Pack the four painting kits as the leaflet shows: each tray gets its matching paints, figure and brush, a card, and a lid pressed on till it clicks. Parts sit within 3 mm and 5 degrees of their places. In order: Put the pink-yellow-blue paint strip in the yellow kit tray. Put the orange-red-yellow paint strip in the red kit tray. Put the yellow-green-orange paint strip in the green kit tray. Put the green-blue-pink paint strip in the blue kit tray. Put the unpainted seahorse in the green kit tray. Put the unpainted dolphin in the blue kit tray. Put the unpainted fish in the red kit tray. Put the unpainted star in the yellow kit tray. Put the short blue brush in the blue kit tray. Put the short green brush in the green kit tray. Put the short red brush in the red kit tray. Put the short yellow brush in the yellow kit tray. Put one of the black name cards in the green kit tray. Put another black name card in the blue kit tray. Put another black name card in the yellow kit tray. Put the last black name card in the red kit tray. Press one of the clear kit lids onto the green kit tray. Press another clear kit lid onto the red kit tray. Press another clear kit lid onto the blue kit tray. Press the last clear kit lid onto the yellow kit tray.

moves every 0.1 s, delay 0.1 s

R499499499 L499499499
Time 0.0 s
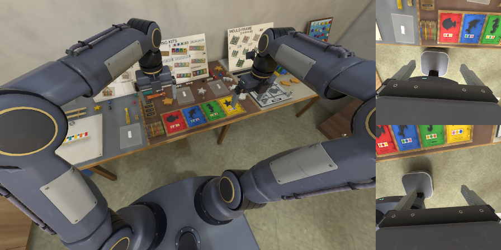C556 R558605345500600500596500529110e568535268 L470601344500600500596500529110e439539272

B501498500
B505492501
B510484502
B516476502
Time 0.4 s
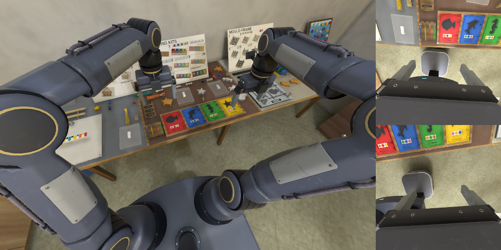C556 R558605346500600500596500529110e568535269 L470600345500600500596500529110e440539273

B520470502
L501500499 B524462503
R501500499 B528457504
B531452505
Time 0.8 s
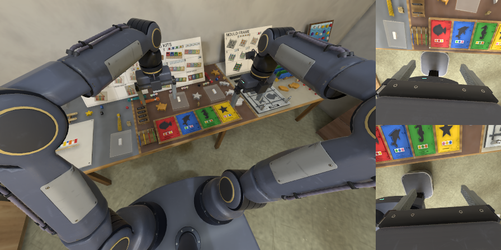C556 R558605346500600500596500529110e568535269 L470601344500600500596500529110e440539272

B534448505
B536445505
B537443505
B536444505
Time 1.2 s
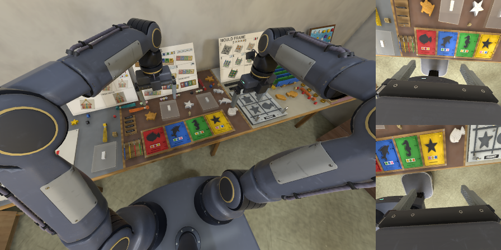C556 R558606345500600500596500529110e567535268 L470601344500600500596500529110e439539271

B537443506
B536445506
B534448505
B531451504
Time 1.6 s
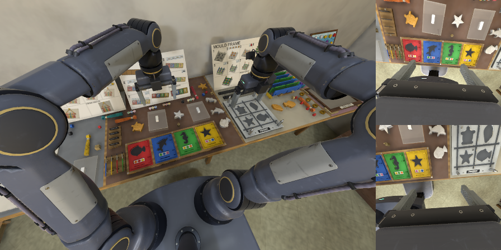C556 R558606345500600500596500529110e565535265 L470601344500600500596500529110e437539269

B527457504
B525462504
B520469503
B516476502
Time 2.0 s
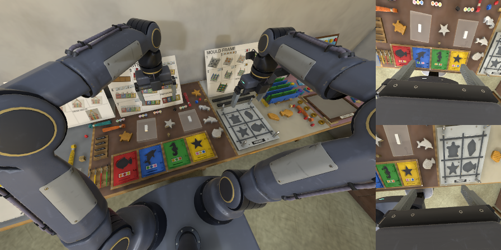C556 R558605345500600500596500529110e567535267 L469601344500600500596500529110e439539271

B511483501
B506491501
hold
hold
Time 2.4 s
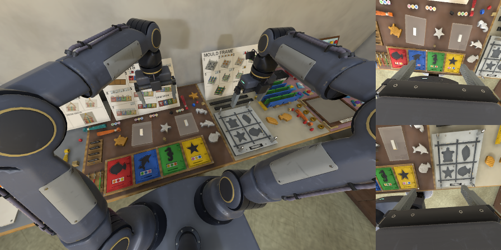C556 R558605345500600500596500529110e567535268 L469600344500600500596500529110e439539271

hold
hold
hold
hold
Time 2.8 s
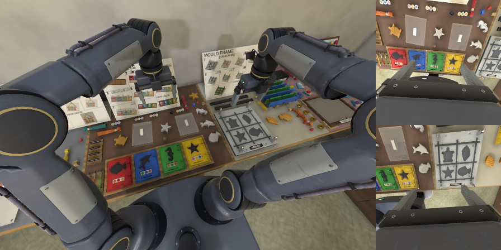C556 R558605345500600500596500529110e568535268 L470601344500600500596500529110e439539272

hold
R505499503 L494499502500503500460
R512499509 L486499507501506500460
R523502518 L475500515501512500460
R531507523 L466500521500517500500
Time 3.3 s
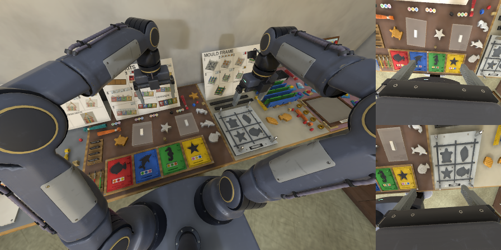C556 R562605349500600500596500529110e567535273 L466600347500600501597500523110e437540274

R528522521 L460500525500520500500
R520538515 L458499525500521500460
R513547509 L457500525500521500460
R507549505 L459505525501521500460
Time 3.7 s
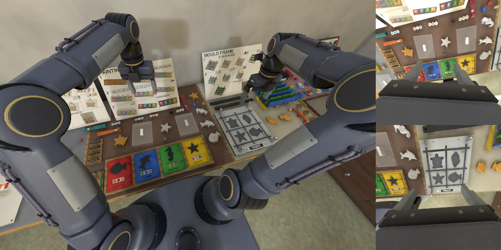C556 R573618357500600499596501529110e567537284 L448601358500600500600500492070e432546282

R504552502 L459513525501522500460
R503552501 L462522523500522501460
R502548501 L469532519500521501473
R501545500 L474539515501521500500
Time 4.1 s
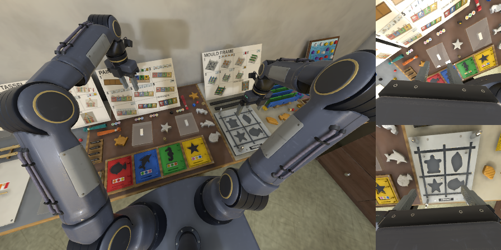C556 R575641359500600499596500529110e568541295 L432608369500600500592500460028e426554292

R500532499 L480542511501521500500
R500520498 L485546508501522500500
R499508499 L489548506501522500500
R499501499 L491548504501521500500
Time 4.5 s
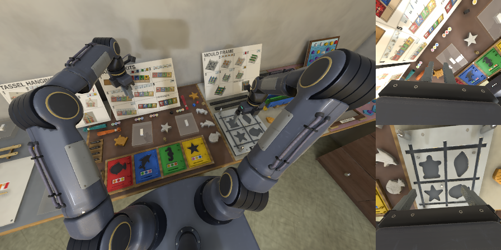C556 R575654359500600499596500529110e568544300 L423628374500600500573500432023e420561296

L493549503500521500500
L495549502500521500500
L497546501501520500500
R500499499 L498541500501518500500
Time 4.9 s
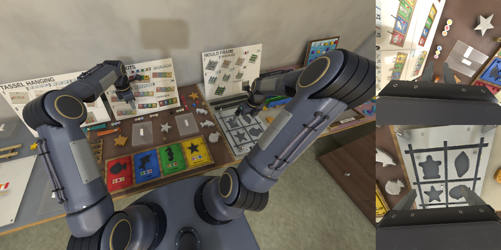C556 R575654359500600500596500529110e568544300 L421650376500600500548500412023e417569301

L499531500500513500500
L499520499500508500500
L500508499501504500500
hold
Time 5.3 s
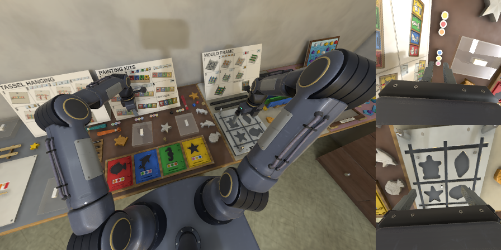C556 R575654359500600500596500529110e568544300 L421663376500600500531500405023e415574303

hold
hold
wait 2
R499498498 L499498498
hold
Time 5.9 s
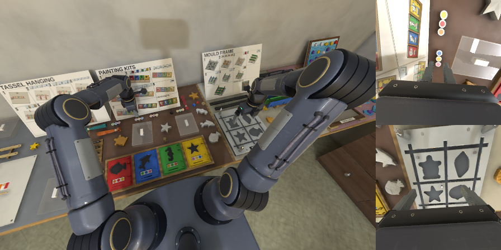C556 R575654359500600500596500529110e568544300 L420662376500600500531500405023e415574303

hold
hold
L500512499
L501524499500501500500
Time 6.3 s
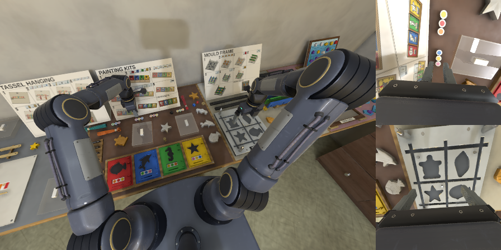C556 R575654359500600500596500529110e568544300 L420663376500600501531500405023e415574304

L500526498
L500521499
L500514499
L500509499
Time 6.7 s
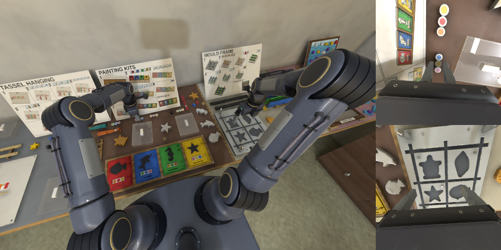C556 R575654359500600500596500529110e568544300 L421673376500600500530500405023e415579306

L499503499
hold
L500499499
hold
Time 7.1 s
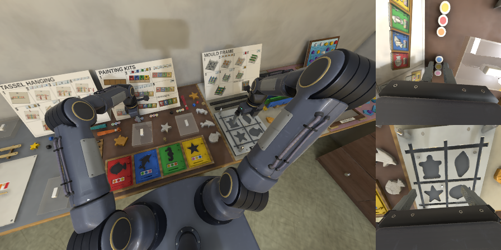C556 R575654359500600500596500529110e568544300 L421675376500600500530500405023e415580306

hold
hold
L500500499500500500477
hold
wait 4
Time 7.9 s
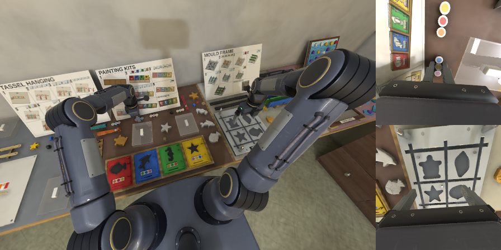C556 R575654359500600500596500529110e568544300 L421675376500600500530500405015e415580306

hold
hold
L499495499
L499488499
L504478496
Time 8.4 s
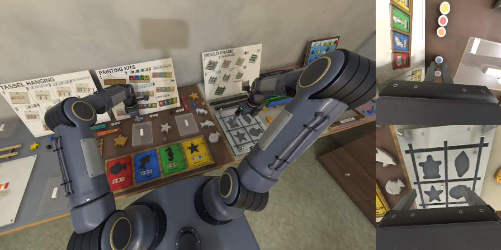C556 R575654359500600500596500529110e568544300 L421673376500600500530500405015e415579306

L511468491
L521469484
L532481475
L539492470
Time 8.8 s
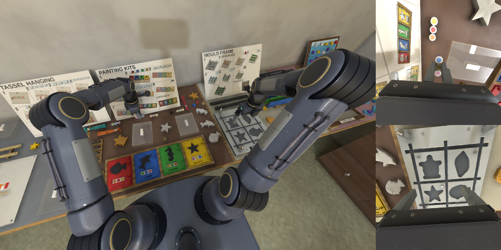C556 R575654359500600500596500529110e568544300 L430662369500600501530501405015e418567300

L542497468
L542499468
L541499469500501500500
L542499469
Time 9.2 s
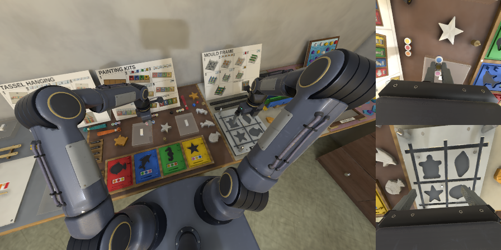C556 R575654359500600500596500529110e568544300 L448661356500600501530501405015e424558295

L543500468
L542500467
L541500468
L542499468
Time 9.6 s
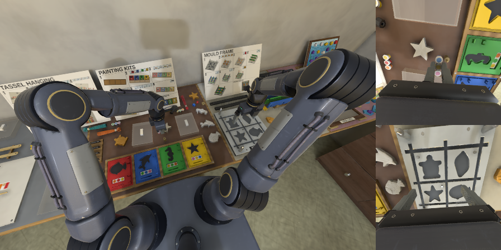C556 R575654359500600500596500529110e568544300 L467662342500600501529501404015e434553291

L542499469
L542499468
L541500468499501500500
L542499469
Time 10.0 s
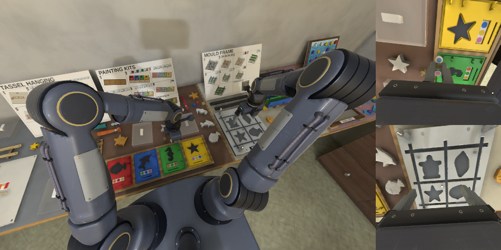C556 R575654359500600500596500529110e568544300 L486661328499600500529500404015e444549289

L543499468
L541501469
L538503470
L531506476
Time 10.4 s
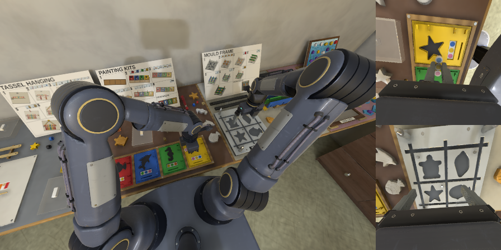C556 R575654359500600500596500529110e568544300 L504662315499600500529500404015e457549286

L517509486
L507508494
L501504498
hold
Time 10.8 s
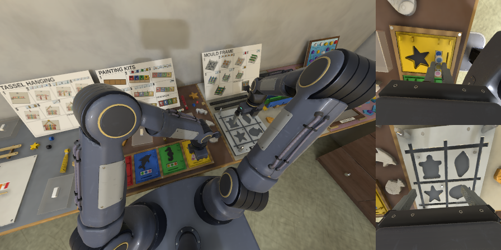C556 R575654359500600500596500529110e568544300 L509665312500600500529500404015e462550286

hold
L499506499
L499512499501500499500
L499512499
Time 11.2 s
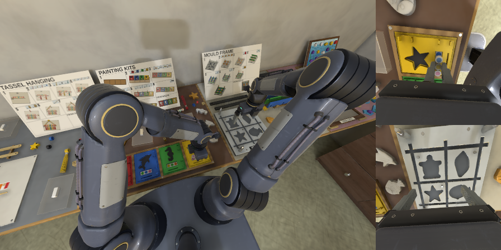C556 R575654359500600500596500529110e568544300 L509669312500600500529500404015e463551287

L500510499
L500507500
L500504500
L499502499
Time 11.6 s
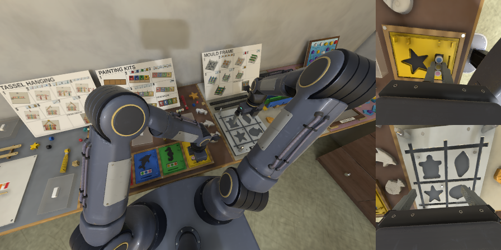C556 R575654359500600500596500529110e568544300 L509672312500600500529500404015e464553288

hold
L499500499
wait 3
L500500499500500500510
L500500499500500500508
hold
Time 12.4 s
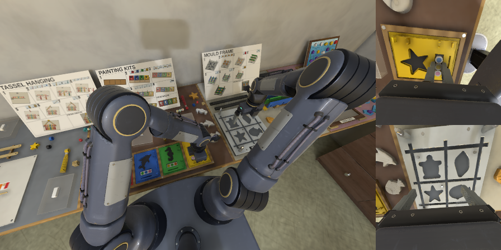C556 R575654359500600500596500529110e568544300 L509672312500600500529500404015e465553289

L499499499
L499498499
L499497499
L499491499
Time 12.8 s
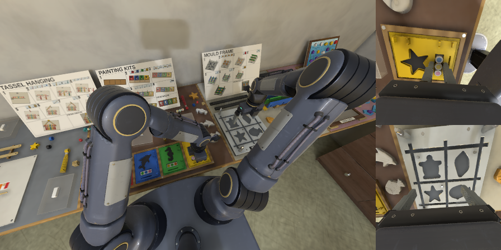C556 R575654359500600500596500529110e568544300 L509672312500600500529500404023e464553288

L498485501
L489480511500501500500
L479478523
L471486532
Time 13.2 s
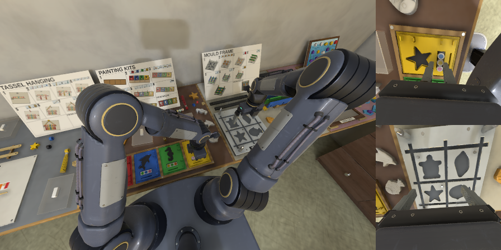C556 R575654359500600500596500529110e568544300 L504664317500600500528500404023e457550287

L466495538500501500500
L464499540
L464499540
L463499541
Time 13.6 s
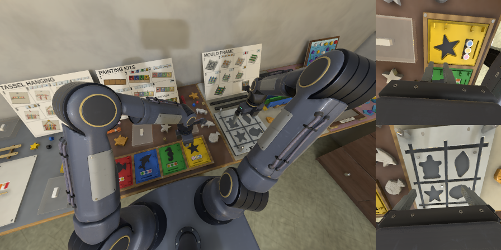C556 R575654359500600500596500529110e568544300 L489663335500600500527500404023e446553293

L463500540501501500500
L464500540
L464499540
L464499540500501500500
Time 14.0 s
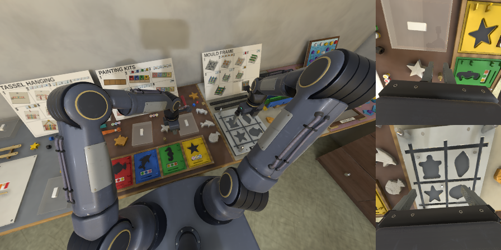C556 R575654359500600500596500529110e568544300 L476663351501600500526500403023e437560299

L464499540
L464499541
L465499539501501501500
L466499538
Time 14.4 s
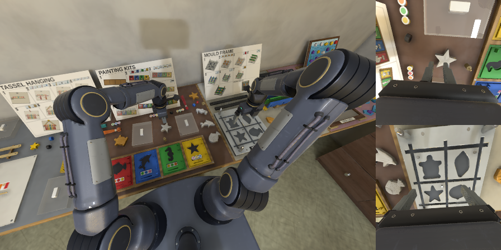C556 R575654359500600500596500529110e568544300 L460662369501600500525500403023e432569305

L468499536501501500500
L476500527
L485500516
L493499507
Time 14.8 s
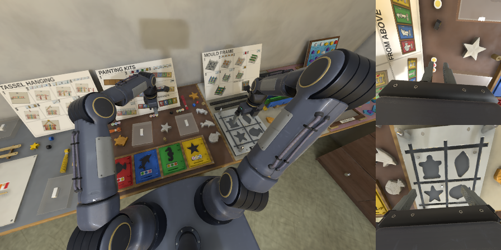C556 R575654359500600500596500529110e568544300 L448663383501600500524500403023e430579310

hold
hold
hold
hold
L499511498500500500505
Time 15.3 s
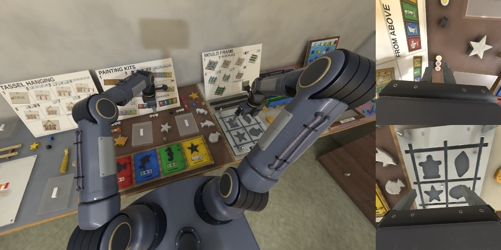C556 R575654359500600500596500529110e568544300 L447662384500600501524501403023e430580311

L499523498
L499526498500499500500
L500520499
L500514499
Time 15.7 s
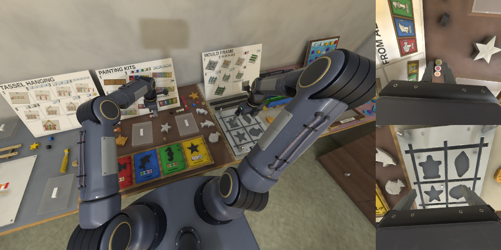C556 R575654359500600500596500529110e568544300 L447673384500600500524500403028e430584313

L499508499
L499504499
hold
hold
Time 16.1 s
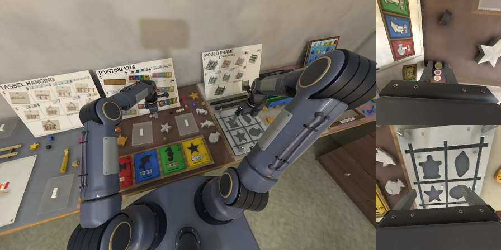C556 R575654359500600500596500529110e568544300 L447675384500600500524500403028e430586313

hold
L500498499500500500472
hold
hold
hold
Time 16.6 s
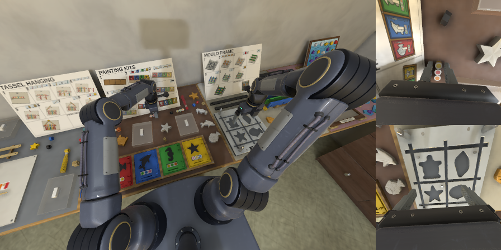C556 R575654359500600500596500529110e568544300 L447675384500600500524500403028e430586313

hold
hold
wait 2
R496499500501498500500 L499495499
R489499503501494500500 L499488498
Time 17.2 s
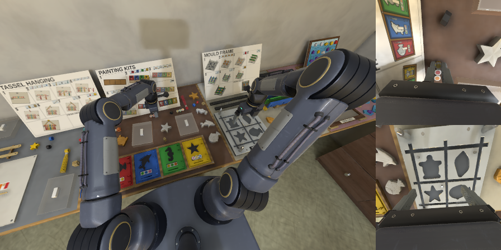C556 R575654359500600500596500530110e568544300 L447675384500600500524500403015e430585313

R477499507500489500500 L498478493
R464499512500483500500 L495468484
R455499516500478500500 L491469471
R452499517500476499500 L488482457
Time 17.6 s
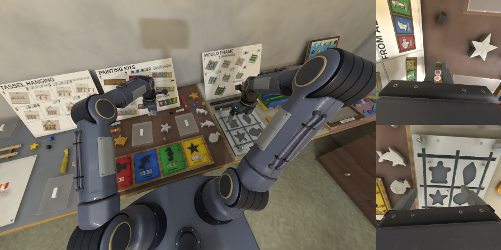C556 R560654364500600500585500553110e565545304 L445663377500600501524501403015e427573307

R450499518500476500500 L485493449499499500500
R448499519500475500500 L484497445
R448499519501474500500 L484499445
R450499518501475500500 L484500447500499500500
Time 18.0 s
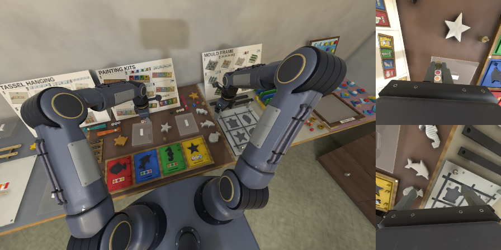C556 R538654373500600500559500581110e559548313 L439661355500600501525501403015e418558292

R450499518500475500500 L484500446
R450499518500476500500 L484500446
R451499518501476500500 L485500447
R449499519500475501500 L485499446499499500500
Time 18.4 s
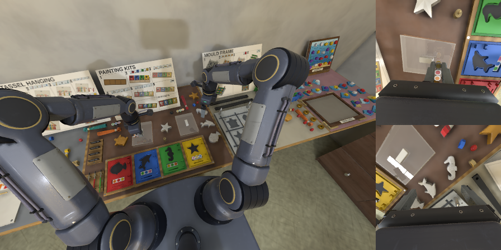C556 R516654382501600500524500597110e550555323 L432662331500600501526501403015e413548277

R449500518500475500500 L485499447
R450501518501475500500 L485500447
R453505517501476500500 L485500447
R458513516500477500500 L485499447500499500500
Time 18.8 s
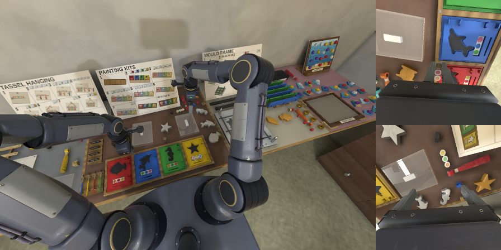C556 R497654389500600500491500600110e538565333 L426662311500600501527501404015e410541261

R468518512500481501500 L485500448
R483518506501487501500 L486503450
R495511502501493500500 L490506461
R500504500 L495509476499499500500
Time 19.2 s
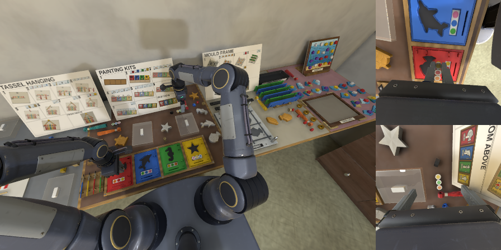C556 R485662394500600500465500594110e531573338 L419663287500600501528501404015e410538246

L497509489
hold
hold
hold
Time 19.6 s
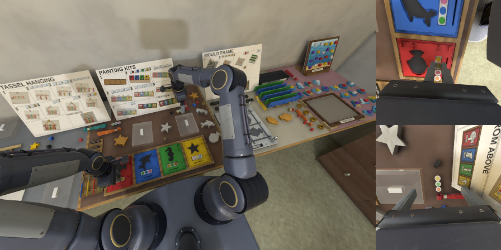C556 R485662394501600500465500594110e531573338 L419665285500600500528500404015e409538247

R500500499
R500500499
L501500500
hold
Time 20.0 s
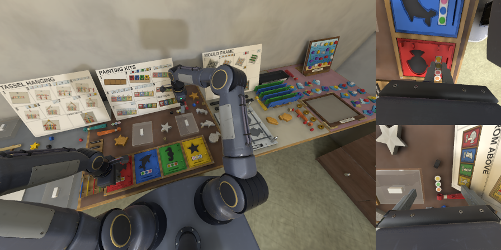C556 R485662394501600500465500594110e531573338 L419666285500600500528500404015e409538247

hold
hold
R501501499500500501460 L502506499
R501503499500500501460 L502513499
R500506500500500500460 L502513500
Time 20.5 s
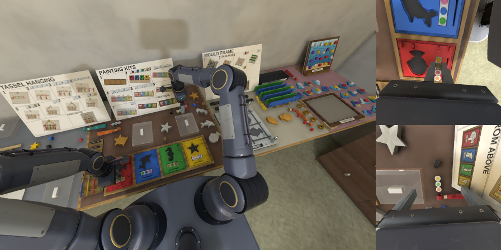C556 R485663394500600500465500594110e532574338 L419668285500600500529500404015e409540251

R500509499500500500460 L502510499
R501511499500500500460 L501506499
R502513499500500500460 L500504499
R501516499501500500463
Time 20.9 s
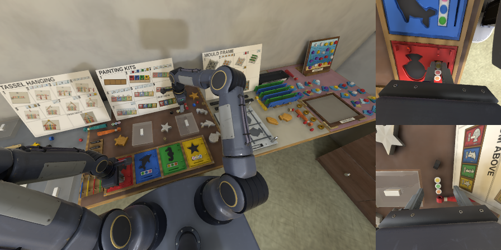C556 R485667394500600500465500594058e531576339 L419672285500600500528500404015e408541256

R501518499 L500501500
R500514499
R500509499
hold
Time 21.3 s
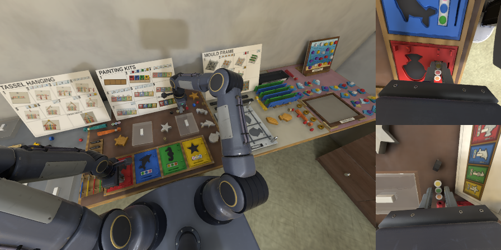C556 R485674394500600501465499594029e530579340 L419672285500600500529500404015e408541257

hold
hold
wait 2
R501499500
hold
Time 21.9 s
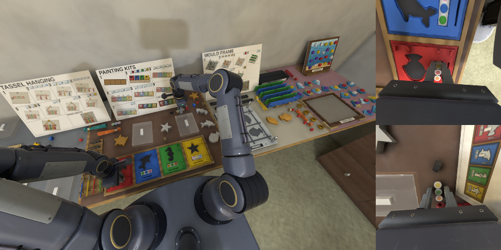C556 R485675394500600501465499594029e530579341 L419672285500600500529500404015e408541257

hold
hold
R501499499500500500471 L501501499501500500510
L501501499500500500508
hold
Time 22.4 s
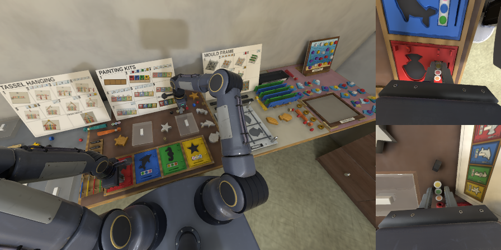C556 R486675394500600501465499594029e530579341 L419672285500600500529500404016e408541257

hold
hold
hold
hold
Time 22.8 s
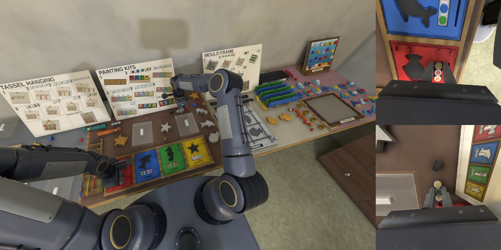C556 R486675394500600501465499594015e530579340 L419672285500600500529500404023e408541257

hold
R500495499 L500496499
R500488499 L500490499
R500477494 L497483506
R499468484 L492477518
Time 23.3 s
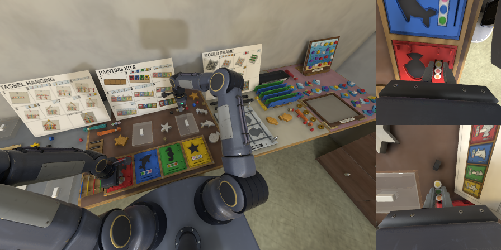C556 R485668392500600501465499594015e531575339 L418667287500600500528500404023e409540251

R498470470499501500500 L487480530501499500500
R497482455 L483489539
R497493447499501500500 L481497545
R496498446500501500500 L480500546500499500500
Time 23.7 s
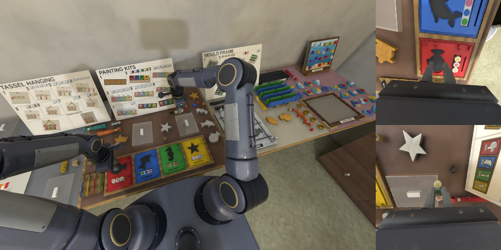C556 R484661376500600500466499594015e535562330 L411663302500600501529500404023e406542255

R496499444500501500500 L479499547
R496499445499501500500 L480499545500499501500
R496499443499501500500 L479499546
R497500443499501500500 L479499547
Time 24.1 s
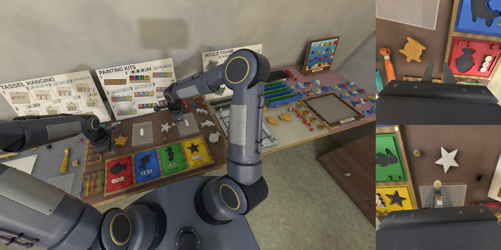C556 R482661351500600501468499595015e535552321 L402663323500600500531500405023e402549268

R497500445499501500500 L480499545501499500500
R496500444500501500500 L480500547
R496499444500501500500 L479500547501499500500
R496499445499501500500 L480499546
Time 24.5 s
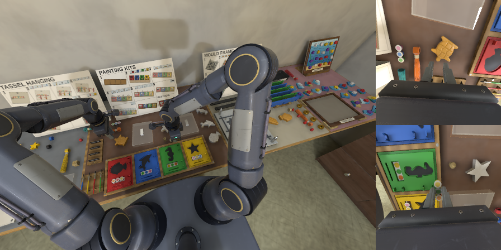C556 R480661327500600501470499595015e532545312 L393663344501600500532500405023e399559280

R496500445499501500500e491492486 L480499545500499501500
R497502448 L482499542
R498506458500501500500 L485499536501499501500
R499510475 L490499524
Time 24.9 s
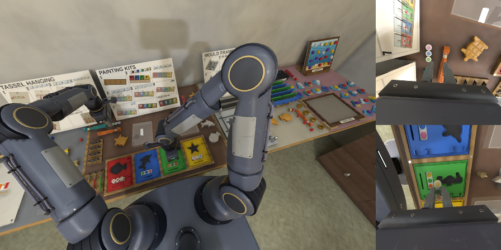C556 R479663304500600501471499596015e527542305 L384663364500600500533500406023e399572292

R500510488499501500500 L495499513
hold
L500498500
hold
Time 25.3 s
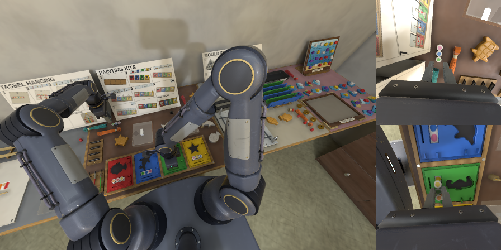C556 R479665302500600500472500596015e524542305 L383663366500600500533500406023e399574294

hold
hold
hold
R501500500
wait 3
R500506499 L501512499500500500505
R500513499 L502523499
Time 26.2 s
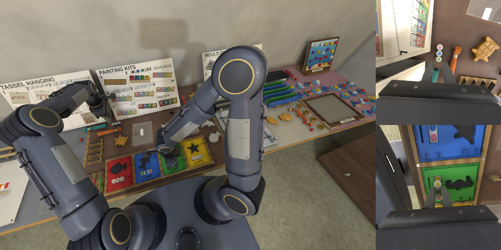C556 R479665302500600500472500596015e523543306 L383663366500600501533501406023e399575295

R500514500 L502526499
R501510500 L501520499
R501506499 L501514498
R501504499 L501508499
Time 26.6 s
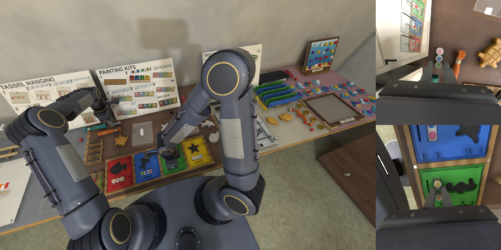C556 R479671302500600500472500596015e518545307 L384674366500600500533500406028e398579297

R501503499
L501500500
hold
R501500499
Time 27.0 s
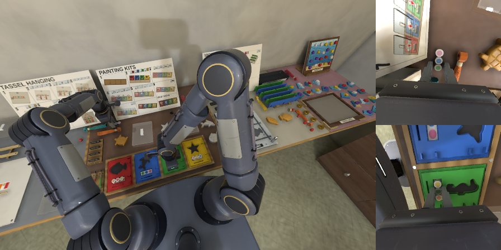C556 R479672302500600500472500596015e517545307 L384675366500600500533500406028e398580297

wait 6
R500500499500500500510 L501499499500499500472
R500500499500500500508
hold
R501500500
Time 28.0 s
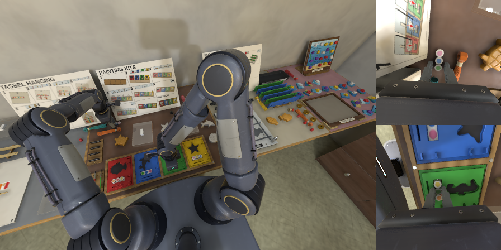C556 R478672302500600500472500596025e517545307 L384675366500600500534500406028e398580297

hold
hold
hold
hold
R501496499 L501495499
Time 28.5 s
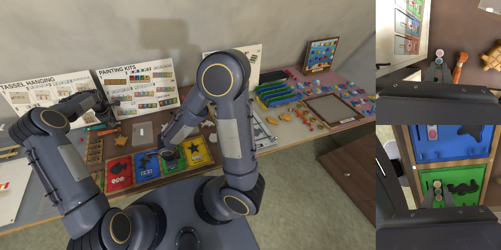C556 R479672302500600500472500596023e517545307 L384675366500600500534500406015e398580297

R501489499 L501488499
R504483506500502501500 L504479496
R510478518500507501500 L508468490500501499500
R516481530500510500500 L516469481
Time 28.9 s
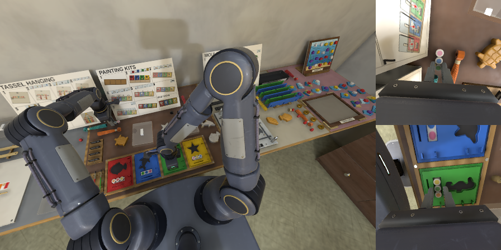C556 R480667305499600500474500597023e526543306 L385669364500600500534500406015e399574294

R520490540500511500500 L525479469500501500500
R522497545500511500500 L531490462
R523500547501512500500 L533496459
R523500546501512500500 L533499459499501500500
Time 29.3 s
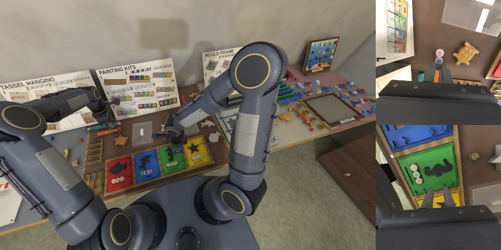C556 R488663323499600500491500600023e537543310 L395661351500600501533501405015e402559283

R523499546500511500500 L533499459
R522499545500511499500 L532499460
R523500546501512499500 L533500459500501499500
R522500546501512500500 L532500459
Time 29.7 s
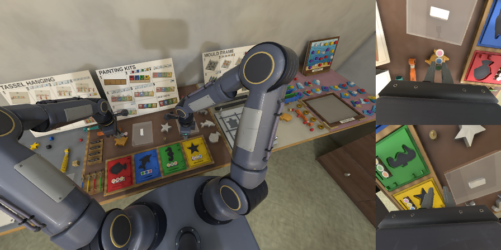C556 R498663343500600500509500600023e543547315 L410661333500600501532501405015e406549273

R523499547500512500500 L533499458500501500500
R523499546500512500500 L533499459
R522500545501511500500 L532499460499501500500
R522500546501511500500 L533499459
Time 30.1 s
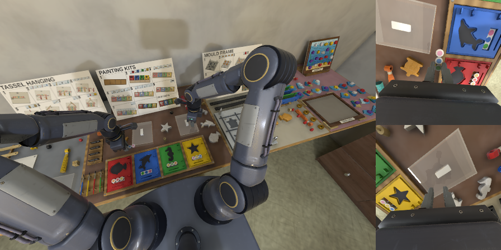C556 R508663364500600500527500596023e546552321 L424661316500600501530501405015e411543264

R522499546500511500500 L533500459
R522499545501511500500 L531501461500501499500
R520500542501511500500 L529503463
R517499534501509500500 L523506470
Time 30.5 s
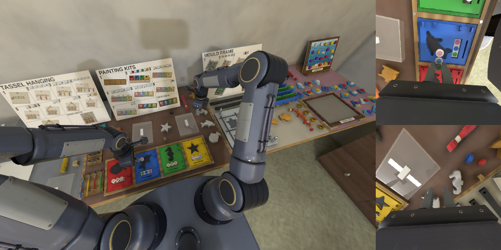C556 R517663384500600500543500590023e547560328 L438662298500600501529501404015e416538258

R511499522500506500500 L513509483499501500500
R506499512500503500500 L506509492
R502500504501501500500
R500499500
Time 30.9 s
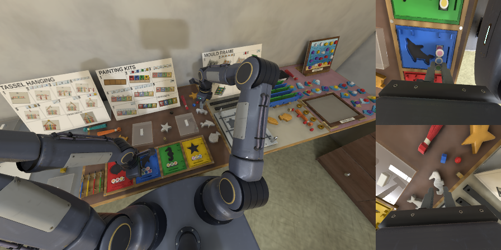C556 R522663393499600500550501587023e548563331 L443665291500600500528500404015e418539261

hold
hold
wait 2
R499499498 L499500500
hold
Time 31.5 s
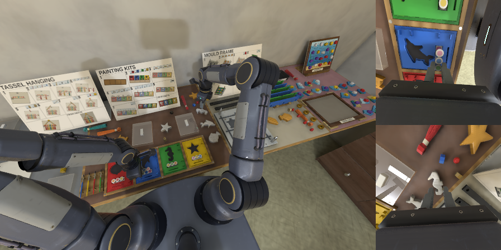C556 R521663393499600500550500587023e548563331 L443665292500600500528500404015e418539261

hold
hold
R500500499500500500522 L500507499501499500500
R500503499 L500513499
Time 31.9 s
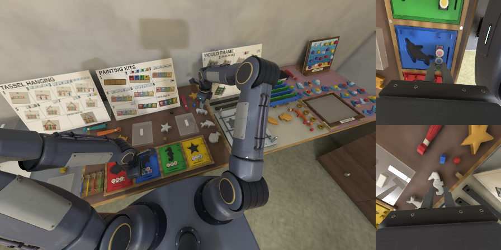C556 R521663393499600500550500587023e548563331 L443666292500600500529500404015e418539263

R500506500 L500513499
R500508499 L500510499
R500511499 L500507499
R500514499 L500505499
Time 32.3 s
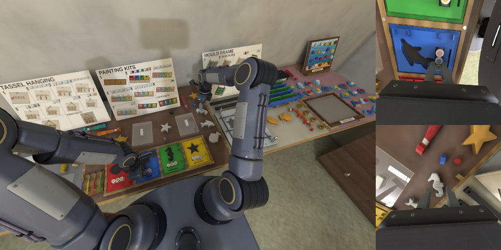C556 R521667393499600500550500587045e547565333 L443671292500600501529500404015e421541269

R500516499
R500517498 L500501499
R500514499
R500508499
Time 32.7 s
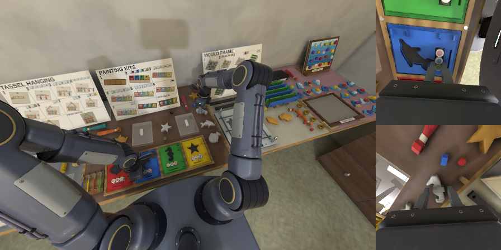C556 R521674393499600500550500587045e546568335 L443672292500600501529500404015e421541270

R500503499
L500500499
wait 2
R500499500500500499460 L500500499500500500510
R500499500500500499460 L500500499500500500508
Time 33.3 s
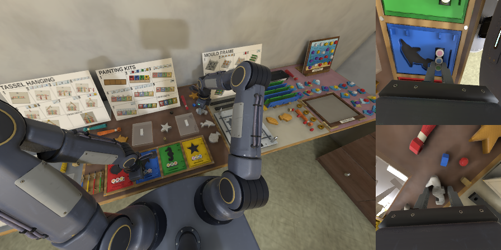C556 R521675393500600500550500587045e546569335 L443672292500600501529500404015e421541270

R500499499500500500460
hold
hold
R500499499500500500467
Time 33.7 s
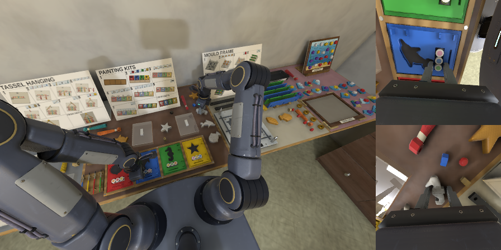C556 R521675393500600500550500587032e546569335 L443672292500600500529500404023e421541270

hold
hold
R500495499 L500495499
R500488499 L500488499
R497478495500503500500 L496478497500493500500
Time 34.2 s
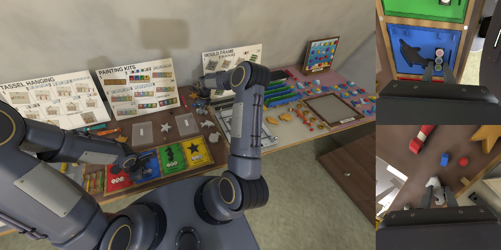C556 R521674393500600500550500587031e546568334 L443671292500600501529500404023e420540267

R492468487500508500500 L487466493500483500500
R485469475500512500500 L476465486500476500500
R478481463500514500500 L464474480500473500500
R473492456500515500500 L455484477500472500500
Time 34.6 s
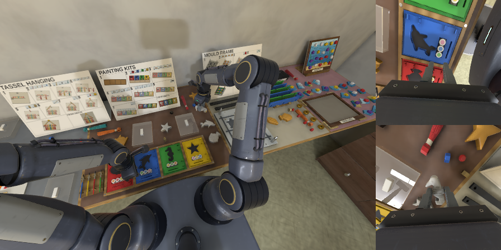C556 R516662385500600500561500579031e544557326 L435657288500600501554501416023e415536242

R473497454500515500500 L453493476500472500500
R473499454499516500500 L452498475499472500500
R473500454499516500500 L452499475499472500500
R473500454500515500500 L451500475500471501500
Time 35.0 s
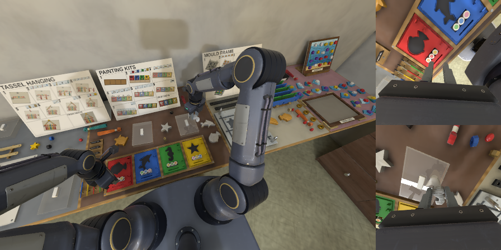C556 R504661366500600500578500562031e538549318 L414654278501600501584500446023e416535226

R472499453500516500500 L450500474500471501500
R473499454500516500500 L451500475499472500500
R473500454499515500500 L451500475499472500500
R472500453499516501500 L451500475499472501500
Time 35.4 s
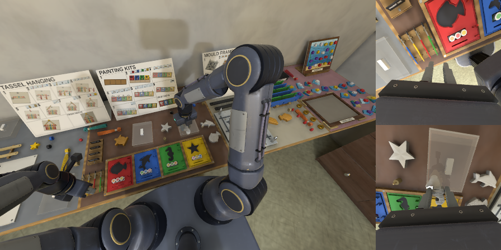C556 R492661345501600501591499542031e529544309 L393654267501600501599499487023e418535224

R472499452500516501500 L453500475499473501500
R474500455500515500500 L462501479500478501500
R475502457500515500500 L474500486500485501500
R480506465499513500500 L485499492499491501500
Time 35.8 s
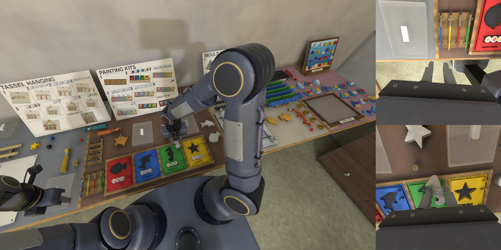C556 R478662323501600501599499516031e519541299 L373655257501600501597499526023e415536229

R490510481499508501500
R497509492500504501500
R500504497 L501499500
hold
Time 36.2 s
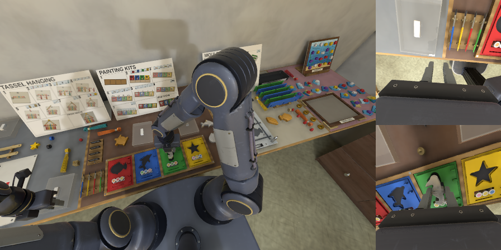C556 R475665317500600500600500508031e514541298 L372655257500600500596500529023e414536229

hold
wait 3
L502499499
hold
L502499500
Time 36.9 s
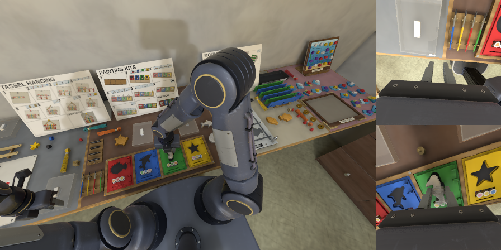C556 R475665317500600500600500508031e514541298 L372655256500600500596500529023e415536229

hold
hold
R502506499
R502512499
R502513500 L501499499
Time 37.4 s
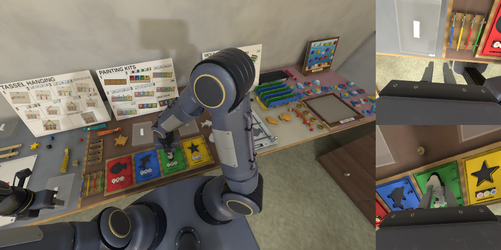C556 R475667317500600500600500508031e512543299 L372655257500600500596500528023e415536229

R501510499
R501507499
R501504499
R501502500
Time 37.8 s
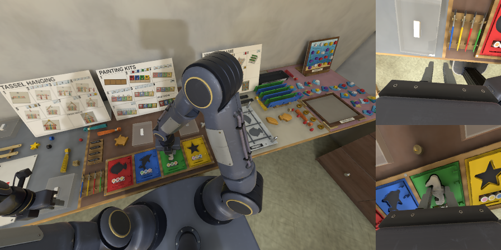C556 R475672317500600500600500508031e509544300 L372655257500600500596500529023e415536229

hold
R501500499
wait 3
R501500500500499500522
hold
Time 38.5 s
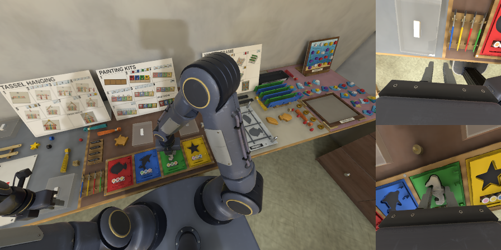C556 R475672317500600500600500509031e509545301 L372655257500600500596500529023e415536229

R502500499500500500500
hold
R501499499
R501497500
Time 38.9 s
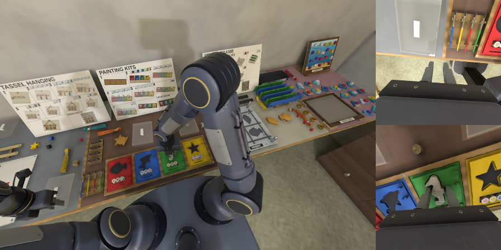C556 R476672317500600500600500509053e509545301 L372655257500600500596500529023e415536229

R501491500500501500500
R503484501500503500500
R513479511500512501500
R526479522500522500500
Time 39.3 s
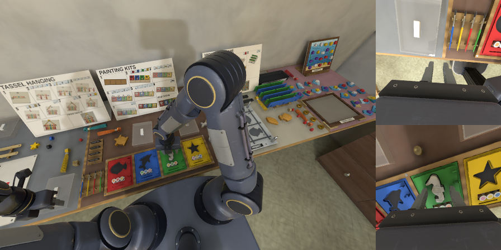C556 R477667318500600500600500504053e515542299 L372655257500600500596500529023e415536229

R535487531500528500500
R539495536500530500500
R541499538500529500500
R541500538500529500500
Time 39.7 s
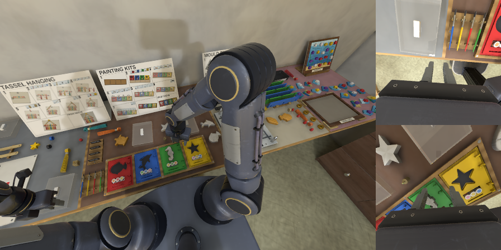C556 R494663335500600500590500457053e524540301 L372655257500600500596500529023e415536229

R540499537501529500500
R541499537501530499500
R542500537500530499500
R541500537500529500500
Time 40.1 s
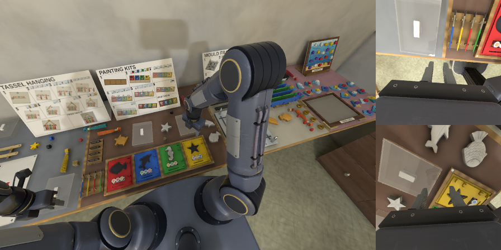C556 R512663352500600500562500422053e529542307 L372655257500600500596500529023e415536229

R540499537501528500500
R537499534501526500500
R528500525500520500500
R517500514500512500500
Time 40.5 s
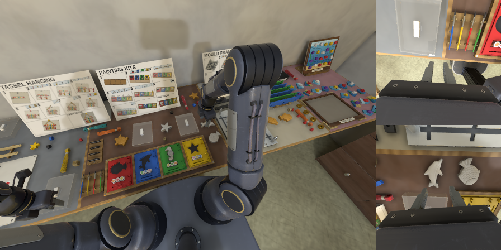C556 R526663365500600500531500405053e532546314 L372655256500600500596500528023e414536229

R508499506501506500500
R503499502
hold
hold
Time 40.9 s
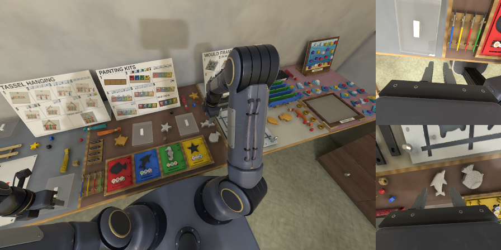C556 R529663368500600500523500403053e532547314 L372655256500600500596500529023e415536229

hold
hold
hold
R500500498
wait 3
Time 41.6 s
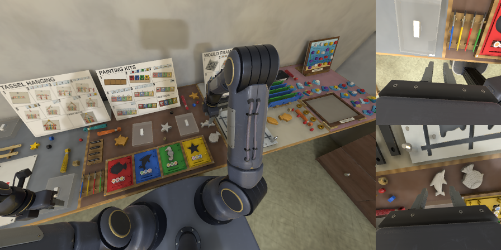C556 R529663368500600500523500403053e532547314 L372655256500600500596500529023e415536229

R501501500500500500513
R501503500
R500506499
R500509499
R500512499
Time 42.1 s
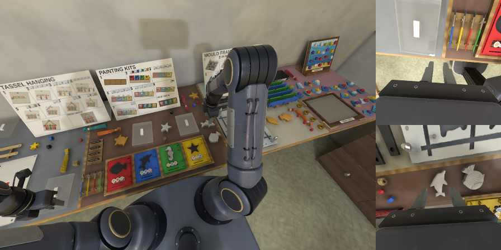C556 R529665368500600500523500403063e532548316 L372655256500600500596500528023e415536229

R501513499
R501516499
R501518499
R500514499
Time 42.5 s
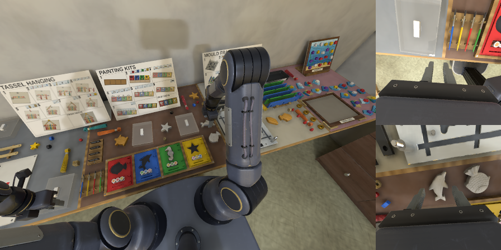C556 R529672368500600500523500403066e530552320 L372655256500600500596500529023e415536229

R500508499
R501503500
R501501500
hold
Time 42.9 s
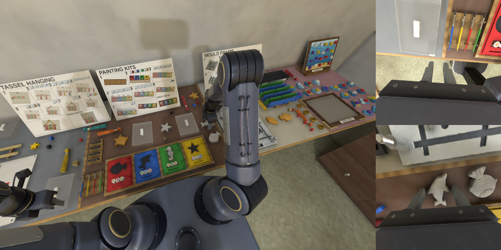C556 R529675368500600500523500403066e530553322 L372655256500600500596500528023e415536229

hold
R500499499500500500460
R500499499500500500460
R501499499500500500460
hold
R501500499500500500460
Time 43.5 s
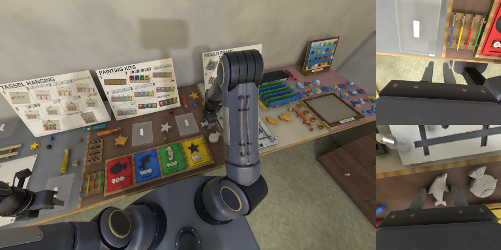C556 R529675368500600500523500403053e530553322 L372655256500600500596500529023e415536229

R500500499500500500490
R500498499500500500490
R501492499500500500490
R500483499500499500500
R491472494500494500500
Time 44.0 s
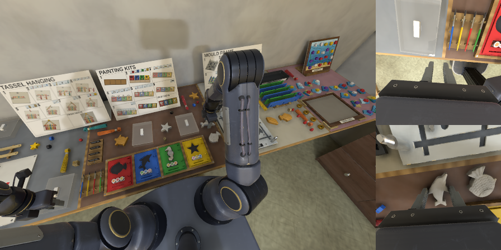C556 R529672367500600500524500403052e530551319 L372655256500600500596500528023e415536229

R481466486500489500500
R470475477500486499500
R461489471500485499500e491489481
R455496468500484500500
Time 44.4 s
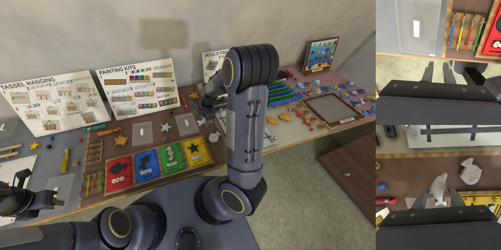C556 R518662360501600500540500408052e528544309 L372655256500600500596500529023e414536229

R455499468500484501500
R454500467500483501500
R455500467500483500500
R455500468500484500500
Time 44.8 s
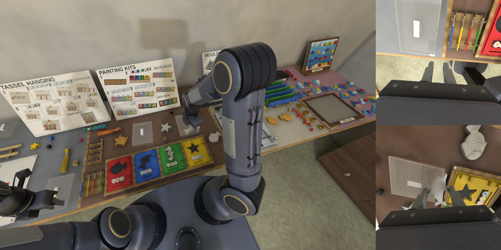C556 R498661346500600501562500421052e521542303 L372655256500600500596500528023e415536229

R454500467499484500500
R455500467499484500500
R455499468500484501500
R456499469500484501500
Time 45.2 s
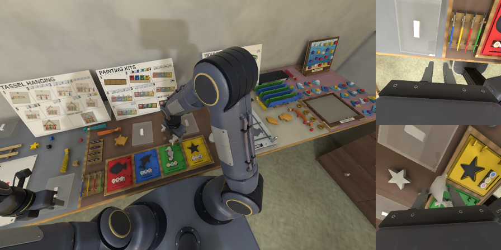C556 R478662332501600500579499439052e511542297 L372655257500600500596500528023e415536229

R456500468500484500500
R456500468500484500500
R455499467499483501500
R458501469499484501500
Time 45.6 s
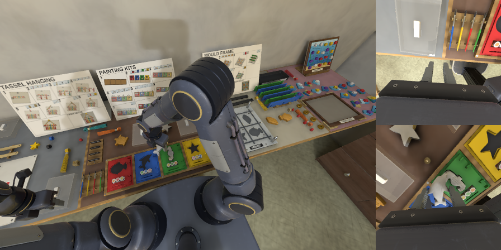C556 R458662318501600501592499460052e501545291 L372655257500600500596500529023e415536229

R461503471500485501500
R474508480500489500500
R487511490500493500500
R496507497
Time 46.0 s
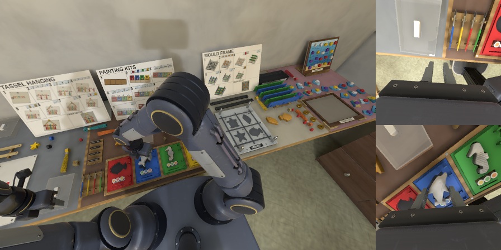C556 R443665308501600500598499479052e493549289 L373655257500600500596500529023e415536229

hold
R501499499500500501500
hold
hold
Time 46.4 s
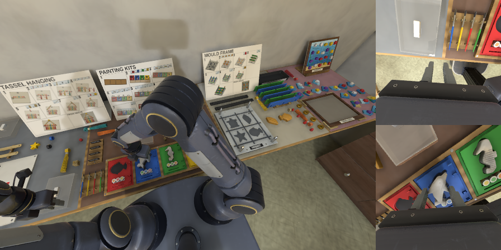C556 R442666307500600500598500480052e492549289 L373655257500600500596500529023e415536229

hold
hold
R502499500
hold
hold
R501499500
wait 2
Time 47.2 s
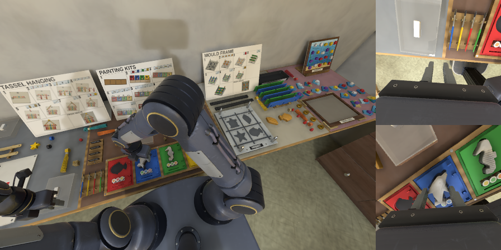C556 R443666308500600500598500480052e493549289 L372655257500600500596500529023e415536229

R501506499
R501512499500501500500
R501513500
R502510500
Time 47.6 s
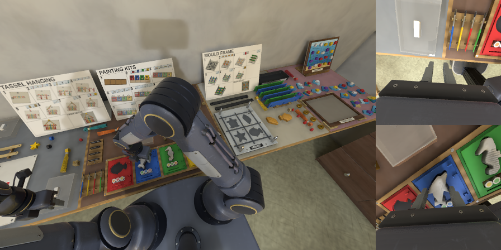C556 R443670308500600500598500480052e490551290 L373655257500600500596500528023e415536229

R501506499
R501504499
R501502499
R501501499
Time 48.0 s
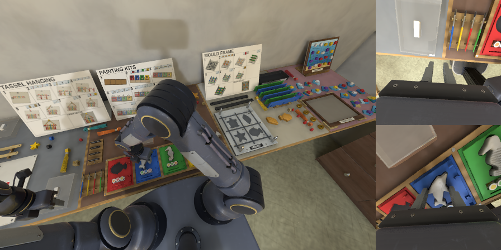C556 R443672308500600500598500480052e489553290 L372655257500600500596500529023e415536229

hold
hold
R501501500500500500522
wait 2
R501500500
hold
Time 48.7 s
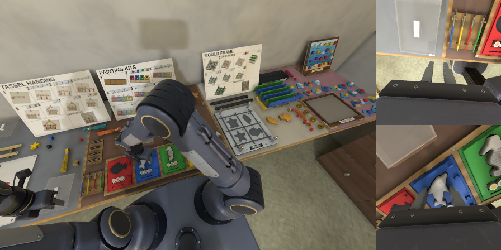C556 R443672308500600500598500480074e489553290 L372655257500600500596500528023e415536229

R501498499
R501492499
R503486500500498500500
R514480504500487500500
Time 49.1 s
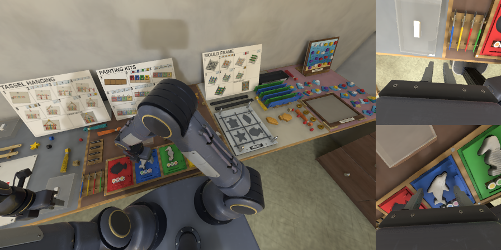C556 R443669308500600500598500481074e491551290 L373655257500600500596500528023e415536229

R527477509500476500500
R539484514500471500500
R545494517500469500500
R549498518500467500500
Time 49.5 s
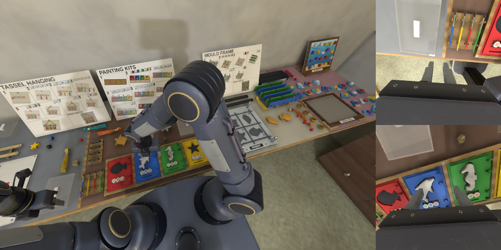C556 R458663314500600500597500523074e506544297 L373655257500600500596500528023e415536229

R549499518500467500500
R549500517500468499500
R549500518500467499500
R549499518500468500500
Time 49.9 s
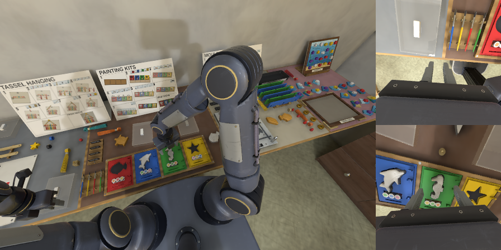C556 R479663322500600500574500567074e524542304 L372655257500600500596500529023e415536229

R550499518500467500500
R550499518500467500500
R548499517500468499500
R549500517501467499500
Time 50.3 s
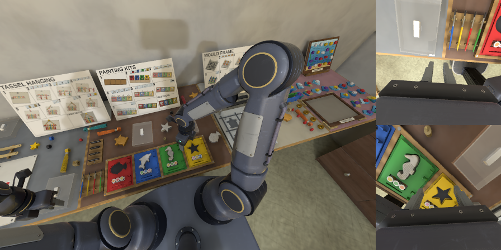C556 R501663330500600500534500594074e542541307 L372655257500600500596500529023e414536229

R549500518500467500500
R548499517500468500500
R548499518501467499500
R547499517500468499500
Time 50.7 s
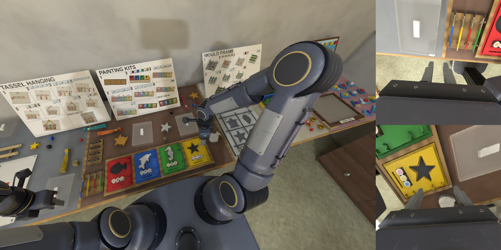C556 R522663338500600500484500599074e558542305 L372655257500600500596500528023e414536229

R542499515500472500500
R531500511500479500500
R520500507501486500500
R509499502500493499500
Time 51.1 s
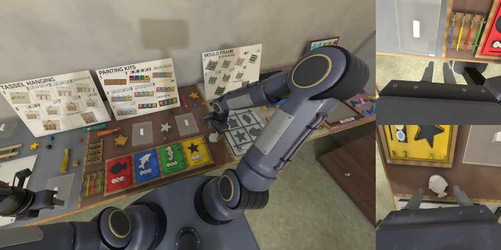C556 R536663343500600500453500588074e565543303 L372655257500600500596500529023e414536229

R503499500500498499500
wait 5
R500500499
hold
hold
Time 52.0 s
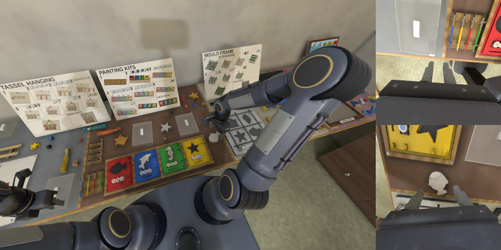C556 R537663343501600500451500587074e565544303 L372655257500600500596500529023e414536229

R500499499
hold
R500506499
R500518499500499501500
R500524499500498501500
R501523499
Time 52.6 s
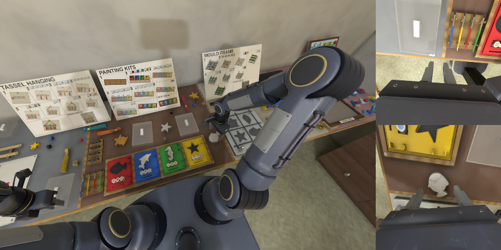C556 R536668343500600500450500587074e564546308 L372655257500600500596500528023e414536229

R501517499
R500512499
R500506499
hold
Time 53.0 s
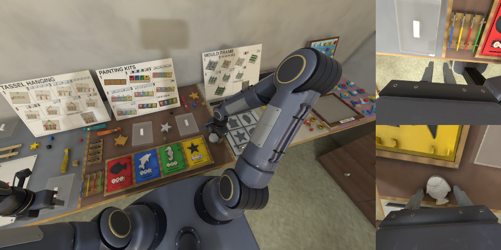C556 R536675343500600500450500586074e563549313 L372655257500600500596500529023e414536229

hold
hold
R501500499501500500460
R501500499501500500460
R500499499500500500460
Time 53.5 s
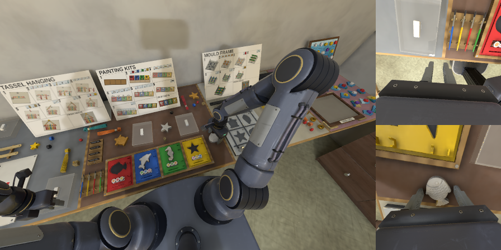C556 R536675343500600501450499586074e563549313 L372655257500600500596500529023e414536229

hold
R501499499500500500460
R501499499500500500490
R501496499500500500490
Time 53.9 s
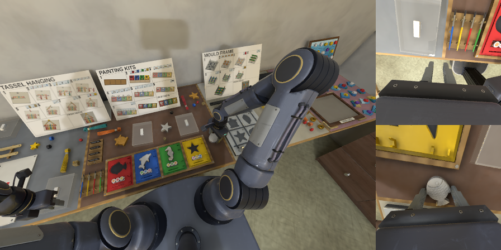C556 R536675343500600500450500586061e563549313 L372655257500600500596500528023e414536229

R500489499500500500490
R496479498500501500500
R488468495500502500500
R475469490500504500500
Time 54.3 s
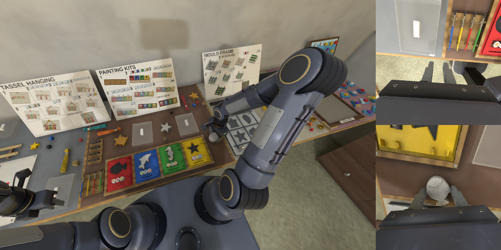C556 R535669343500600500451500587061e563545306 L372655256500600500596500529023e414536229

R461481485500505500500
R453492483500504500500
R451497481500504500500
R451499481500505501500
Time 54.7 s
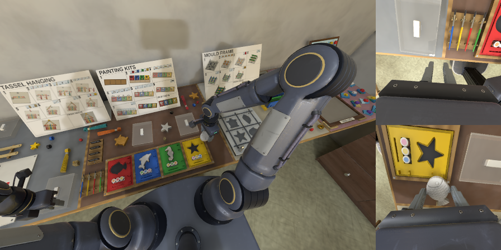C556 R518661336501600501456500590061e555542306 L372655257500600500596500528023e414536229

R450500482500505501500
R450500482500505501500
R450499481500505500500
R451499482500505500500
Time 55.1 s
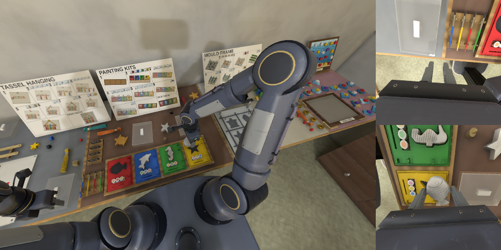C556 R495661328500600501464499593061e541543310 L372655257500600500596500528023e415536229

R452500482500504501500
R451500481500504501500
R451499481500505501500
R451499481500505501500
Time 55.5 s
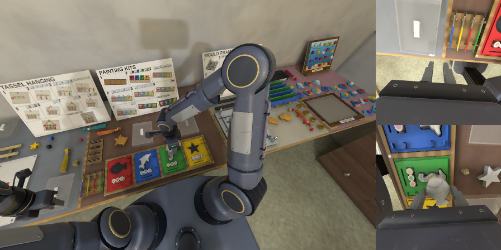C556 R473661320500600501470499595061e524546311 L372655256500600500596500528023e415536229

R452499482500505501500
R452499482500505500500
R451499482500504500500
R452499482500504501500
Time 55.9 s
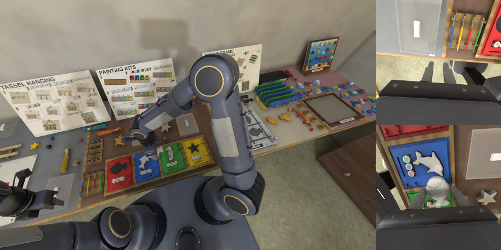C556 R451661313501600501478500598061e507551309 L372655256500600500596500529023e415536229

R452499482500505501500
R452500482500505501500
R451500482500505501500
R453500482500504501500
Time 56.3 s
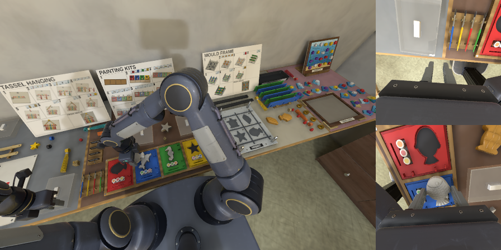C556 R426661304500600500486500599061e491558304 L372655257500600500596500529023e415536229

R455502483500504501500
R465505487500504500500
R481509492
R493509497500501501500
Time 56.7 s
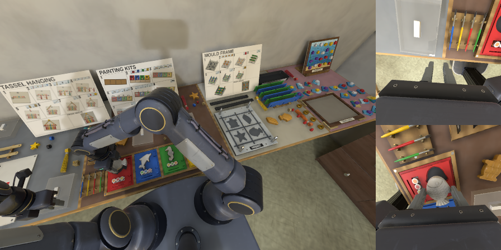C556 R412663298501600500491500600061e479567299 L373655257500600500596500529023e415536229

R499504499
hold
R501499500
hold
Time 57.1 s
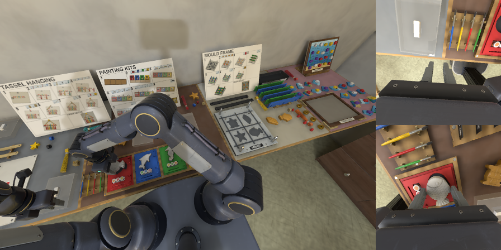C556 R410665298500600500492500600061e479568299 L373655257500600500596500528023e415536229

R501502500
R501509500
R501512500
R501511500501501500500
R501508499
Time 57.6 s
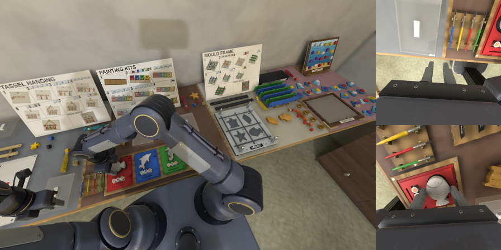C556 R410669298500600500492500600061e477570299 L373655257500600500596500529023e415536229

R501505499
R501503499
hold
R501500500
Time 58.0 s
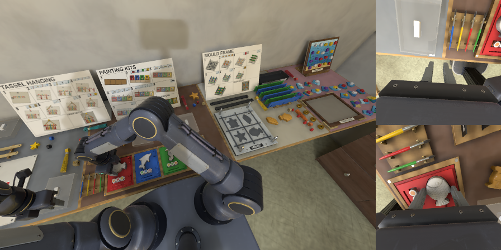C556 R410672298500600501492499600061e476571299 L373655257500600500596500528023e415536229

hold
hold
R501499499
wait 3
R502499500
hold
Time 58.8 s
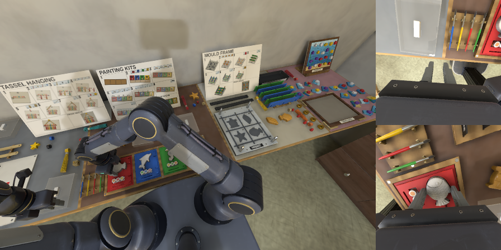C556 R410672298500600501492499600061e477571299 L373655257500600500596500528023e415536229

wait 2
R501499499500500500510 L501499499500500500492
R501500499500500500508
hold
R501499499 L502499501
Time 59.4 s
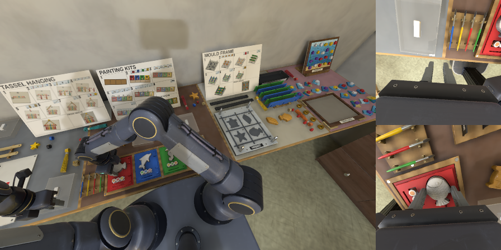C556 R411672298500600501492499600062e477571299 L373655256500600500596500529015e415536229

R501498499 L502499506
R501497500 L504499512
R501491500 L506499523
R503485501500503500500 L508501532
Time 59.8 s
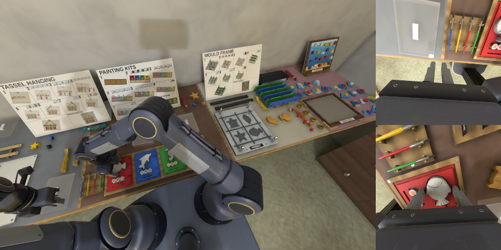C556 R411671298500600501492499600069e477570299 L374655261500600500596500529015e414536231

R511480511500516501500 L508510533
R521478523500529501500 L506518527
R529484533500536500500 L505518516501500500500
R534494538500539500500 L503514506
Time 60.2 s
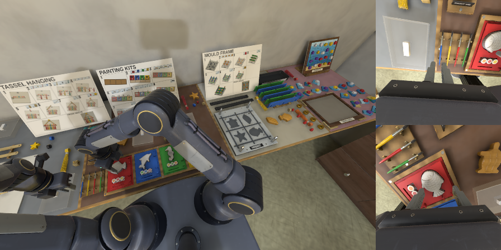C556 R416663305499600501522499597069e485562300 L376660274500600500596500529015e409538242

R537498540500540500500 L501507500
R537499541500540500500
R536499541500539500500
R536499541500539500500
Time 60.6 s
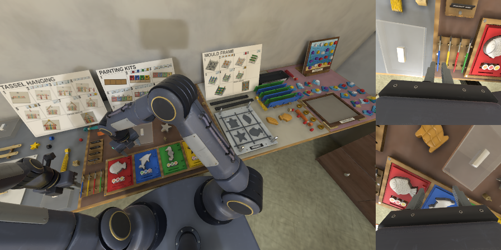C556 R432663323500600501574500567069e493557304 L376663274500600501596500529015e407539243

R535499540500539500500
R536499540500539500500
R536499541500539500500
R535499539500538500500
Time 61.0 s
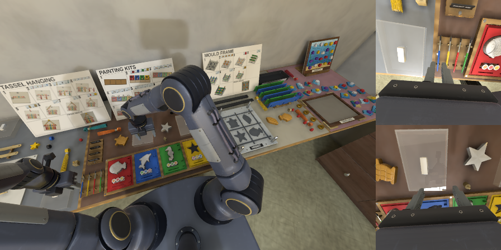C556 R447662341500600500599500512069e500555308 L376663274500600501596500529015e407539243

R534499539500538500500
R531499535501534500500
R524499526501525500500
R516499516500516500500
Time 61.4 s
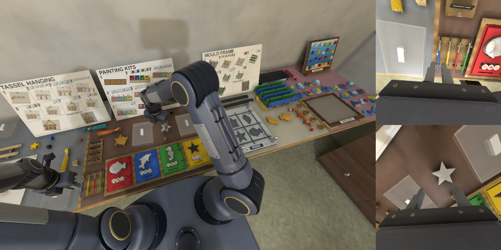C556 R461662358500600501591500459069e503555312 L376663274500600501596500529015e407539243

R508500507500508500500
hold
hold
R501499499
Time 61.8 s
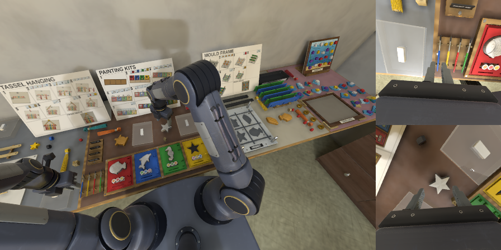C556 R464662361500600500587500450069e504555313 L376663274500600501596500529015e407539243

R501501499 L501501500
R501512499 L501509500
R501523499500499500500 L501517500
R501525500 L502519500
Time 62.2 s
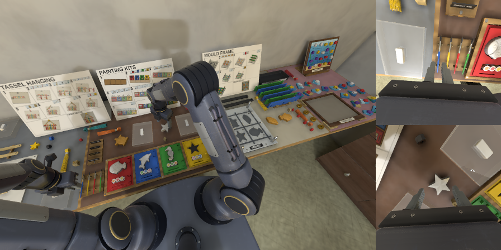C556 R464668361500600500587500451069e502558314 L376667274500600501596500528015e405541247

R501521499 L502517500
R501515499 L501512499
R501509499 L501506499
hold
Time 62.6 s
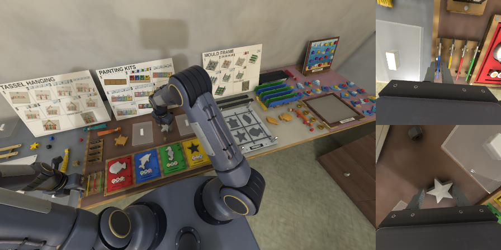C556 R464675360500600500587500451069e500562317 L376673274500600501596500528015e401544251

L501500499
R501499500
L501499500
R501500500500500500460 L501499500500500500485
R501500500500500500460
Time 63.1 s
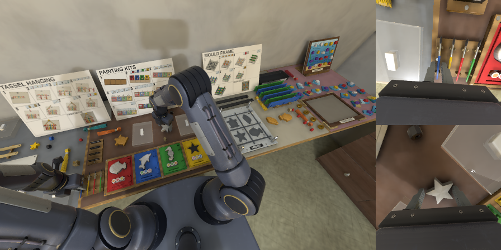C556 R464675360500600500587500451069e500562317 L376673274500600501596500528015e401544251

R501499499500500501460
hold
R501499499500500500460
R501499500500500500490
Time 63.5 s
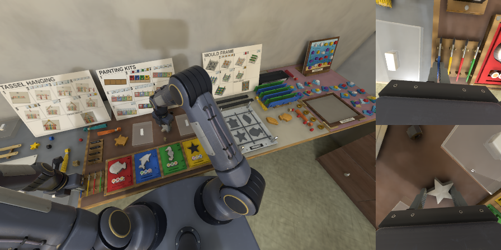C556 R464675360500600500587500451057e500562317 L376673274500600501596500528004e401544251

R501498500500500500490 L501498499
R501492500500500500490e505497500 L501491499
R502483498500499500500 L502482500
R509472493500496500500 L508469502
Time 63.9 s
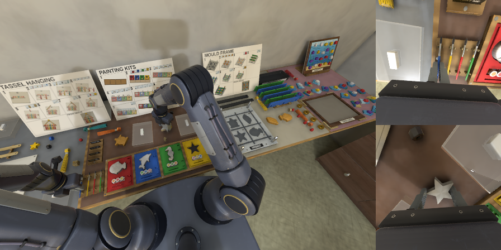C556 R464672360500600500587500451057e502560316 L376669274500600501596499529004e404542248

R517466486500492500500 L517460504
R528475476500489500500 L531466509499500500500
R537488468500488500500 L543477514499500500500
R541496465500488500500 L550488516
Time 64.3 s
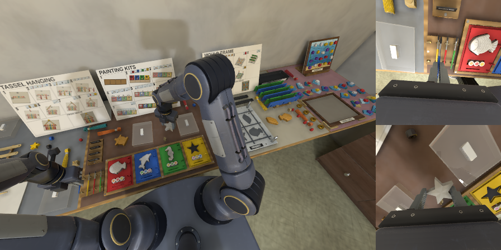C556 R475661351499600501594501465057e513548309 L388655279500600500596500529004e413536236

R542499464500487500500 L553494517
R542500464500487499500 L553498517
R542500465500488499500 L553499517
R541501466499488500500 L554500518
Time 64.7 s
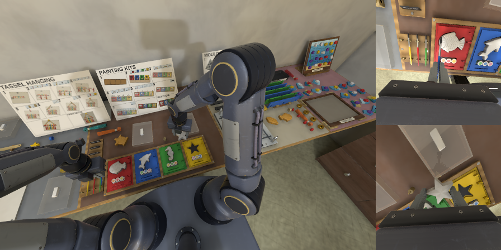C556 R495661333499600501599501486057e527540301 L414654287499600500596501528004e415535236

R536504470499489500500 L553500517
R525508479500492499500 L554500517
R512510489500495499500 L553500517
R504507495 L552501517e520499532
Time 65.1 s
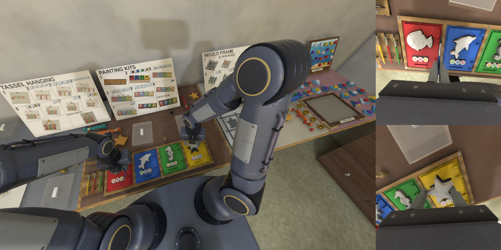C556 R504665326500600501600500497057e533538299 L434654294499600500596501528004e419535247

R501502498500499500500 L553504517
L549512516
L541520513
L526521508
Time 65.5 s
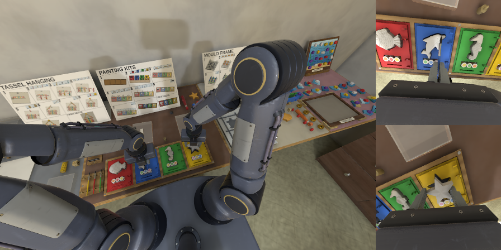C556 R504665325500600500600500498057e532538299 L456661301499600500596501528004e431536264

L512517504
R500499499 L503510501
hold
hold
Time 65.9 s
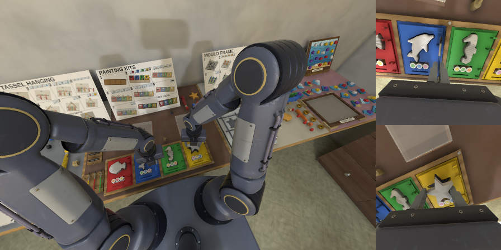C556 R504665325500600500600500498057e532538299 L458664302500600500596500528004e435538270

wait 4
R499500499 L499500499
hold
hold
hold
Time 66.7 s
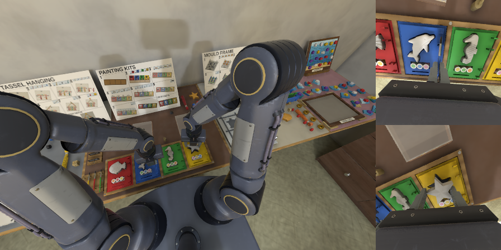C556 R504666325500600500600500498057e532538300 L458664302500600500596500528004e434538270

R500506499500501500500
R500512499
R500512499
R500510499
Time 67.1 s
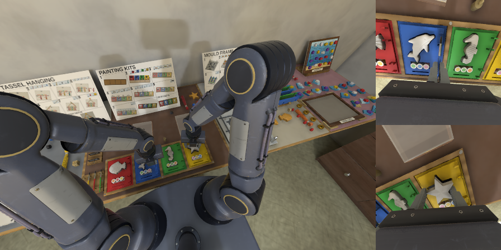C556 R504670325500600500600500497057e529540302 L458664302500600500596500528004e434538270

R501507499
R500504499
R500502499
hold
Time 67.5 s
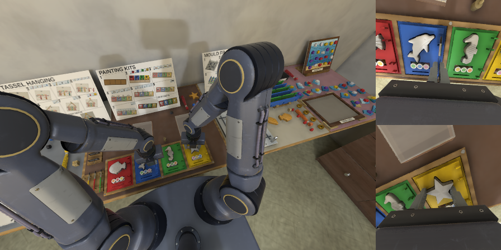C556 R504672325500600500600500497057e527541304 L458664302500600500596500528004e434538270

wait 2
R500500499500500500510
R500501499500500500507
R500500499
hold
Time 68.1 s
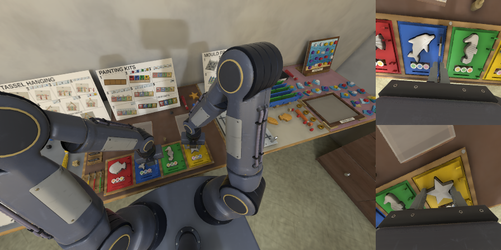C556 R504672325500600500600500497067e526541305 L458664302500600500596500528004e434538270

R500499500
R500497500
R500492499
R502486499
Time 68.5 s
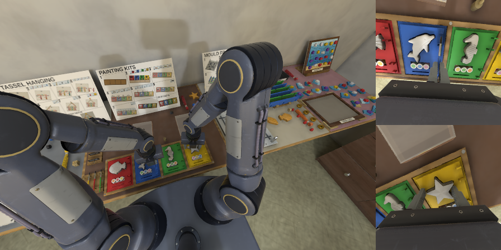C556 R504671325500600500600500497064e528541303 L458664302500600500596500528004e434538270

R507475498
R515466498
R528469497
R540477496
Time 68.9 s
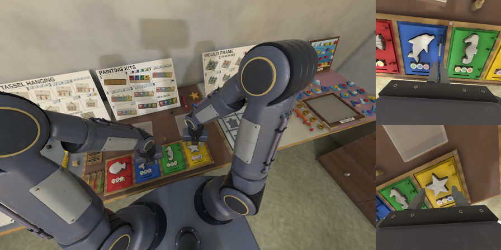C556 R509660325500600501600500497064e542535293 L458664302500600500596500528004e434538270

R546486495
R550492495
R550497495
R551499495
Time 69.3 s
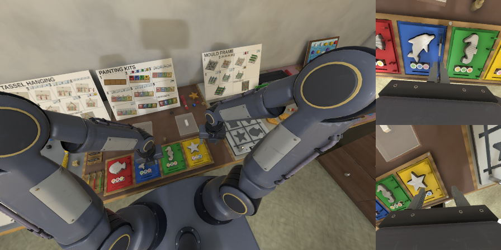C556 R529654323499600500600501497064e559534282 L458664302500600500596500528004e434538270

R550500495
R551500496
R550500496
R550500495
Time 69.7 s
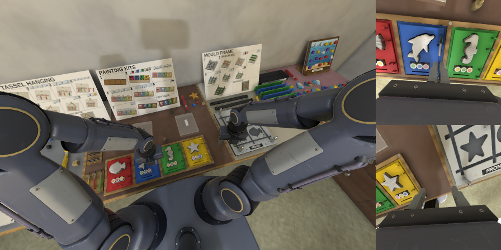C556 R551654322499600500600501497064e567536273 L457664302500600500596500528004e434538270

R548500495
R543500496
R533499498
R519499498
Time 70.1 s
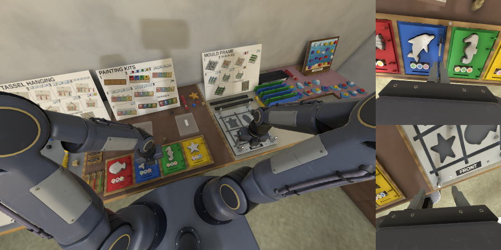C556 R572654320499600500600501497064e569536270 L457664302500600500596500528004e434538270

R509500499
R503500499
hold
hold
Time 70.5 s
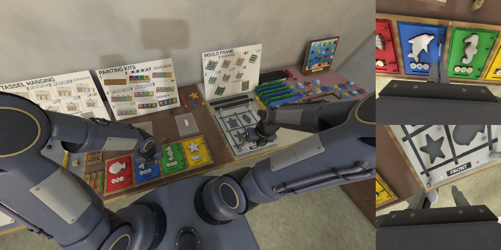C556 R575655320500600500600500497064e568536270 L457664302500600500596500528004e434538270

hold
hold
R499499499
hold
R499499499
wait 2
L499506499
L499513499
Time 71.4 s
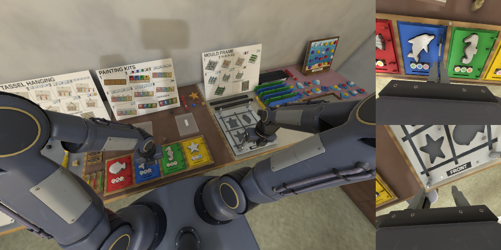C556 R575654320500600500600500497064e569536270 L457665302500600500596500528004e435539271

L499514500
L500510500
L500507499
L500504499
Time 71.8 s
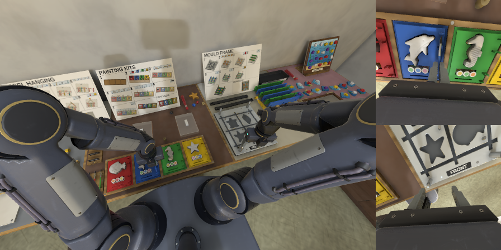C556 R575655320500600500600500497064e569536270 L457670302500600500596500528004e437541276

L499502499
L499501499
hold
L500500499
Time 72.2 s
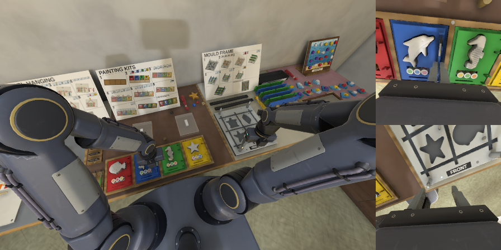C556 R575655320500600500600500497064e569536270 L457671302500600500596500528004e438541277

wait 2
L500500499500500500511
L500501499
L499500499
hold
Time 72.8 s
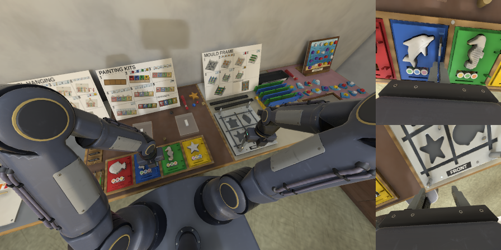C556 R575655320500600500600500497064e568536270 L457671302500600500596500529004e438541277

L500499499
L500497499
L500492499
L497487498
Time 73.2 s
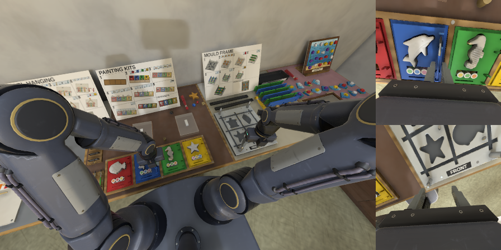C556 R575655320500600500600500497064e569536270 L457670302500600500596500528015e437540275

L485482494
L471481489
R499499499 L460487485
L453495483
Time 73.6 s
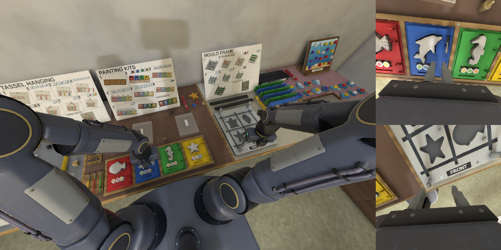C556 R575655320500600500600500497064e568536270 L449663299500600500596500528015e427537263

L450500482
L450500482
L450500482
L450500482
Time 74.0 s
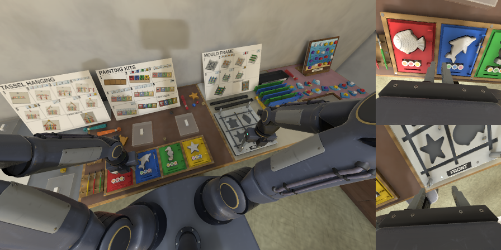C556 R575654320500600500600500497064e569536270 L427663292501600500596499529015e416537252

L450500482
L450500482
L451502483
L454507484
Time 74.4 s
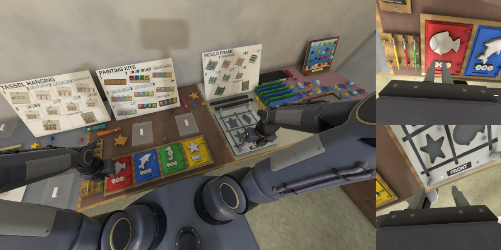C556 R575654320500600500600500497064e569536270 L406663284501600500596499529015e411537244

L470517489
L487525496
L497521499
L500512500
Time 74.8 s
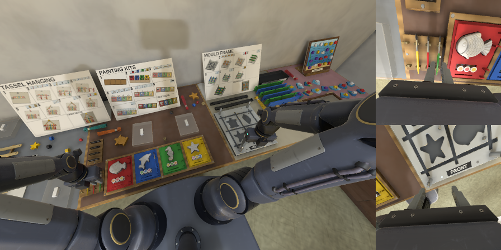C556 R575654320500600500600500497064e569536270 L395671281500600500596500528015e406541252

hold
L500501499
hold
hold
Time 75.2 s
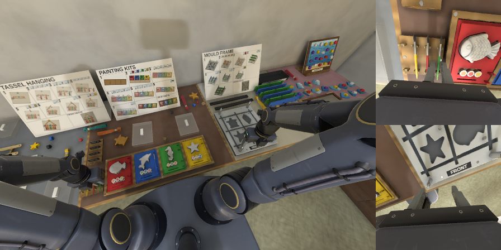C556 R575654320500600500600500497064e569536270 L395673281500600500596500529015e405542254

L500499500500500500485
hold
hold
hold
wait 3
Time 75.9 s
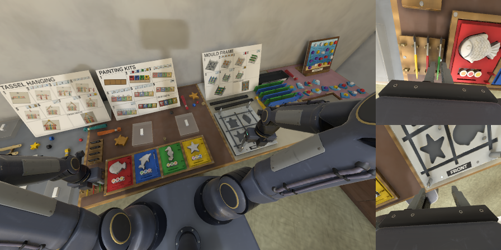C556 R575654320500600500600500497064e569536270 L395673281500600500596500529015e405542254

hold
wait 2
L500499499
L500493499
L502485500
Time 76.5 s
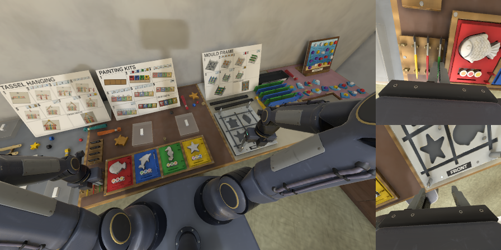C556 R575654320500600500600500497064e569536270 L395673281500600500596500529004e406541252

L511478503
L522475506
L535482510
L546493514
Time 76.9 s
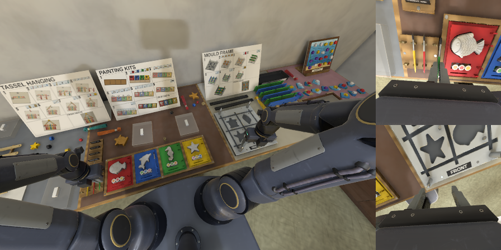C556 R575654320500600500600500497064e569536270 L402663283500600500596500529004e412537244

L549500516
L550500516
L549500515
L549500515501500499500
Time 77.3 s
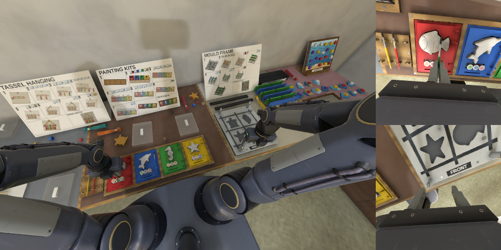C556 R575654320500600500600500497064e569536270 L423663290499600500596501528004e417536253

L550500516
L550500516
L549500515
L549500516
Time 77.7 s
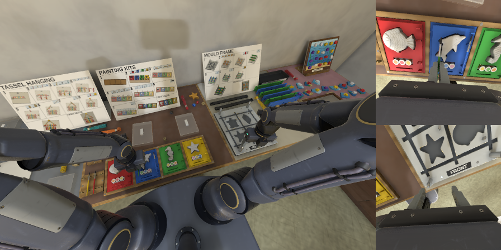C556 R575654320500600500600500497064e569536270 L447663298499600500596501528004e428537263

L550500516
L549500515
L550499516
L548499516
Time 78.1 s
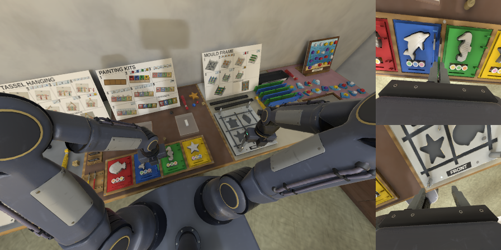C556 R575654320500600500600500497064e569536270 L467663304499600500596500528004e441539272

L546500515
L543500513
L530502509
L516504505
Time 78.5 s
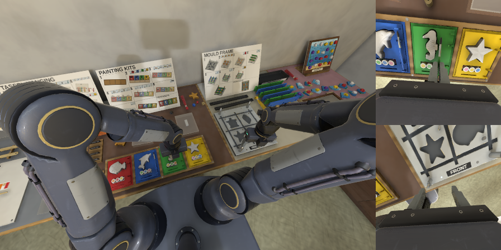C556 R574655320500600500600500497064e568536270 L487663311499600500596500529004e453542278

L506503502
hold
hold
hold
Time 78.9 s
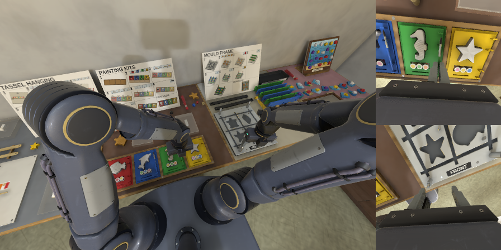C556 R574655320500600500600500497064e568536270 L489664312500600500596500529004e454543279

hold
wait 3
L498506498
L498513498
L499513499
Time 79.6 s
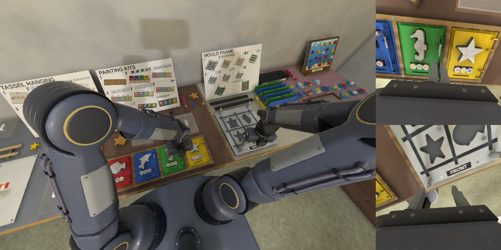C556 R575655320500600500600500497064e568536270 L489666312500600500596500528004e456544281

L499510500
L499507499
L500505499
hold
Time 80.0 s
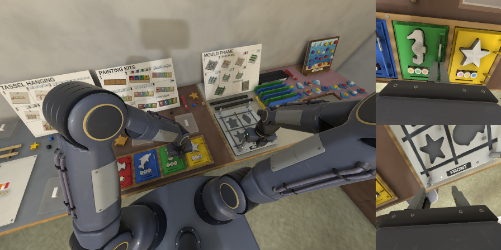C556 R575655320500600500600500497064e568536270 L488671312500600500596500528004e457546283

L499501499
hold
hold
L500501499500500500511
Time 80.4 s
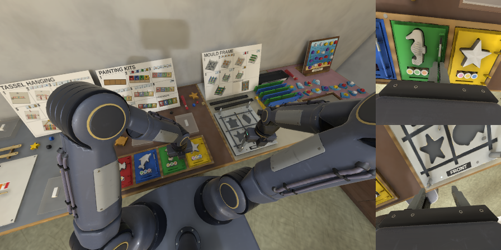C556 R575655320500600500600500497064e568536270 L488671312500600501596500528004e457546283

hold
hold
L499500499
L499498499
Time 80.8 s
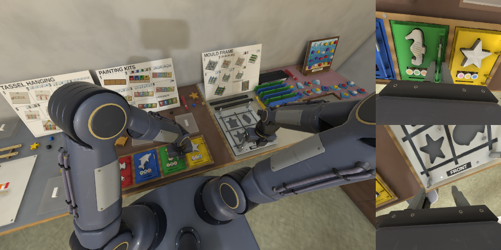C556 R575655320500600500600500497064e568536270 L489671312500600500596500528015e458547283

L499496498
L500491498
L497486498
L484482495
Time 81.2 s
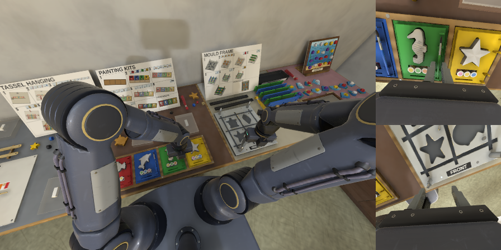C556 R575655320500600500600500497064e568536270 L488668311500600500596500528015e456545281

L468481489
L456488485
L451496483
L449499482
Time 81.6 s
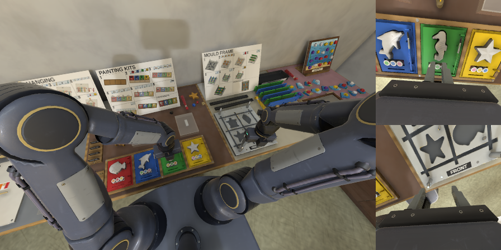C556 R575655320500600500600500497064e568536270 L471663306500600501596500528015e442539273

L449499482
L448500482
L449500483
L449500483
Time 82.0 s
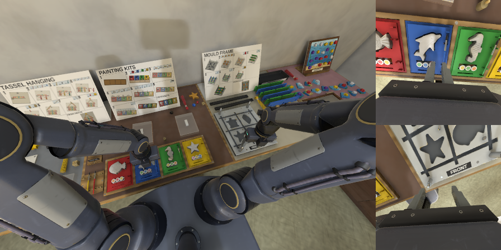C556 R575655320500600500600500497064e569536270 L448663298501600501596499528015e428537264

L449499482
L449499482
L448500483
L448500483
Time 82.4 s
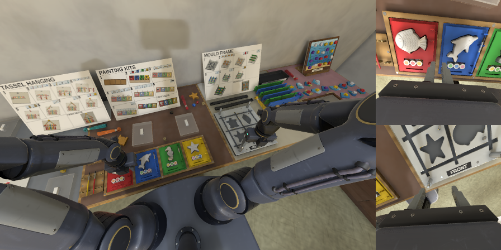C556 R575654320500600500600500497064e569536270 L423663290501600501596499528015e417536252

L448499483
L449499483
L449500483
L447501483
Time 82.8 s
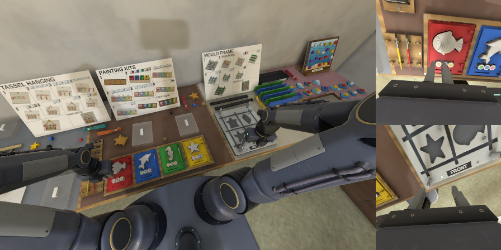C556 R575654320500600500600500497064e569536270 L403663283501600501596499528015e411537244

L451504484
L467516489
L484527495
L494523499
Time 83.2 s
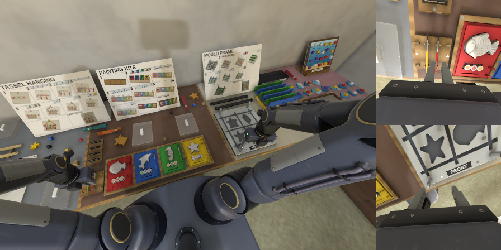C556 R575654320500600500600500497064e569536270 L389670279501600500596499528015e405541249

L499512500
L500504500
hold
hold
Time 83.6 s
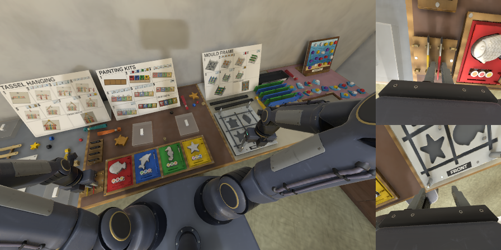C556 R575654320500600500600500497064e569536270 L388673279500600500596500528015e403542252

hold
hold
L501500499
hold
L501500500
hold
hold
hold
L500499499500500500485
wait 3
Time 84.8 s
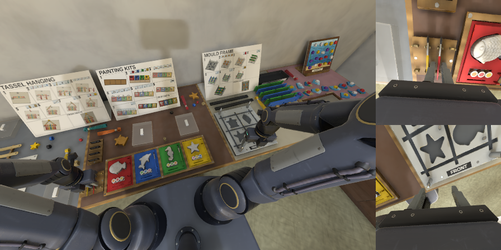C556 R575654320500600500600500497064e569536270 L388673279500600500596500528015e403542252

hold
hold
hold
hold
L501496499
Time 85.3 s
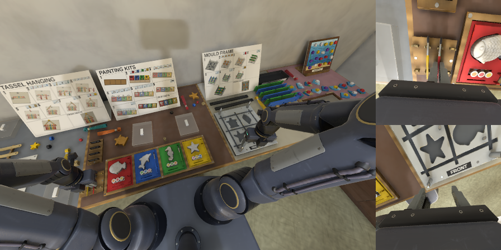C556 R575654320500600500600500497064e569536270 L388673279500600500596500528004e403542252

L501490499
L505482501
L514474505
L526477509
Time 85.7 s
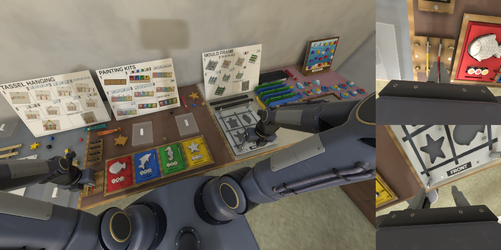C556 R575654320500600500600500497064e569536270 L390667279500600500596500529004e408539245

L539489513
L546497517
L548500518
L547500517
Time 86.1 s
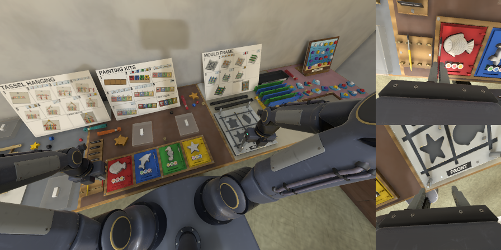C556 R575654320500600500600500497064e569536270 L407663286500600500596500529004e413537247

L543500516
L535501513
L522504508
L511504503
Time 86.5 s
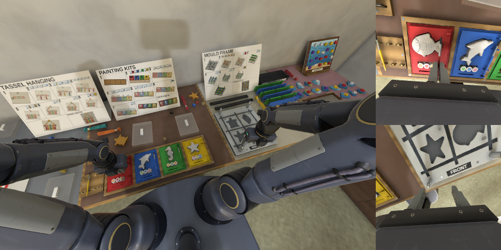C556 R575654320500600500600500497064e569536270 L424663292499600500596501528004e417537255

hold
hold
hold
L500500499
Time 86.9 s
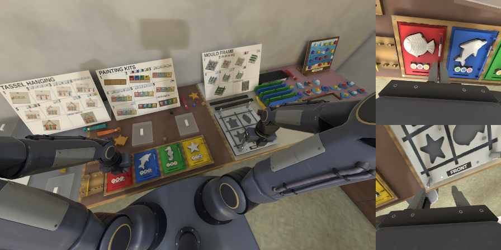C556 R575654320500600500600500497064e569536270 L426664293500600500596500528004e418537256

L500501499
L499507500
L499512500
L499513500
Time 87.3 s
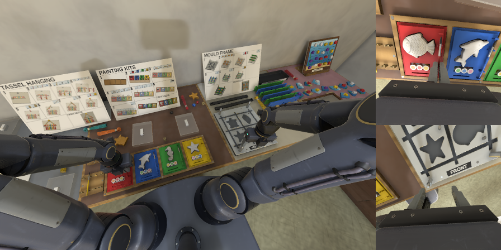C556 R575654320500600500600500497064e569536270 L426667293500600500596500529004e418538260

L500511499
L500507499
L500504499
L500503499
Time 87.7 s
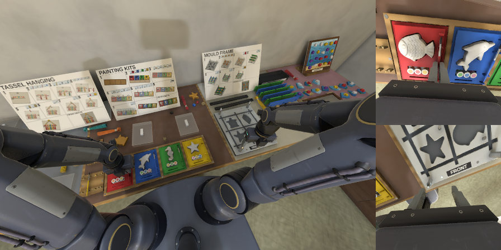C556 R575654320500600500600500497064e569536270 L426671293500600500596500528004e419539265

L500502499
hold
hold
L500501499500500500511
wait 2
L500500499
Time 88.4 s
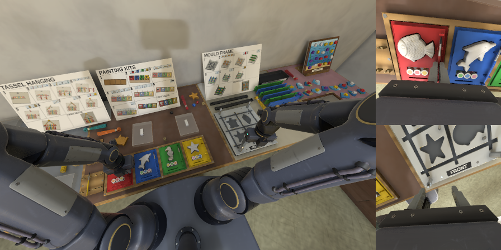C556 R575655320500600500600500497064e569536270 L426671293500600500596500529009e419540266

hold
L500497499
L499492499
L497486498
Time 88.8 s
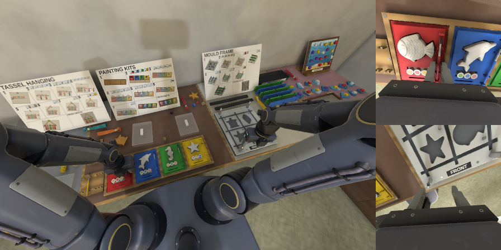C556 R575654320500600500600500497064e569536270 L426671293500600500596500529015e418539263

L485481494
L470481488
L458488484
L452496481
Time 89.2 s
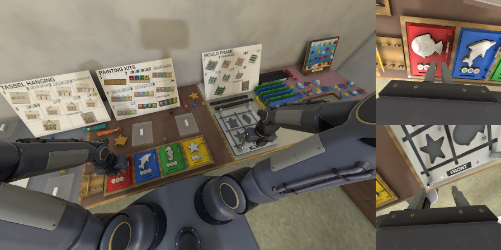C556 R575654320500600500600500497064e569536270 L416663290500600500596500528015e413537249

L451500480
L449500480
L451499481
L456500483
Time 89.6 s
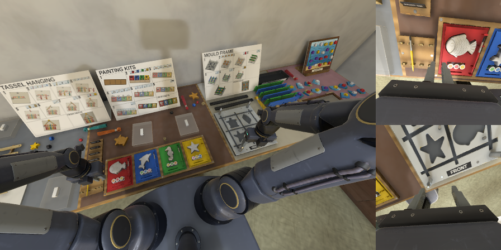C556 R575654320500600500600500497064e569536270 L392663280501600500596499529015e409538243

L468500487
L479500492
L490499496
hold
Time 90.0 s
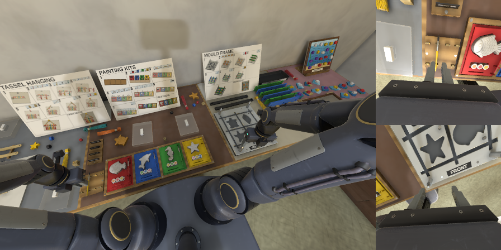C556 R575654320500600500600500497064e569536270 L382663277500600500596499529015e407539242

hold
hold
L501510500
L501520500
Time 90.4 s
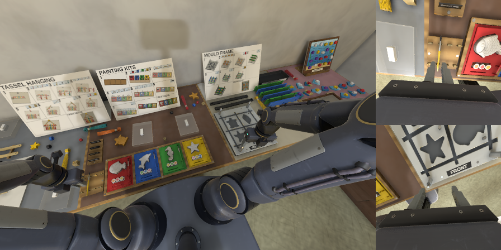C556 R575654320500600500600500497064e569536270 L382663277500600500596500528015e406539244

L500521500
L500517500
L501511500
L501507500
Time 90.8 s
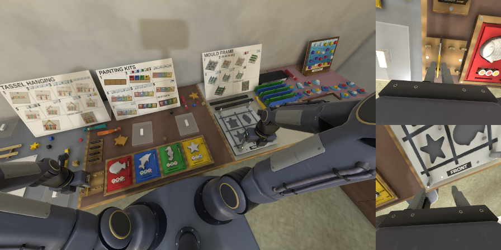C556 R575654320500600500600500497064e569536270 L382672277500600500596500528015e402543251

hold
L500500499
hold
hold
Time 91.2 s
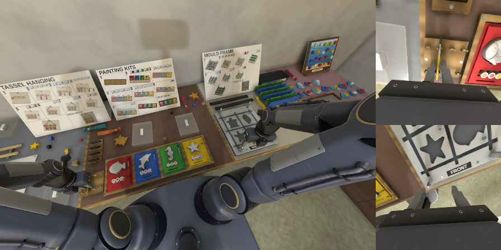C556 R575654320500600500600500497064e569536270 L382673277500600500596500528015e402543251

L500500499500500500485
hold
hold
hold
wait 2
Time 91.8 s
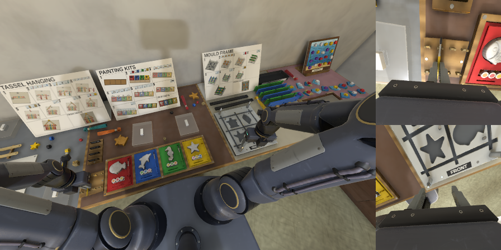C556 R575654320500600500600500497064e569536270 L382673277500600500596500528004e401543252

L500498500
L500492500
L502483500
L507470501
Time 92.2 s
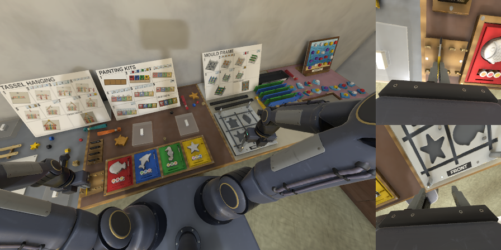C556 R575654320500600500600500497064e569536270 L382670277500600500596500529004e404541248

L515461503
L530465508
L543476512
L549488514
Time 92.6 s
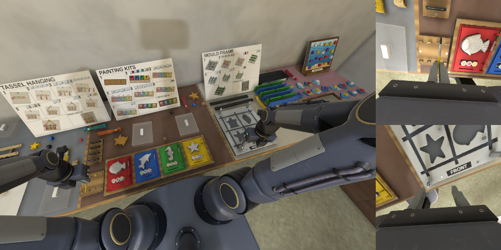C556 R575654320500600500600500497064e569536270 L397655282499600500596501529004e413536235

L551495515
L552499516
L553500516
L553500516
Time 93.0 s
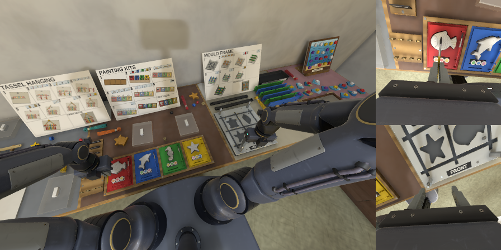C556 R575654320500600500600500497064e569536270 L417654288499600500596501529004e414535238

L554500516
L553500516
L553501517
L552501516
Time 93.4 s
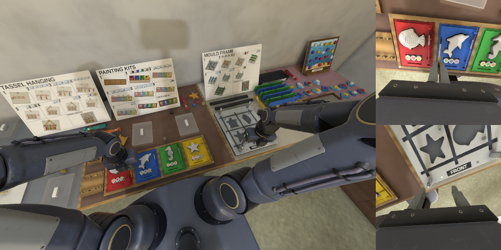C556 R575654320500600500600500497064e569536270 L440654295499600500596501529004e419535250

L554500516
L553500516
L553500516
L554500516
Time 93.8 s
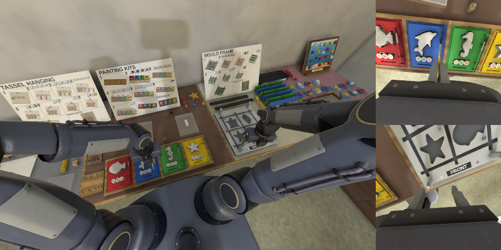C556 R575654320500600500600500497064e569536270 L466655303499600500596501529004e430536264

L553500516
L552500516
L551500516
L551500515
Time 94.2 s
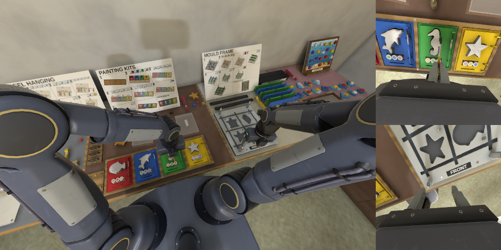C556 R575655320500600500600500497064e568536270 L486655310499600500596501529004e445540275

L552500515
L553501516
L550504515
L546512514e533522519
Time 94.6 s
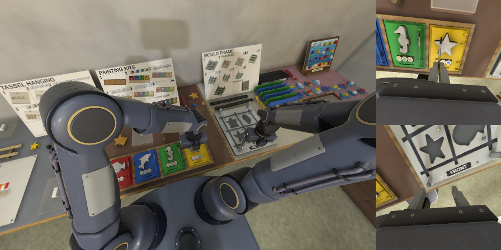C556 R575655320500600500600500497064e568536270 L509656317499600500596501528004e461547282

L537519511
L523520507501501500500
L510517503
L502509500
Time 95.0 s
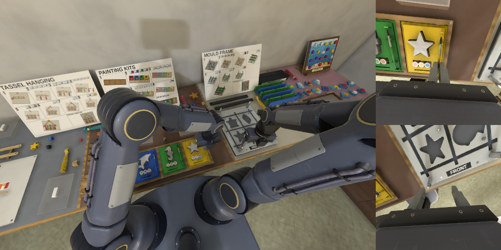C556 R574655320500600500600500497064e568536270 L521665321499600500596501528004e471555288

L499502499
hold
hold
hold
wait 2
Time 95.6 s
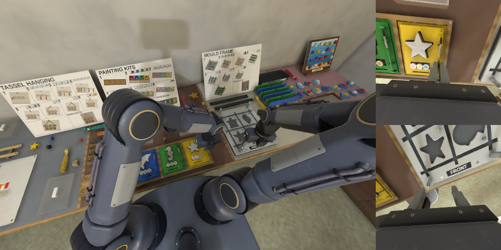C556 R574655320500600500600500497064e568536270 L521665320499600500596501528004e471555288

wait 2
L498506499500499499500
L498512500
L499512500
L500509500
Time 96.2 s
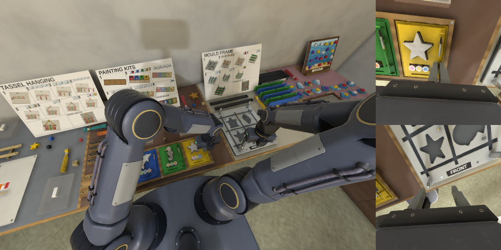C556 R574655320500600500600500497064e568536270 L520669321500600500596500529004e472557290

L499507499
L499504499
L499502499
L500501499
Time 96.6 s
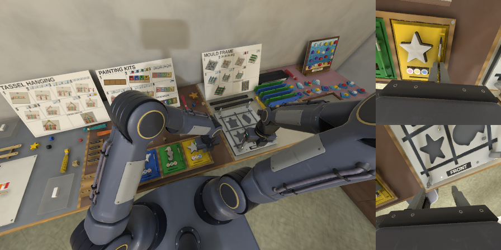C556 R574655320500600500600500497064e568536270 L520671321500600500596500529004e473558290

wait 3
L499500499500500500511
hold
hold
L499499499
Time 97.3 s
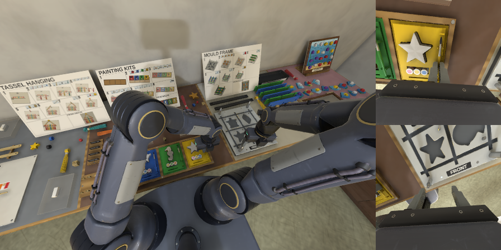C556 R574655320500600500600500497064e568536270 L520671321500600500596500529005e473558290

hold
L500497499
L500491499
L497485499500501500500
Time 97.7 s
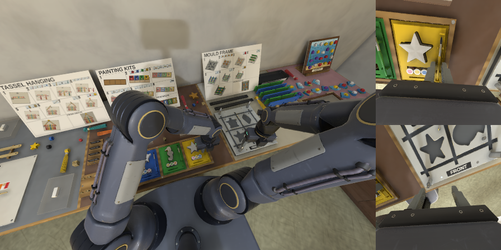C556 R574655320500600500600500497064e568536270 L520670321500600500596500529015e472557290

L483482500500506500500
L467482502500512500500
L456488503500515500500
L450495503500515500500
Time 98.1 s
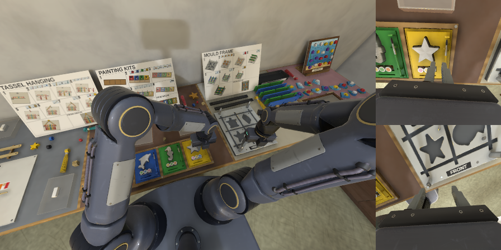C556 R574655320500600500600500497064e568536270 L511663322500600500599500517015e460552289

L446499504500515500500
L447500504500515500500
L447500503500516500500
L447499503500515501500
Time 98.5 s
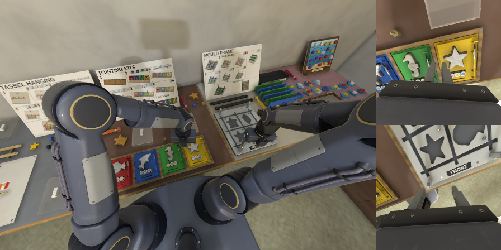C556 R575655320500600500600500497064e568536270 L485663324501600500599499490015e442548288

L446499504500515501500e459499495
L447499504500516500500
L447500503500515500500
L446500503500515501500
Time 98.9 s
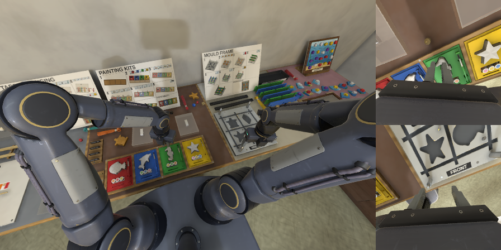C556 R575655320500600500600500497064e568536270 L464663326501600500595499469015e425548284

L447499504500516501500
L446499504500516500500
L447500504500515500500
L446500504500515500500
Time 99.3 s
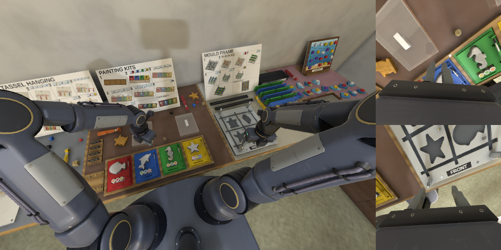C556 R575655320500600500600500497064e569536270 L440663328501600500585499448015e411550278

L447499504500516501500
L447499504501516501500
L446500504501516500500
L447500504500516500500
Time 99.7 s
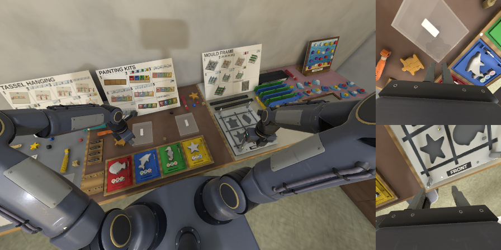C556 R575655320500600500600500497064e569536270 L414663330501600500568500427015e400553273

L447500503500515501500
L448499504500515501500
L447499504500516500500
L447500504500516500500
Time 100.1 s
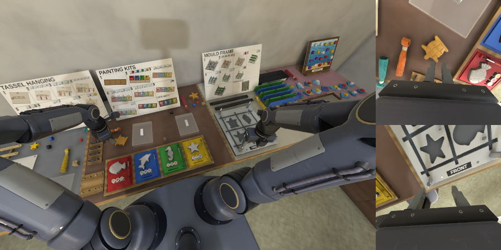C556 R575655320500600500600500497064e569536270 L390663332501600500549499413015e391558269

L450500503501515500500
L454499503501514501500
L465499502500510501500
L479499502500506500500
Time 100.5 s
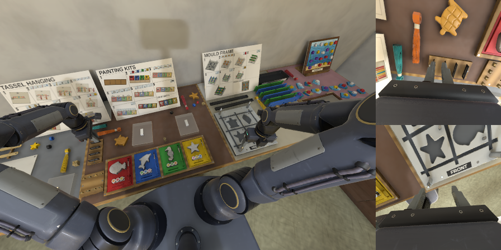C556 R575655320500600500600500497064e569536270 L371663334500600500531500405015e385564268

L490500501
hold
hold
L501499499
hold
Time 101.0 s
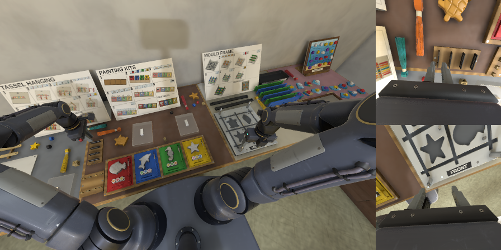C556 R575655320500600500600500497064e569536270 L368663334501600500528500404015e383565268

hold
L501499499
L502499499
hold
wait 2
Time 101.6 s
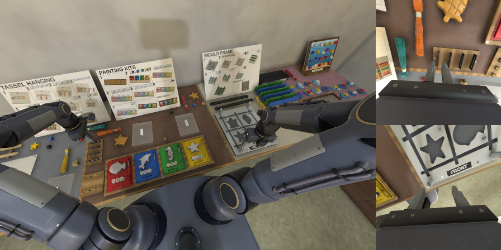C556 R575655320500600500600500497064e569536270 L369663334501600500529500404015e384565268

L500508500
L500516500500501501500
L500518500
L501514500
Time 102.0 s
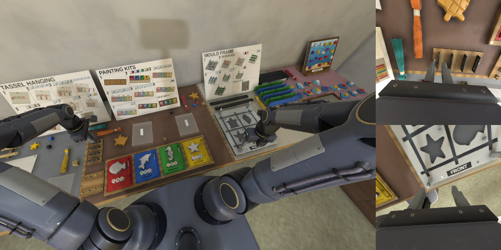C556 R575655320500600500600500497064e569536270 L369669334500600500528500404015e383568270

L501510499e495508501
L500506499e496506500
L500502499
hold
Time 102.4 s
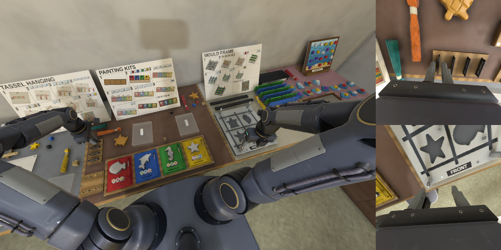C556 R575654320500600500600500497064e569536270 L369672334500600500528500404015e382570271

hold
hold
L500499499501500500485
hold
hold
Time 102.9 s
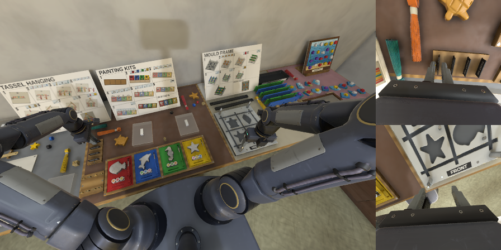C556 R575654320500600500600500497064e569536270 L369672334500600501528501404015e381569270

hold
hold
hold
L500495500
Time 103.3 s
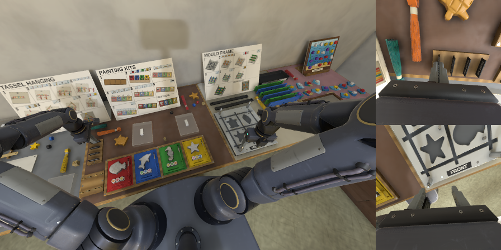C556 R575654320500600500600500497064e569536270 L369672334500600501528501404001e381569270

L500488500
L507478497
L517469493
L530471489
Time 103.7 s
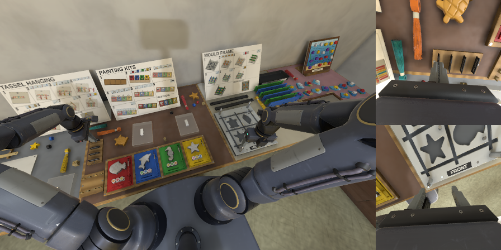C556 R575654320500600500600500497064e569536270 L373661333499600501528501404001e384563267

L543484485
L552494482
L553499481
L552500482
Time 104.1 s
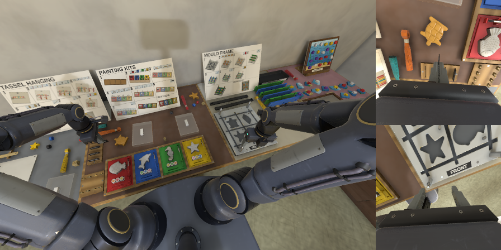C556 R575654320500600500600500497064e569536270 L396659325499600501528501404001e392554263

L552499482
L553499481
L552500481
L553500481
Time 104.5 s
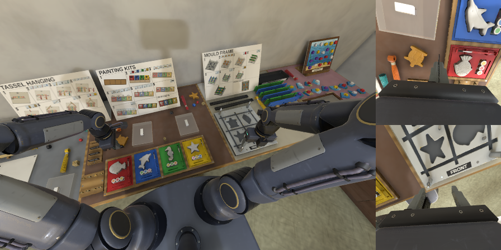C556 R575654320500600500600500497064e569536270 L416659318499600501528501404001e399548262

L553499481
L552499481
L553500481
L552500482
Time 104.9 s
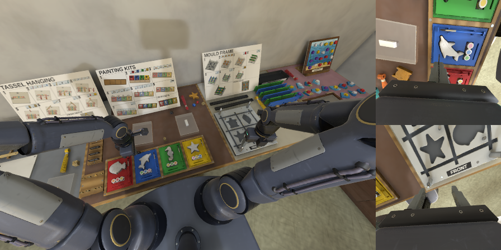C556 R575654320500600500600500497064e569536270 L439659310499600501528501404001e406545266

L553500481
L553500481e521499518
L553499481500499499500
L550500482
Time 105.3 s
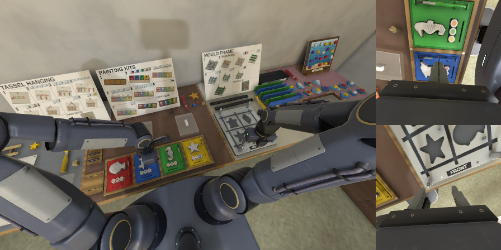C556 R575654320500600500600500497064e569536270 L462659302499600501528501404001e417544273

L549502482
L539506486
L524510491
L510510496
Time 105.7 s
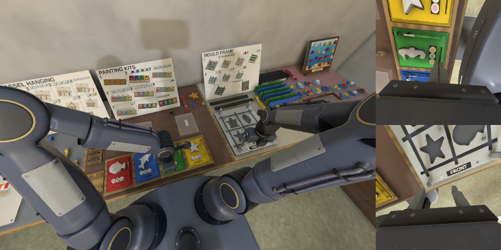C556 R575654320500600500600500497064e568536270 L479662297499600501529501404001e429545281

L503505498
hold
hold
hold
hold
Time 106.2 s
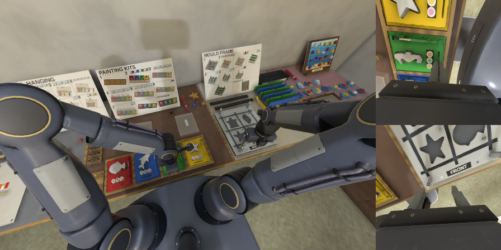C556 R575654320500600500600500497064e569536270 L480663296500600501529501404001e431545282

L498500499
hold
hold
hold
L500506499
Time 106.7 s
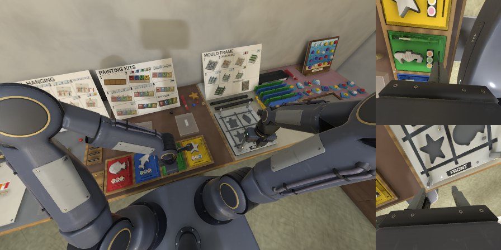C556 R575654320500600500600500497064e569536270 L479663296500600501529501404001e430545282

L500512500
L500512500499500500500
L500509499
L499507499
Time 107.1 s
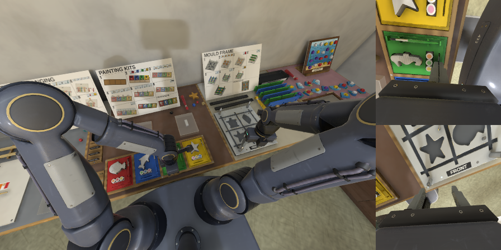C556 R575654320500600500600500497064e569536270 L480669297500600500529500404001e433548286

L499504499
L500502499
L500501499
hold
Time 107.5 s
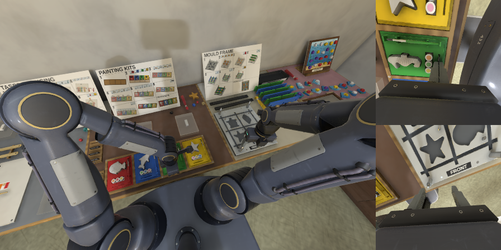C556 R575654320500600500600500497064e569536270 L480670297500600500529500404001e434548287

hold
L499500499500500500513
L499501499
hold
L500500499
L500499498
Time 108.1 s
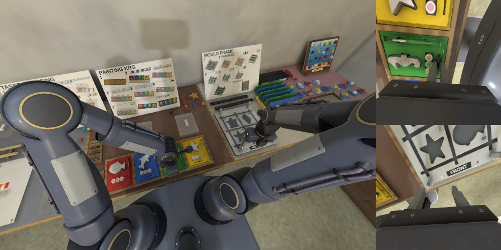C556 R575654320500600500600500497064e569536270 L480670297500600500529500404014e434549287

L500497498
L499491499
L496486500
L481484503
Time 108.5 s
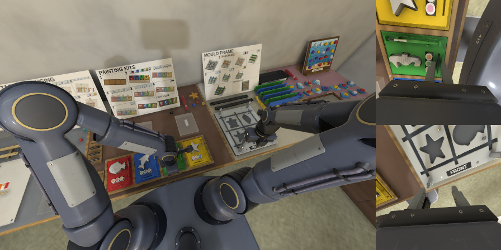C556 R575654320500600500600500497064e568536270 L479667297500600500529500404014e432547284

L465485506
L453491507
L447497509
L447500509
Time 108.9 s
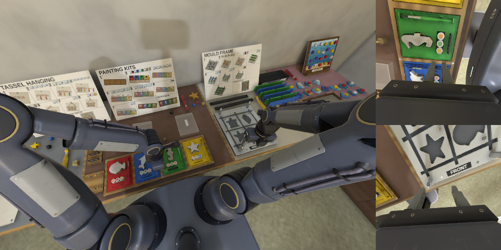C556 R575654320500600500600500497064e569536270 L458663301500600500529500404014e417545274

L446500510
L446499510
L446499509
L447499509
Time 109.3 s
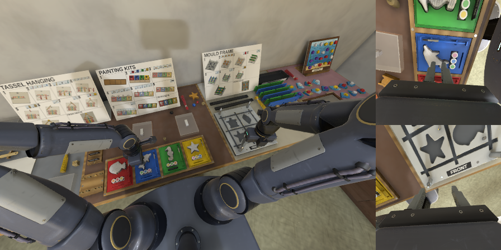C556 R575654320500600500600500497064e569536270 L437663305500600500529499404014e405545264

L446499510
L448500510
L447500510
L446499510
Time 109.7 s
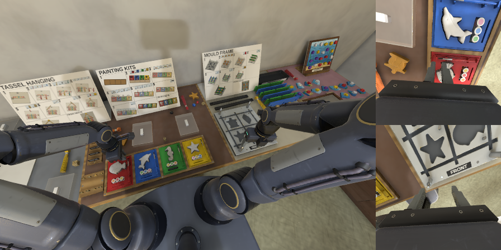C556 R575654320500600500600500497064e569536270 L413663310500600500529499404014e398547258

L446499509
L447500509
L447500509e482513497
L447500510
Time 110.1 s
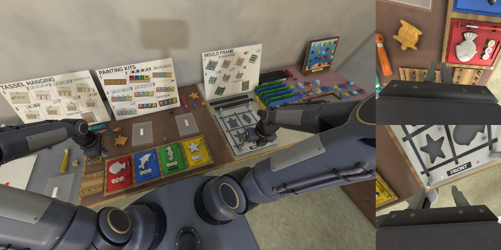C556 R575654320500600500600500497064e569536270 L390663314500600499529499404014e391552256

L450502509
L465513506
L482524503
L493521501
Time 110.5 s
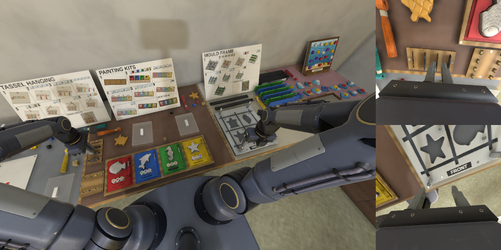C556 R575654320500600500600500497064e569536270 L374669317500600499529499404014e385559259

L499512500
hold
hold
L501499499
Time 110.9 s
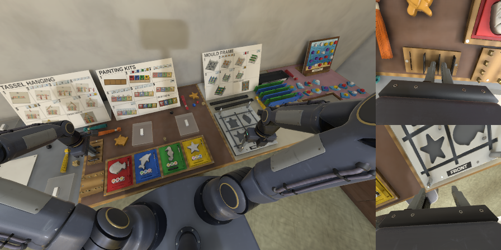C556 R575654320500600500600500497064e569536270 L373672317500600500529500404014e384561260

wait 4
L501499500
hold
hold
hold
L501499499501500500486
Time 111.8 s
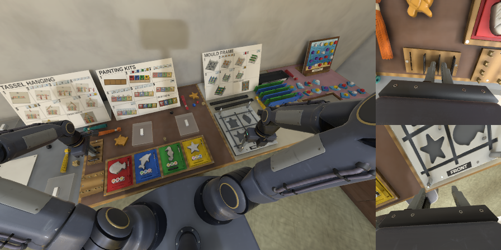C556 R575654320500600500600500497064e569536270 L374672317500600500529500404014e384561260

hold
hold
L500500499
hold
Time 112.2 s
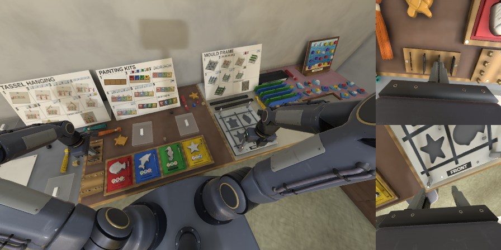C556 R575654320500600500600500497064e569536270 L374672317500600500528500404001e384560260

hold
L500496499
L500488499
L506478497
L516469493
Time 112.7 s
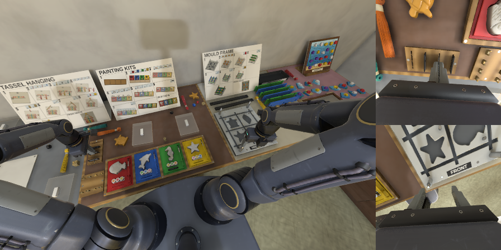C556 R575654320500600500600500497064e569536270 L375667317500600500529500404001e386557258

L530471488
L542484482
L549494479
L552498478
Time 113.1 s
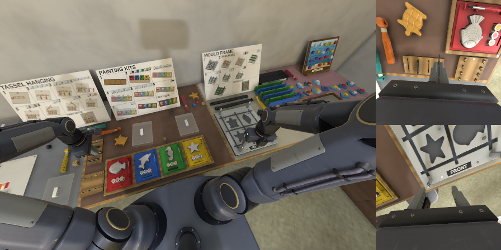C556 R575654320500600500600500497064e569536270 L395659309500600501529501404001e394548251

L552500478
L550500479
L551500479
L552499479
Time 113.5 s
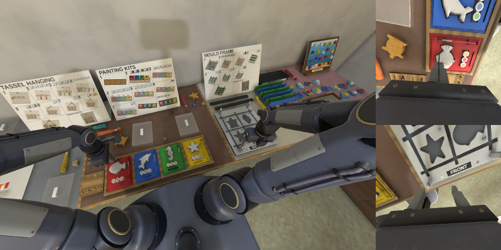C556 R575654320500600500600500497064e569536270 L414659301499600501529501404001e401543249

L553500478
L551500478
L550501479
L547502481
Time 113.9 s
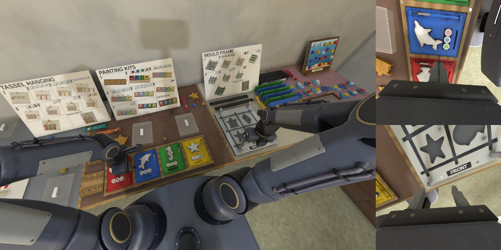C556 R575654320500600500600500497064e569536270 L437659292499600501529501404001e407540251

L538505484
L524510490
L510510496
L503505498
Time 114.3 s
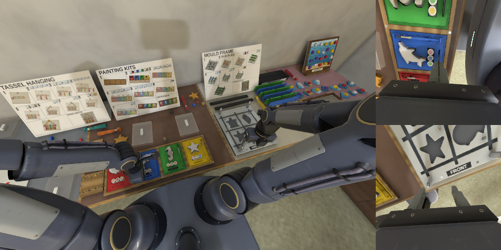C556 R575654320500600500600500497064e569536270 L448663287499600501529501404001e410541260

hold
hold
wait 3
L499500500
hold
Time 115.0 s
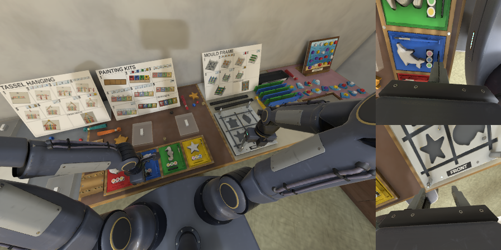C556 R575654320500600500600500497064e569536270 L448663287500600500529500404001e410541260

hold
hold
L500507499
L500513499
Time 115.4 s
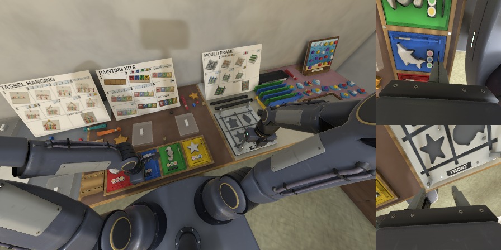C556 R575654320500600500600500497064e569536270 L448664287500600501529501404001e410542262

L500513500
L500510500
L500507499
L500505499e497504507
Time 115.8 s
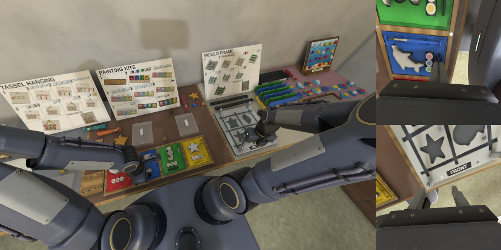C556 R575654320500600500600500497064e569536270 L448669287500600500529500404001e411544268

Le497503504
L500501499
hold
L500500499
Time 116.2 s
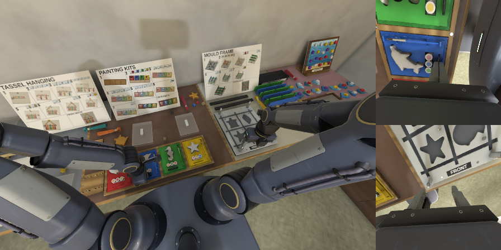C556 R575654320500600500600500497064e569536270 L448670287500600500529500404001e411545270

hold
hold
L500501499500500500513
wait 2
L500500499
hold
L500498499
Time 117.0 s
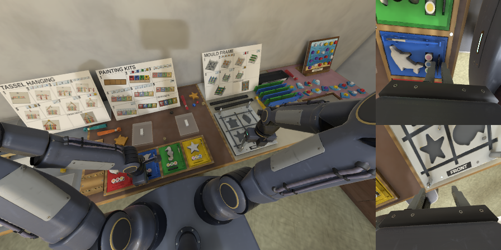C556 R575654320500600500600500497064e569536270 L448670287500600500528500404014e411545270

L500491499
L496485501
L482484508
L467486515
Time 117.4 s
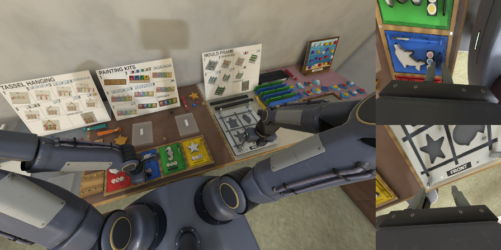C556 R575654320500600500600500497064e568536270 L445665289500600500529500404014e408543262

L456492521
L452497523
L451499524
L450500525
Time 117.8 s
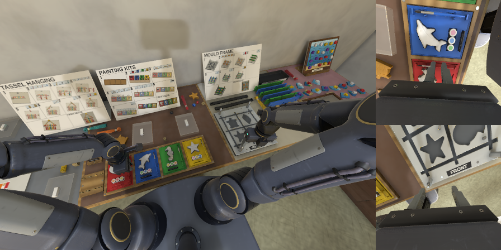C556 R575654320500600500600500497064e569536270 L425663299500600500529500404014e401544254

L449500524
L451500523
L450499524
L450499525
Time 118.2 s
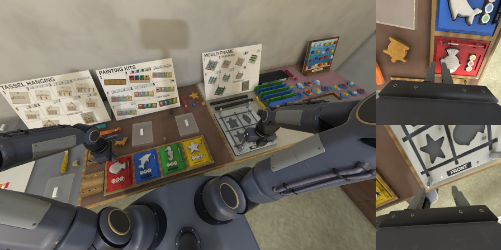C556 R575654320500600500600500497064e569536270 L403663310500600500529500404014e395549255

L451500525
L451500524
L451500524
L454502522
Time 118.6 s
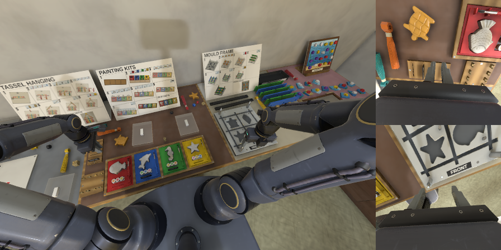C556 R575654320500600500600500497064e569536270 L381663321500600500528500404014e387556259

L467513516
L483524508
L494521503
L499512500
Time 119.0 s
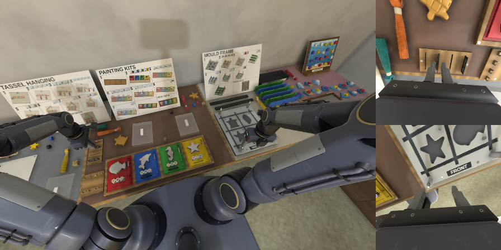C556 R575654320500600500600500497064e569536270 L371671326500600500529500404014e382564265

L501504500
L501501499
hold
hold
hold
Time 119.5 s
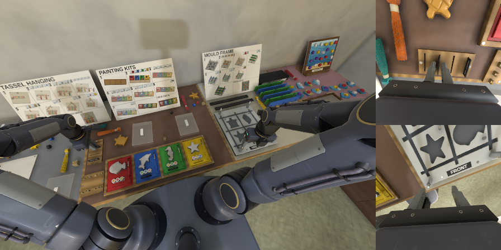C556 R575654320500600500600500497064e569536270 L371672326500600500528500404014e382565265

hold
hold
L501499499
hold
hold
L501499500500500500486
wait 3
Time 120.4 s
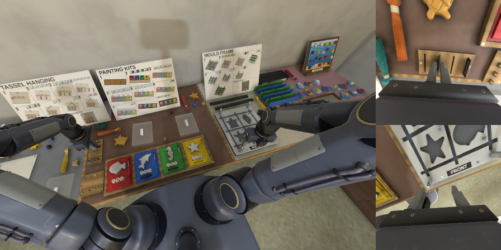C556 R575654320500600500600500497064e569536270 L371672326500600500528500404001e382565265

L500498499
L500492499
L502483499
L512472498
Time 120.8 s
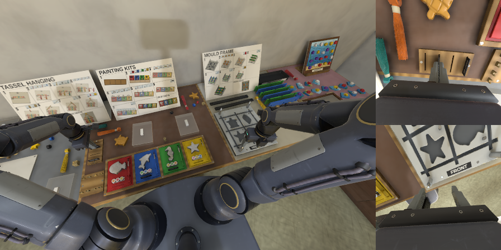C556 R575654320500600500600500497064e569536270 L372667326500600500529500404001e383563264

L524468496
L539477493e514482490
L550490492
L554497491
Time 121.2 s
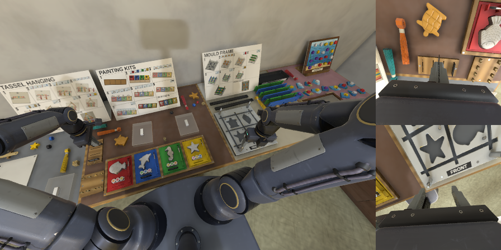C556 R575654320500600500600500497064e569536270 L387659324500600501528501404001e390554260

L555499491
L556500491
L555500492
L555499491
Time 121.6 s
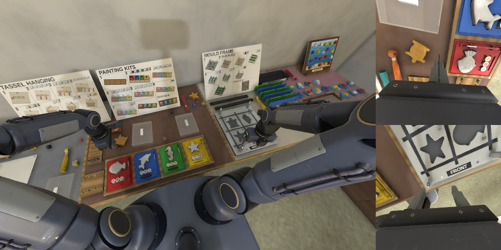C556 R575654320500600500600500497064e569536270 L412659320500600500529501404001e397550262

L555499491
L554499491
L555499491
L556499491
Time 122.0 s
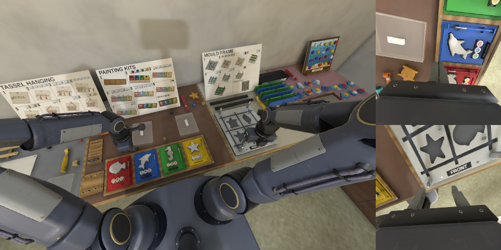C556 R575654320500600500600500497064e569536270 L439659316499600500529501404001e404547268

L555500491
L554500492
L554499491
L554499491
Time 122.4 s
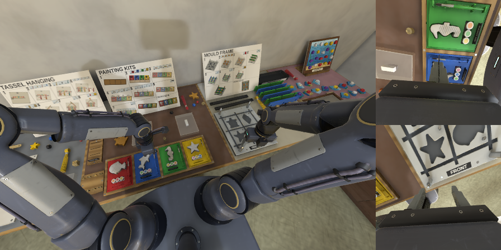C556 R575654320500600500600500497064e569536270 L460659313499600500529501404001e415547277

L555499491e529504523
L555499491
L553500491
L555500491
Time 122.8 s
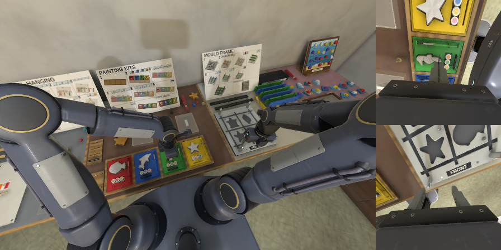C556 R575655320500600500600500497064e569536270 L484659310499600500529500404001e430549287

L555499491500500499500
L552500492
L548503492
L532508494
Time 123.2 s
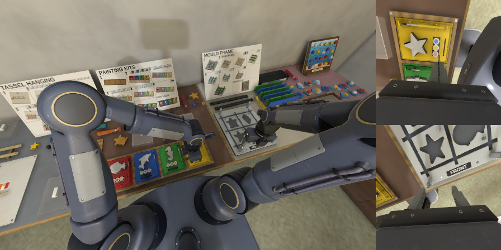C556 R575655320500600500600500497064e568536270 L507660306500600500529500404001e448552292

L516511496
L504507498
hold
hold
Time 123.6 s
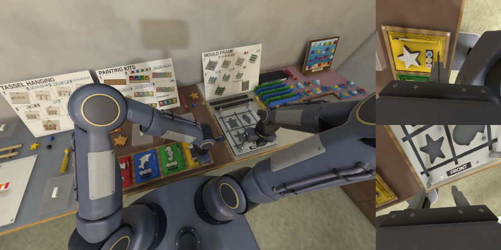C556 R574655320500600500600500497064e568536270 L512663305500600500529500404001e453554293

hold
hold
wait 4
L499506499
L498513500
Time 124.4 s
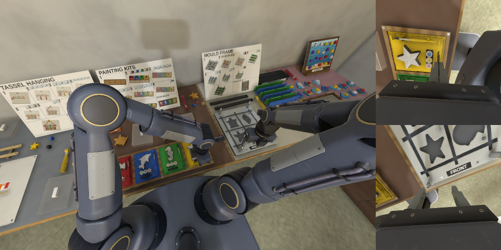C556 R574655320500600500600500497064e568536270 L511665306500600500529500404001e453555294

L499514499
L499510499
L499507499
L499505499
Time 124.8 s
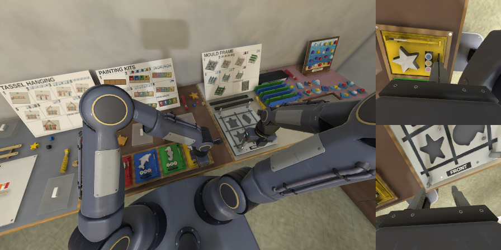C556 R574655320500600500600500497064e568536270 L511669306500600500529500404001e455557295

L500504499
L500505499
hold
hold
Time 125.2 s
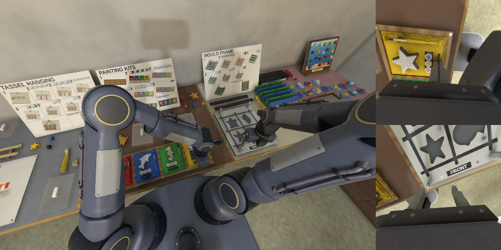C556 R575655320500600500600500497064e568536270 L511669306499600500529500404001e456557296

hold
L499497499
L499489499
L499478501
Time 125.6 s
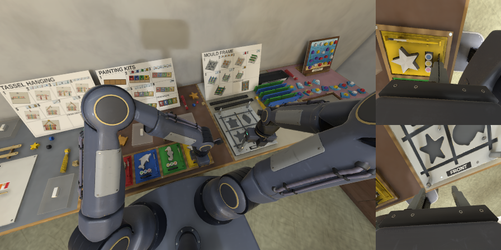C556 R574655320500600500600500497064e568536270 L511667306500600500529500404001e454556295

L498473503
L498488503
L499505502
L499508501
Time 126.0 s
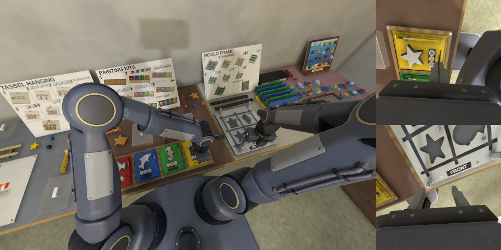C556 R575655320500600500600500497064e568536270 L511662307500600500529500404001e452554294

hold
hold
hold
L501506496
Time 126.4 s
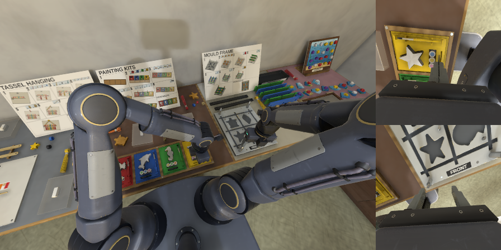C556 R574655320500600500600500497064e568536270 L511663307500600500529500404001e452554294

L503513494
L502513495
L500510497
L500507498
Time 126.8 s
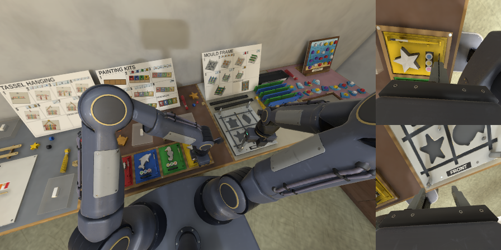C556 R574655320500600500600500497064e568536270 L512669306500600500529500404001e455556295

L500504499
L500503499
hold
L499500499
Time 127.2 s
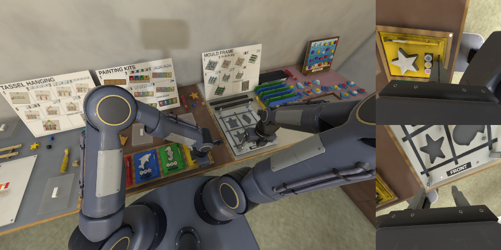C556 R574655320500600500600500497064e568536270 L512670306500600500528500404001e456557296

hold
hold
R499499499500500500464 L499501499500500500513
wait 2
R499499500 L499500499
R494499502 L500498499
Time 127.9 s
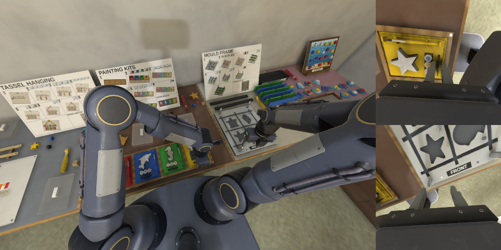C556 R574655320500600500600500497044e568536270 L511670306500600500528500404014e456557296

R487499506500499500500 L500497499
R475499513500497500500 L499491499
R465499519501496500500 L496485499e490495497
R459499522501496500500 L480483499e477491494
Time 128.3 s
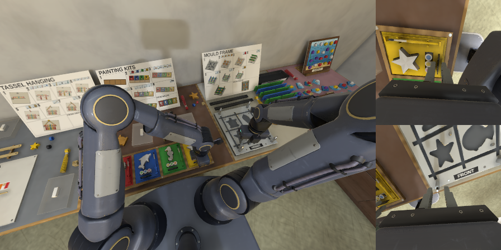C556 R564655326500600500600500501028e566535276 L511667306500600500529500404014e453556295

R457499523500496500500 L463485500
R455499524500495500500 L451491500
R456499524500495501500 L447497500
R456499524500495501500 L444499500
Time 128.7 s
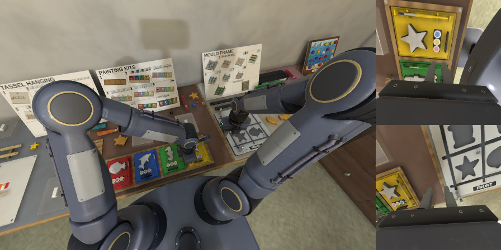C556 R545654337500600500600500508028e557535288 L491663306501600500529500404014e437550289

R456499524501495500500 L445500500
R455499525501495500500 L444500500
R456499524500495501500 L444499500
R457499524500496501500 L445499500
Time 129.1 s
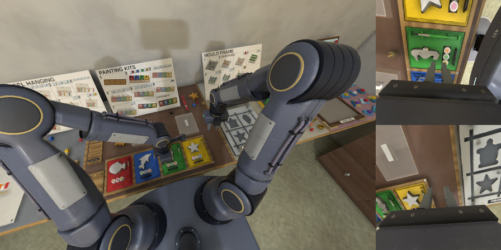C556 R526654348500600500599500515028e545538299 L467663307501600500528500404014e420547280

R457499524501495500500e470509519 L446500500500500501500
R457499524501495500500e469510518 L446500501
R457500524500495501500 L444499500
R461504522500496501500 L445499500
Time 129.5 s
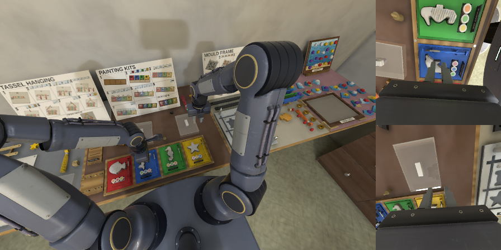C556 R505655360500600500597500523028e532542308 L440663307501600500528500404014e407546268

R466510519501496500500 L446499500
R477513513501497500500 L445499501
R491512505500498501500 L446500501
R499507501 L446500501
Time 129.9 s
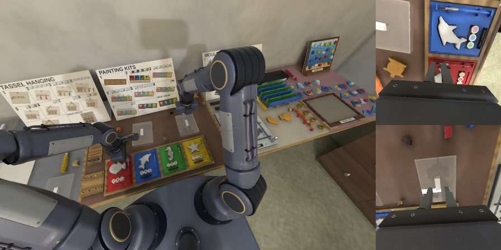C556 R496659365500600500596500527028e525548314 L418663307501600500529500404014e400546258

L446499500
R501499499501500500500 L445499500
R501499499 L444499501
L446499501
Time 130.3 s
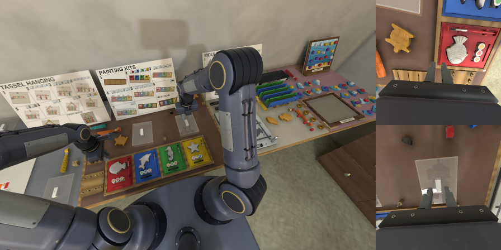C556 R496660365500600501596500527028e524548314 L394663308500600500528500404014e394549252

L448502500e483513495
L463514500
L479524500
L492520500
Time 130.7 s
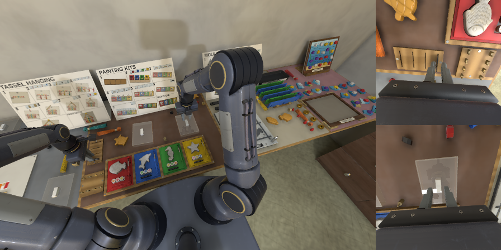C556 R496660365500600501596500527028e525548314 L376670308501600500528500404014e387555253

L499512500
L501504499
L502501499
hold
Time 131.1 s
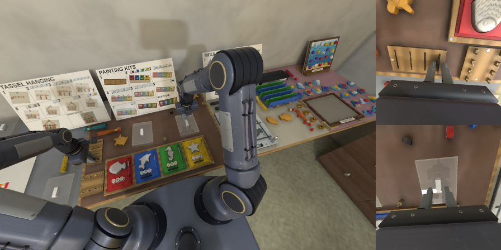C556 R496660365500600501596500527028e525548314 L376672308500600500528500404014e386557254

L501499500
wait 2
L502499500
R502500500
L502499500
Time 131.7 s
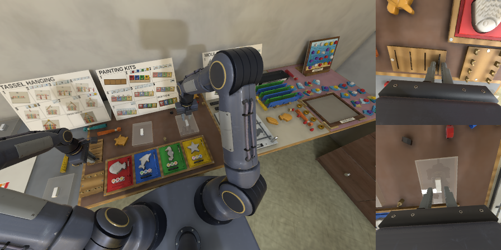C556 R496660365500600500596500527028e525548314 L376672309500600500528500404014e386557255

hold
R501499499
hold
L501499499500500500486
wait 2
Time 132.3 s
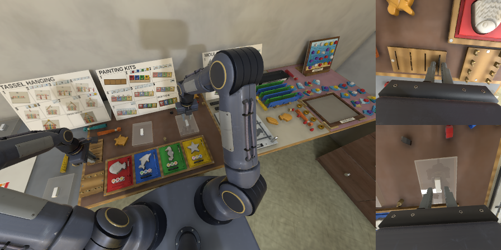C556 R497660365500600501596500527028e525548314 L377672309500600500528500404014e386557255

hold
hold
hold
L500496500
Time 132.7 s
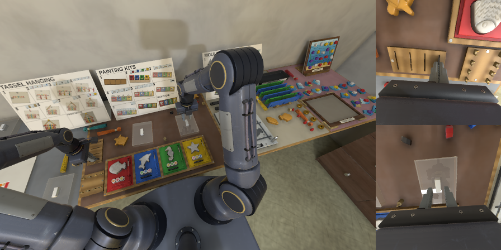C556 R497660365500600501596500527028e525548314 L377672308500600500528500404001e386557255

L500489500
L505479497
L512469491
L522471483
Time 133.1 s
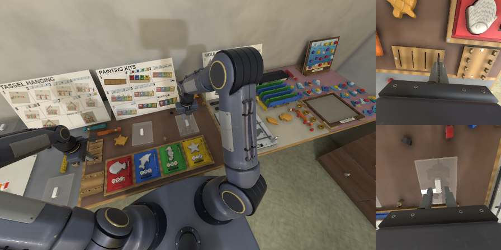C556 R497660365500600500596500527028e525548314 L379663307500600500529500404001e390551250

L533482475
L540493470
L541498468
L542499467
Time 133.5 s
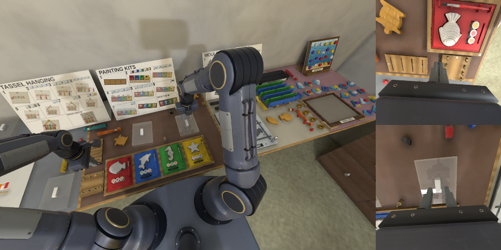C556 R497660365500600500596500527028e525548314 L395659295500600500528500404001e400543241

L542499467
L542501468
L539503470
L530506478
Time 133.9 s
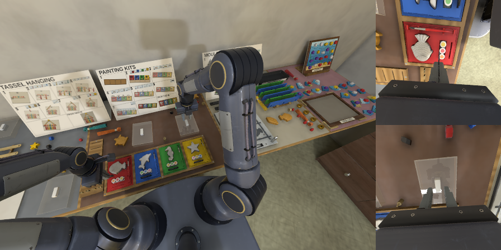C556 R496660365500600500596500527028e524548315 L412659281500600500529500404001e408538234

L518510487
L508509494
L503504497
hold
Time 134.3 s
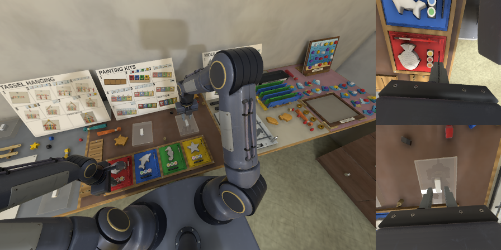C556 R497660365500600500596500527028e525548314 L417663278500600500528500404001e408538236

hold
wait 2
R500509499 L501507500
R500518498 L501513500
R500520498 L500513500
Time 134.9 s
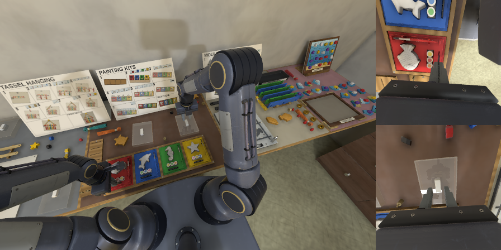C556 R496663365500600500596500527028e523550316 L417665278500600500528500404001e404540240

R500516498 L500510500
R500511499 L500507499
R501507500 L501504499
R501503500 L500503499
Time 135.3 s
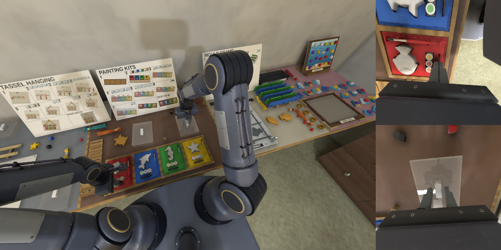C556 R496669365500600500596500527028e522553319 L417669278500600500529500404001e402542244

L500502499
hold
hold
R500499499500500500472 L501500499500500500511
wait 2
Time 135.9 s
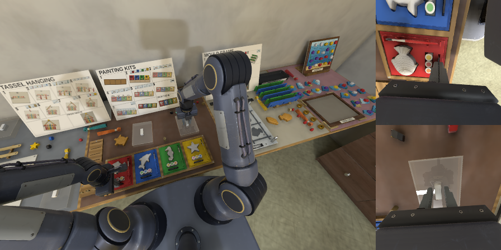C556 R496670365500600500596500527028e521553319 L417670278500600500529500404001e401542244

hold
hold
hold
R501498500 L501498500
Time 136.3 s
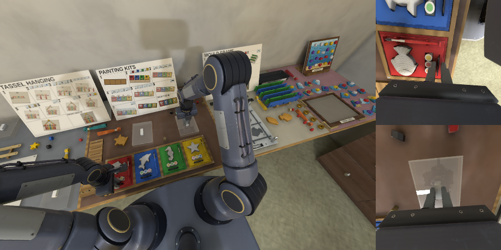C556 R496670365500600500596500527015e521553319 L417670278500600500528500404012e401542244

R501491499 L501492500
R500483497 L498484499501497500500
R497472489 L490473497500487501500
R494466478 L480466496500476500500
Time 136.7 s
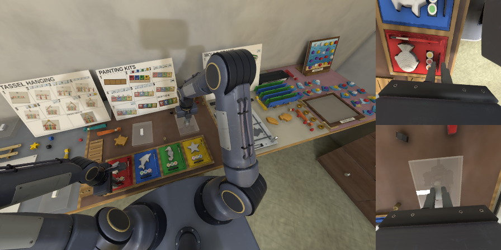C556 R496663363500600501596500527015e524548314 L415663277499600500537500407012e408538235

R489475464 L467472495500471499500
R484489453 L456483494500469500500
R481497449 L449492494500468500500
R481499446499499500500 L447496493500468500500
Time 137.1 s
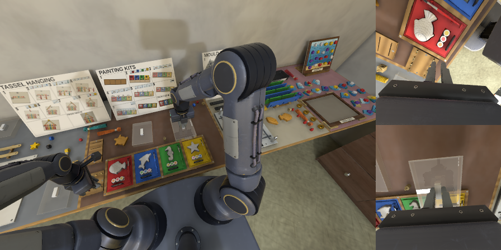C556 R489656344500600501596500527015e524541302 L397654276500600501575500434012e415536228

R482500447 L447499493500469500500
R483500448 L448500493500469500500
R484500449 L449500493499468500500
R485500454 L449499493499469501500
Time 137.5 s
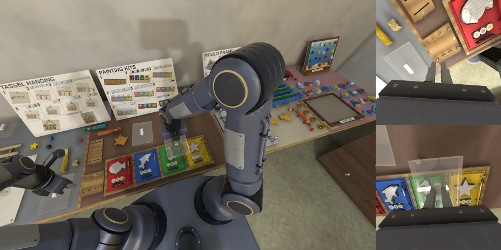C556 R481656321500600500596500528015e521537292 L373654273501600501597499478012e408538232

R490504467 L450499493500470501500
R495507482500499500500 L455499494500472501500
R498506491 L466499495500479501500
L480499497500487501500
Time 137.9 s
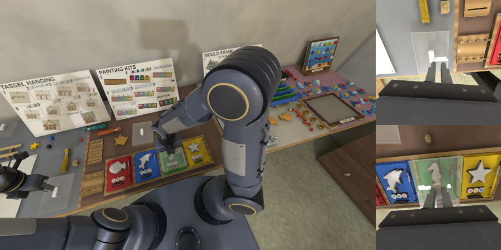C556 R478658312500600500596499529015e518537288 L354654270501600500598499518012e400542236

L492499499
L499499499500499500500
hold
R501499500
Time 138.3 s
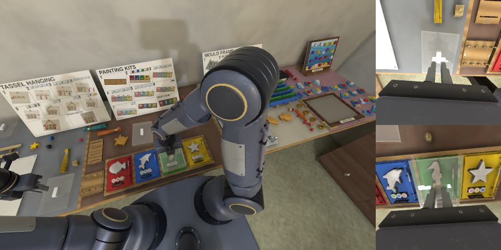C556 R478658312500600500596500529015e518537288 L351654270500600500597499523012e399543236

L501500500500500501516
L501502500
L501504499e495502498
L501507499
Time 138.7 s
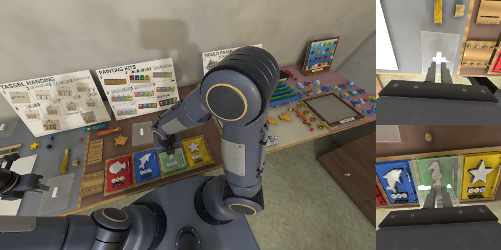C556 R478659312500600500596500529015e518537288 L351656270500600500597500523027e398544236

L501510500
L502513501
L502516500
L501520499
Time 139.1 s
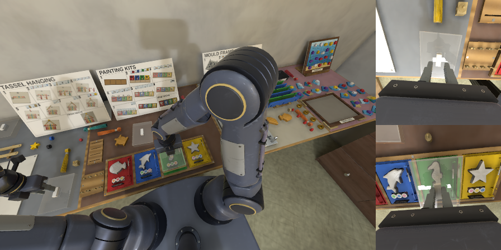C556 R478659312500600500596500529015e518537288 L351662270500600500597500523028e395546238

L501523499
L501517499
L501510500
L501504500
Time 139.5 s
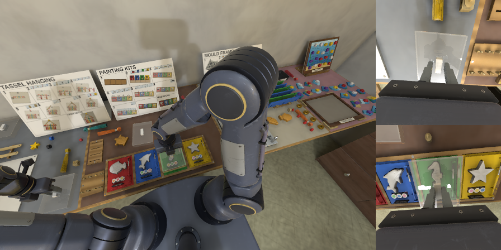C556 R478659312500600500596500529015e518537288 L351670270500600500597500523028e390550240

hold
hold
L501499499500500500472
hold
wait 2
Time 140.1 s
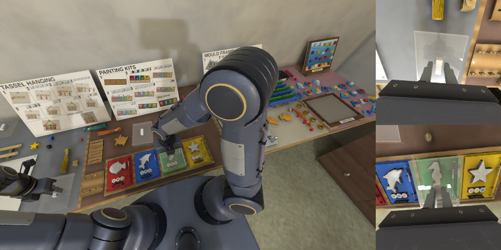C556 R478659312500600500596500529015e518537288 L351670270500600500597500523015e390550240

hold
hold
L501498500
L501492500
L502482500
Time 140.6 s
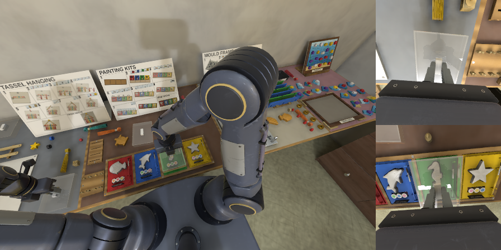C556 R478659312500600500596500529015e518537288 L351668270500600500597500523015e391549240

L503468500
L507458501
L520459506500499500500
L535466511
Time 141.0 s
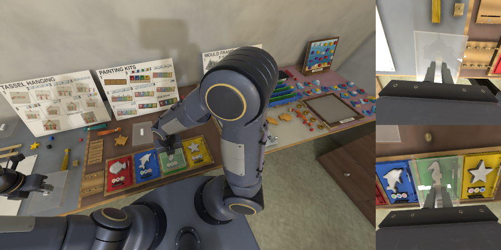C556 R478659312500600500596500529015e518537288 L355653272499600501597500524015e401542235

L545480515500499500500
L549491517500499499500
L550496517500499499500
L551498517500499500500
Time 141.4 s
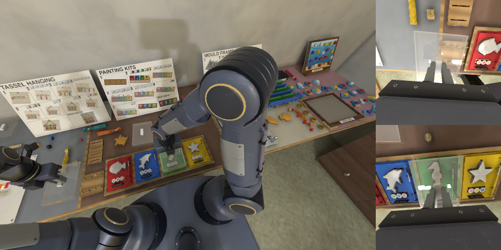C556 R478659312500600500596500529015e517537288 L376648279500600500597500525015e411537231

L553499518500498500500
L553500518
L551502518
L549506517500499499500
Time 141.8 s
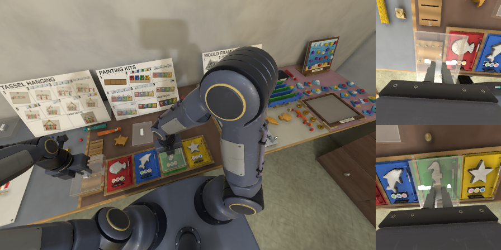C556 R477659312500600500596500529015e517537288 L398648287499600500596501527015e412537231

L544514515
L538521513501499499500
L523521508
L510517502
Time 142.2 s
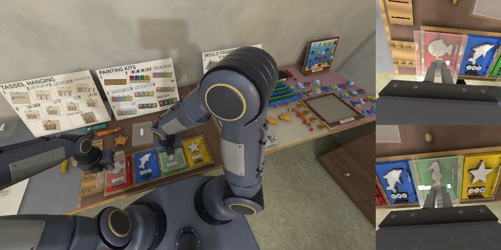C556 R477659312500600500596500529015e517537288 L414656293500600500596500528015e407539241

L503509499500499500500
hold
L501499500
hold
R501501499 L501500500
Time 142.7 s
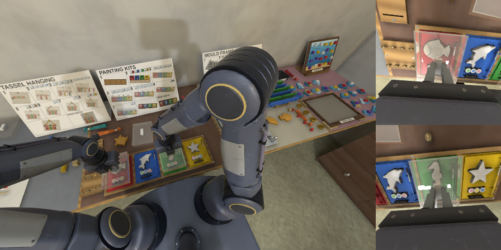C556 R478659312500600500596500529015e517537288 L414659293500600500596500529015e406540244

R501508499 L501507499
R501515500 L500515499e490508512
R501516500 L500516500e489509513
R501513499 L500513500
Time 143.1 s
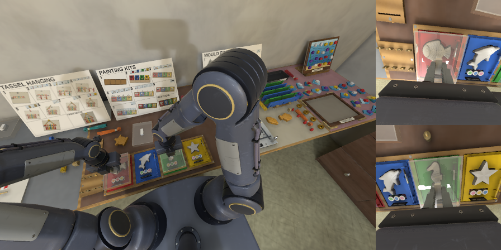C556 R478664312500600500596500529015e513539290 L414665293500600500596500529015e402542248

R501509499 L501509499
R501507499 L501506499
R501506499 L501505499
R501506499 L501505499
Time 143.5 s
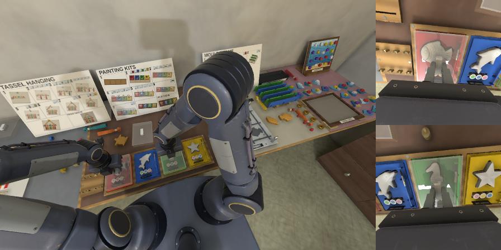C556 R477667312500600500596500529015e510540292 L414667293500600500596500529015e401544251

R501507500 L501507499
R501508500 L501507500
L501508500
L501507500
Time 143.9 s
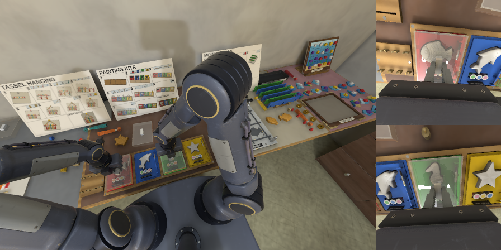C556 R477667312500600500596500529015e510540293 L414667294500600500596500529015e400544252

R501504500 L501503499
R501499500 L501499499
R501497499 L501497499
R501496499 L501495499
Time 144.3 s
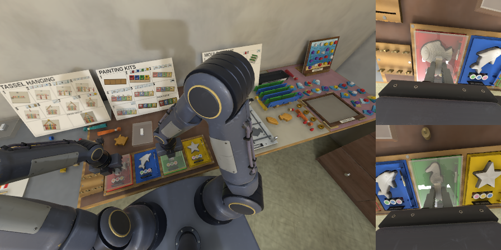C556 R478666312500600500596500529015e511540291 L414667293500600500596500529015e401543250

hold
hold
hold
R501502500 L501502500
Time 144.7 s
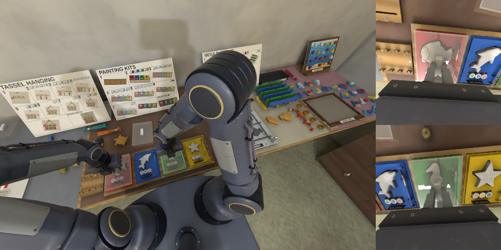C556 R478666312500600500596500529015e512540291 L414666293500600500596500529015e402543250

R501504500 L501503500
L500502500
hold
R501501499
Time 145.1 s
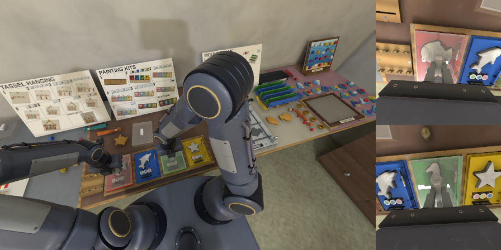C556 R478667312500600500596500529015e511540292 L414667293500600500596500529015e401544251

hold
R501501499500500500513 L501500499500500500513
hold
R501502499 L501501499
R501501499
L501500499
L501499500
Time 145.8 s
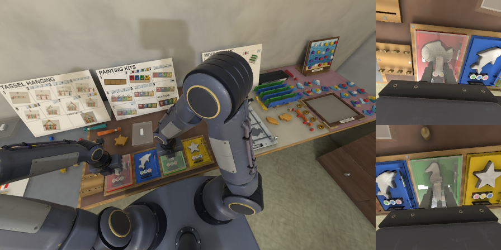C556 R478667312500600500596500529028e511540292 L414667293500600500596500529027e401544251

R501498499 L501497500
R501492499 L501492499
R502485500 L499484501
R510476504500501500500 L493475509
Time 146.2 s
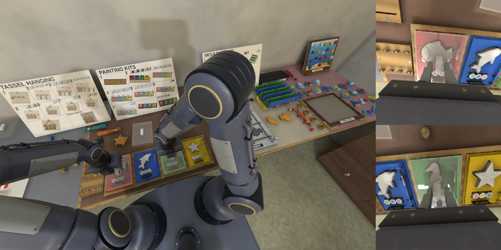C556 R478665312500600500596500529028e514539290 L414665293500600500596500529028e403542248

R521471509 L486470520
R534477514500501500500 L478477531
R543488518500501500500 L472489539
R548496521500501500500 L468496544
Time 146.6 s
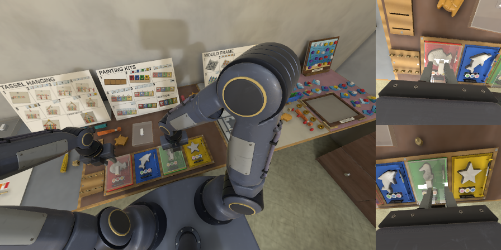C556 R489655317500600500596500527028e530534289 L406654304500600500596500529028e401543248

R549499521500501500500 L468499544
R548499520 L468499542
R548500520500501499500 L469499541
R548500521 L469499541501499501500e484523527
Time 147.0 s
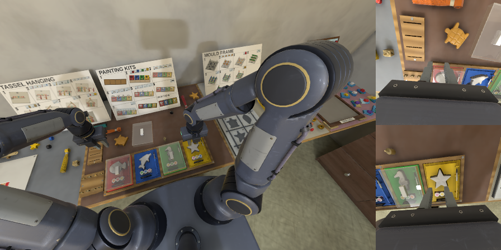C556 R510654326499600500596501526028e544534289 L392654323500600500596500529028e394551261

R548500522501502500500 L472500539
R548500521 L479500528
R549500521500501499500 L487499518
R547499520500501499500 L495499507
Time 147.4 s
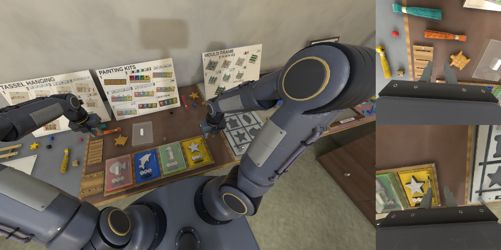C556 R531654335499600500597501524028e552535290 L381654337500600500596500530028e390559269

R548499521
R548500521500501499500 L500499499
R547500521
R546500520500501500500
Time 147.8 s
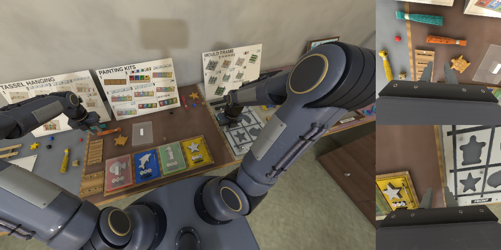C556 R554654346500600499597500523028e556537294 L380654339500600500596500530028e390559269

R541499517501501500500
R530499512
R518500507e498503509
R509500504
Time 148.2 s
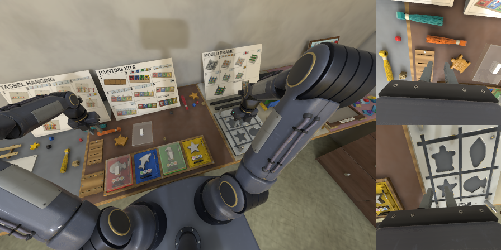C556 R567654352499600500598501522028e558539298 L380654339500600500596500530028e390559269

hold
R500499499500501500500
hold
hold
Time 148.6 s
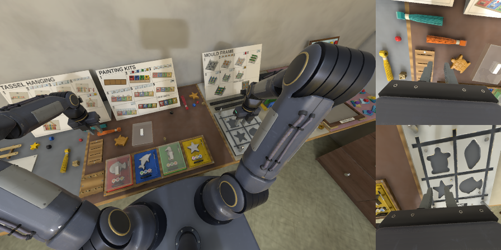C556 R569654352500600500598500521028e558540299 L380654339500600500596500530028e390559269

hold
hold
R499500499
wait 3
R500497499 L500497499
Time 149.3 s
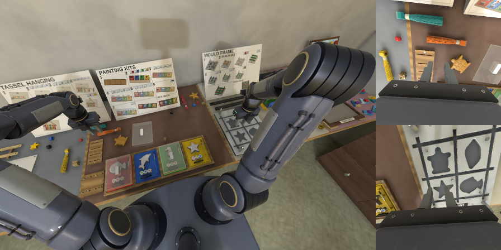C556 R568655352500600500598500521028e558540299 L380654339500600500596500530028e390559269

R500492499e500493500 L500492499e499494501
R501485499e500485501 L500485499e499486501
R501479499e500480500 L500479499e500481501
R500474499e500479497 L500474499e501479500
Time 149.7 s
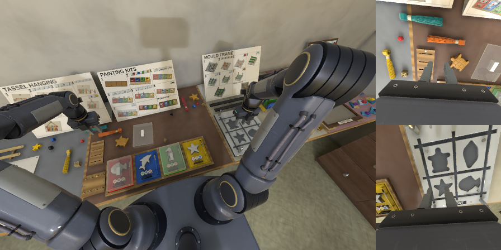C556 R568653352500600500598500521028e558540298 L380653339500600500596500530028e390560269

R500475499e500479498 L500475499e501479500
R500478499e500480500 L500478499e500481501
R500480500e499481501 L500480499e499482502
R500481500e499481502 L500481499e499482502
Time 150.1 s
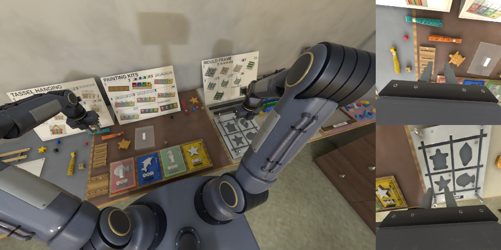C556 R568652352500600500598500521028e558539297 L380652339500600500596500530028e390558269

R500481499e499481502 L501481499e499481502
R501480499e500480501 L501480499e500481502
R501479499e500480501 L500479499e500481501
R500483499e499482503 L500483499e499483502
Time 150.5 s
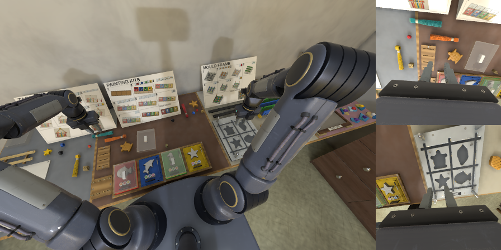C556 R569653352500600500598500521028e558539297 L380652339500600500596500530028e390559269

R500490499e498486506 L500490499e498488503
R500497499e499494504
hold
hold
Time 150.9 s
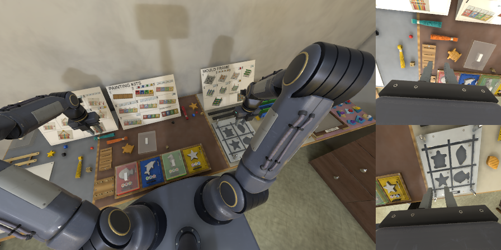C556 R568655352500600500598500521028e558540299 L380654339500600500596500530028e390559269

hold
hold
B500501500
B502506500
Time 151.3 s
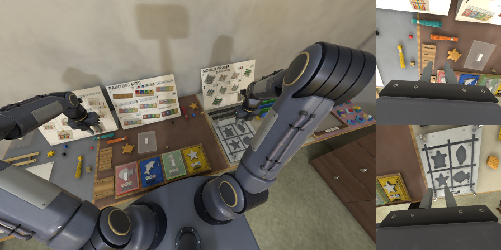C556 R568654352500600500598500521028e558539298 L380654339500600500596500530028e390559269

B504513500
B506521500
B508528500
B510535499
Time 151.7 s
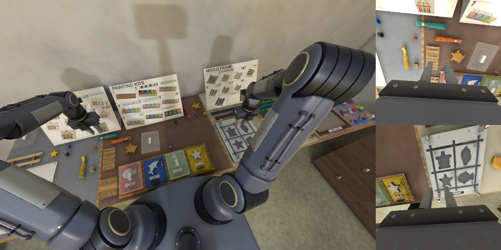C556 R568654352499600500598501521028e557539299 L379654339499600500596500530028e389559269

B511541499
B513546499
B515551500
B516557500
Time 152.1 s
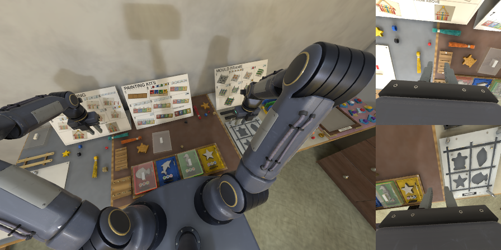C556 R568654352499600500598501521028e557539299 L379654339499600500596500530028e389559269

B517560499
B518563499
B518564499
B519567499
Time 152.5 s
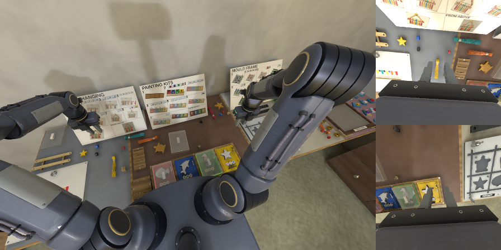C556 R568654352500600500598500521028e557539298 L380654339499600500596500530028e389559269

B519567499
B518567499
B518566500
B518565500
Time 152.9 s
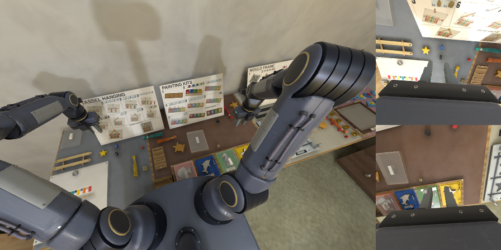C556 R568654352500600500598500521028e562539299 L380654339500600501596500530028e394559269

B518561499
B517558499
B515553499
B513549499
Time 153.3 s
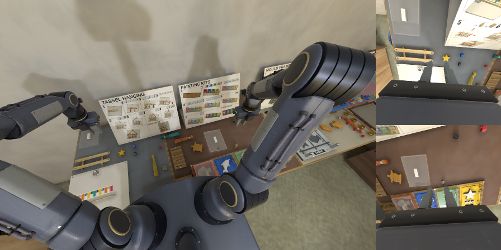C556 R569654352500600500598500521028e558539298 L380654339500600500596500530028e390559269

B512543500
B511538500
B509530500
B507524500
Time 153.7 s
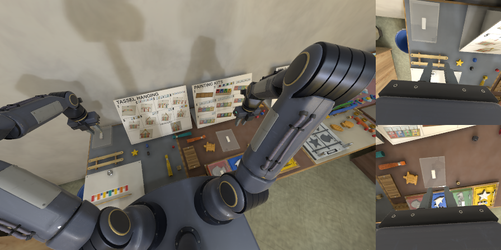C556 R569654352500600500598500521028e559539298 L380654339500600501596500530028e391559269

B505517500
B502510499
hold
hold
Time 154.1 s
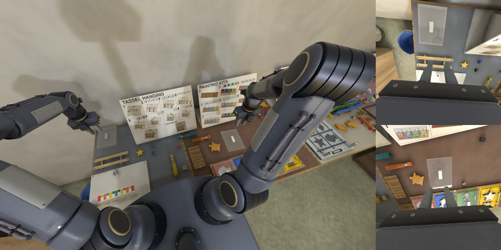C556 R569654352500600500598500521028e558539298 L380654339500600501596500530028e390559269

hold
hold
hold
hold
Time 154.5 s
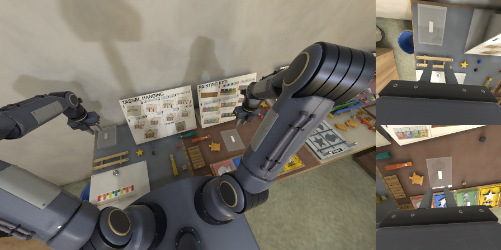C556 R568654352500600500598500521028e558539298 L380654339500600500596500530028e390559269

hold
R503503498 L497499503
R506508497 L491499509
R506521498 L484500518
R503534498 L477502525
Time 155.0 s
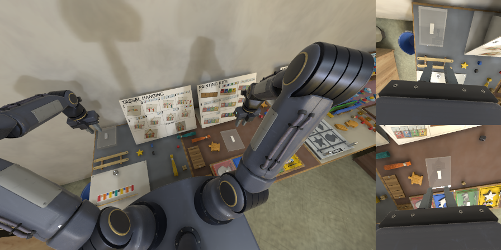C556 R570657352500600500598500521028e558541302 L377654342500600500596500530028e389562273

R502543498 L474511528
R501545499 L476521526500500500500
R501544499 L483533518
R501538499 L490540511
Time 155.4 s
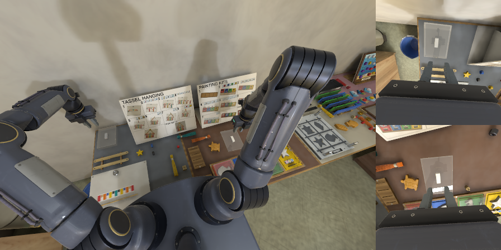C556 R571679351500600500598500521028e559551316 L366663354500600500596500530028e386576283

R501527499 L494541505
R500516499 L497539502
R499506499 L499528500
R500502499 L500516499
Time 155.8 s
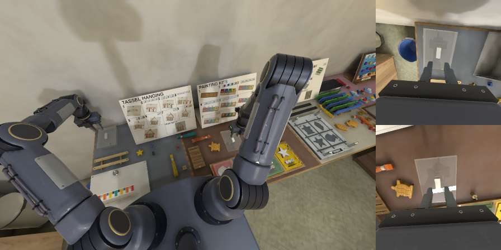C556 R571687351500600500598500521028e560557322 L364678356500600500596500530028e385586288

L500506499
hold
R500499499
L500499499
R500500499 L500500499
R500508500 L500506500
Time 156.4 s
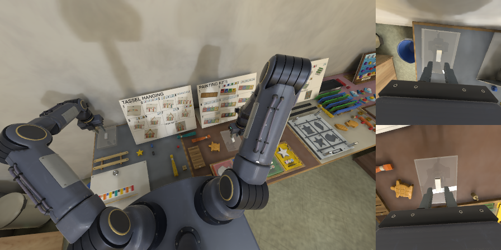C556 R571688351500600500598500521028e560557322 L364681356500600500596500530028e384587289

R500517500501500499500 L500512501
R500519500 L500517502500501500500
R500515499500500500500 L500519502
R500511499 L500523501
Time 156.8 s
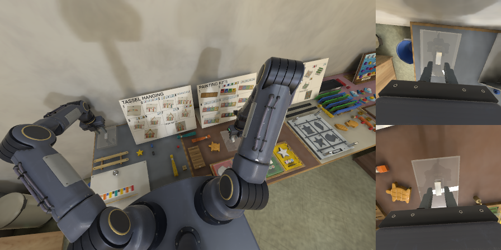C556 R571694352500600500598499521028e561562327 L364687357500600500596500529028e384592291

R500506499 L500523500e497520504
R500502499 L500518499
R500500499 L500511499
L501504500
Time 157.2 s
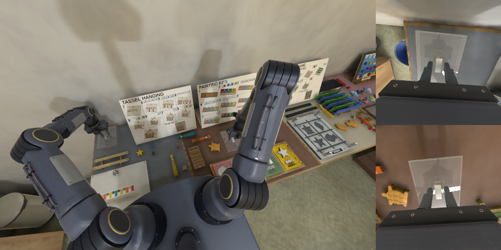C556 R570697352500600500598500521028e561564328 L364697357500600500596500529028e383598292

L501501499
hold
L500499499
R500499499500500500472 L500499499500501500472
hold
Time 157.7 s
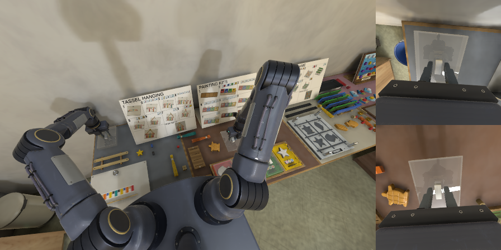C556 R570697352500600500598500521028e561564328 L364697357500600500596500529028e383599292

L500499499500500500500
hold
hold
hold
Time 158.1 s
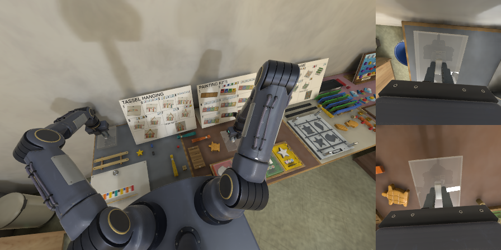C556 R570697352500600500598500521015e561564328 L364697357500600500596500528015e383599292

L501498499
R500494499 L501492499
R500487499 L500482499
R500475499500499500500 L501468497
R497465498500498500500 L502456493
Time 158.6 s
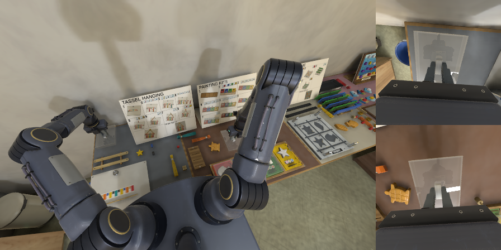C556 R570691351500600500598500522015e560559324 L364690357500600500596500528015e384593290

R490461493500498500500 L507458478
R483462489500497500500 L511467463
R473473484500497500500 L513481453
R464484481500497500500 L516491449
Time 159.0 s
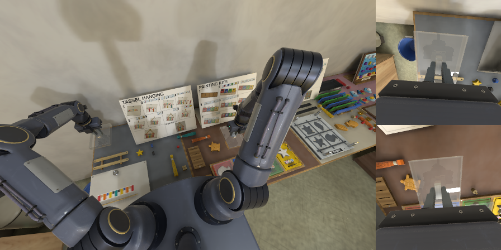C556 R560675346500600501597500526015e555547313 L369675340499600501596500528015e383574278

R464494481500497500500 L519497449
R468499482499497500500 L523499451e503475471
R476500486 L531500455
R485499491500499501500 L539500461
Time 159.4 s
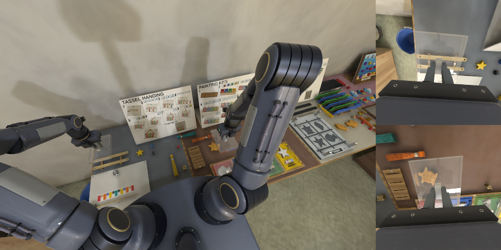C556 R548674340501600500596499529015e547544310 L381675320500600501596500528015e386562266

R493500495 L547499472
L551499483500499499500
L554499492
L554499499
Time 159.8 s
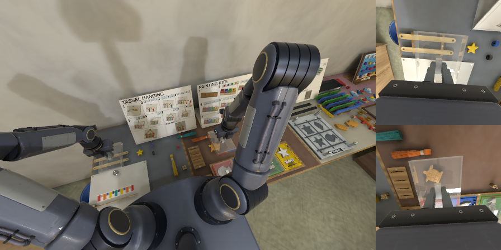C556 R547675339500600500596500530015e547543309 L400675314500600501596500529015e393554266

L556499502499500500500
L555499503e519498522
L554499503e520499521
R500499499 L555500503e524499523
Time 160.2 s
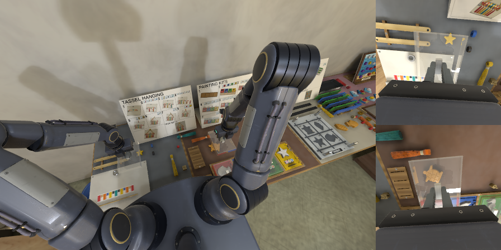C556 R547675339500600500596500530015e547543309 L424675316500600500596500529015e402553275

L555500503e527500523
L555499503e528501523
L553499503e530502522
L555499503e533502522
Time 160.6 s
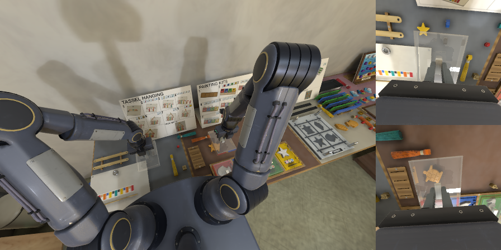C556 R547675339500600500596500530015e546543309 L451675317500600500596500529015e415553285

L554500503e534504520
L555499503e535505518
L553499503e534506516
L548499502501499500500e531507514
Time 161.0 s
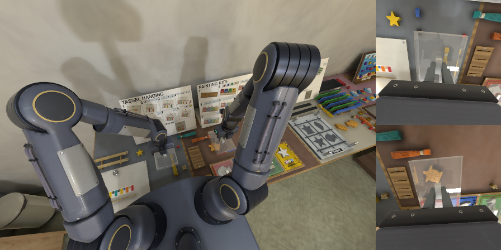C556 R547675339500600500596500530015e546543309 L472675319500600500596500529015e431555293

L536499501e524506510
L523499501e515504505
L510500500500500499500e506502502
hold
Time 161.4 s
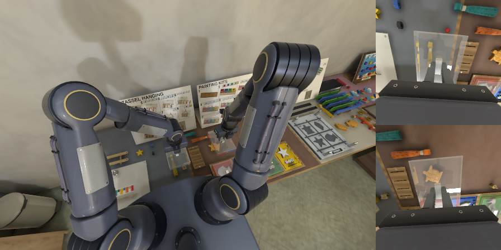C556 R547674339500600500596500530015e546543309 L483675320500600500595500530015e438556296

L499499499
hold
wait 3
R499499499 L498500499
hold
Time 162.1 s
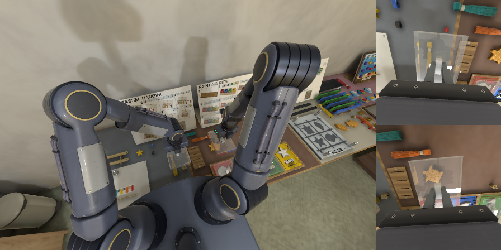C556 R547674339500600500596500530015e546543309 L483675320500600500595500530015e438556296

hold
L500499498
hold
B499498500
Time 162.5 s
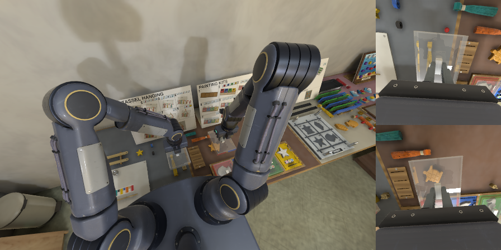C556 R546674339500600500596500530015e546543309 L483675319500600500595500530015e438556296

B496492500
B492484500
B489475500
B485467500
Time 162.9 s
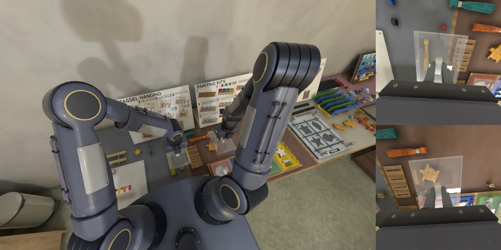C556 R547674339500600500596500530015e545543309 L484675319500600500595500530015e437556296

B481460500
B478453500
B476448501
B474443501
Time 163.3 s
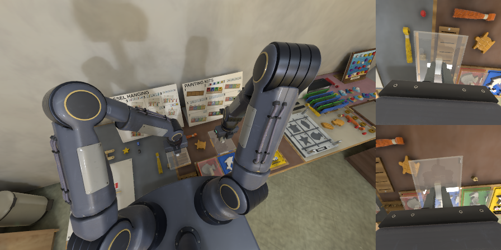C556 R547674339500600500596500530015e547543309 L483675319500600500595500530015e439556296

B473442500
B472440500
B472439500
B472441500
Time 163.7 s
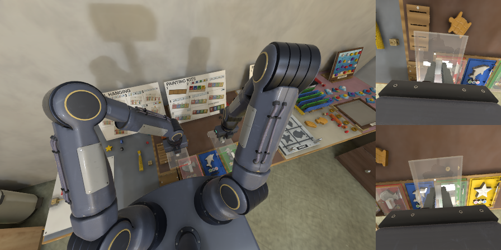C556 R546674339500600500596500530015e542543310 L483675319500600500595500530015e434556296

R499499499 B473443500
B475445500
B477450500
B479454501
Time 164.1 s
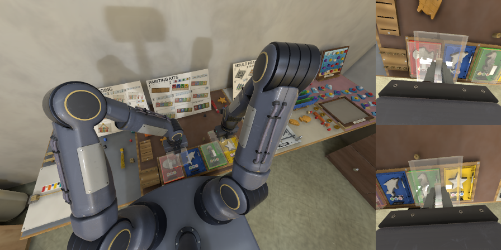C556 R546674339499600500596500530015e546543309 L483675319500600500595500530015e438556296

B482461501
B485469500
B489477500
B493485500
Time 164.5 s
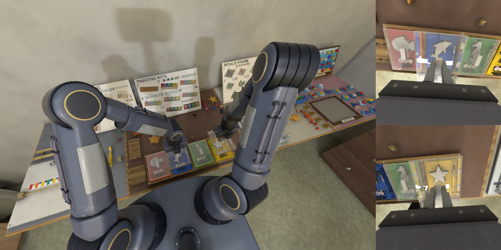C556 R546674339499600500595500530015e545543309 L483675320500600500595500530015e437556296

B497493500
hold
hold
hold
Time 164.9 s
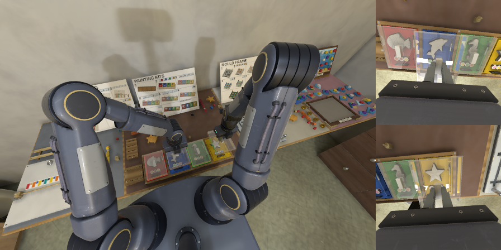C556 R546674339500600500595500530015e546543309 L483675319500600500595500530015e438556296

hold
hold
hold
R497509498 L497509499
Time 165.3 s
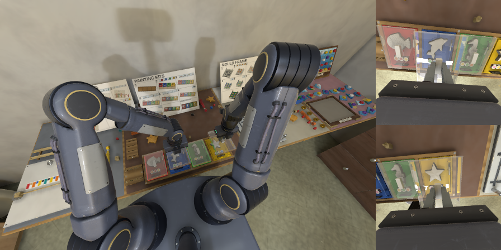C556 R546674339500600500596500530015e546543309 L483675319500600500595500530015e438556296

R496519497 L496520499
R497525497 L496525500
R498523498 L499523499500501500500
R499513499 L500513498
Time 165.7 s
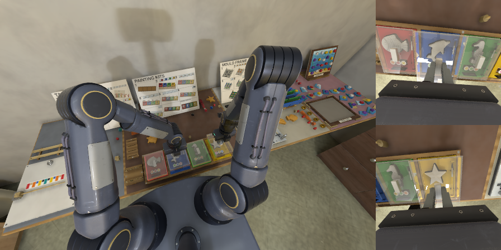C556 R545684338500600500596500530015e545550318 L482684319500600500596500529015e442561300

R500504499 L499504499
hold
hold
R499507499 L500507499
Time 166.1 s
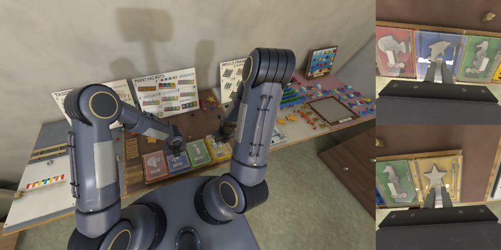C556 R545686339500600500595500530015e545551319 L482686320500600500596500529015e443562301

R499515499500500499500 L500515499
R500516500 L500516499
R500512500 L500513499501500500500
R500508498 L500509499
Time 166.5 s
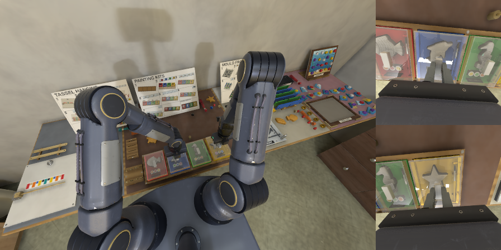C556 R545692339500600500596500530015e544556325 L482692319500600500596500529015e446566304

R499506499 L500506499
R499506499 L500505499
R499505499 L500506499
R500506499 L499507499
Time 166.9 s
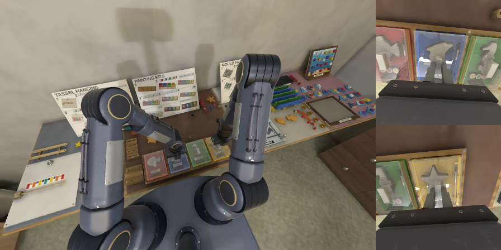C556 R545694339500600500596500530015e544558327 L482694320500600500596500529015e448567305

R500507499 L500508499
R500508499
R500507499 L500507499
R500503499 L500503499
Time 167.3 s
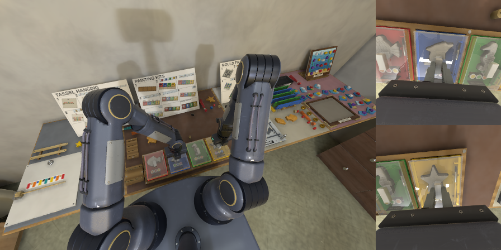C556 R546694340500600500596500530015e545558328 L482694320500600500596500529015e448567306

R499499499 L500499499
R499497499 L500497499
R500496499 L499496498
R500496498 L499496498
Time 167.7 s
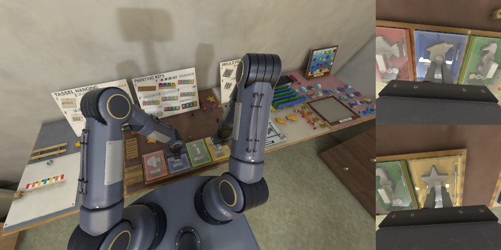C556 R545693339500600500595500530015e544557326 L482693319500600500596500529015e447566304

hold
hold
hold
R500501499 L500501499
R500503499 L500503499
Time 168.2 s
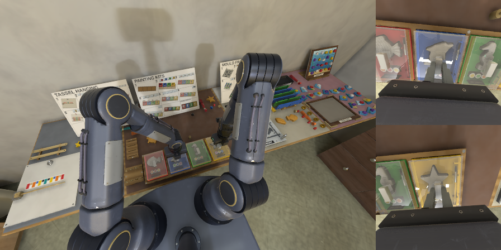C556 R545693339500600500595500530015e544557326 L482693319500600501596500529015e447566304

L500503499
hold
R499500499 L499500499
hold
R499500499500500500525 L499500499500500500525
L499501499
R499501499
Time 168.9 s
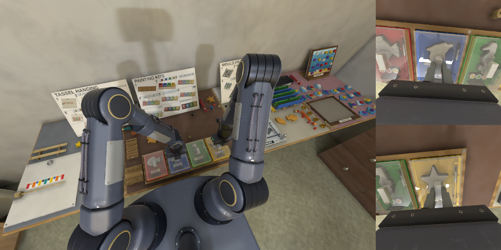C556 R545694339500600500596500530015e544558327 L482694320500600500596500529015e448567304

hold
R500499499 L500500499
L501499499
R500497499 L501497499e496501501
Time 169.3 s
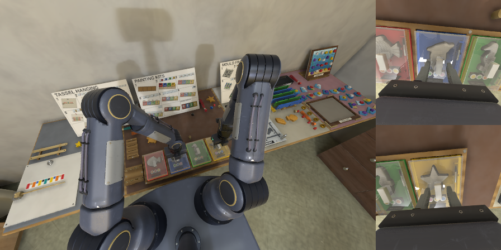C556 R545694339500600500595500530040e544558327 L482694319500600500596500529040e448567304

R499492499 L500493499
R499485499 L499486499
R501472498 L499472498
R503462498 L497461496
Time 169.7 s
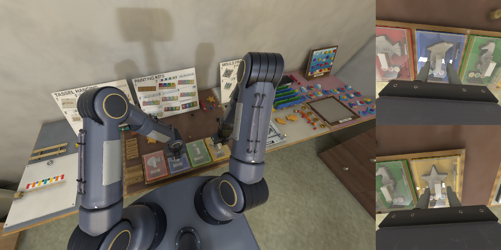C556 R545689338500600500595500530040e544552321 L482690319500600500596500529040e444563301

R510461495 L492461490
R517468493 L487468485
R518482494 L487481484
R515493495 L489493486
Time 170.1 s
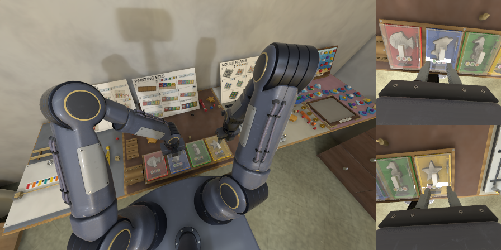C556 R551674337500600501595500530040e550542307 L478674315500600501596500529040e436553292

R508499497
L498500497
R500500499
hold
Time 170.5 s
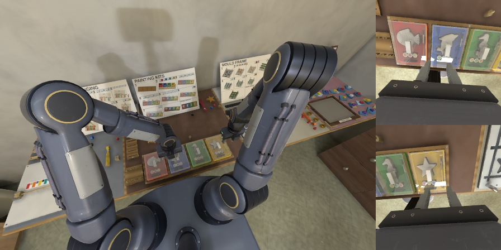C556 R554674336500600500595500530040e551542307 L476674312500600500596500529040e435552291

hold
hold
hold
hold
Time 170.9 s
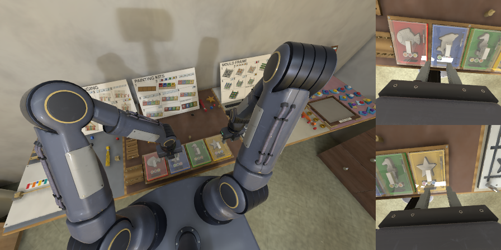C556 R554674336500600500595500530040e551542307 L476674312500600500596500529040e435552291

hold
hold
hold
hold
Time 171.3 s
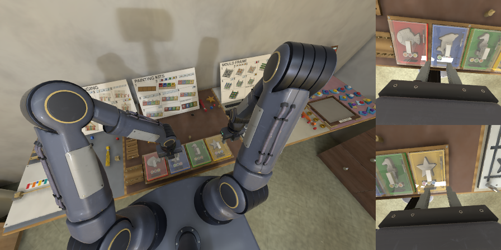C556 R554674336500600500595500530040e551542307 L476674313500600500596500529040e435552291

done
